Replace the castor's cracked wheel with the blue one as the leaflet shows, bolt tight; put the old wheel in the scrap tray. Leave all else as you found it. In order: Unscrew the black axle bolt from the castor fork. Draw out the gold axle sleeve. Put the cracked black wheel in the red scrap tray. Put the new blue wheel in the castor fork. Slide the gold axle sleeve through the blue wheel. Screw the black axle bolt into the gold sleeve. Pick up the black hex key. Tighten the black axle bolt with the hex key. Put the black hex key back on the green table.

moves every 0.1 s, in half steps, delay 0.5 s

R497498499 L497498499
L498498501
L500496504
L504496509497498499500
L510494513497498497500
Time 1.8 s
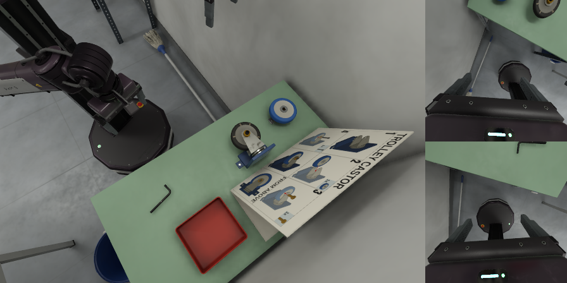C570 R441640321500600500441500419110e354611327 L508609388500600500441500419110e478496442

R496500502 L515492518494498496500
L516492521492496497500
L519492527492496497500
L520494530492498497500e490522542
L519498531489498496500
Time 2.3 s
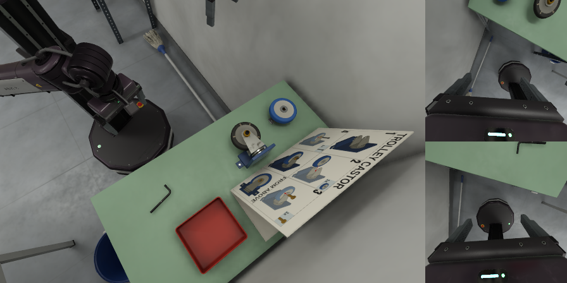C570 R441640321500600500441500419110e354611327 L510608389500600499442499419110e477496445

L519502531488498497500
L513506529486498498500e484540551
L509512525484500499500e484552556
L504520518482502499500e484558551
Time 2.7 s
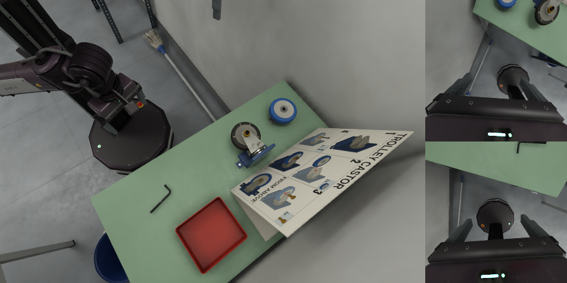C570 R441640321500600500441500419110e354611327 L514607394502600493444496418110e475499454

L498526510482504499500e487566543
L492532497480506500500e486576542
L485538482478510501500e490584531
L476546471478516501500e493590519
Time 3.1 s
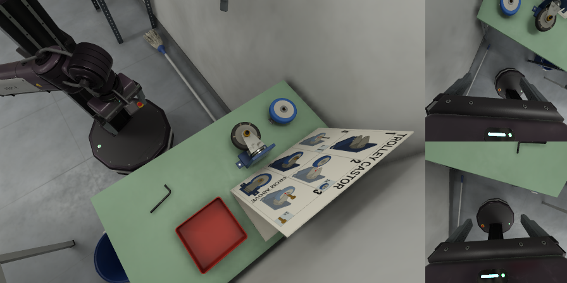C570 R441640321500600500441500419110e354611327 L519609402504598481444486418110e471509467

L470554463481522502500
L462558451483528501500e503604497
L452562438483534501500e508598483
L448556418484542499500e517594466
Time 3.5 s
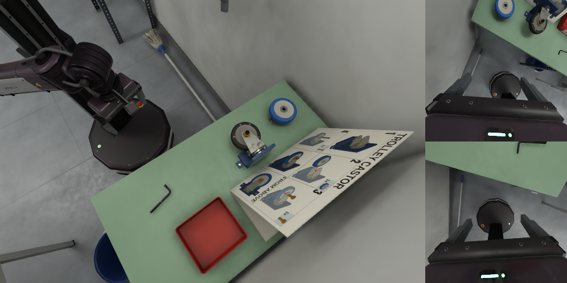C570 R441641321500600500441500419110e354611327 L518616401502594466440474424110e467525476

L439550400483548497500e525590449
L432540388482554495500e530580436
L425532383482558490500e535570423
L424522381483562488500e537556413
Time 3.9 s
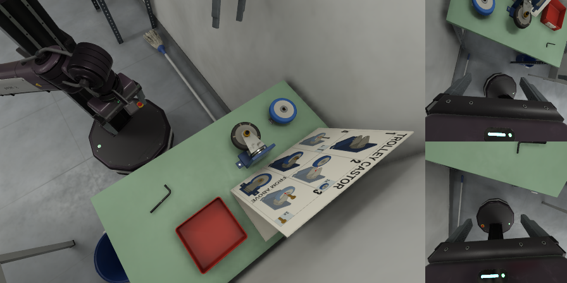C570 R441641321500600500441500419110e354611327 L511630390492588453426463443110e468546475

L421512384486566484500e539542403
L421502389486568480500e539528397
L426498400487570477500e537512393
L431494411488570475500e534498392
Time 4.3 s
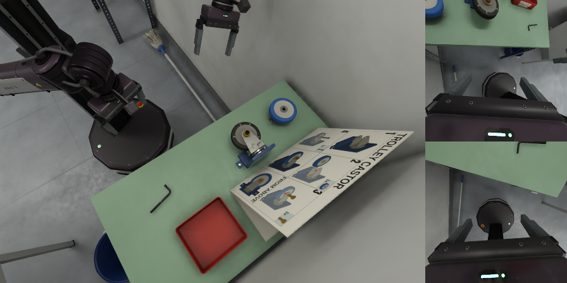C570 R441641321500600500441500419110e354611327 L498639370477583449411461477110e474564462

L439492424491570471500e530486392
L447492436493568470500e525476394
L458490447495566469500e518468400
L470490459499564468500e513462402
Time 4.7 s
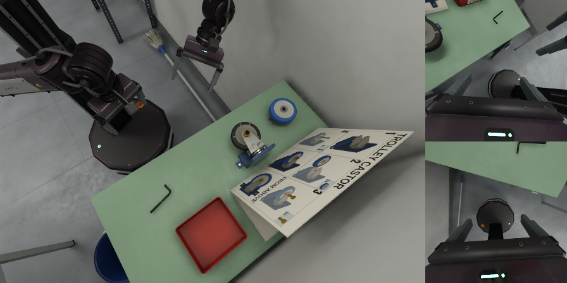C570 R441640321500600500441500419110e354611327 L482641344462581455408473529110e483570440

L481488467501560469500e507456409
L492488473501554469500e502454418
L501488478504550470500e497452425
L508488483505546472500e493454431
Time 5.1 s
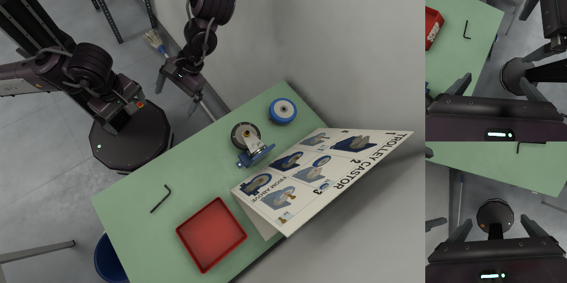C570 R441641321500600500441500419110e354611327 L469640328461587471433494574110e488565417

L513486485504540474500e491456442
L515486489504534476500e490462454
L516486493505530478500e489468461
L515488493505524482500e489472466
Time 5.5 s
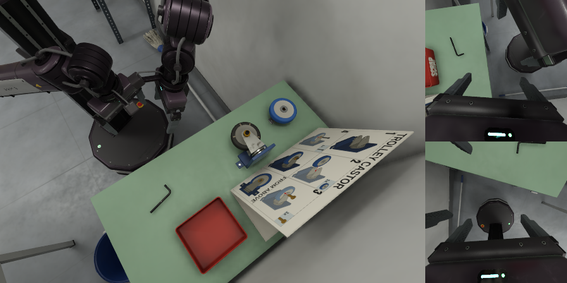C570 R441641321500600500441500419110e354611327 L467638321473596487472505596110e489555399

L511488495504518485500
L508490499502512490500
L504494500502508495500
hold
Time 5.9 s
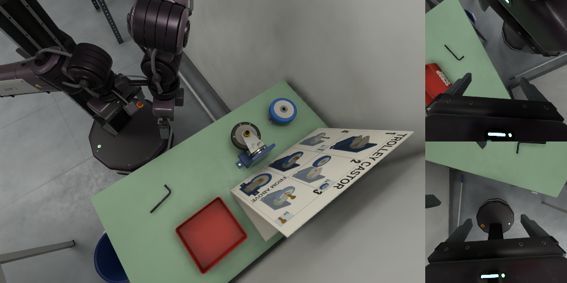C570 R441641321500600500441500419110e354611327 L471635317492600497506503600110e487547389

hold
hold
hold
L496498502
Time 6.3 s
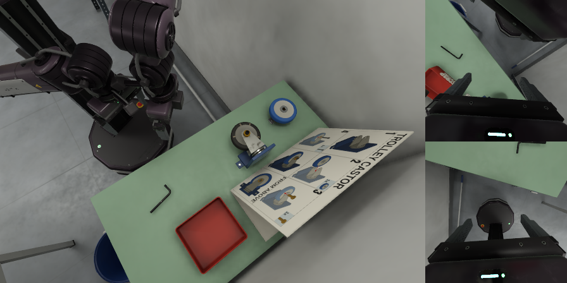C570 R441641321500600500441500419110e354611327 L473633316500600500517500599110e486543385

hold
L497498503
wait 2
R483492486489506496500
R464486470478512490500
R449480455468518484500
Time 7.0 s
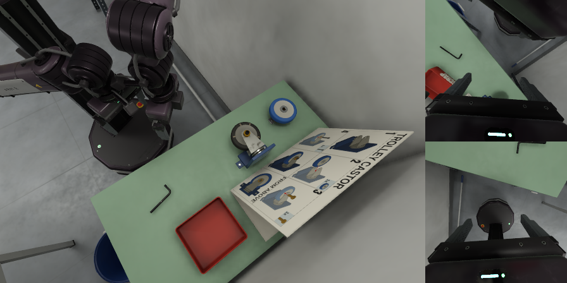C570 R441641321500600500441500419110e354611327 L473633317500600500517500599110e486543385

R439476444463522477500
R437472434463526473500
R438472427466528469500
R444472416470530468500e431400377
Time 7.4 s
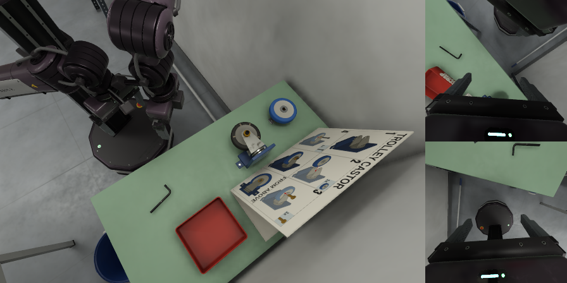C570 R437639317503600492437495422110e349611321 L473633317500600500517500599110e486543385

R451474406473532469500e448390394
R462478403478534475500
R474482404485534482500
R486488425491526489500
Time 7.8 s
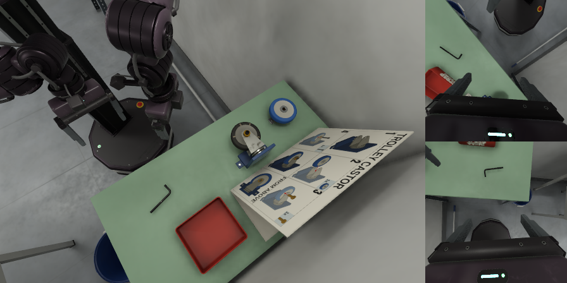C570 R424633303518591463422490438110e331597291 L472633316500600500517500599110e486543385

R492494449495518494500
R496496471497512497500
hold
hold
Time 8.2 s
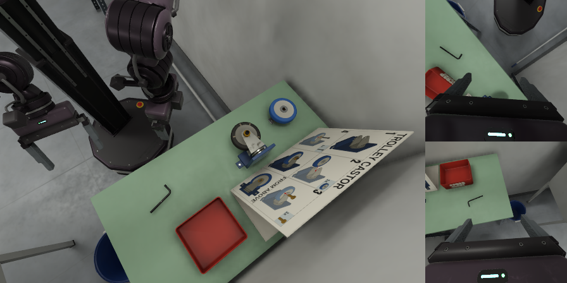C570 R416629281523579443408498461110e322577274 L472633316500600501517500599110e486543385

hold
hold
hold
R499498507
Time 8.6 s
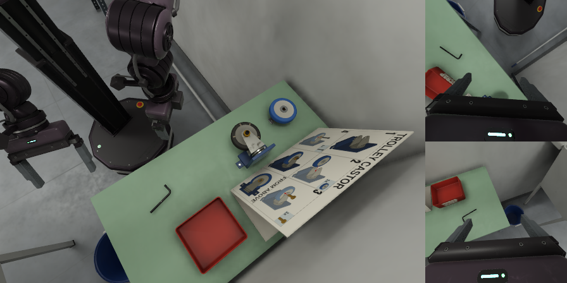C570 R415628273520577439405500469110e320576274 L472633316500600500517500599110e486543385

hold
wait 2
R499502503 L499502503
R499514503e502520504 L499514503e499514498
R500528504e502538504 L499528503e499530498
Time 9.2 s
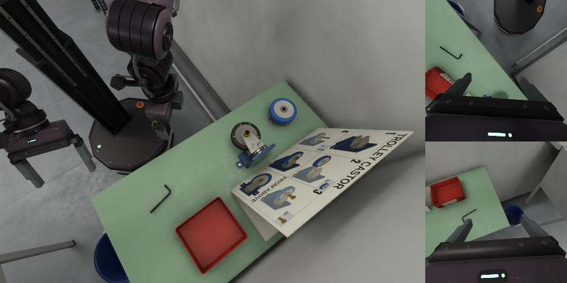C570 R415628274520577439405500469110e321576273 L472633316500600500517500599110e486543385

R500534504e502546504 L499534503e499538498
R501526502e502536504 L499526503e499530498
R499512503e502520504 L499512503
hold
hold
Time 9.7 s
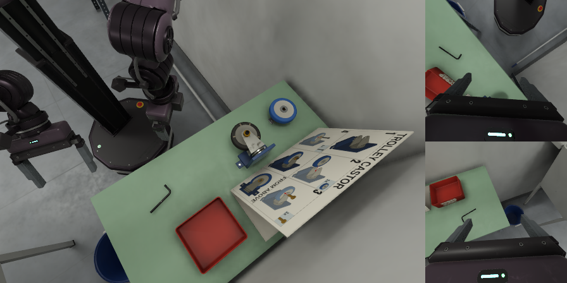C570 R415632274520577439405500469110e321579273 L472637316500600500517500599110e486546385

hold
hold
hold
B504504499
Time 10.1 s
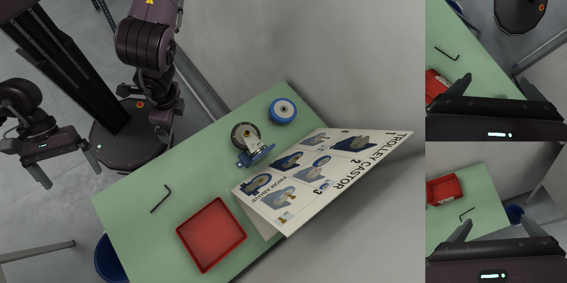C570 R415635274520577439405500469110e321583273 L472641316500600500517500599110e486550385

L500498504 B512512497
B522521494
B530528492
B536535491
B541540490
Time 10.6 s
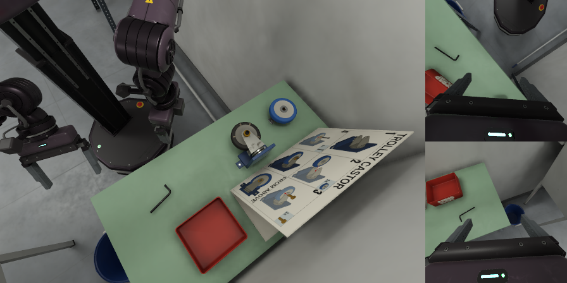C570 R415635274520577439405500469110e321583274 L472641316500600500517500599110e486550385

B545542488
B545542488
B543541488
B540538489
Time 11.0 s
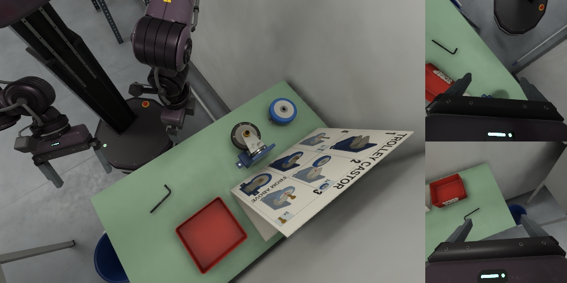C570 R427635275519577439404500471110e336584277 L485641316500600500519500598110e503550385

B536534491
B529528493
B521520495
B512511497
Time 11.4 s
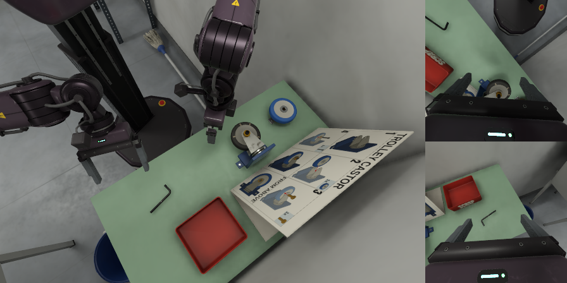C570 R453635277516577438403500475110e359583282 L513641316500600501523500597110e530550383

hold
hold
hold
hold
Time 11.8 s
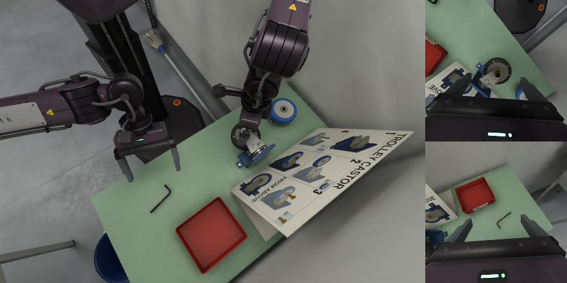C570 R468635277514577438403500477110e374583284 L529641315499600500525500597110e549550382

hold
hold
R502498503
hold
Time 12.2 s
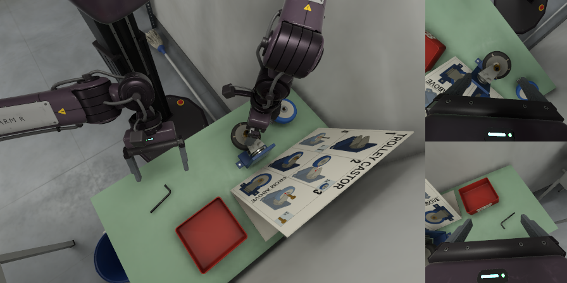C570 R469635277515577438403500477110e375583284 L530640315500600500525500597110e550550382

hold
hold
L500520504500500500460e496500493
L502544508500500500460e494504494
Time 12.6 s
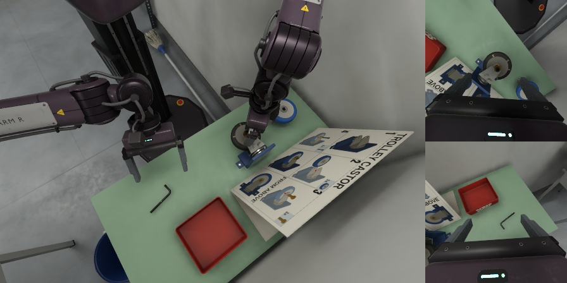C570 R470635277514577438403500477110e376583284 L531641314500600501525500597110e550550382

L502554508500500500460e492514491
L501556506499498498460
L498548505497498499460
L497532504498500501460
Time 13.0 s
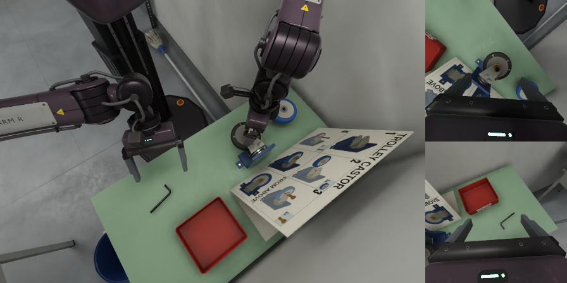C570 R469635277515577438403500477110e376583284 L530642314500600501525500597110e549550381

L500516504500502500460
L501504502500500500473
L499498503
hold
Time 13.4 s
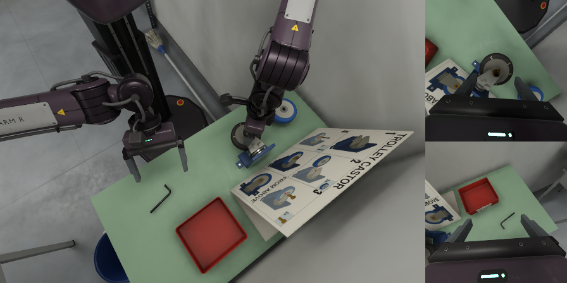C570 R469635277515577438403500477110e376583285 L531653315500600501524499597070e548554380

hold
L499498503499500498486
hold
hold
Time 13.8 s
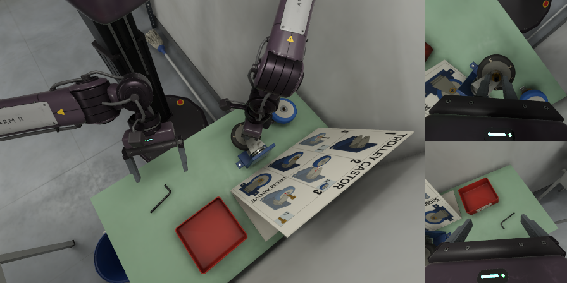C570 R469635277515577438403500477110e376583284 L531657315500600500525500597021e548556380

hold
hold
hold
L499500503498454501500
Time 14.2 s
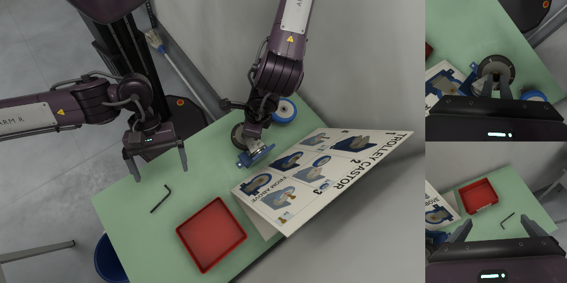C570 R469635277515577438403500477110e376583284 L531656315501600500524500597012e548556380

L499498503498408501500
L501498502500394500500
L501500502500392500500
L501500502500392500500e496520505
L501500502498392501500e498506501
L499500503498392501500e500502500
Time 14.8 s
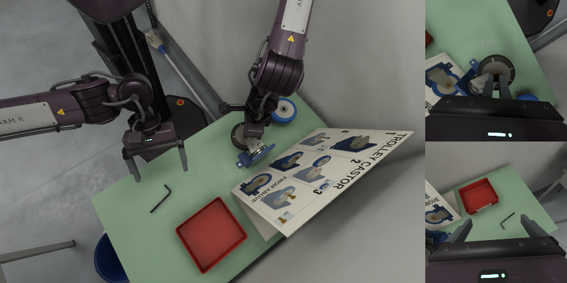C570 R469635277515577438403500477110e375583285 L531656315500600500490500600011e548559381

L499500503500392500490e499500498
L499500503500392500500e497504499
L499500503500392500500e497504499
L499500503500392500500e499498498
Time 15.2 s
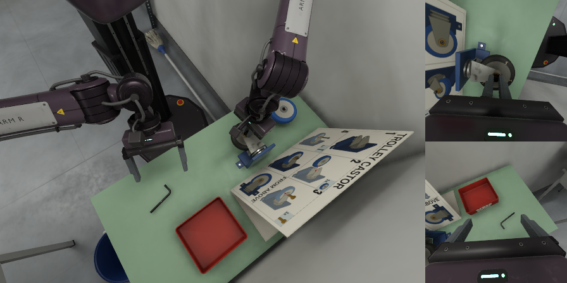C570 R469635277515577438403500477110e376583284 L531656315500600500420500560011e547563383

L499500503500392500500e498500497
L499500503500392500500
L499500503498400501510
L499500503498438501500
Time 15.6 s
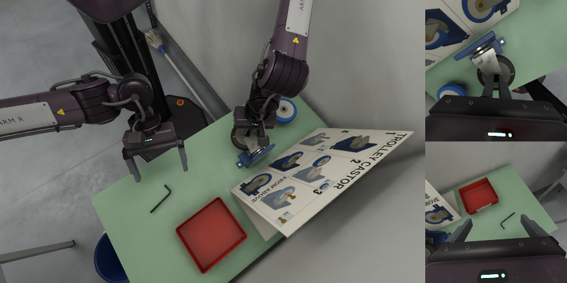C570 R469635277515577438403500477110e376583284 L531656315500600500404500472011e547563383

hold
hold
L499498503500500500500
hold
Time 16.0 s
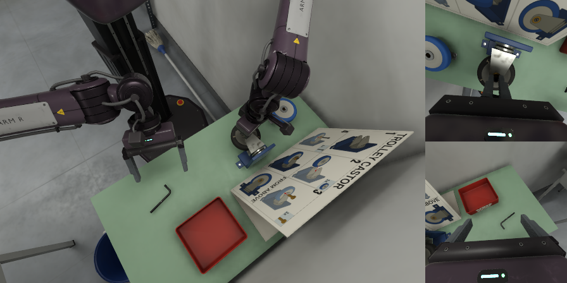C570 R469635277515577438403500477110e376583284 L531656315500600500445500416011e547566384

L499498503
hold
hold
hold
hold
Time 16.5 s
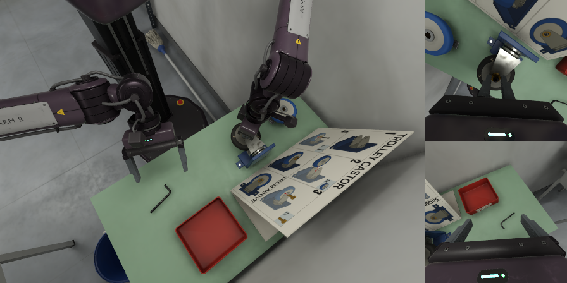C570 R469635277515577438403500477110e376583284 L531656315500600500453500412021e547566384

L500498504
hold
L502498503
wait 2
L499500503500546500500
L499500503500592500500e501476490
L499498503500608500500
L499496503500610500500
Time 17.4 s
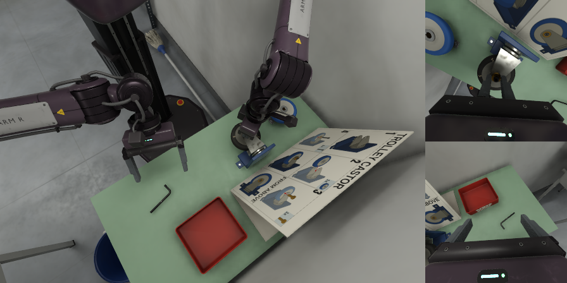C570 R469635277515577438403500477110e376583284 L531656315500600500453500412021e547566384

L498498505500610500500e501472490
L500498504500608500500
L501498502500608500500
L499498503500610500500e497470486
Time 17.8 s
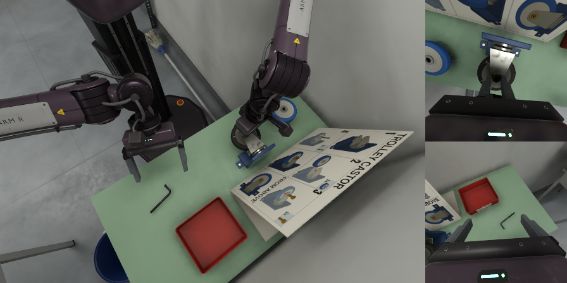C570 R469635277515577438403500477110e376583284 L531656315500600500414500450021e548562383

L499498503498610501500
L499498503498608501500
L499500503500608500500e491470480
L499498503500608500500
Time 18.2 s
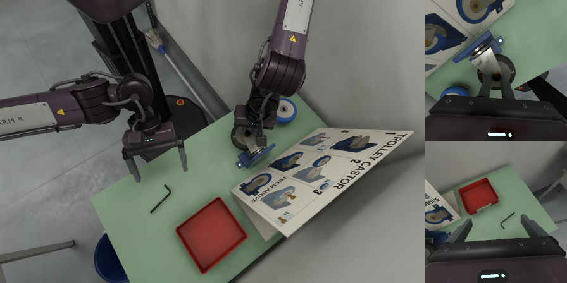C570 R469635277515577438403500477110e376583284 L531656316500600500405500530021e548557381

L499498503500610500500
L500498504500608500500e488466479
L499498503500608500500
L499498503498608501500
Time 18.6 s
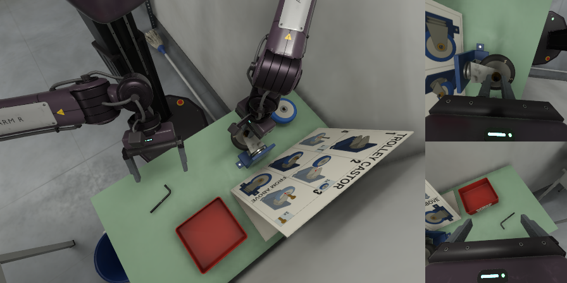C570 R469635277515577438403500477110e376583284 L531657315500600500469500595021e547550378

L499498503498610501500e493486492
L500498504499608498500e499500498
L500500504500608500500e499506498
L499500503500608500500e499506498
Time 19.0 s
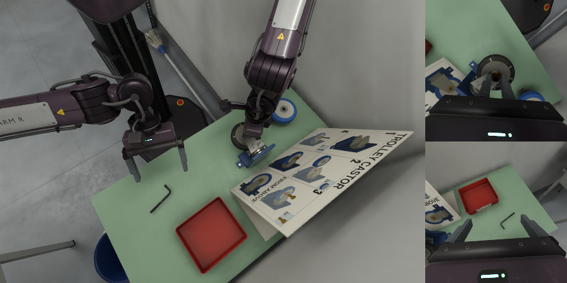C570 R469635277515577438403500477110e376583284 L531656315500600501540499592021e544542374

L499498503500608500500e502500499
L499498503500610500500e498498497
L499498503500610500500e498498497
L499498503500608500500e499504498
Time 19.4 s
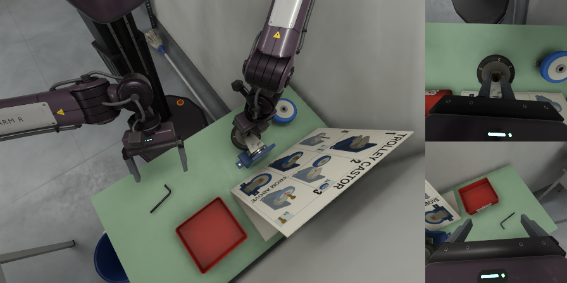C570 R469635277515577438403500477110e376583284 L531656316500600500595500532021e544540373

L499498503500608500500e500508500
L502500503500610500500e499502498
L499500503500610500500e498498497
L499498503500602500500
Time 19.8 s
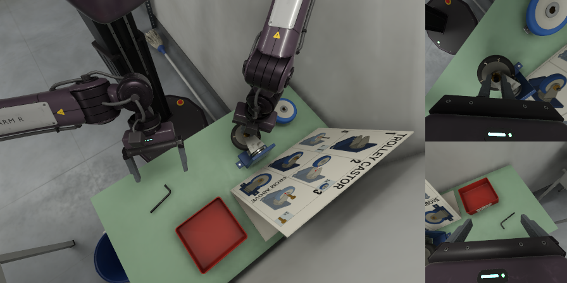C570 R469635277515577438403500477110e376583284 L531656316500600500587500451021e544540373

L499498503500562500500
hold
L500498504500502500500
L500498504500500500487
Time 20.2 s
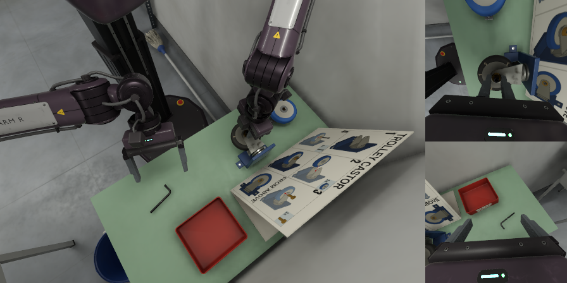C570 R469635277515577438403500477110e376583284 L531656316500600500522500402021e544540373

hold
hold
hold
hold
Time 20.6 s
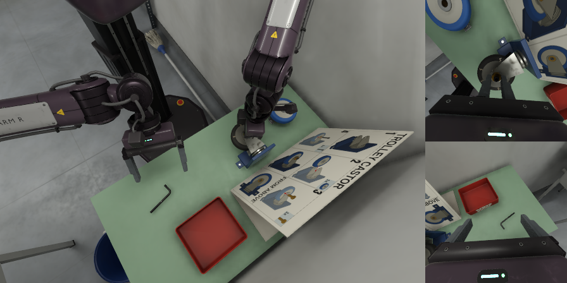C570 R469635277515577438403500477110e376583284 L531656316500600500494500400021e543538372

hold
L500500504500492500500
L500500504500454500500
L500498504500412500500
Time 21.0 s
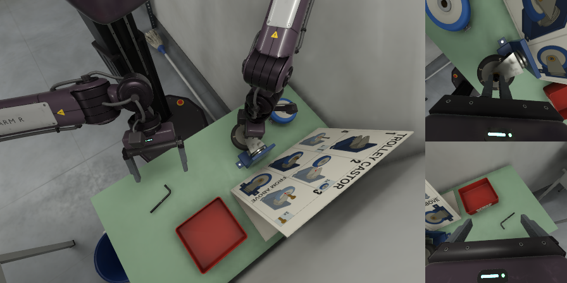C570 R469635277515577438403500477110e376583284 L531656315501600500494500400012e543538372

L500498504498394501500
L500498504498392501500
L500498504500392500500
L500500504500392500500
L500500504500392500500
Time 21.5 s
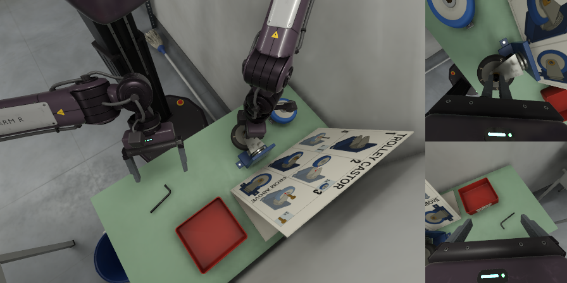C570 R469635277515577438403500477110e376583284 L531656315501600500519500402012e544541374

L500500504500390500500
L500500504500390500500
L500500504500392500500
L500500504498392501500
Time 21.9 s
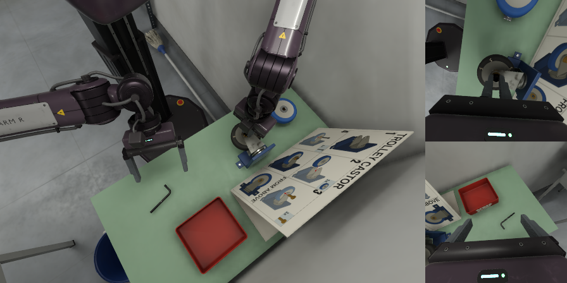C570 R469635277515577438403500477110e376583284 L531656315500600500585500448012e547549377

L500500504498390501500
L500500504500392500500
L500498504501392502500e495524503
L500498504500392500500e496516500
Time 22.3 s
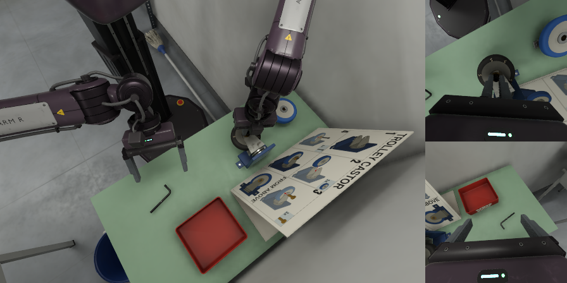C570 R469635277515577438403500477110e376583284 L531656315500600500596500528012e548556380

L500500504500390500500e497506499
L500500504500390500500e497498495
L500500504500392500500e497500495
L500500504500392500500e497500495
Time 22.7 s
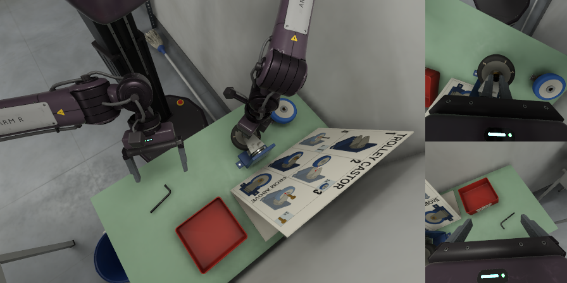C570 R469635277515577438403500477110e376583284 L531656315500600500544500590012e548562383

L500500504501390502500e497502495
L500500504501390502500e497500495
L500500504500392500500e497500495
L500498504502392499500e497496495
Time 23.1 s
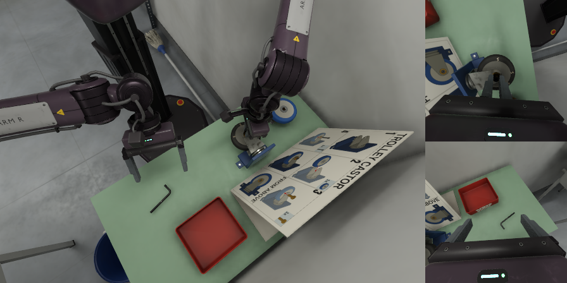C570 R469635277515577438403500477110e376583284 L531656315500600499462501593012e548563383

L500498504500392500500e497502495
L500498504500392500500e498500497
L500498504500390500500
L500498504500390500500
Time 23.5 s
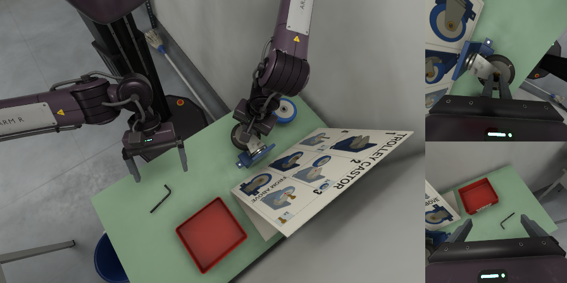C570 R469635277515577438403500477110e376583284 L531656315500600499403500524012e548563383

L500498504500398500510
L500498504500438500509e496510500
L500500504500480500500
hold
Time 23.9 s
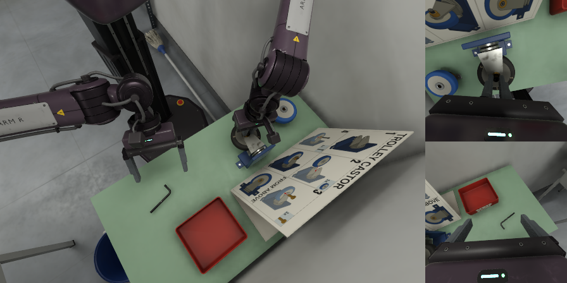C570 R469635277515577438403500477110e376583284 L531656315500600500411500454012e548564384

L498498501
hold
L498498501500500500500
hold
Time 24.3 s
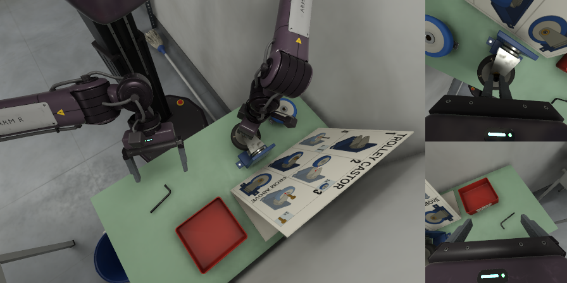C570 R469635277515577438403500477110e376583284 L531656316500600500453500412021e547567385

hold
hold
hold
L499498503500546500500
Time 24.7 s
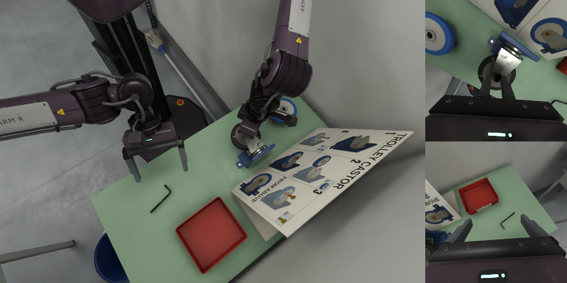C570 R469635277515577438403500477110e376583284 L531656316500600500453500412021e547567384

L499498503500592500500
L499498503498608501500e504474491
L499498503498610501500
L500498504500610500500
L499498503500608500500e499470487
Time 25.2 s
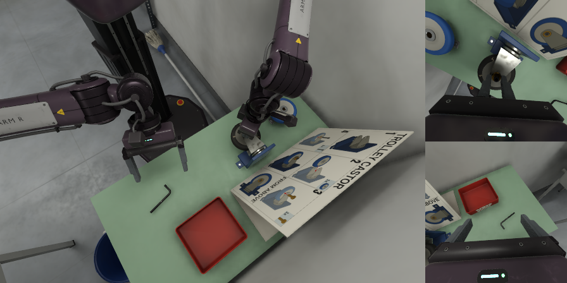C570 R469635277515577438403500477110e376583284 L531656316500600500441500419021e547566384

L499498503500608500500
L499498503500608500500
L499500503500608500500
L499498503500610500500e495468487
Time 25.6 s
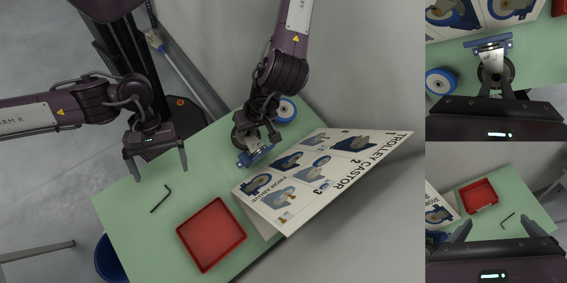C570 R469635277515577438403500477110e376583284 L531656316500600500400500500021e548561382

L499498503500610500500
L502498503500608500500
L499498503498608501500e492466486
L499498503498608501500
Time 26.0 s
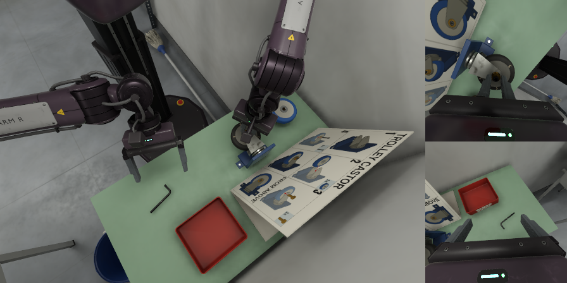C570 R469635277515577438403500477110e376583284 L531656316500600500425500567021e548554380

L500498504499608498500
L499498503499608498500
L499498503500610500500
L499498503500610500500e492486491
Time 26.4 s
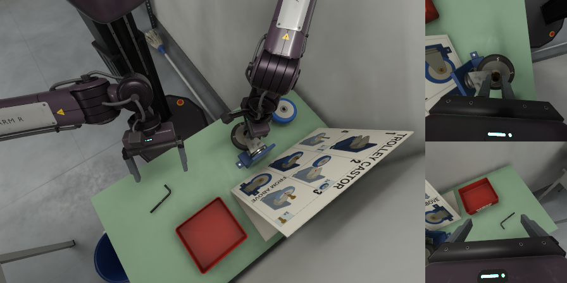C570 R469635277515577438403500477110e376583284 L531656316500600500500500600021e547547377

L502498503500608500500e499500498
L502500503500608500500e499502498
L499500503500608500500e498500497
L499498503500608500500e500508500
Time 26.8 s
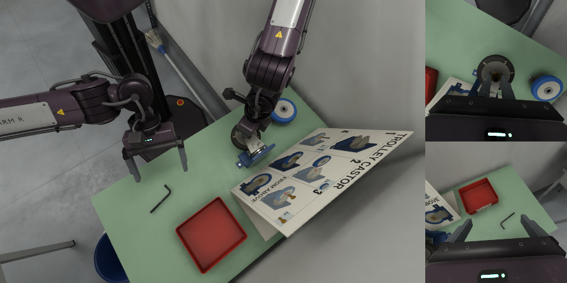C570 R469635277515577438403500477110e376583284 L531656316500600500581500559021e544540373

L499498503500608500500e499502498
L499500503500610500500e498500497
L499498503500610500500e499502498
L499498503500608500500e499502498
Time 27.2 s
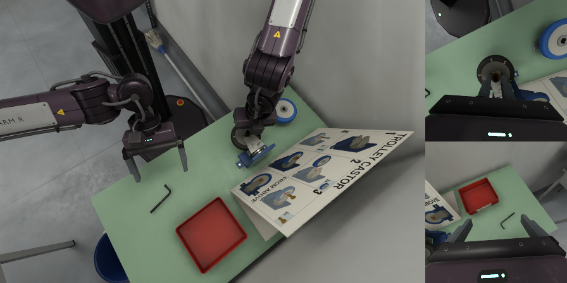C570 R469635277515577438403500477110e376583285 L531656316500600500598500480021e544540373

L499498503500608500500e494496494
L499498503500602500500
L499500503501564502500
hold
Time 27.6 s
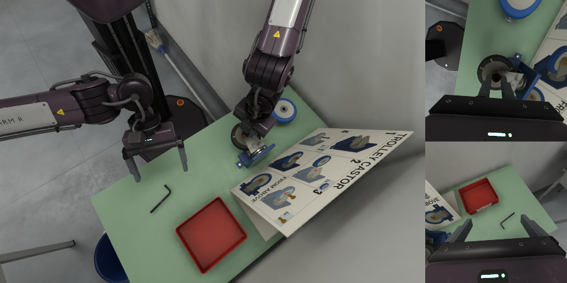C570 R469635277515577438403500477110e376583284 L531656316500600500559500420021e544540373

L500498504500502500500
L500498504500500500486
hold
hold
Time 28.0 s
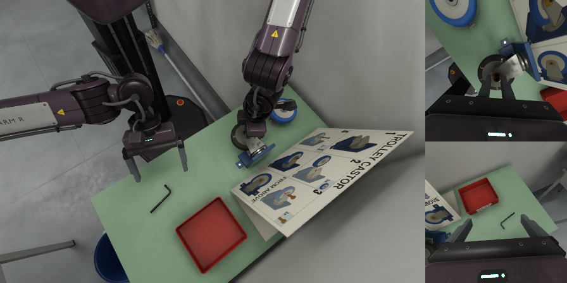C570 R469635277515577438403500477110e375583285 L531656316500600500494500400021e542537372

hold
hold
hold
L500500504500492500500
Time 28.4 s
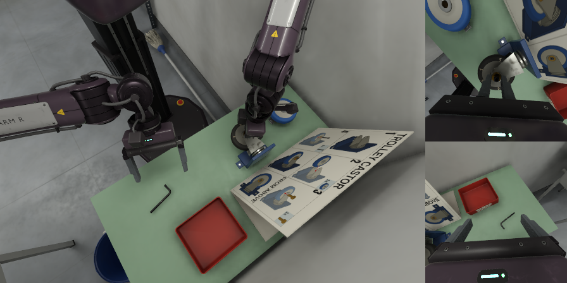C570 R469635277515577438403500477110e376583285 L531656316500600500494500400021e542537372

L500500504500454500500
L500500504500412500500
L500498504500394500500
L500498504500390500500
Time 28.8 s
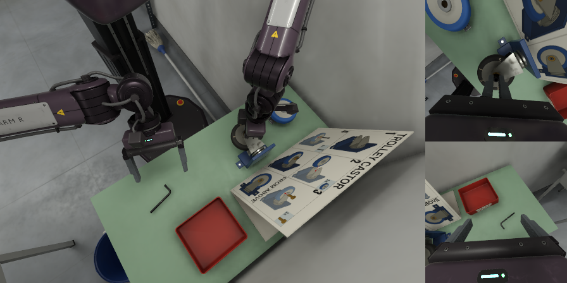C570 R469635277515577438403500477110e376583285 L531656315500600500494500400011e542537372

L500500504500390500500
L500500504500392500500
L500500504500392500500
L500500504500390500500
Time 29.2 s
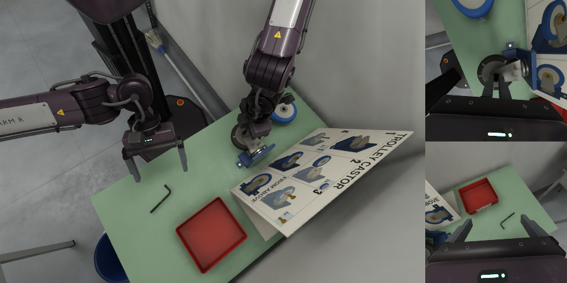C570 R469635277515577438403500477110e376583285 L531656315500600500547500412011e545542374

L500500504500390500500
L500500504500392500500
L500500504500392500500
L500500504500392500500
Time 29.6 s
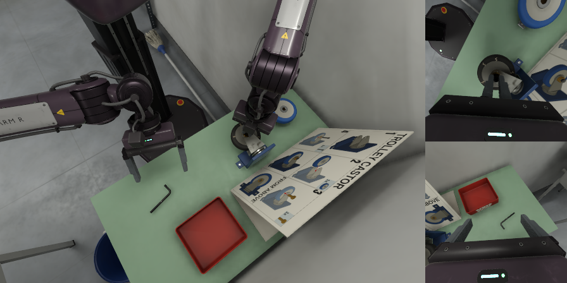C570 R469635277515577438403500477110e376583285 L531656315500600500597500476011e547550378

L500500504500390500500e497526506
L500500504500390500500
L500500504500392500500
L500498504500392500500e497510499
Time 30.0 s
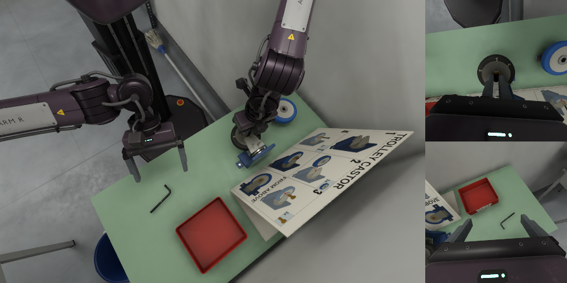C570 R469635277515577438403500477110e376583285 L531656315500600500583500556011e548557381

L500500504500390500500e497502495
L500500504502390499500e496498493
L500500504500392500500e497500495
L500500504501392502500e497498495
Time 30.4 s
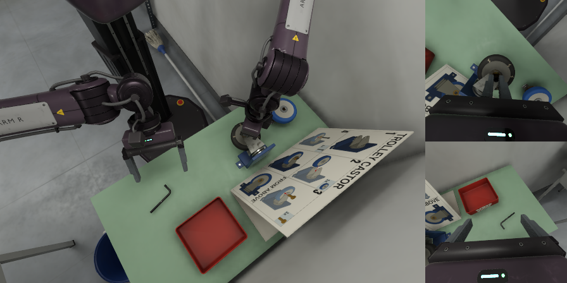C570 R469635277515577438403500477110e376583284 L531656315500600499514501599011e548563383

L500500504501392502500e497496495
L500500504500392500500e497500495
L500498504500390500500e498502497
L500498504500390500500e498502497
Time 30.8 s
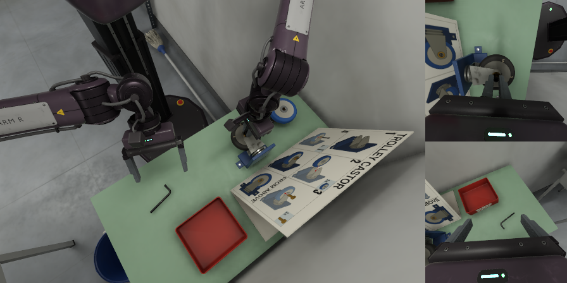C570 R469635277515577438403500477110e376583285 L531656315500600499436501576011e548563383

L500498504500392500500e498500497
L500498504500392500500e496506497
L500498504500392500500
L500498504501398502510
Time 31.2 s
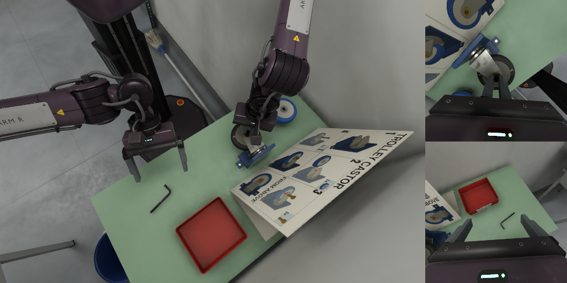C570 R469635277515577438403500477110e376583284 L531656315500600499400500493011e548563383

L500498504501436502500e495508496
hold
hold
hold
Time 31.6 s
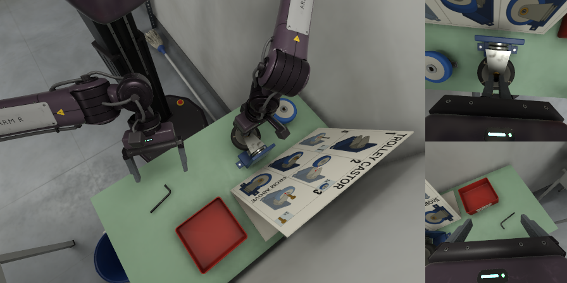C570 R469635277515577438403500477110e376583284 L531656315500600500430500428011e548565384

hold
hold
hold
hold
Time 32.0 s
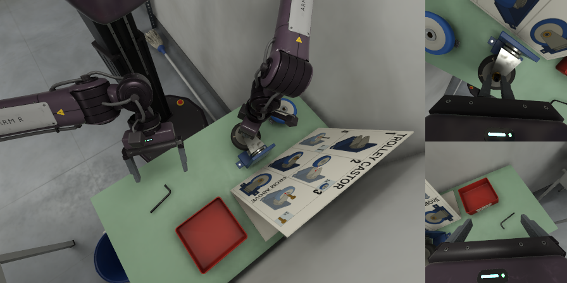C570 R469635277515577438403500477110e376583284 L531656316500600500453500412021e547566384

hold
L499500503499546498500
L499500503499592498500
L499498503500608500500
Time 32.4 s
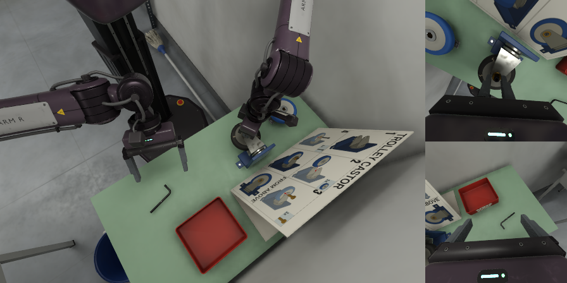C570 R469635277515577438403500477110e376583285 L531656316500600500453500412021e547566384

L499498503501608502500e501472490
L499498503500608500500
L499498503500610500500
L500498504500610500500e499472489
L500498504500608500500
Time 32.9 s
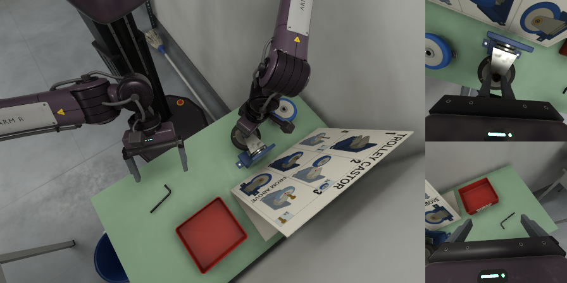C570 R469635277515577438403500477110e375583285 L531656316500600500419500441021e548563383

L499498503500608500500
L499498503500608500500e495468487
L499498503498608501500
L499498503500608500500
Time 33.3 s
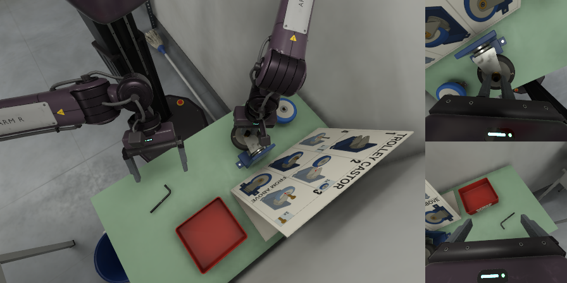C570 R469635277515577438403500477110e376583284 L531656315500600500402500521021e548556381

L500498504500610500500e489466481
L500498504500610500500
L499498503500608500500
L499498503498608501500
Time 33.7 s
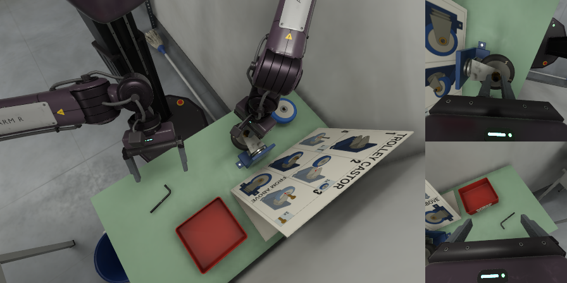C570 R469635277515577438403500477110e376583284 L531656316500600500449500586021e547550378

L501498502498608501500
L501498502500608500500e492490491
L499498503500608500500e499506498
L500500504500608500500e504508503
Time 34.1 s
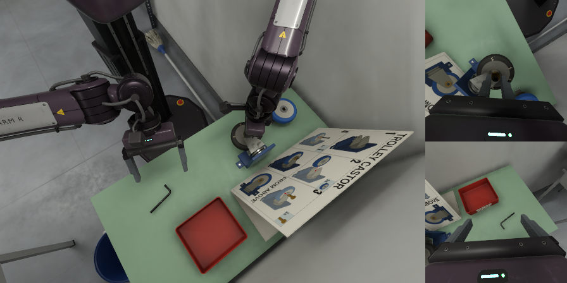C570 R469635277515577438403500477110e376583284 L531656316500600500531500595021e545542375

L500500504498610501500e500502500
L499498503498610501500e500502500
L499498503500608500500e498502497
L499500503500608500500e498500497
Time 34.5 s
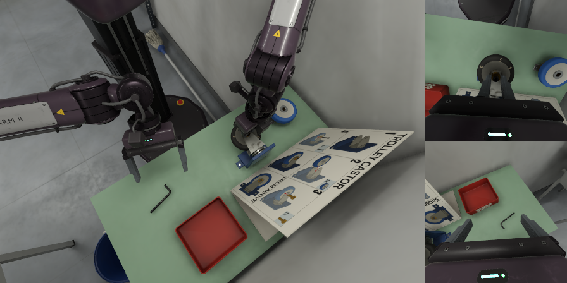C570 R469635277515577438403500477110e376583284 L531656316500600500591500541021e544539373

L499500503500608500500e498502497
L499498503500610500500e499504498
L499498503500610500500
L499498503500602500500
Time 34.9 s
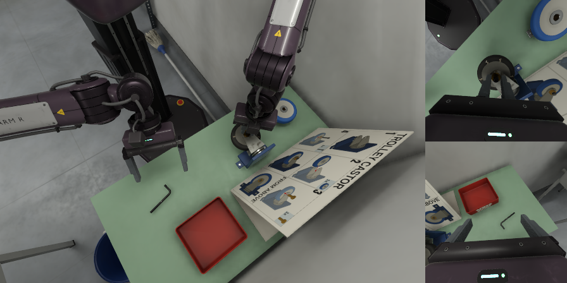C570 R469635277515577438403500477110e376583284 L531656316500600500592500460021e544539373

L499498503500562500500
hold
L501498502498502501500
L501498502498500501487
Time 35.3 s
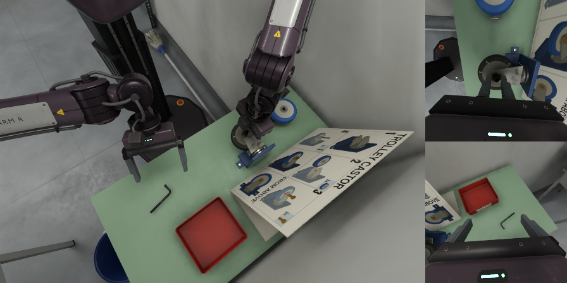C570 R469635277515577438403500477110e376583285 L531656316500600500532500405021e543538373

hold
hold
hold
hold
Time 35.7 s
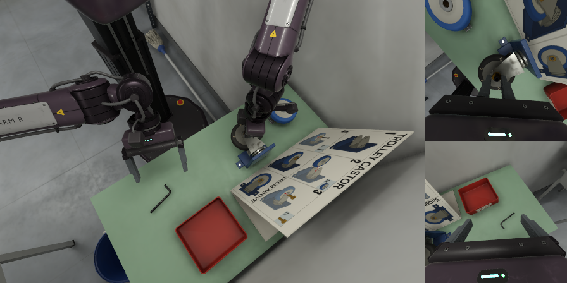C570 R469635277515577438403500477110e376583285 L531656316500600501494500400021e542536371

hold
L498498505500492500500
L498498505500454500500
L498498505500412500500
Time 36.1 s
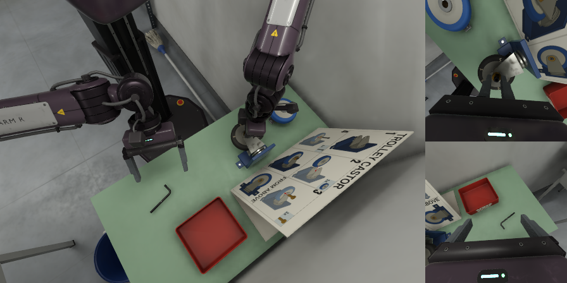C570 R469635277515577438403500477110e376583285 L531656315500600500494500400013e542536371

L498498505500394500500
L498498505500392500500
L500498504500390500500
L500498504500390500500
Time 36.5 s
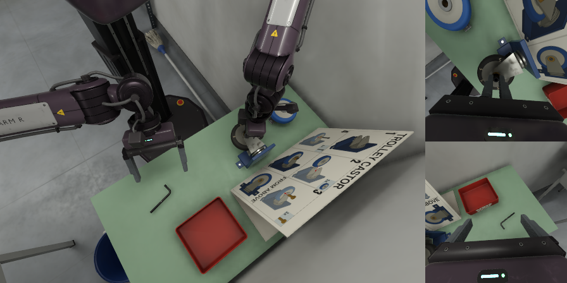C570 R469635277515577438403500477110e376583285 L531656315500600500509500400012e543537372

L500498504500390500500
L500498504500392500500
L500498504498392501500
L500498504500390500500
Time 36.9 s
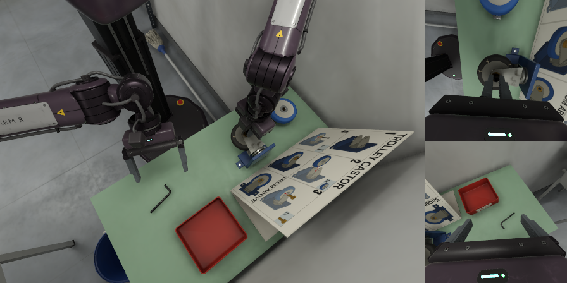C570 R469635277515577438403500477110e375583285 L531656315500600500572500431012e546544376

L500498504500390500500
L500498504500392500500
L500498504500392500500
L500498504500390500500e497524506
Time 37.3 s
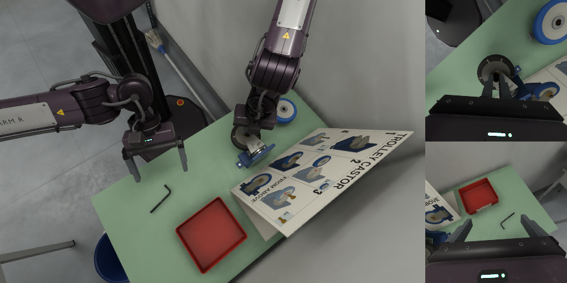C570 R469635277515577438403500477110e375583285 L531656316500600500598500518012e548552379

L500498504500390500500
L500498504500392500500e497518502
L500498504500392500500e497506499
L500498504500392500500e497498495
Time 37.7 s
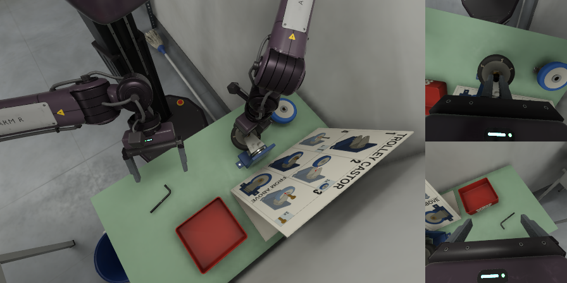C570 R469635277515577438403500477110e375583285 L531656315500600500553500585012e548559382

L500498504500390500500e497500495
L500498504500390500500e498500497
L500498504500392500500e498502497
L500498504500392500500e498498497
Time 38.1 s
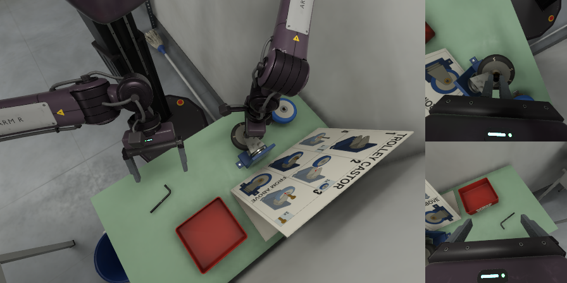C570 R469635277515577438403500477110e376583284 L531656315500600500483500598012e548563383

L500498504500392500500e498498497
L500498504500392500500e498498497
L500498504501390502500e497500495
L498498505501392502500e497498495
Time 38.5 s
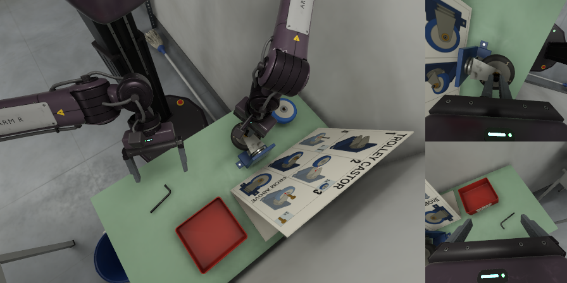C570 R469635277515577438403500477110e376583284 L531656315500600500410500544012e548563383

L498498505500392500500
L498498505500400500510
L498498505500438500509
L498498505500478500500
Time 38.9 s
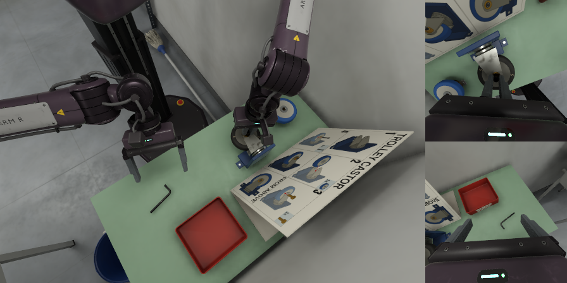C570 R469635277515577438403500477110e376583285 L531655315500600500404500472012e548563383

hold
hold
hold
hold
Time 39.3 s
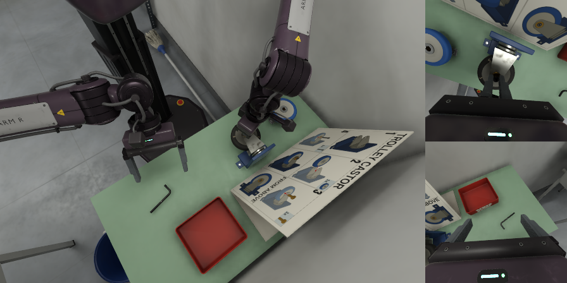C570 R469635277515577438403500477110e376583284 L531655315500600500449500414012e548566384

hold
hold
L499498503500546500500e501482490
L499500503500594500500
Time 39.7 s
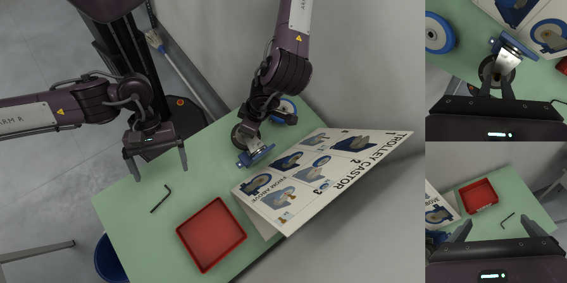C570 R469635277515577438403500477110e376583284 L531655316500600500453500412021e547566384

L501498502500608500500
L499498503500608500500
L499498503500610500500e499468487
L499498503500610500500
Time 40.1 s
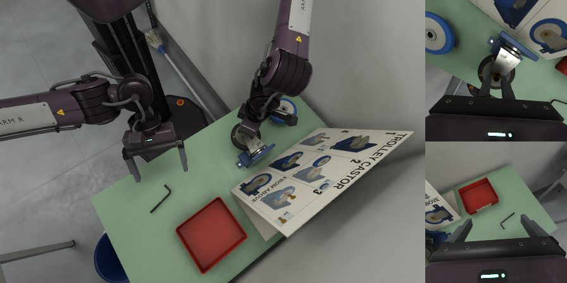C570 R469635277515577438403500477110e376583285 L531655316500600500449500414021e548564384

L502498503500608500500
L500498504500608500500
L499498503500608500500e495468487
L499498503500610500500
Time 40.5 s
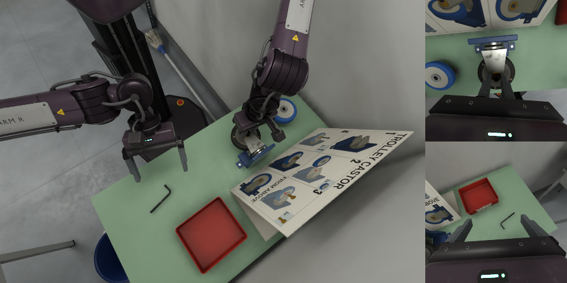C570 R469635277515577438403500477110e375583285 L531656316500600500402500479021e548558381

L499498503500610500500
L499498503498608501500
L501498502498608501500e489466485
L499498503500608500500
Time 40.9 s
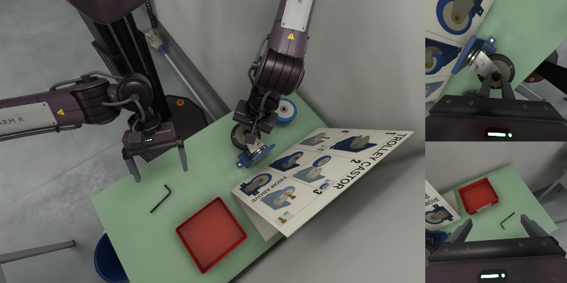C570 R469635277515577438403500477110e375583285 L531656316500600500419500558021e548552379

L499498503500608500500
L500500504500608500500
L499498503500608500500e492488491
L499498503498608501500e499496498
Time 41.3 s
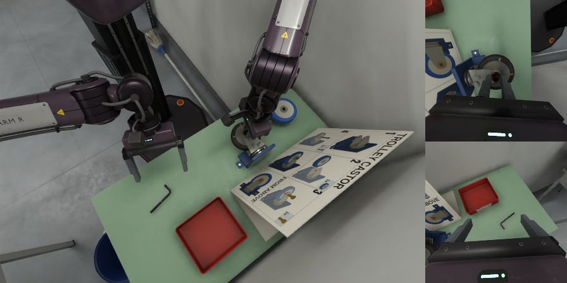C570 R469635277515577438403500477110e376583285 L531656316500600500500500600021e546545376

L500498504498610501500e500500500
L502498503500610500500e499504498
L499500503500608500500e498502497
L498498501500608500500e499506498
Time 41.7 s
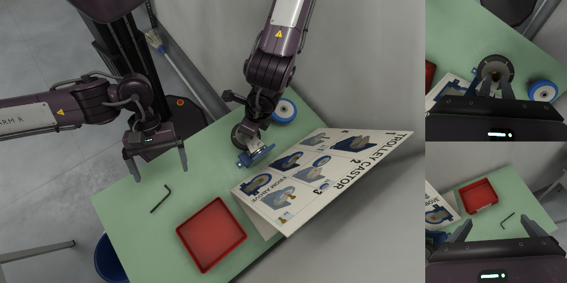C570 R469635277515577438403500477110e376583285 L531656316500600501566499575021e544539373

L499498503500608500500e499504498
L500500504500608500500e499504498
L499498503498610501500e500504500
L499500503498610501500e499498498
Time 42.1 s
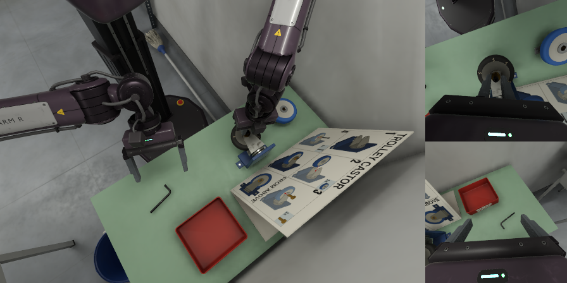C570 R469635277515577438403500477110e376583285 L531656316500600500600500501021e544539373

L499498503500610500500e498496497
L499498503500602500500
L499498503500562500500
hold
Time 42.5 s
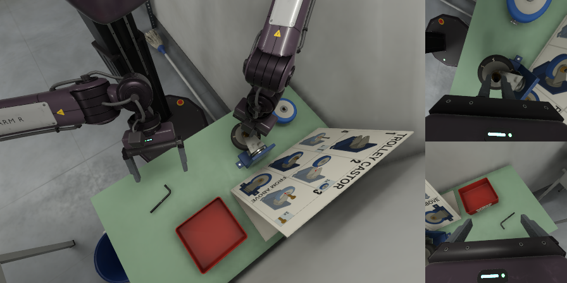C570 R469635277515577438403500477110e376583285 L531655316500600500568500427021e544540373

L500498504500502500500
L500500504500500500486
hold
hold
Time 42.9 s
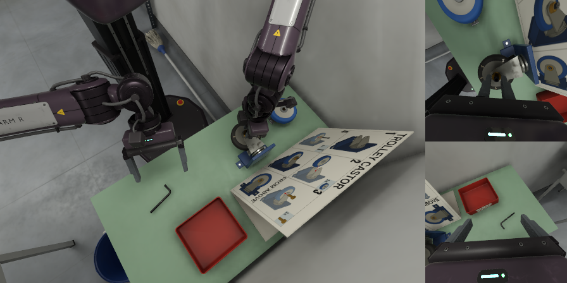C570 R469635277515577438403500477110e375583285 L531656316500600500498500400021e543537372

hold
hold
hold
L500498504500492500500
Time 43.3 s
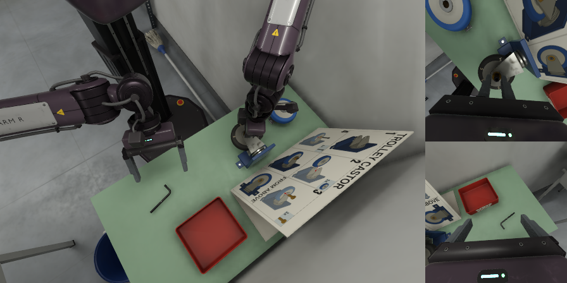C570 R469635277515577438403500477110e376583285 L531656316500600500494500400021e543537372

L500498504500454500500
L500498504500412500500
L500498504500394500500
L500498504500392500500
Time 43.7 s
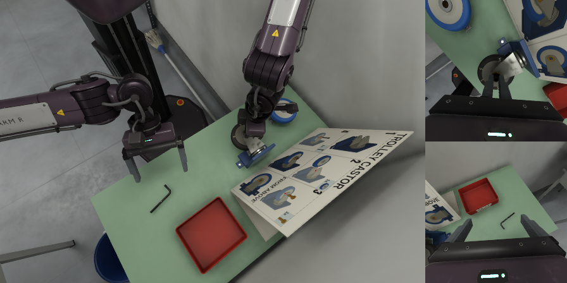C570 R469635277515577438403500477110e375583285 L531655315500600500495500400011e543537372

L500498504500392500500
L500498504500392500500
L500498504500390500500
L500498504500390500500
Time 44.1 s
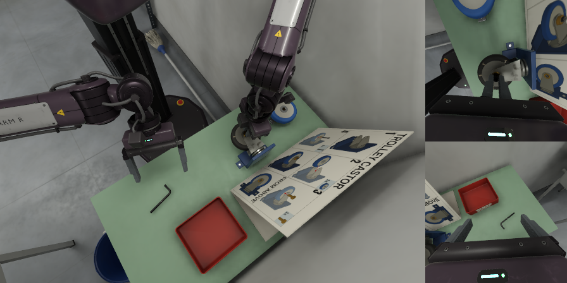C570 R469635277515577438403500477110e376583285 L531655315500600500557500418011e545542375

L500498504500392500500
L500498504500392500500
L500498504500390500500
L500498504500392500500
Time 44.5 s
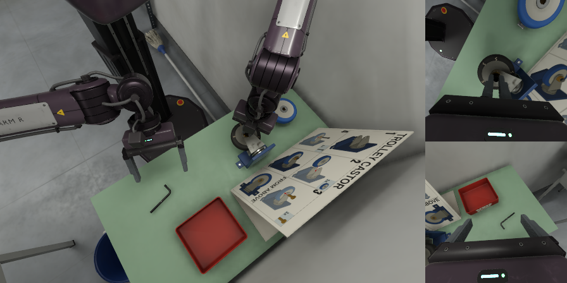C570 R469635277515577438403500477110e375583285 L531655315500600500597500477011e548550378

L500498504500392500500
L500498504500392500500e497524506
L500498504500390500500e496516500
L500498504500390500500e497502495
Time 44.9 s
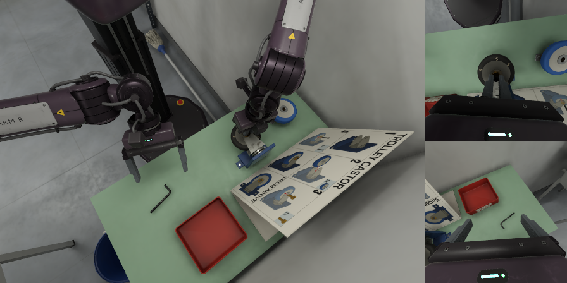C570 R469635277515577438403500477110e375583285 L531655315500600500583500557011e548557381

L500498504500392500500e499494494
L500498504502392499500
L500498504502392499500e495504496
L500498504500392500500e498498497
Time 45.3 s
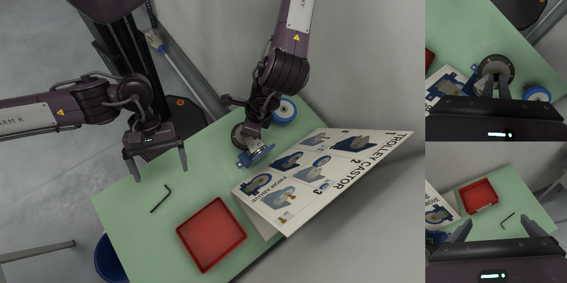C570 R469635277515577438403500477110e376583285 L531655315500600500514500599011e548562383

L500498504500390500500e498492492
L500498504500390500500
L500498504500392500500e497500495
L500498504500392500500e498498497
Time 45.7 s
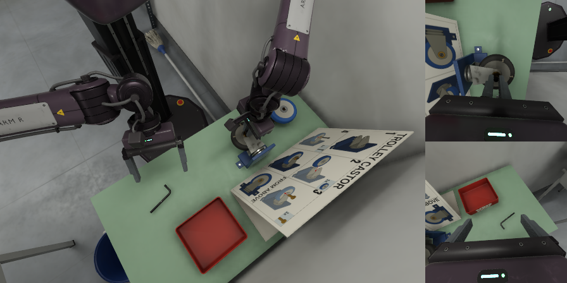C570 R469635277515577438403500477110e376583285 L531655315500600500428500570011e548562383

L500498504500392500500e497498495
L500498504500390500500
L500498504500390500500e496516500
L500498504500400500523
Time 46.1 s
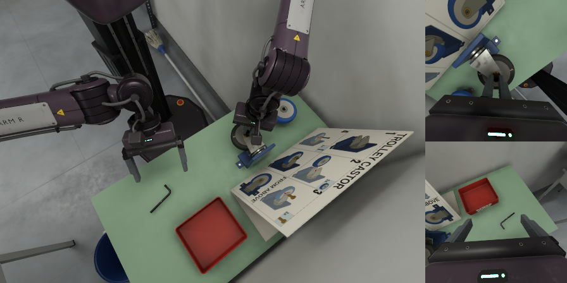C570 R469635277515577438403500477110e376583285 L531655315500600500400500503011e548562383

L500498504500438500500
L500500504500478500500
hold
hold
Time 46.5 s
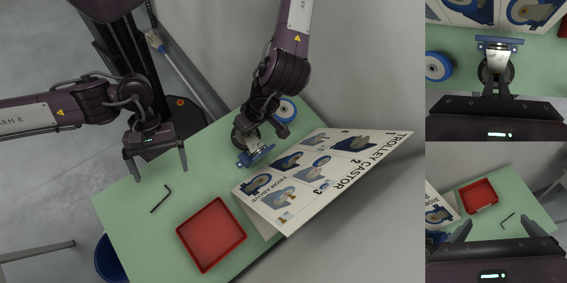C570 R469635277515577438403500477110e376583285 L531655316500600500431500428011e548564384

hold
hold
hold
hold
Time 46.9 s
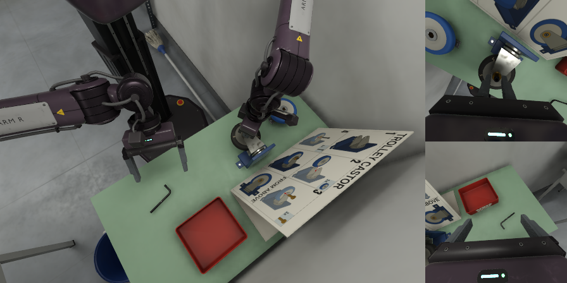C570 R469635277515577438403500477110e376583285 L531655316500600500453500412034e547566384

L499504503
L499512503
L498516501
L498514501
L499508503
hold
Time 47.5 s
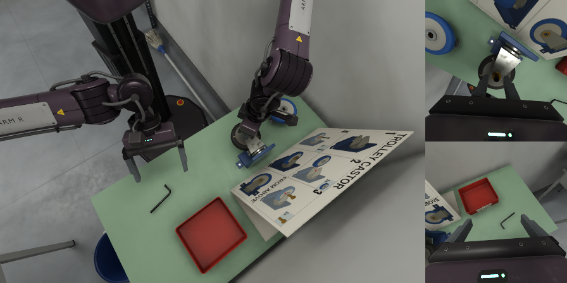C570 R469635277515577438403500477110e375583285 L531655316500600500453500412034e547566384

hold
L499498503500500500479
hold
hold
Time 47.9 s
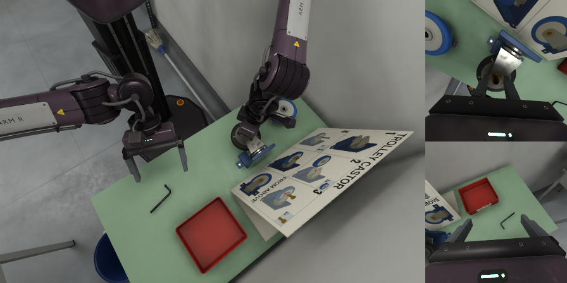C570 R469635277515577438403500477110e375583285 L531659316500600500453500412034e546568384

hold
hold
hold
hold
L499494503
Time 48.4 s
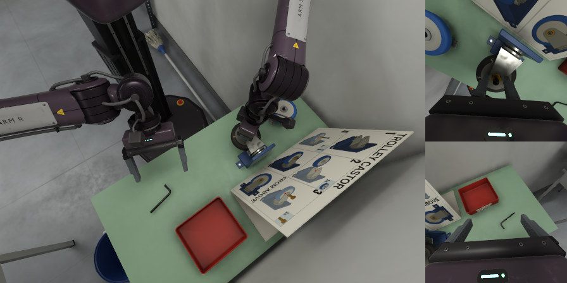C570 R469635277515577438403500477110e375583285 L531659316500600500453500412034e546568384

L499488503
L499488503
L500492504
hold
L501496502
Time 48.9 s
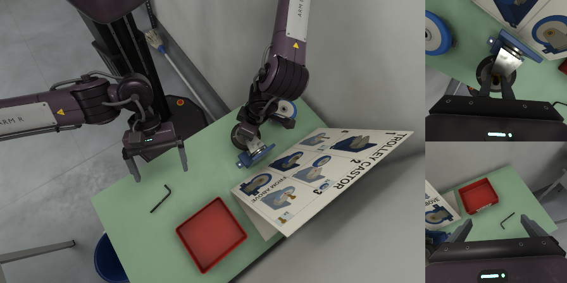C570 R469635277515577438403500477110e375583285 L531659316500600500453500412021e546567384

hold
hold
L499474503e505480497
R503500505 L499448503e512458498
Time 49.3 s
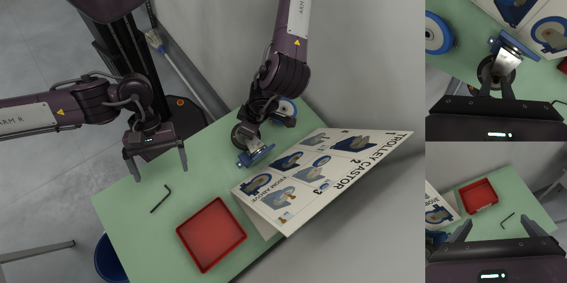C570 R469635277515577438403500477110e375583285 L531657316500600500453500412021e547567384

R520504519503494501500 L505436502499502498500e513446495
R542512534503486501500 L516432500499508498500e512434493
R564520549505480502500 L543424492498520497500e510420494
R580524561506476503500 L569418484498530492500e507412492
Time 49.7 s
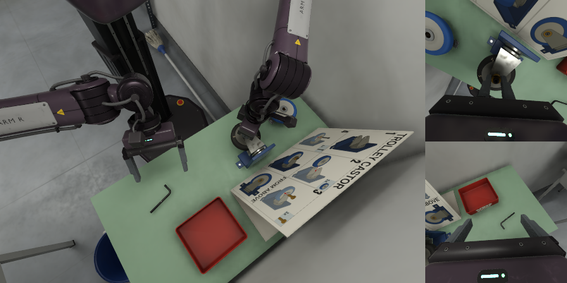C570 R469635277515577438403500477110e375583285 L531655315500600500453500412021e547565384

R587526568508474502500 L580416478497534490500e498404492
R588526567508474502500e574550525 L581414477497536490500e490408490
R587528568508474502500 L580414478499536489500e482418489
R585528569507472505500 L573420482499534489500e481436490
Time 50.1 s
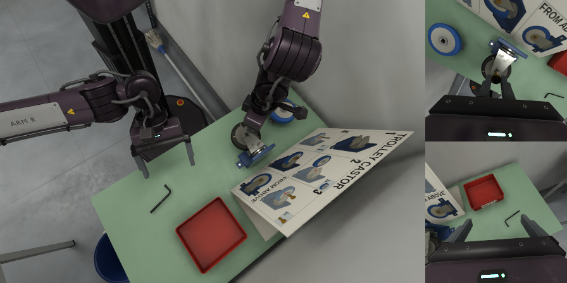C570 R478638283519579441405500468110e382589285 L535640314502600499446500416021e551550383

R586526571507472505500 L557432484500526491500
R585528569507472505500 L539454492501518493500
R582526564506474503500 L521476497
R577522560506476503500
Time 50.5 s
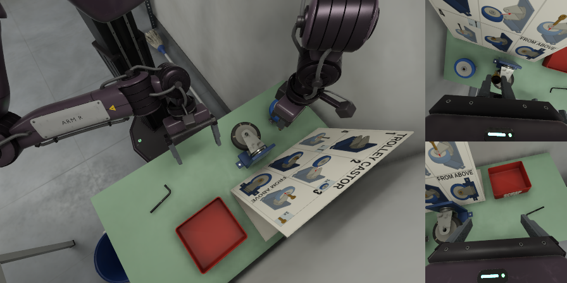C570 R500645299529583452414500448110e399601290 L555619308510599496423505436021e549530382

R559518547506480503500 L499500503500500500500
R539512533504486503500
R517506518
hold
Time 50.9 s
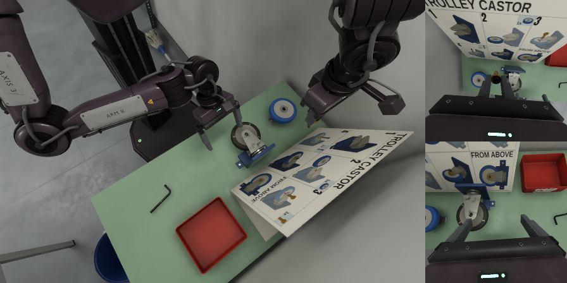C570 R517651312534586461425499434110e415608298 L563611306513599494417508445021e547523382

L496498500
hold
hold
hold
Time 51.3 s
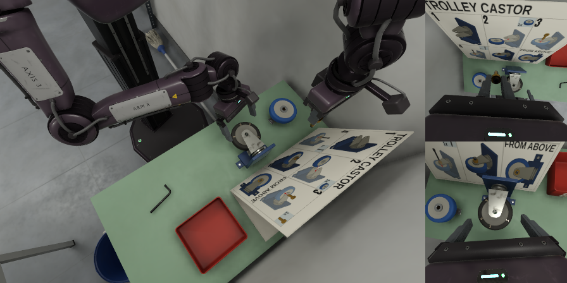C570 R527654320535588467433499426110e424610304 L563611306513599494417507445021e547523382

hold
R497498499
hold
R497500499
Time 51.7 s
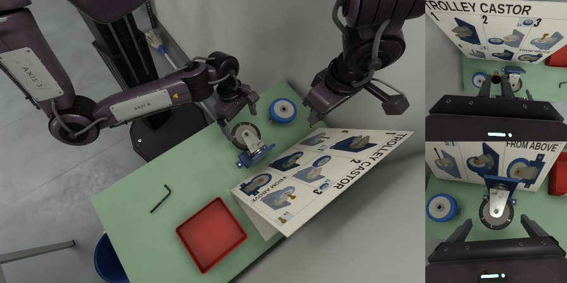C570 R526654320535588468433500426110e424610304 L563611306513599494417508445021e547523382

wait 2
R509526491
R519552480
R522556478
R520548482
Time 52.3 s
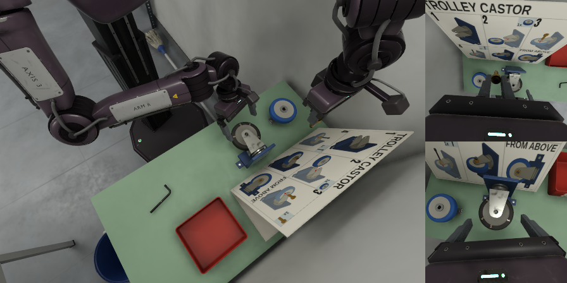C570 R526654319535588468433500426110e423610304 L563611306513599494417508445021e547524382

R510526490
R500506500
R497498502
hold
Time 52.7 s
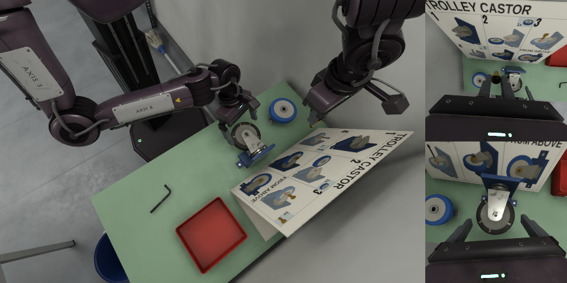C570 R529661316535588467433499426110e426609302 L563611306513599494417508445021e547524382

R498498501500500500481
hold
hold
hold
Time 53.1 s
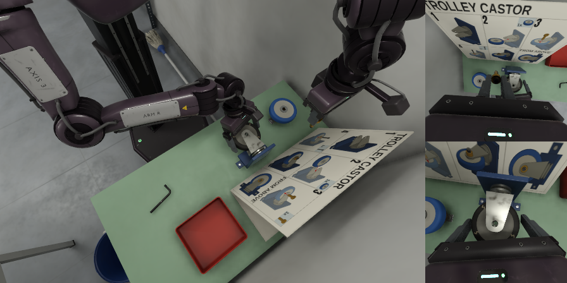C570 R531667314535588467433500426110e427608302 L563611306513599494417508445021e547523382

hold
hold
hold
hold
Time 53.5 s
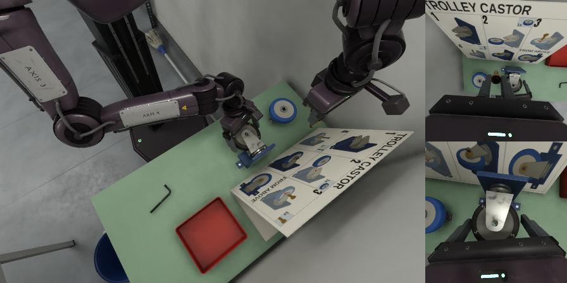C570 R531667314535588467433500426103e427608302 L563611306513599494417508445021e547523382

R488498516
R476498532
R469498543
R465498545
R456496545
R446494535
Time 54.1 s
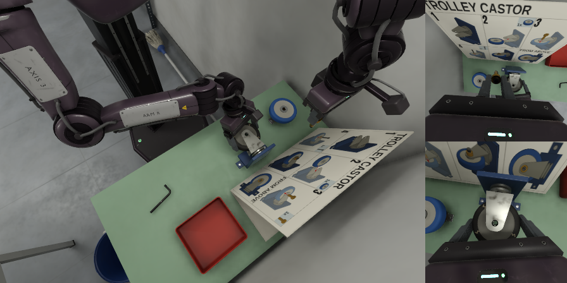C570 R531667315535588468433500426099e427608302 L563611306513599494417508445021e547523382

R433492494
R423488449 L497498502
R421486420
R426490409500502500500e401476480
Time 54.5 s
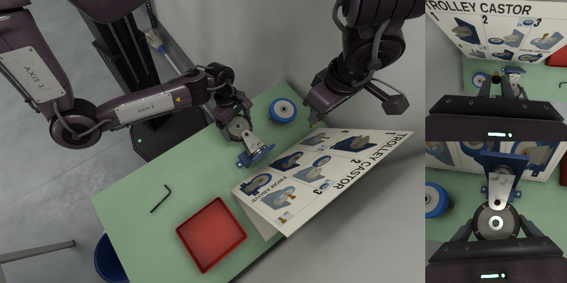C570 R523666325535588467433500426099e424608301 L563611306513599494417508445021e547523382

R445494398500504500500e416482494
R467498388500504500500
R487502383500506500500
R500506381498508501500
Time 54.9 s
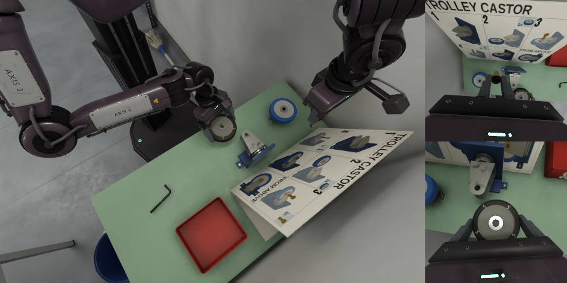C570 R505664314535588468433500426099e407605294 L563611306513599494417508445021e547523382

R506504380498508501500e512502498
R507504381499506498500
R507504381499506498500
R505504382500506500500
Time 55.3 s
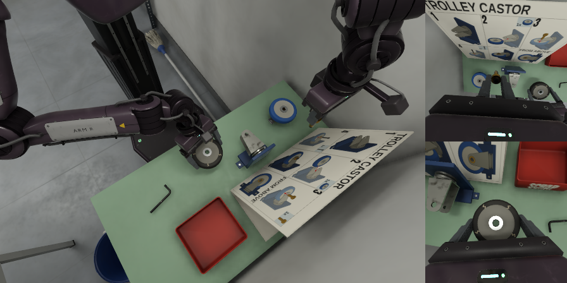C570 R499664289534588467430501428099e393602295 L563611306513599494417508445021e547523382

R505502387500506500500
R505502394498506501500
R505500415497506499500
R503498443
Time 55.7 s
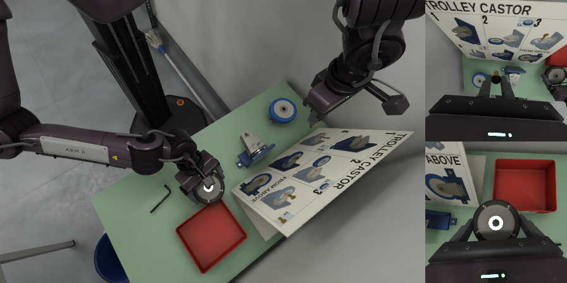C570 R500666265533588465427500432099e395602293 L563611306513599495417508445021e547523382

R499498473500502500500
R499496494
hold
hold
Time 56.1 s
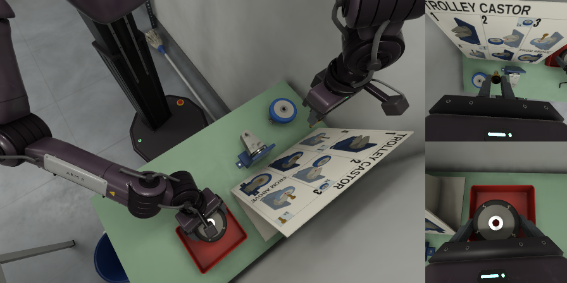C570 R502668240531588464424500435099e403601289 L563611306513599495417508445021e547523382

hold
hold
hold
R500496504
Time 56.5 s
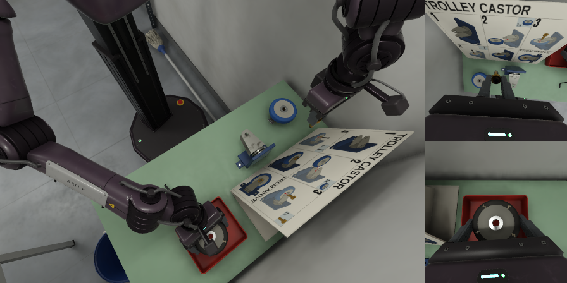C570 R502668237531588464424500435099e404600288 L563611306513599494417508445021e547523382

hold
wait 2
R498526505
R498554505
R497556504
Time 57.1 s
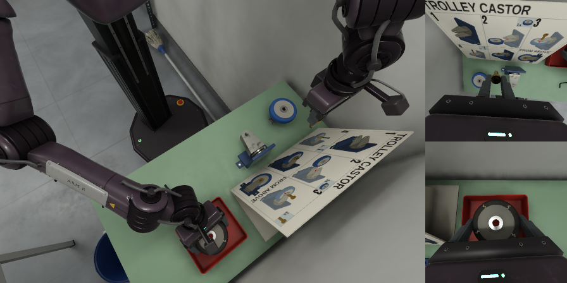C570 R502668238531588464424500435099e404600288 L563611306513599494417508445021e547523382

R499542503
R500524504
R498506505497500499511
R497498504
hold
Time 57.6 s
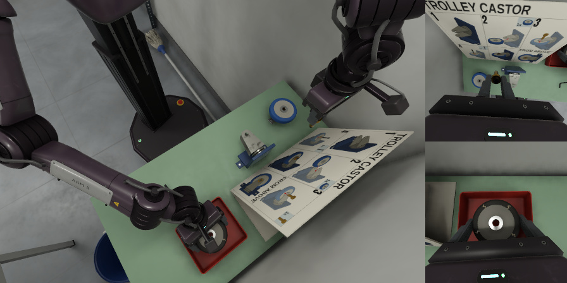C570 R502677238531588464424500435099e406601289 L563611306513599494417508445021e547523382

hold
hold
hold
hold
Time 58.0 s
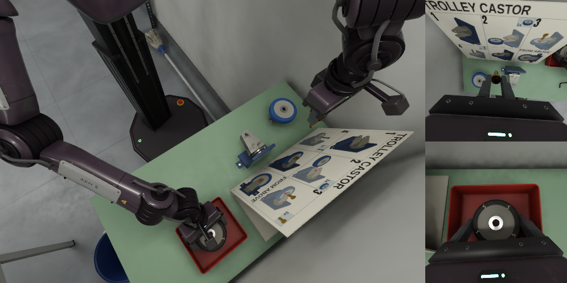C570 R502680238531587463424500435099e406602290 L563611306513599494417508445021e547523382

hold
R499468503e501494490
R498436505e493490488
R499410519500500500500e487494493
R501398538e490502503
R510402563500494500500e501510511
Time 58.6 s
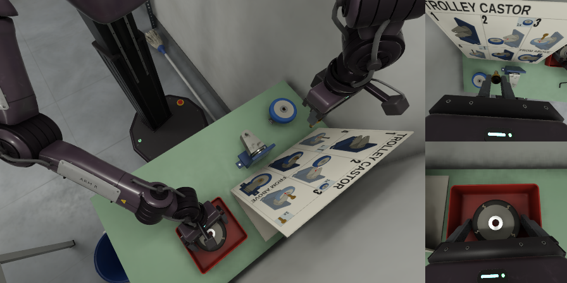C570 R502680238531588463424500435110e406602290 L563611306513599494417508445021e547523382

R520420585500488500500e514516517
R534446602501480502500e526520522
R547468612501474502500e535520522
R551478616500470500500
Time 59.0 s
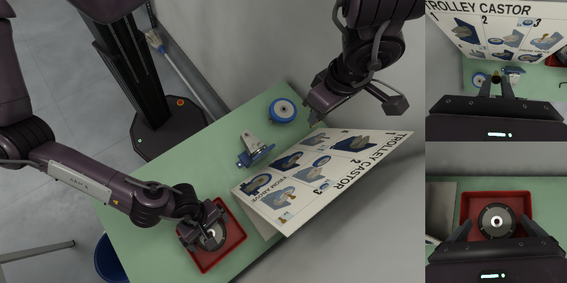C570 R502666241531588463424500435110e402600289 L563611306513599495417508445021e547523382

R549480617500468500500
R549480617500470500500
R549478617500470500500
R549478617500470500500e558512525
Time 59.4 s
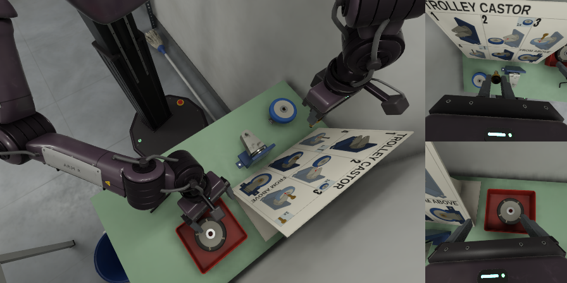C570 R507651260535588467432500427110e406604293 L563611306513599494417508445021e547523382

R551482616500470500500e560508526
R555488614500468500500e564504524
R557494610500468500500e565498518
R566502605502468499500e568488510
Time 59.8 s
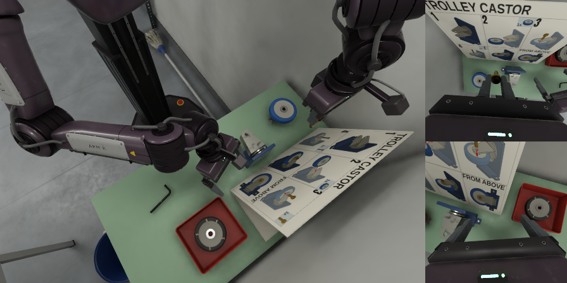C570 R518647285542588476451500413110e414608299 L563611306513599495417508445021e547523382

R572512600502468499500e571480504
R577524592500468500500e575474504
R580532586500468500500e578470509
R579542575502472499500e577466514
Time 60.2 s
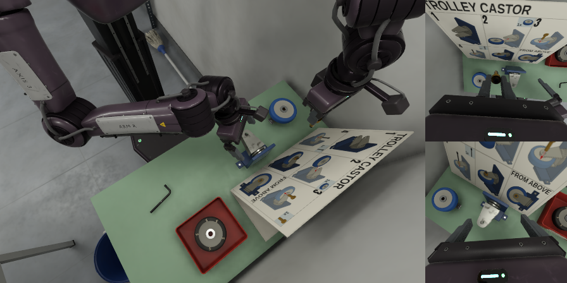C570 R531644310546588486473499404110e427610304 L563611306513599494417508445021e547524382

R572550558502478499500
R552550535501488497500
R531544515501496497500
R513526502
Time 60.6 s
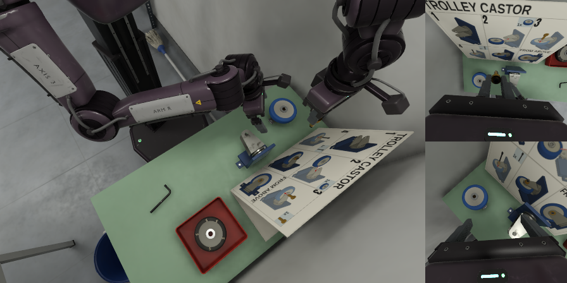C570 R550649334547588499500499400110e444604306 L563611306513599494417508445021e547523382

hold
hold
hold
hold
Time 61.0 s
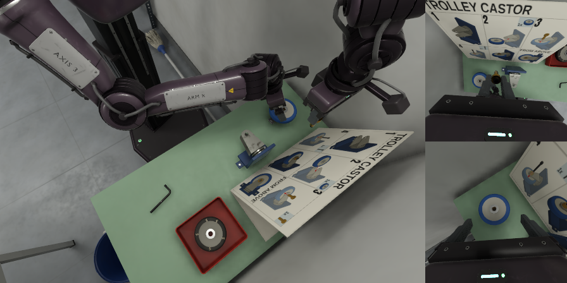C570 R562659343547588505511500401110e455600311 L563611306513599494417507445021e547523382

hold
R496500497
hold
hold
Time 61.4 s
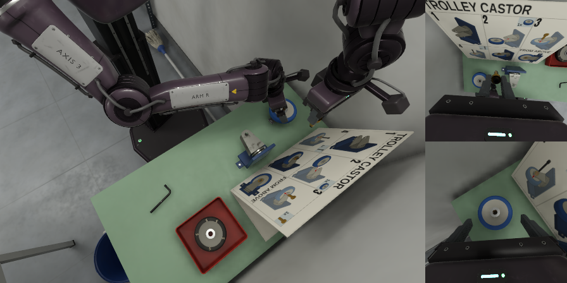C570 R563661343548588505511500401110e455599311 L563611306513599494417507445021e547523382

hold
R505514502
R515532506
R523542508
R524544505
R518538504
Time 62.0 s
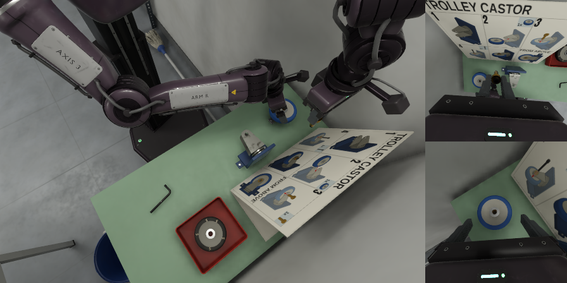C570 R563661342548588505511500401110e455599310 L563611306513599494417507445021e547523382

R513526502
R504512503
hold
R496498500
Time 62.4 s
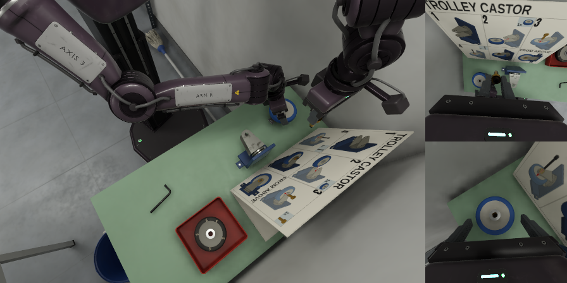C570 R567669343548588505511500401110e460597315 L563611306513599494417508445021e547523382

hold
R497498499500500500481
hold
hold
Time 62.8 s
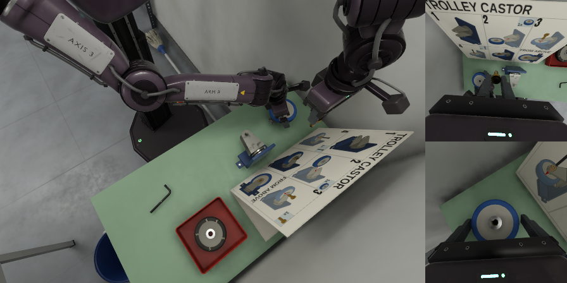C570 R570674344548588505511500401110e462596318 L563611306513599494417507445021e547523382

hold
hold
hold
hold
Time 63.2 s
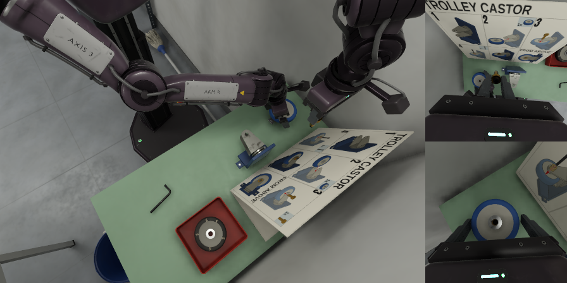C570 R570674344548588505511500401110e462596318 L563611306513599494417507445021e547523382

hold
R497498499500500500490
R495494498
R486478499500504500500
R472460500500508500500
R441464497500518500500
R408478495500530500500
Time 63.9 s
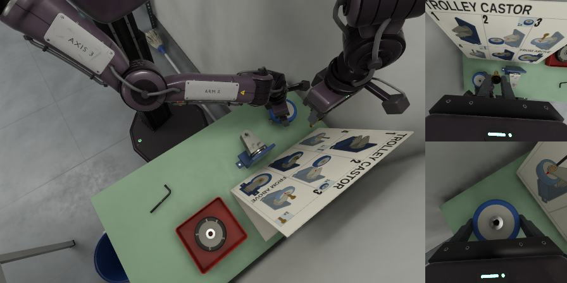C570 R570674344548588505511500401099e463596318 L563611306513599494417507445021e547523382

R387486495499536498500
R381486493499538498500e410530463
R382490486500546500500
R385494475500554500500
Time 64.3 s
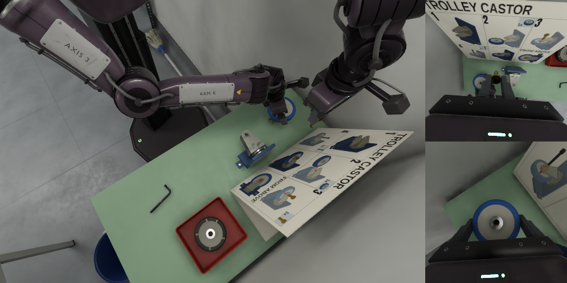C570 R560668343547588500500500400099e455601313 L564611306513599494417507445021e547523382

R397500464500562500500
R417504455500564500500
R456502451500546500500
R491500452500524500500
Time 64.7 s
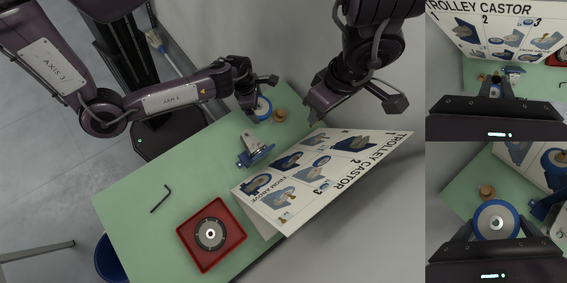C570 R535665340546588485468500405099e435608305 L563611306513599494417508445021e547523382

R513500458500510500500
R517500470
R512498484
hold
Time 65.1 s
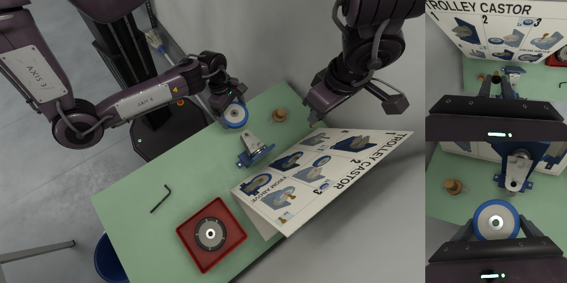C570 R521666330537588469435500424099e425608301 L563611306513599494417508445021e547523382

hold
hold
hold
hold
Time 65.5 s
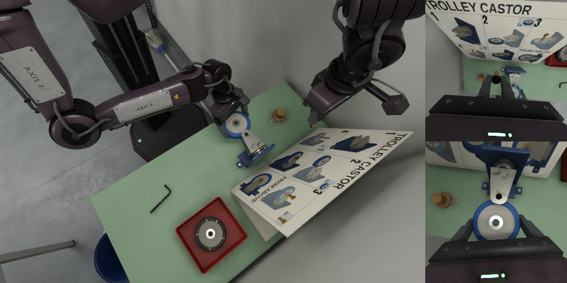C570 R524666324535588468433500426099e424609301 L563611306513599494417508445021e547523382

hold
hold
R499496503
hold
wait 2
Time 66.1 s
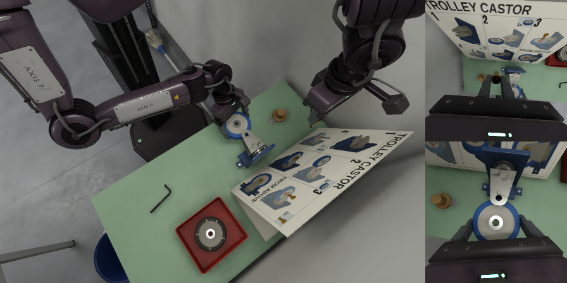C570 R524666324536588468433500426099e424609301 L563611306513599494417508445021e547523382

R503500494
R510500485
R512498484
R509498488
R507498487
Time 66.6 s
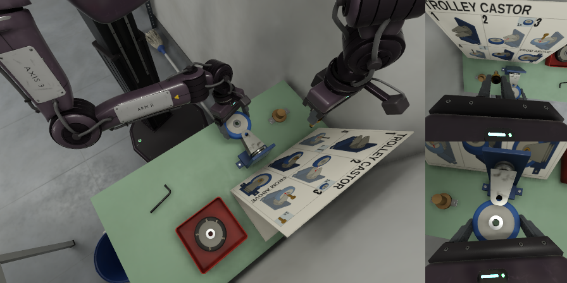C570 R524666325536588468433500426099e424609301 L563611306513599494417508445021e547523382

R506498490
R505500493
R504500491
R507500484
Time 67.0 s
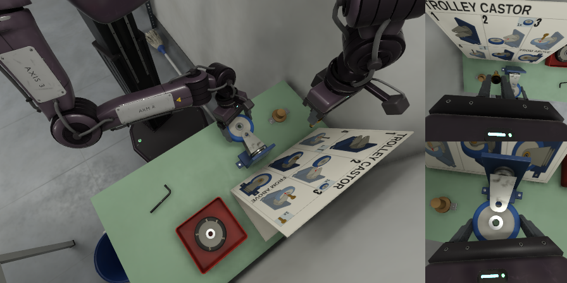C570 R527666321536588468433500426099e425609302 L563611306513599494417508445021e547523382

R511500482
R510500485
R508500486
R506500490
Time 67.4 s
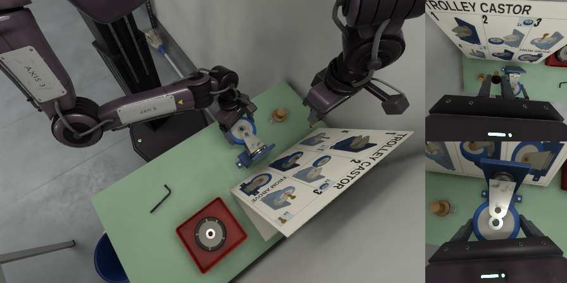C570 R529667319536588468433500426099e426609302 L563611306513599494417508445021e547523382

R503500494
R502500495
hold
hold
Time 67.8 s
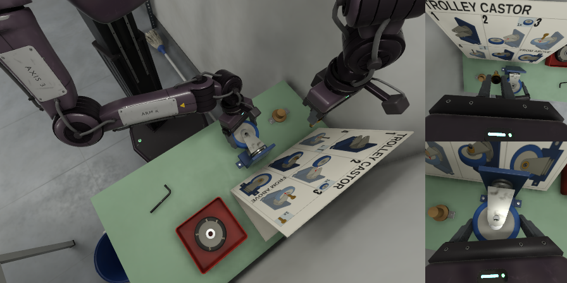C570 R531667316536588468433500426099e427609303 L563611306513599494417508445021e547523382

hold
R498498501
hold
hold
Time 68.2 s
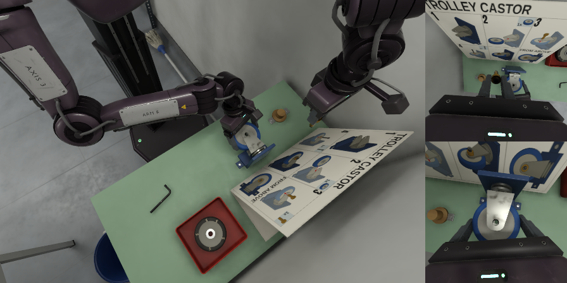C570 R531667315536588468433500426099e427609303 L563611306513599494417508445021e547524382

hold
hold
hold
hold
hold
R498498501500500500511
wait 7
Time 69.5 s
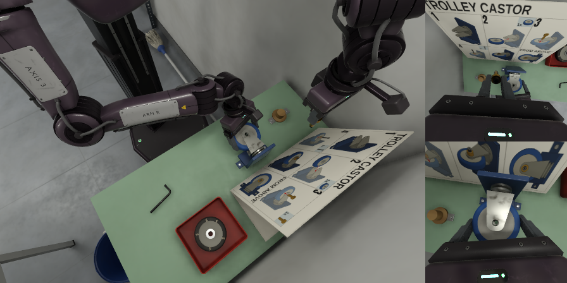C570 R531667315536588468433500426108e427609303 L563611306513599494417508445021e547523382

hold
Re512492489
Re521482477
Re526478476
Re528478477
Re533476477
Re535472476
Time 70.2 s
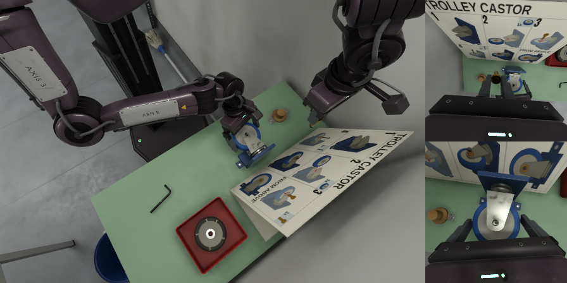C570 R531666315536588468433500426110e428608302 L563611306513599494417508445021e547523382

Re537468477
Re540464477
R499498503e545458477
R499498503e547454478
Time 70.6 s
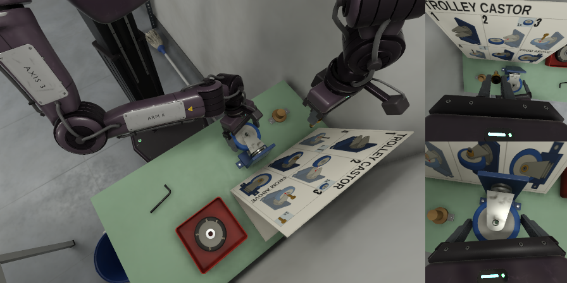C570 R531667314536588468433500426110e433603296 L563611306513599494417508445021e547524382

Re536464487
hold
hold
R496498500
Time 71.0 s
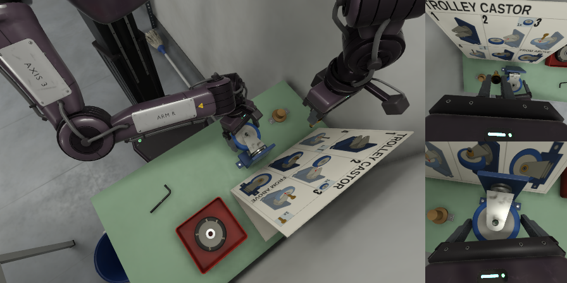C570 R531667315536588468433500426110e441595290 L563611306513599494417508445021e547523382

hold
hold
R490476510
R479452519500500500460
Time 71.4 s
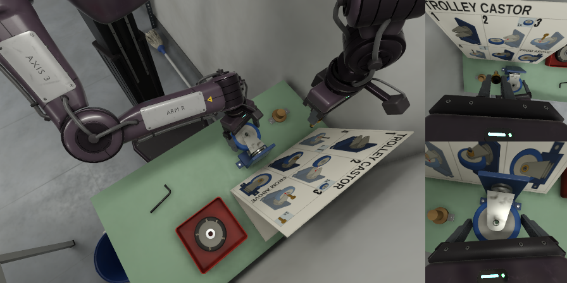C570 R531666315536588468433500426110e446590288 L563611306513599494417508445021e547523382

R466434526499494503460
R456428524497482506460
R451444507491456512500
R445470487484432520500
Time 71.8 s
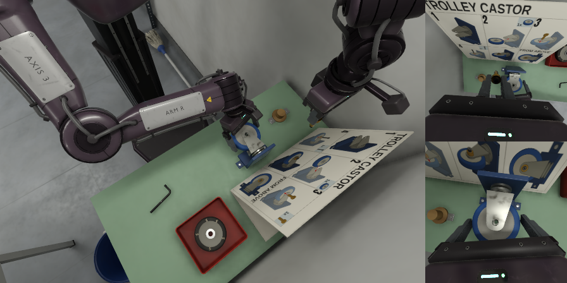C570 R531665315536588468433500426110e445591288 L563611306513599494417508445021e547523382

R441484480481420524460e465446433
R440488479483416523460e462426425
R440490479482414521465e454432434
R441492480481412520500 L493500504
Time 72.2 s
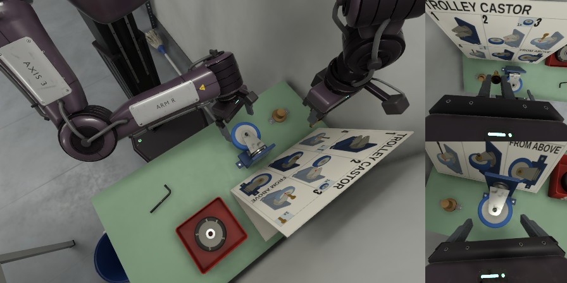C570 R522651319537588472447495415094e440595289 L563611306513599494417507445021e547523382

R443494479481412520500 L474514510499502503500
R446494478482414517500 L452532517499502507500
R447498475482414517500 L429550524501500511500
R449502471481414515500 L412562527501500511500
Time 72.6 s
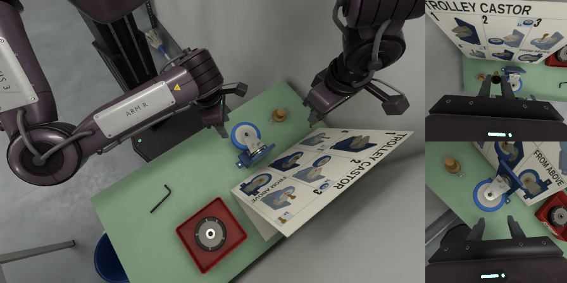C570 R509648314536592482508478403037e431582274 L563611306513599495417508445021e547524382

R451504470482412513500 L405568531504500511500e504534495
R453506469482412513500 L407568531506500510500
R455508468482412513500 L422574525507500508500
R455510465483412510500 L446576519505500504500
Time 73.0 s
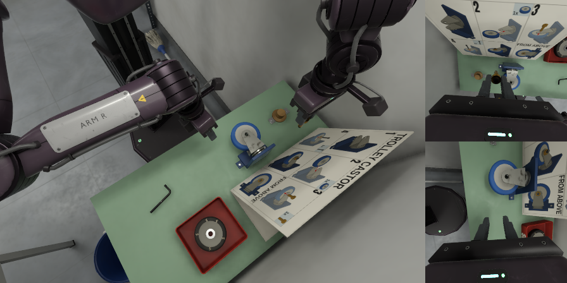C570 R497647309532594492569471434030e418573267 L553618309508600495416504446021e549527384

R459512463483412510500 L474568510
R461514462483412510500 L492554507
R461516462484412509500 L500528504
R462520462486412508500
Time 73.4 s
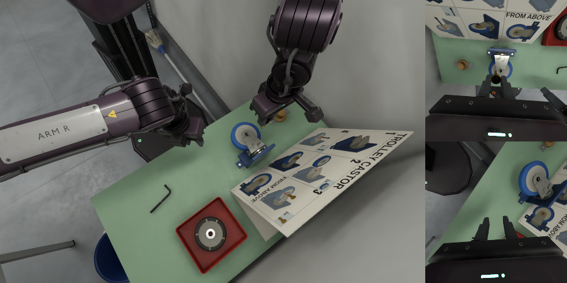C570 R487649302526597498597474496030e407566265 L534634314501600499416500446021e550536382

R463522459486412508500
R467522457488412507500e495484498 L497498504
R467526454489410509500
R469528453489410509500
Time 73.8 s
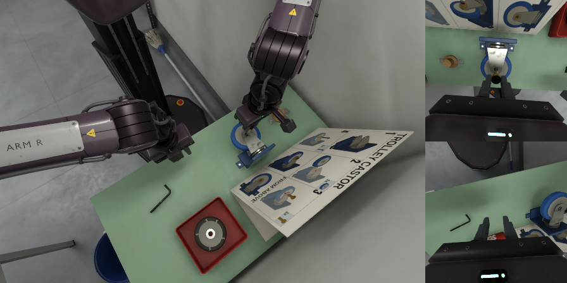C570 R477653291518598502573486566030e399562265 L531646315500600500416500446021e549543380

R472530454491410508500
R473532451492410507500
R473532451492412507500
R475530455493418508500
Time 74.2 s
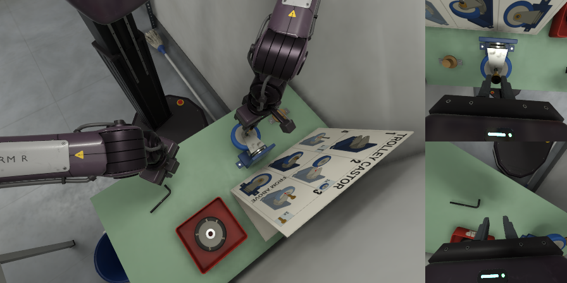C570 R470658282511599502524495597030e397559265 L530646315501600500416500446021e549543380

R482524464497434506500
R486516476497452504500
R491506489498476501500
R497500499498492501500
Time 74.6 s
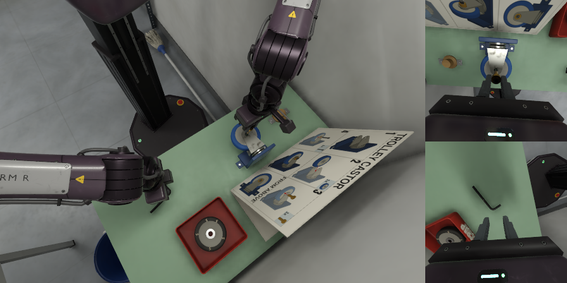C570 R464666271504600501458500591030e397559264 L531646315500600500416500446021e549543380

hold
hold
hold
hold
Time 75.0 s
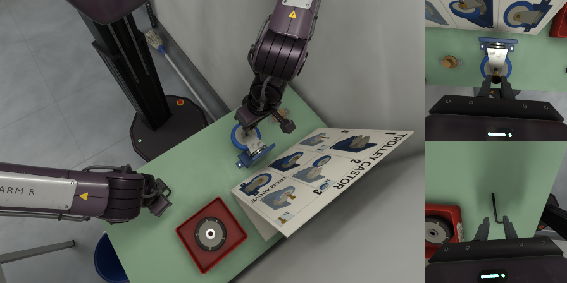C570 R461670265500600500428500569030e399559264 L531646315500600500416500446021e549543380

hold
R500498504
hold
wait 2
L499500503
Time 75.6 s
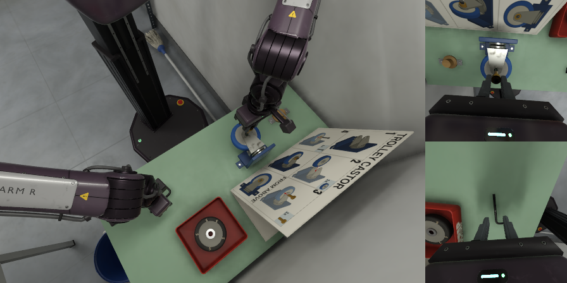C570 R461670265500600500427500568030e399559264 L531646315500600500416500446021e549543380

L499504503
L500508504
L500508504
L500508504
L499508503
L499510503
L499510503
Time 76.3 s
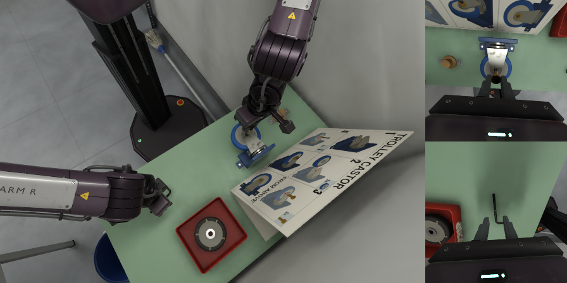C570 R461670265500600500427500568030e399559264 L531647316500600500416500446021e549544379

L499508503
L501508502
L501508502e494502494
L500508504e495502491
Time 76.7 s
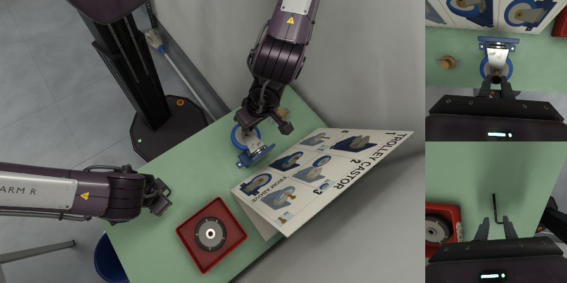C570 R461670265500600500427500568030e399559264 L531650316500600500416500446021e548545379

L499508503
L499510503
L499510503
L500510504
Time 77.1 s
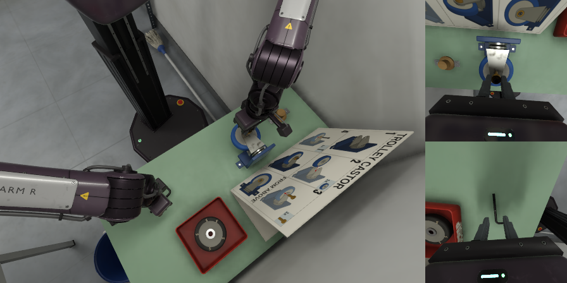C570 R461670265500600500427500568030e399559264 L531652315500600500416500446021e548546378

L500508504
L499508503
L499508503
L499510503
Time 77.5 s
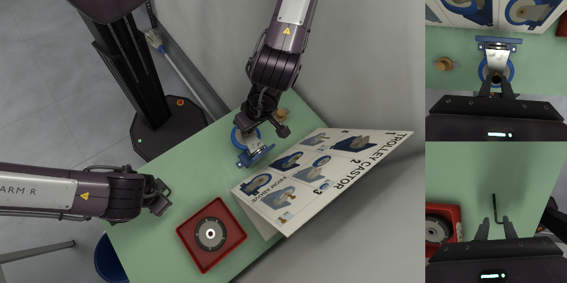C570 R461670265500600500427500568030e399559264 L531654315500600500416500446021e547547378

L499510503
L499508503
L499506503
hold
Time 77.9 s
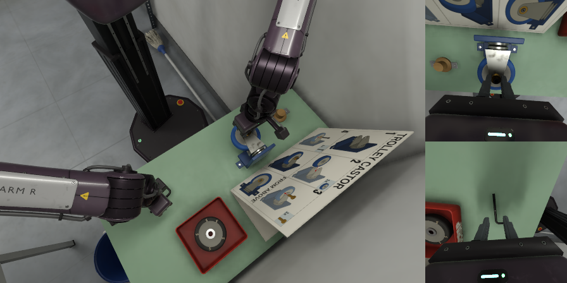C570 R461670265500600500427500568030e399559264 L531657316500600500416500446021e547549378

hold
L500498504500500500510
L500498504501500502507
hold
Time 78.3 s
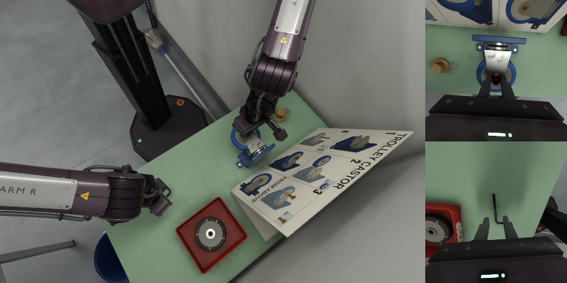C570 R461670265500600500427500568030e399559264 L531659315500600500416500446021e547550377

hold
hold
hold
L499496503
L499484503
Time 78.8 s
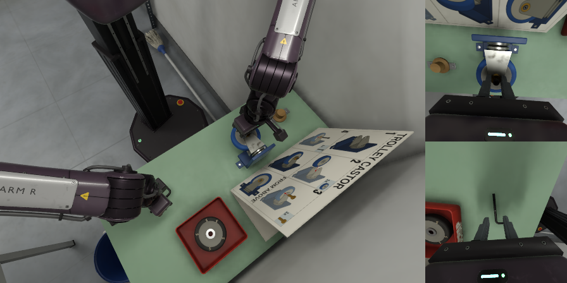C570 R461670265500600500427500568030e399559264 L531659316500600500416500446031e547550377

L499472503500500500479
L499478503500502500500
L500492504500506500500
L499494503499510498500
L499494503499514498500
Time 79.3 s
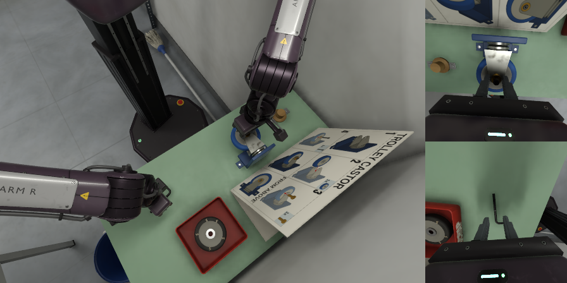C570 R461670265500600500427500568030e399559264 L531658316500600500416500446028e547550377

L499496503500516500500
R499498503 L500502504500516500500e494494490
L499502503500518500500
L499500503500518500500
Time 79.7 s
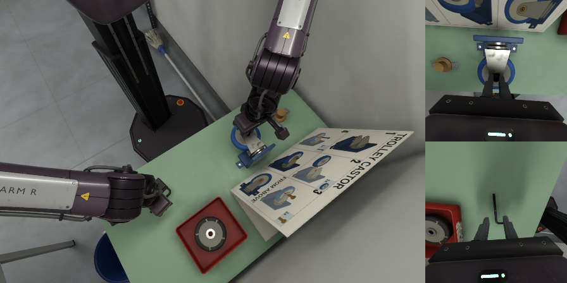C570 R461670265500600500427500568030e399559264 L531656316500600500414500448012e547548378

L499498503500520500500
L499498503498522501500
L500500504498528501500
L499500503500538500500
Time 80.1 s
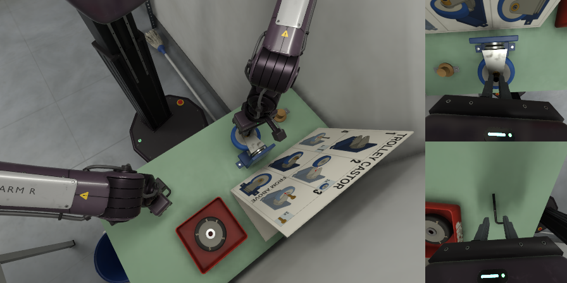C570 R461670265500600500427500568030e399559264 L531655316500600500409500459012e547546377

L499500503500564500500e490480483
L499500503500588500500
L499500503500598500500
L499500503500598500500e488486486
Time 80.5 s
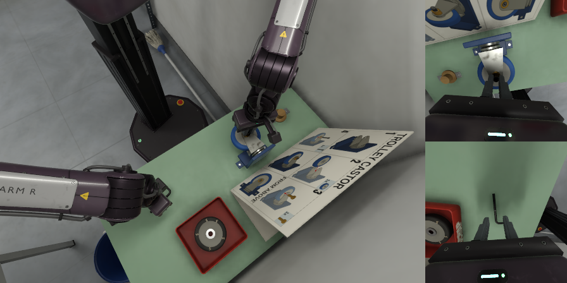C570 R461670265500600500427500568030e399559264 L531655316500600500403500475012e547545377

L499500503500598500500e494504494
L497500504500598500500e503510501
L497500504498600501500e499502498
L497500504500600500500e498504497
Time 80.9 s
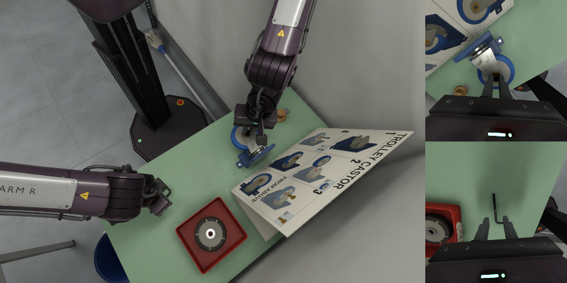C570 R461670265500600500427500568030e399559264 L531656316500600500404500528012e544540374

L497500504500600500500e498504497
L497500504500598500500e498502497
L497500504500600500500e498502497
L497500504500600500500e502504499
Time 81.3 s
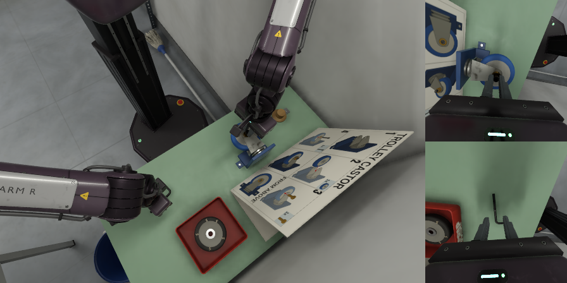C570 R461670265500600500427500568030e399559264 L531656316500600500450500586012e544539374

L497500504500598500500e502506499
L497498504501592502500
L498494505501558502500
L498492505500520500500
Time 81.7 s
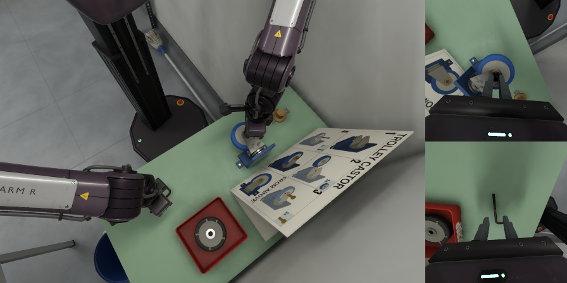C570 R461670265500600500427500568030e399559264 L531656315500600500524500597012e544539373

L498490505
hold
hold
L498494505
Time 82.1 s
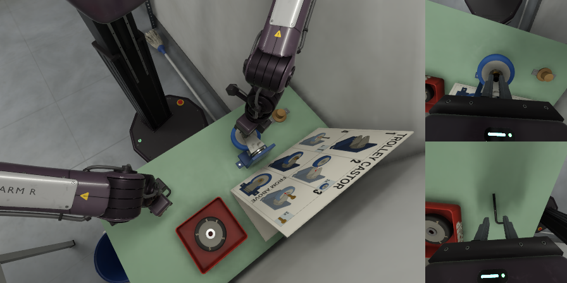C570 R461670265500600500427500568030e399559264 L531656315500600500581500559012e543538373

L497498504500498500513
L497500504
hold
hold
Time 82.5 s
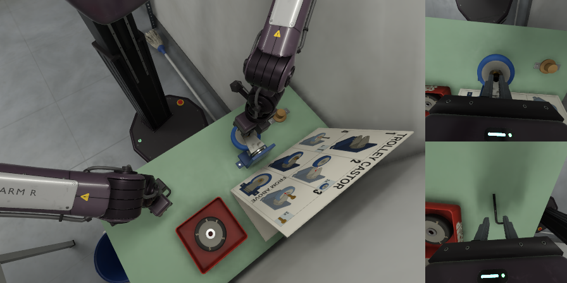C570 R461670265500600500427500568030e399558264 L531655315500600500583500556011e543538373

hold
L502498503
hold
hold
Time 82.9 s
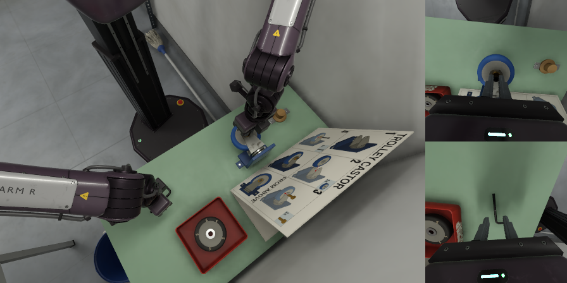C570 R461670265500600500427500568030e399558264 L530655316500600500583500556023e543538373

L499498503
R499502503500500500494
R500528500500502500500
R500552500
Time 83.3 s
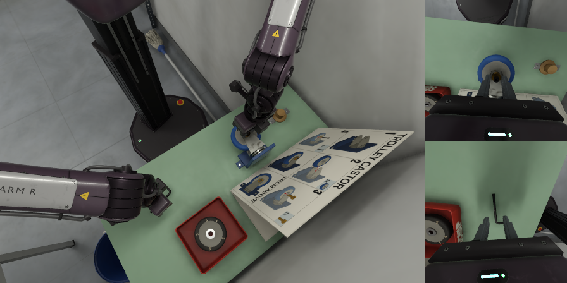C570 R461670265500600500427500568030e399559264 L531655316500600500582500557024e543538373

R500552500
R501540502
R501524502
R499510503
hold
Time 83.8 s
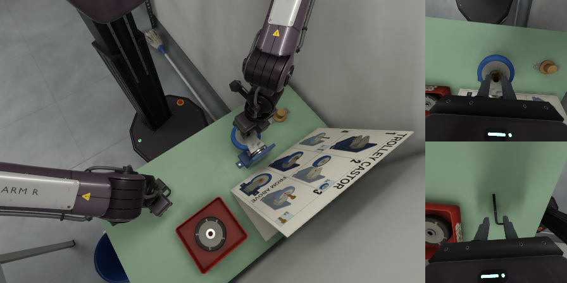C570 R461676265500600500428500569024e402561264 L531655316500600500582500557024e543538373

hold
R499498503500500500476
hold
hold
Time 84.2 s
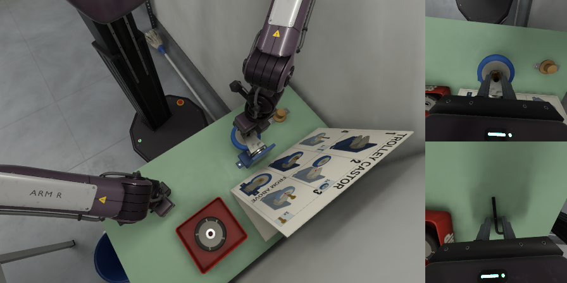C570 R461682265500600500428500569024e404564265 L531655316500600500582500557024e543538373

hold
hold
hold
hold
hold
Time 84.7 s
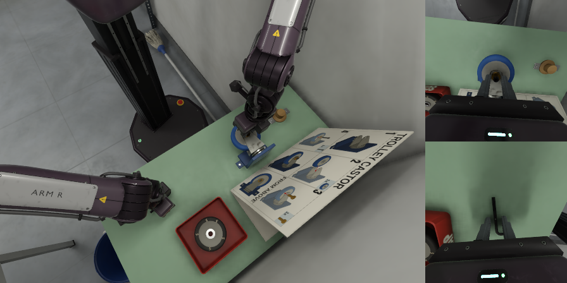C570 R461683265500600500428500569018e404565265 L531655316500600500582500557024e543538373

R499468503 L499472503498492501516
R501434502499504498500 L500446504498476501500
R505414504500522496500 L501446506500448500500
R509414511503542494500 L498462505500424500500
R516438512509564491500e477478499 L500468504500412500500
R523464512511580487500 L502470503501408502500
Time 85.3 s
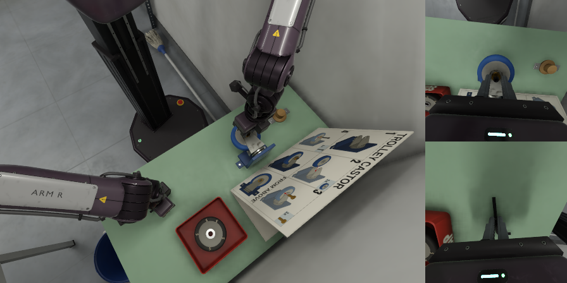C570 R461682265500600500428499569006e403563265 L530655316500600500582500557024e544537374

R524476514513586486500 L502470503501408502500
R522478515514588488500 L502468503500408500500
R522476515516588488500 L500468504500408500500
R520476516520586487500 L498468505500410500500e502500503
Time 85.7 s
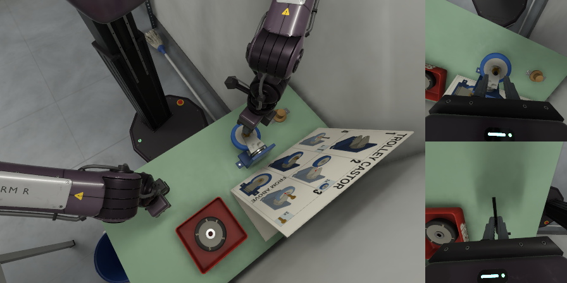C570 R463664266505600501445502584006e395557264 L530644316500600499549500587040e548536378

R523476517523586487500 L498468505502410499500e496480497
R524476514524586489500 L500470504500414500500e497478499
R521476513526586490500 L502478503500432500500e496480497
R524474514530586488500 L502482503500452500500e495486496
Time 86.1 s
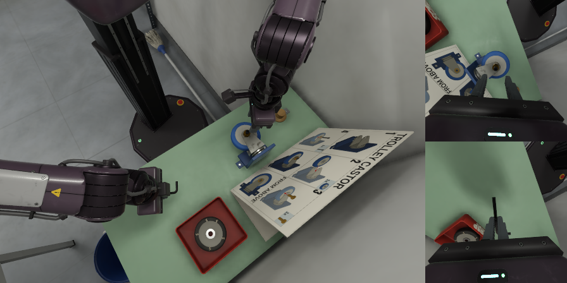C570 R468658268518598505517492598006e389556266 L531637316500600499472500596040e550539382

R525478516532582487500 L500490504500476500500
R526478518534582488500
R526476518537582488500
R526478518539580487500 L499500503500500500500
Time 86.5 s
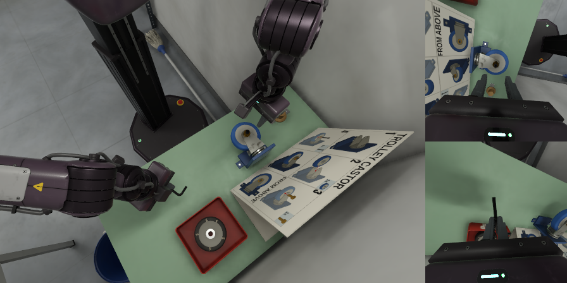C570 R473654271529596507566475571006e384556268 L531631316500600500424500566040e550534383

R527480519541578486500
R529480518542578485500e495496503
R530480520546576483500
R530478520548574483500
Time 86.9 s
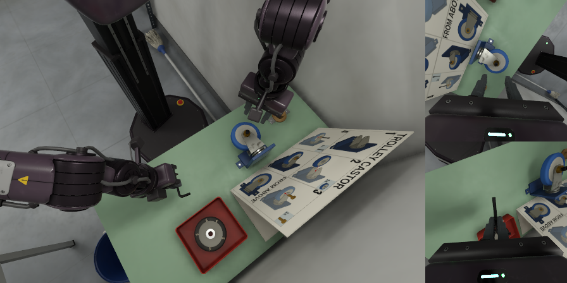C570 R479649274542590507590457510006e380555269 L531630316500600500415500553040e550533383

R528480521550572483500
R530480520552570482500
R533480523554568479500
R534482524556566478500
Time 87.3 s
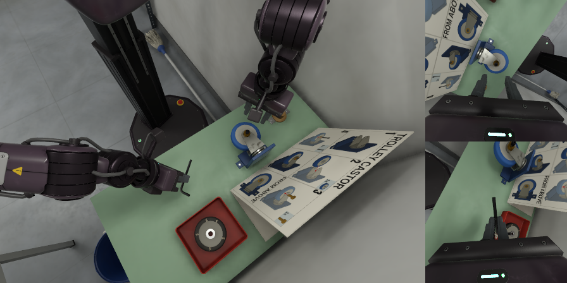C570 R485645278556583506571456445006e378555271 L531630316500600500415500553040e550533383

R535484526557564475500
R537484525558562472500
R538486527560560468500
R540486530562556467500e526546501
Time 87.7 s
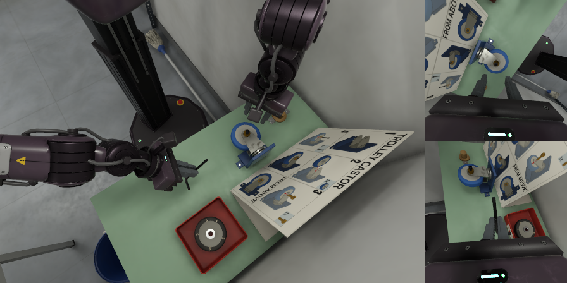C570 R493640282570571501516485402006e376556272 L531630316500600500415500553040e550533383

R541488532563554465500
R544488533563552460500
R548494537560548455500
R556498542557546450500
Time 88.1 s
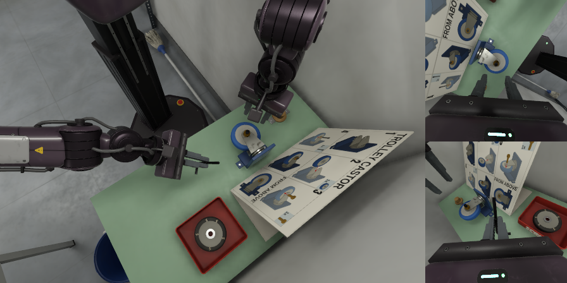C570 R501637287583556493471532410006e378563272 L531630316500600500415500553040e550533383

R561502548554544445500e574628571
R562506553549542440500e586628596
R555514549537532447500
R543520540525522459500
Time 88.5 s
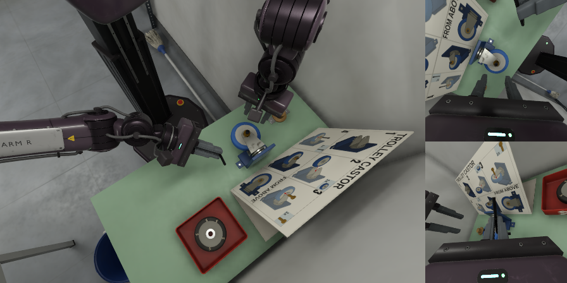C570 R511636294592536481460578452006e386579276 L531630316500600500415500553040e550533383

R523528524514512476500
R505532509
R498522501
hold
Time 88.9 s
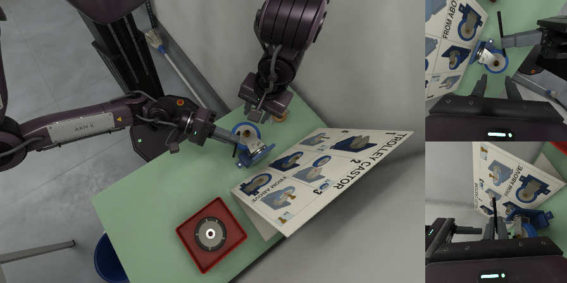C570 R523637303593510464486599491006e402605294 L531630316500600500415500553040e550533383

hold
hold
R500502500
R499506498
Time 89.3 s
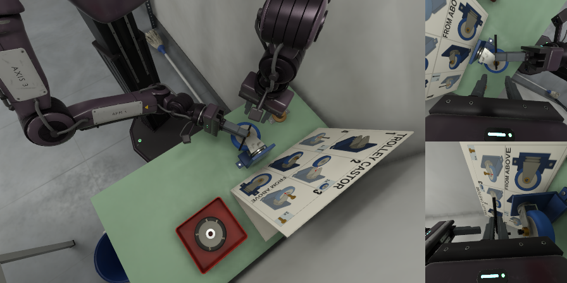C570 R527643307590500457500600500006e407611304 L531630317500600500415500553040e550533383

R498506501
R498504501
hold
R499500503
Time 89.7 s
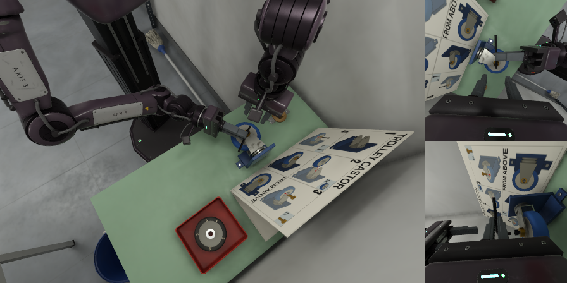C570 R527644307590500457500600500006e407611304 L531630317500600500415500553040e550533383

hold
R499498503
hold
R498500501
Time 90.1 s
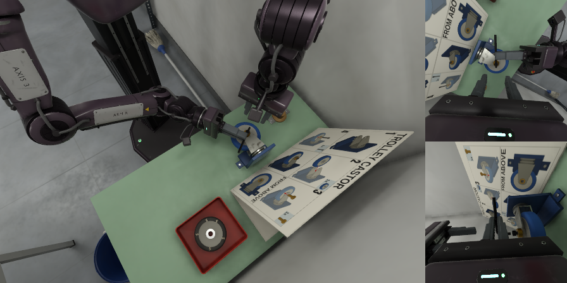C570 R527645306590500457500600500006e407611304 L531630317500600500415500553040e550533383

hold
R499502503
hold
R498500501
R498502501
hold
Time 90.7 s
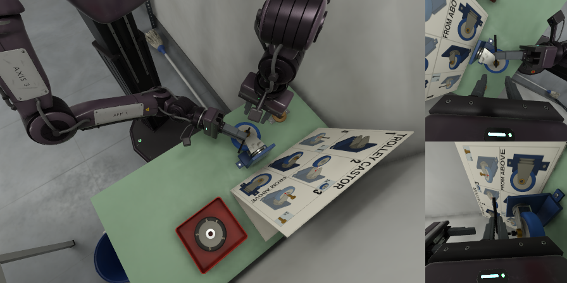C570 R527646307590500457500600500006e407611305 L531630317500600500415500553040e550533383

R498502501
R498504501
R499504503
hold
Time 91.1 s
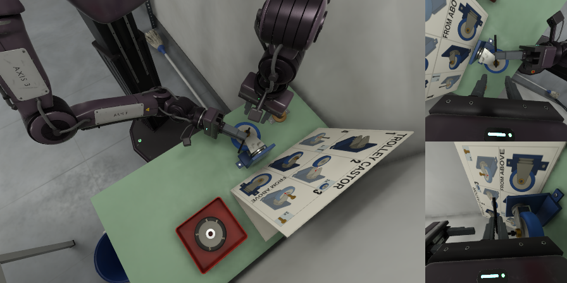C570 R527646307590500457500600500006e408611305 L531630317500600500415500553040e550533383

hold
R499498503500500500516 L499498503500500500460
hold
hold
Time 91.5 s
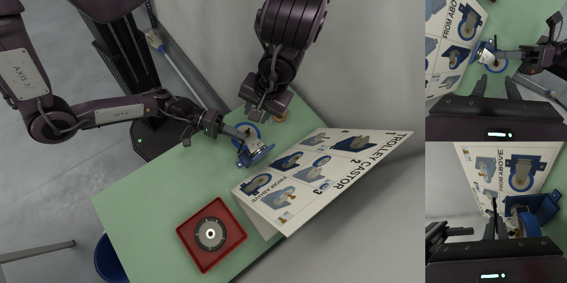C570 R527647307590500457500600500006e408611305 L531630316500600500415500553040e550533383

hold
hold
R498500501
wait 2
R486498508
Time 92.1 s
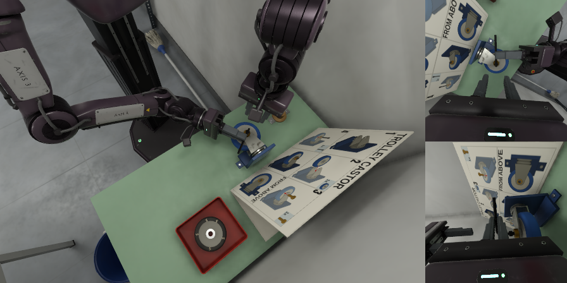C570 R527647307590500457500600500017e408611305 L531630317500600500415500553020e550533383

R466498517e484496493
R455500514500490500500
R460500497499474498500
R468500484499462498500 L500510491
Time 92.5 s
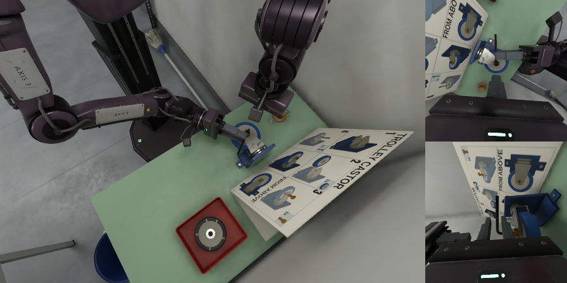C570 R527647307590500457500600500022e408612305 L531630317500600500415500553000e550533383

R472500474500454500500 L503530473
R473502472500450500500 L507552459
R471502473500450500500 L509570451
R469502474500450500500e491442448 L508572461
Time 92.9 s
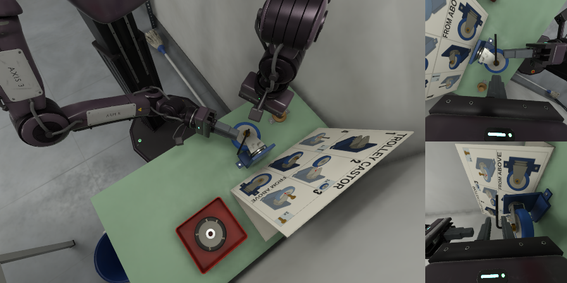C570 R519647308594500465500600500022e401608299 L531630317500600500415500553000e550533383

R470500475500452500500e502450458 L503562485
R473500481500460500500 L501540502
R479498487500470500500 L500516504
R487498493500480500500
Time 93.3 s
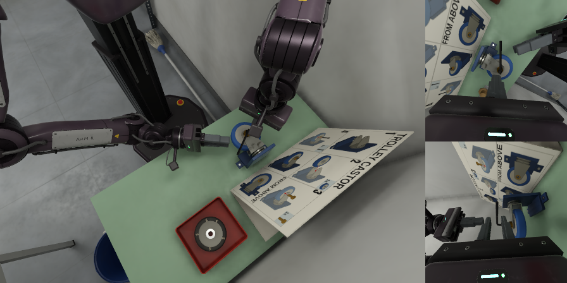C570 R512648301600500505500600500022e393594284 L533643307500600501415500553000e545541375

hold
hold
hold
L477498504
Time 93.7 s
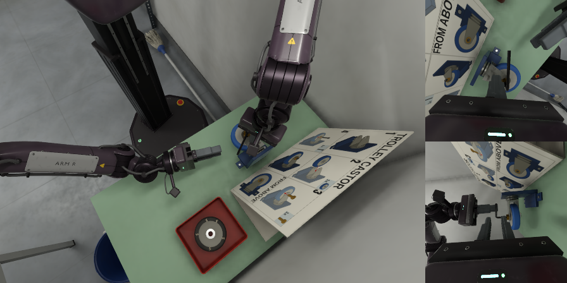C570 R507648297595500530500600500022e393586278 L533650306500600500415500553000e542546371

L453498510
L441500533
L444500559
L475500578e534492545
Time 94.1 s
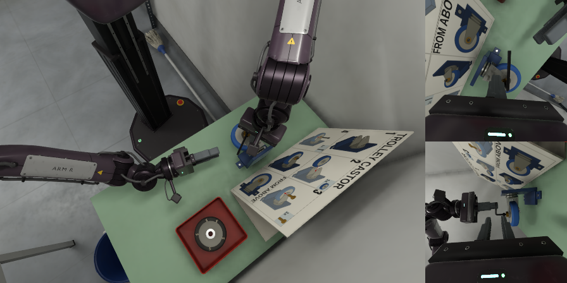C570 R506648297594500533500600501022e394585277 L533650306500600500415500553000e542546371

L514498582
L551498563
L574500534
L577500494
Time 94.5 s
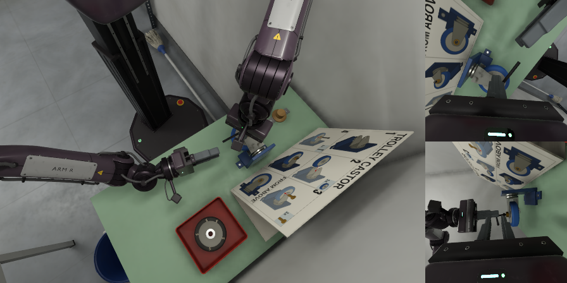C570 R506648296594500533500600501022e394585277 L522650312501600500415501553000e545547374

L565500457
L530500431
L495498422e452506431
L456498438
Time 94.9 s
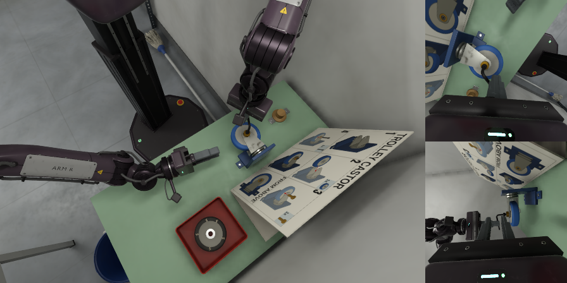C570 R507648297594500533500600500022e394585277 L533650325500600500415500553000e552545386

L430496461
L421498503
L429498542
L460500571
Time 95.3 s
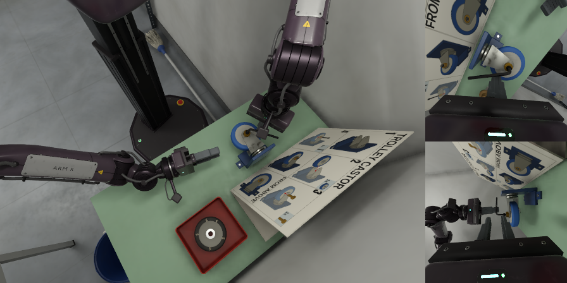C570 R507648297594500533500600500022e393585277 L539651311500600500415500553000e546546377

L494500584
L534500573e539490556
L563500552e530486550
L575500511e512488521
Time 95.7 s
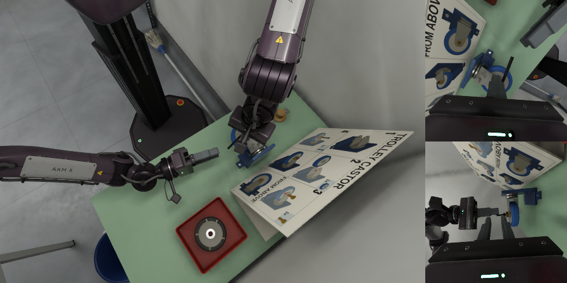C570 R506648296594500533500600501022e393585277 L523650310501600500415500553000e544547373

L574500472
L547498441
L515498425
L473498428
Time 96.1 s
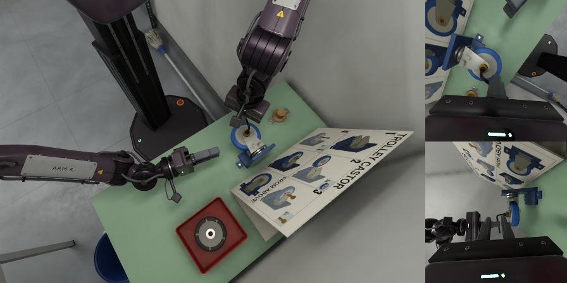C570 R507648297594500533500600500022e393585277 L529651325500600500415501553000e552545385

L441498448
R497498504 L423498486
L421498523
L445500561e521498525
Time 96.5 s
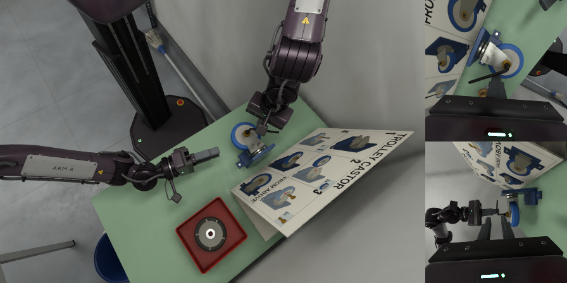C570 R507648297594500533500600500022e393585277 L539651311500600500415500553000e548546378

L476500580e534488545
L517500580
L551500563
L573500528
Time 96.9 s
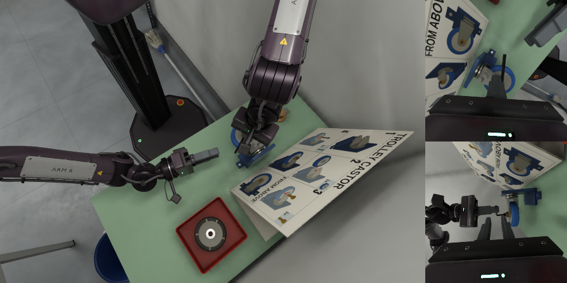C570 R506648296594500533500600501022e393585277 L525651308500600500415500553000e543548372

L578498493
L560498455
L532500430
L492500424500496500500
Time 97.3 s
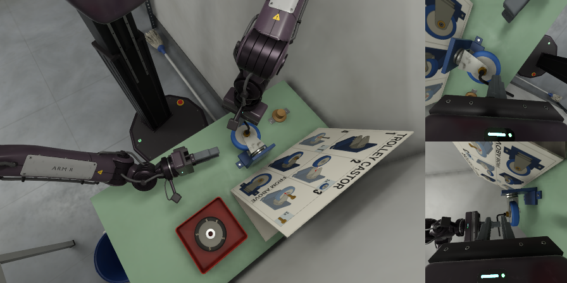C570 R507648297594500533500600500022e393585277 L529651325500600500415500553000e551545384

L454496434500492500500e450510436
L426498461499482498500e461512455
L415498495499474498500e480512481
L419500539498470501500e508512509
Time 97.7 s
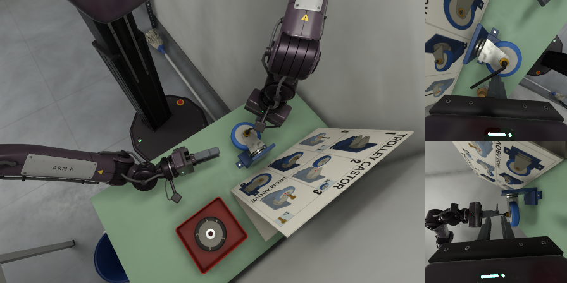C570 R507648297594500533500600500022e393585277 L540651316500600500415500553000e549546380

L436500570498468501500
L469502588500468500500
L501502591500470500500
L537502582500470500500
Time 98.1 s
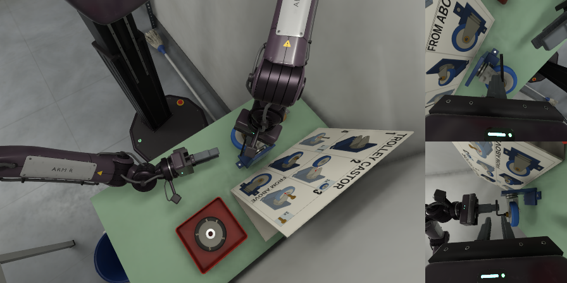C570 R506648296594500533500600501022e393585277 L526651306500600501409500541000e542549371

L564502569501470502500
L579502547501468502500e529492560
L582500523500468500500
L571498499500470500500
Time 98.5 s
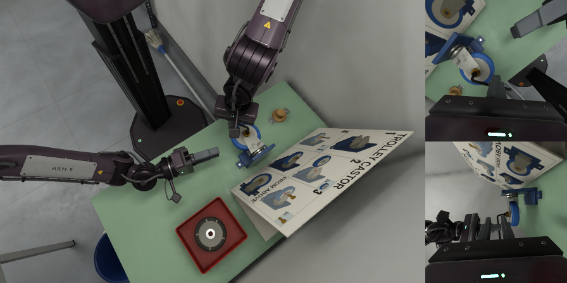C570 R506648297594500533500600500022e394585277 L519651325500600500401500516000e550551382

L550498488500472500500
L526498490500482500500
L508498498
hold
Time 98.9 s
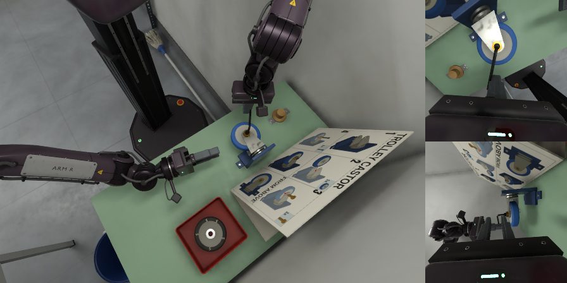C570 R507648297594500533500600500022e393586277 L534652333500600500400500494000e557550396

hold
L510500494500510500500
L518500483500522500500
L523498476500528500500
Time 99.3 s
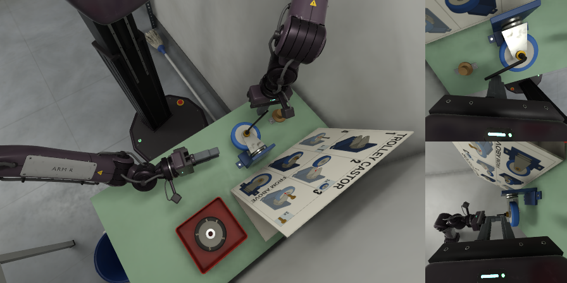C570 R506648296594500533500600500022e393585277 L541652331500600500402499481000e557551397

L523498471499532498500
L521498468499534498500
L518500467499534498500
L514500464497532499500
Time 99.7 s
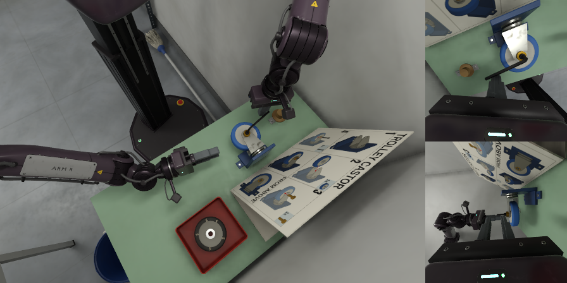C570 R506648297594500533500600500022e393585277 L543652330499600500401499489000e556550395

L511500462497532499500e480490465
L507500459497534499500
L506500458497534499500
L500498454497534499500
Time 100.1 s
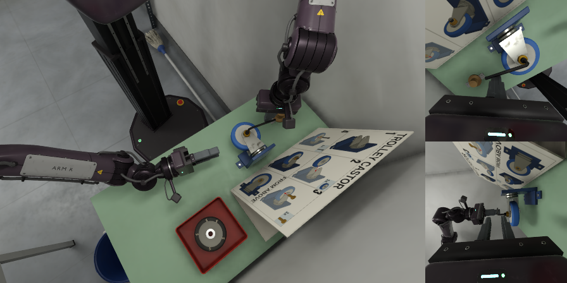C570 R506648297594500533500600500022e393586277 L548652323500600501401500516000e554549389

L494498453497536499500
L489498451496536500500
L484498451493534499500
L478496453495534498500
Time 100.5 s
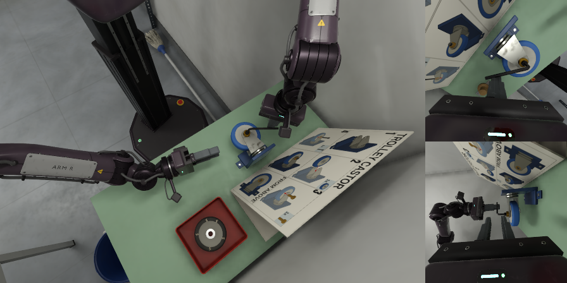C570 R507648297594500533500600500022e394586277 L549652318499600502407499537000e550547382

L473496451496536500500
L467496450495536503500
L461496451495536503500
L455496452494536501500
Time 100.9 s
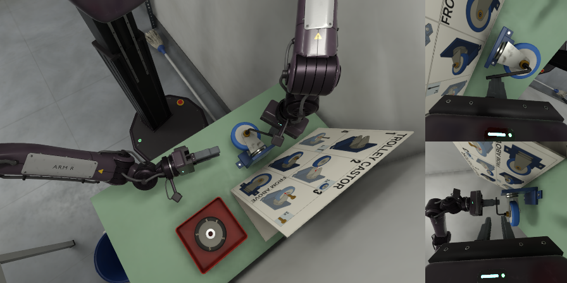C570 R507648297594500533500600500022e394586277 L549652311500600502420499560000e545547375

L449496453495536503500
L442498457496538505500
L436498460494538506500
L433498466494534506500
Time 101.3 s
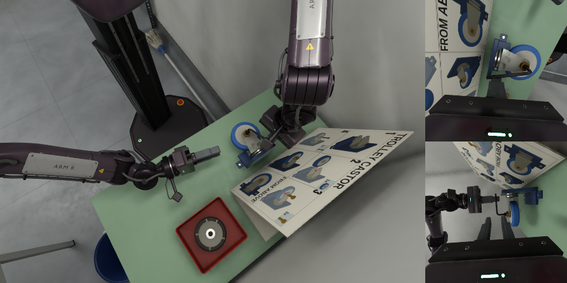C570 R507648297594500533500600500022e394585277 L547652306501600503437499578000e540547369

L432498472494532506500
L431498475495528507500
L434498480496522509500
L437498482
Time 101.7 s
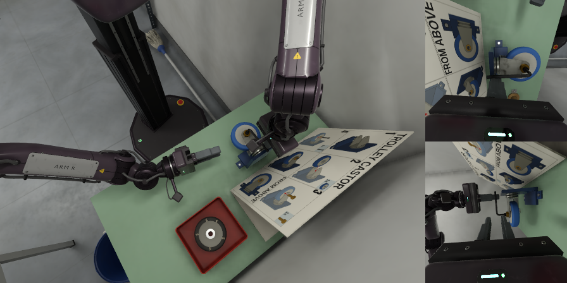C570 R507648297594500533500600500022e393585277 L542652301503600502461499592000e536546365

hold
hold
hold
L461498492
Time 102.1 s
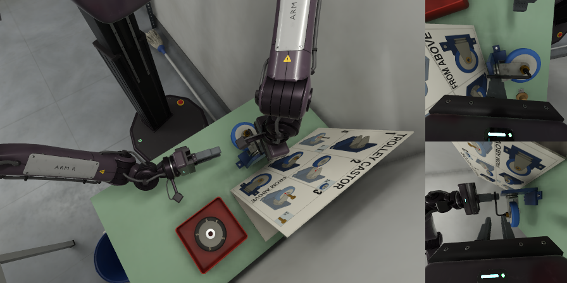C570 R508648297594500533500600500022e393585277 L540652299504600501475500597000e534544363

L478498498
L496498505
R501498502500498500500 L510494510
R526498510500496500500 L518478511499502503500
R554500518498494501500 L519458512
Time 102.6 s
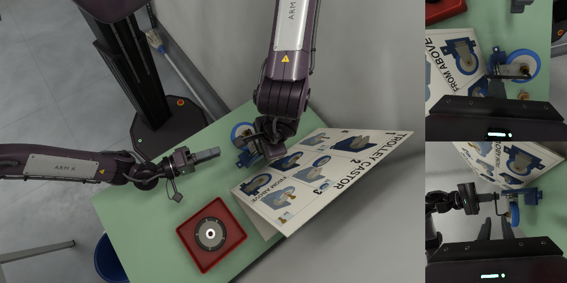C570 R507648297594500533500600500022e393585277 L539652299504600501476500597000e535544364

R578498527498492501500 L510432517
R586498530500494500500 L500412521
R570498527500496500500e559520508 L493418520
R547498522e547510506 L489438518
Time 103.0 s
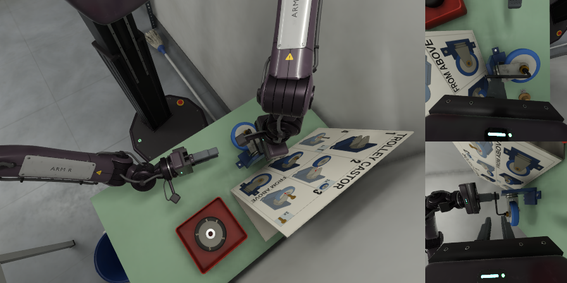C570 R508648297594500534500600501022e394586277 L540650300501600500478500598000e537543366

R523498512 L492466511
hold
hold
L499500503
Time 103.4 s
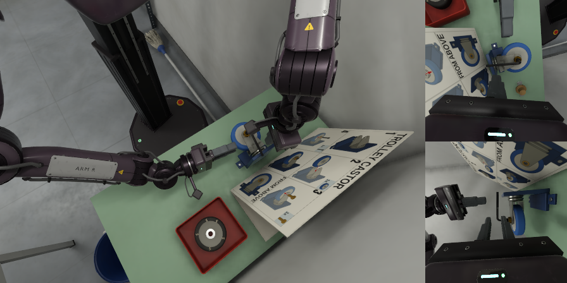C570 R524648302592499539500600501022e407591278 L542635303500600499478501598000e542532372

hold
hold
hold
hold
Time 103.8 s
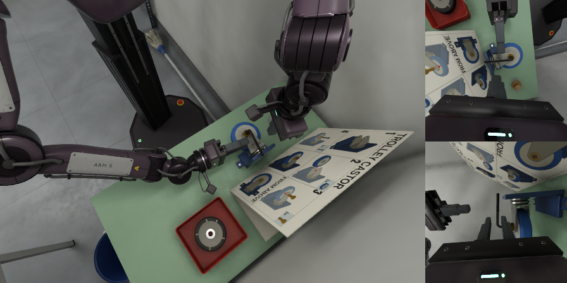C570 R528648304592500539500600500022e410591279 L541629304500600500478500598000e543529374

hold
hold
hold
R515498510
R528498517500498500500
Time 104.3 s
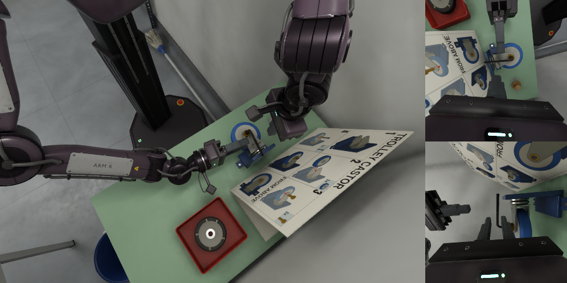C570 R528648304592500539500600500022e410591279 L541629304500600500478500598000e543529374

R532498516
R528498514500498500500
R517498509
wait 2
R497498504498500501478
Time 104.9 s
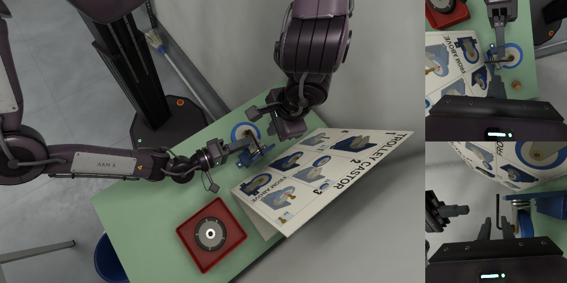C570 R532648306592500540500600500022e413593280 L541629304500600500478500598000e543529374

hold
hold
R499500503
hold
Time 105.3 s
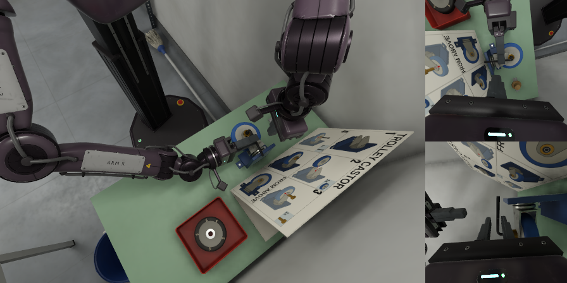C570 R535648307591500540500600500022e415593280 L541629304500600500478500598000e543529374

hold
hold
hold
R499484503 L485488513500500500540
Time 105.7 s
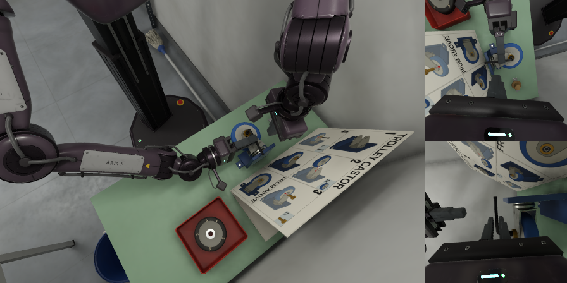C570 R535648307591500541500600500006e415593280 L541629304500600500478500598000e543529374

R498470501497500499500 L465476524500500500540
R484466493485498502500 L449464536500500500540
R467466482469496506500 L438456544500500500540
R442470462446492510500 L436454545500500500540
R423478449426486512500e447394447 L439458543500500500540
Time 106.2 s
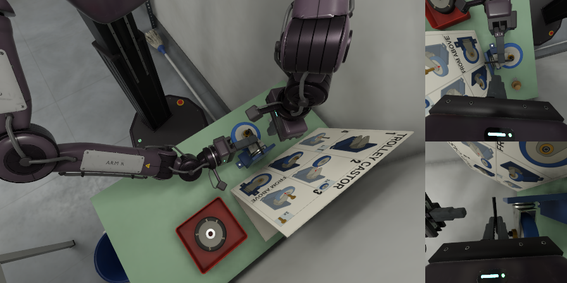C570 R535646307591500540500600500006e415592280 L539628306500600500478500598000e543529374

R420488447415480509500e448394460 L451466535501500502537
R425494453412474506500 L468476525
R435500461414468502500 L485488513
R445506467418462500500 L497496506500500500500
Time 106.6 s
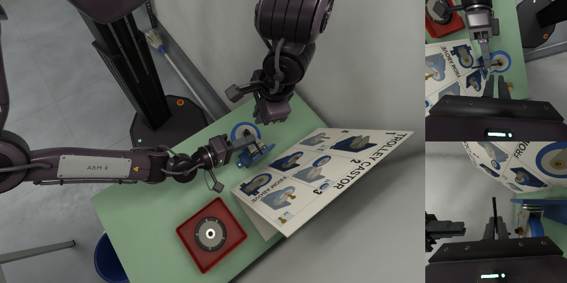C570 R528641302590514541496597476006e407580271 L528620313500600500478500598023e546523380

R448508469418456498500
R449508471421452498500
R450510473426448498500
R453512474426444498500
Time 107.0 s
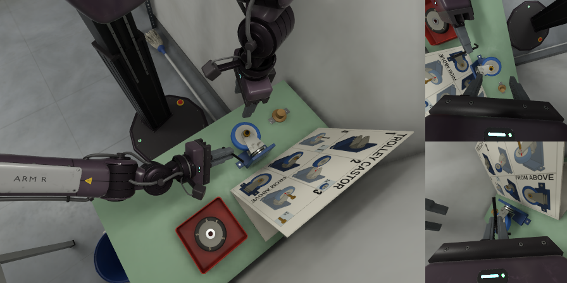C570 R510639290580547537506556417006e395560265 L520615318500600500478500598060e547520383

R456514479430442498500e503474496
R460514481435438498500
R463514479436434500500
R462516482438432500500
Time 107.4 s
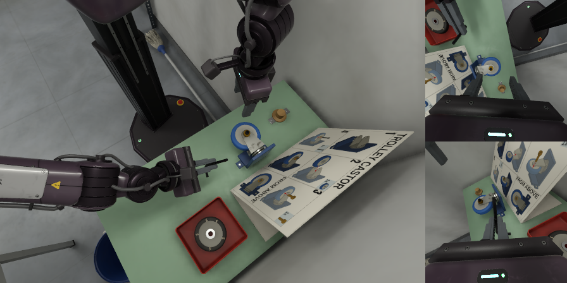C570 R500641284570564532536508407006e390552265 L520615318500600500478500598060e547520383

R463518484443430500500e506498499
R463518484445428501500e510500497
R463518484448426502500e510500497
R466518485451422502500e516500496
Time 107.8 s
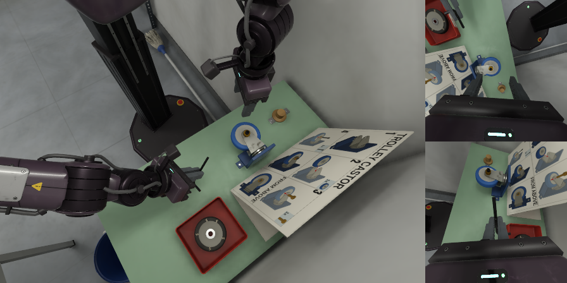C570 R491645279557578525573466441006e389547265 L520615318500600500478500598060e547520383

R468518488455420505500
R468518488457420506500e518502495
R470520487462418505500
R471520489465416508500e520508495
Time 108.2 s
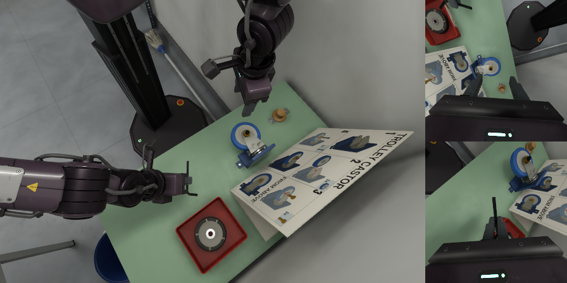C570 R482650274543589518588455514006e389546265 L520615318500600500478500598060e547520383

R471520489468416509500
R470524492471414509500
R472522491474412510500e527506494
R472520491476412511500e525508495
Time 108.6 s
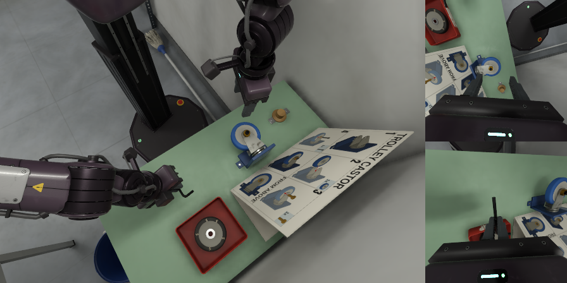C570 R475654270530595512560472575006e392546264 L520615318500600500478500598060e547521383

R470520492481412511500e528508496
R470522492485414513500e528510496
R473532492487416514500e537516496
R475544491490422515500e539522496
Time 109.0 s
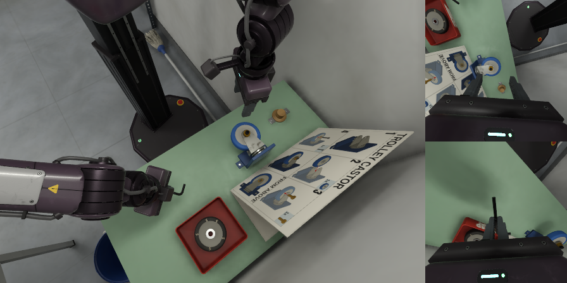C570 R470659268518598507510491599006e396547263 L520615318500600500478500598060e547520383

R484552495494450510500e534532499
R494550501497478504500e528528500
R497530504
hold
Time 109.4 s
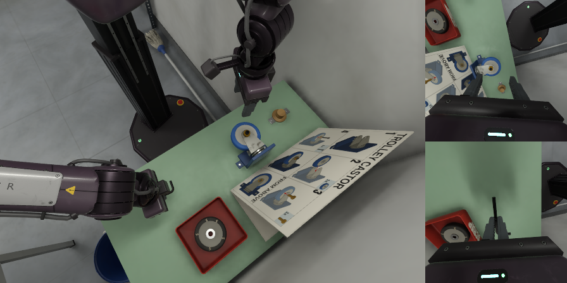C570 R463665266505600502446501584006e401549262 L520615318500600500478500598060e547520383

R499498503
hold
R501500502
R501514502
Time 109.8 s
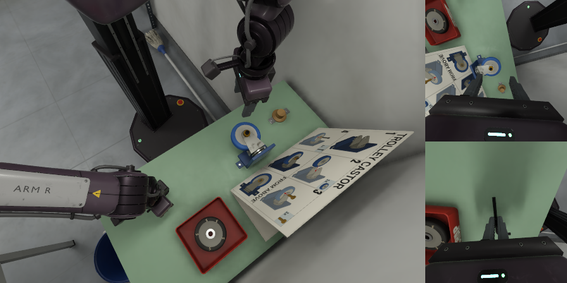C570 R461675265500600500428500569006e407554262 L520615318500600500478500598060e547520383

R499530503
R499530503
R499520503
R499512503
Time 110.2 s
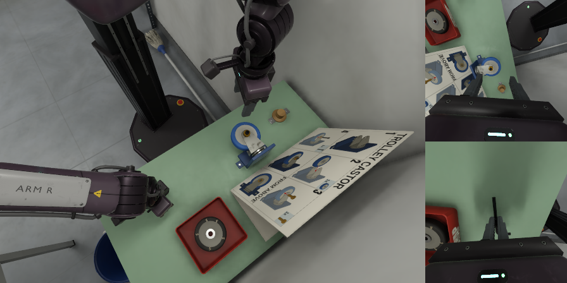C570 R461675265500600500428500569006e407554262 L520615318500600500478500598060e547520383

R499506503
hold
R499500503500500500522
hold
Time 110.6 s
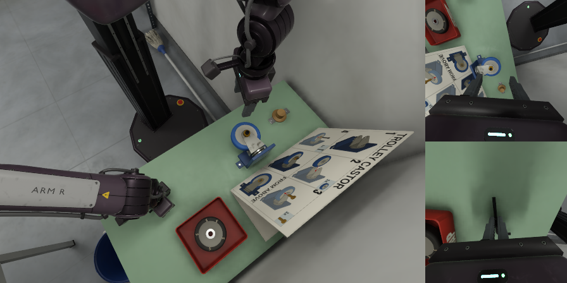C570 R461682265500600500428500569006e409557263 L520615318500600500478500598060e547520383

hold
hold
hold
hold
hold
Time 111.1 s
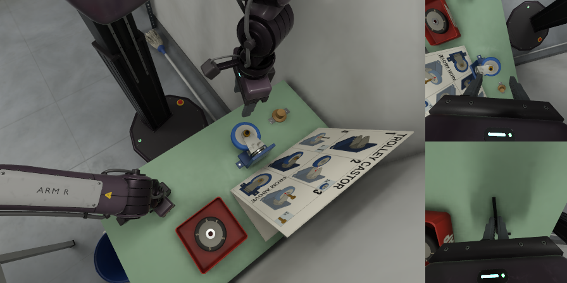C570 R461683265500600500428500569006e410558263 L520615318500600500478500598060e547520383

hold
R501474502
R499446503500500500532
R492420511
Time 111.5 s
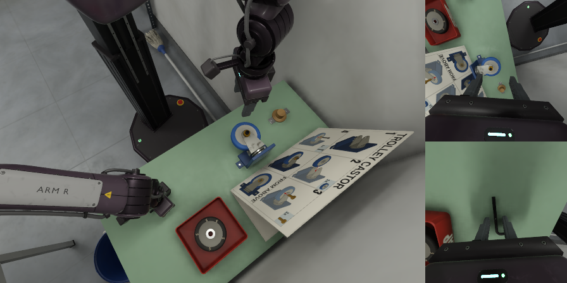C570 R461683265500600500428500569028e410558263 L520615318500600500478500598060e547520383

R485408522
R484402525
R484408525
R488428520
R492450514
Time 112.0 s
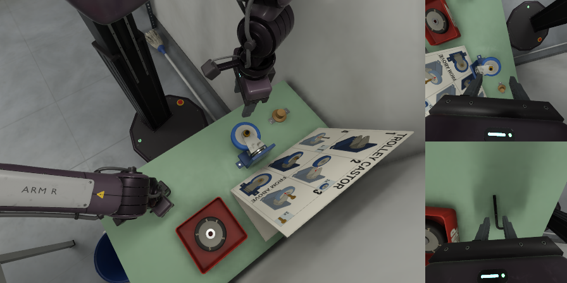C570 R461672265500600500428500569028e404553262 L520615318500600500478500598060e547520383

R496474509
R498490505
hold
hold
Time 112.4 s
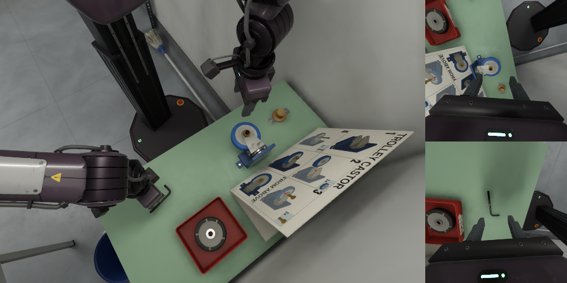C570 R457653270501600500428500569060e394546264 L520615319500600500478500598060e547520383

hold
hold
hold
hold
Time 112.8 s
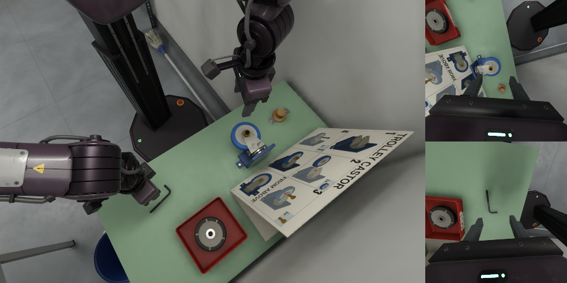C570 R457650271500600500428500569060e392545264 L520615318500600500478500598060e547520383

hold
hold
hold
hold
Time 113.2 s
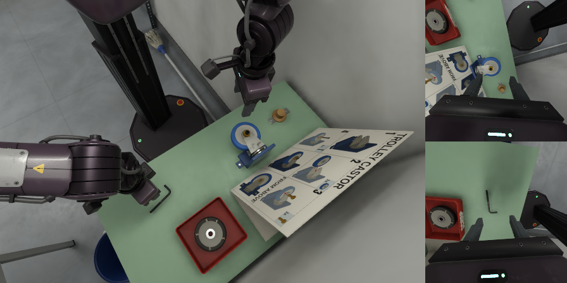C570 R457650271500600500428500569060e392545264 L520615318500600500478500598060e547520383

hold
hold
hold
hold
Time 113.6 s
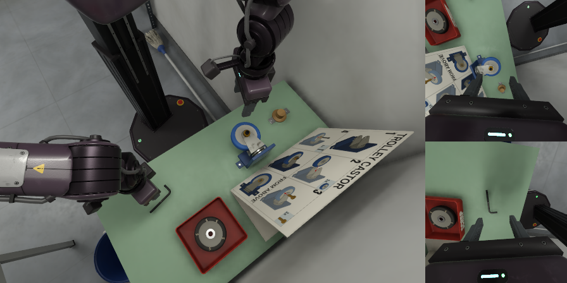C570 R457650271500600500428500569060e392545264 L520615318500600500478500598060e547520383

done
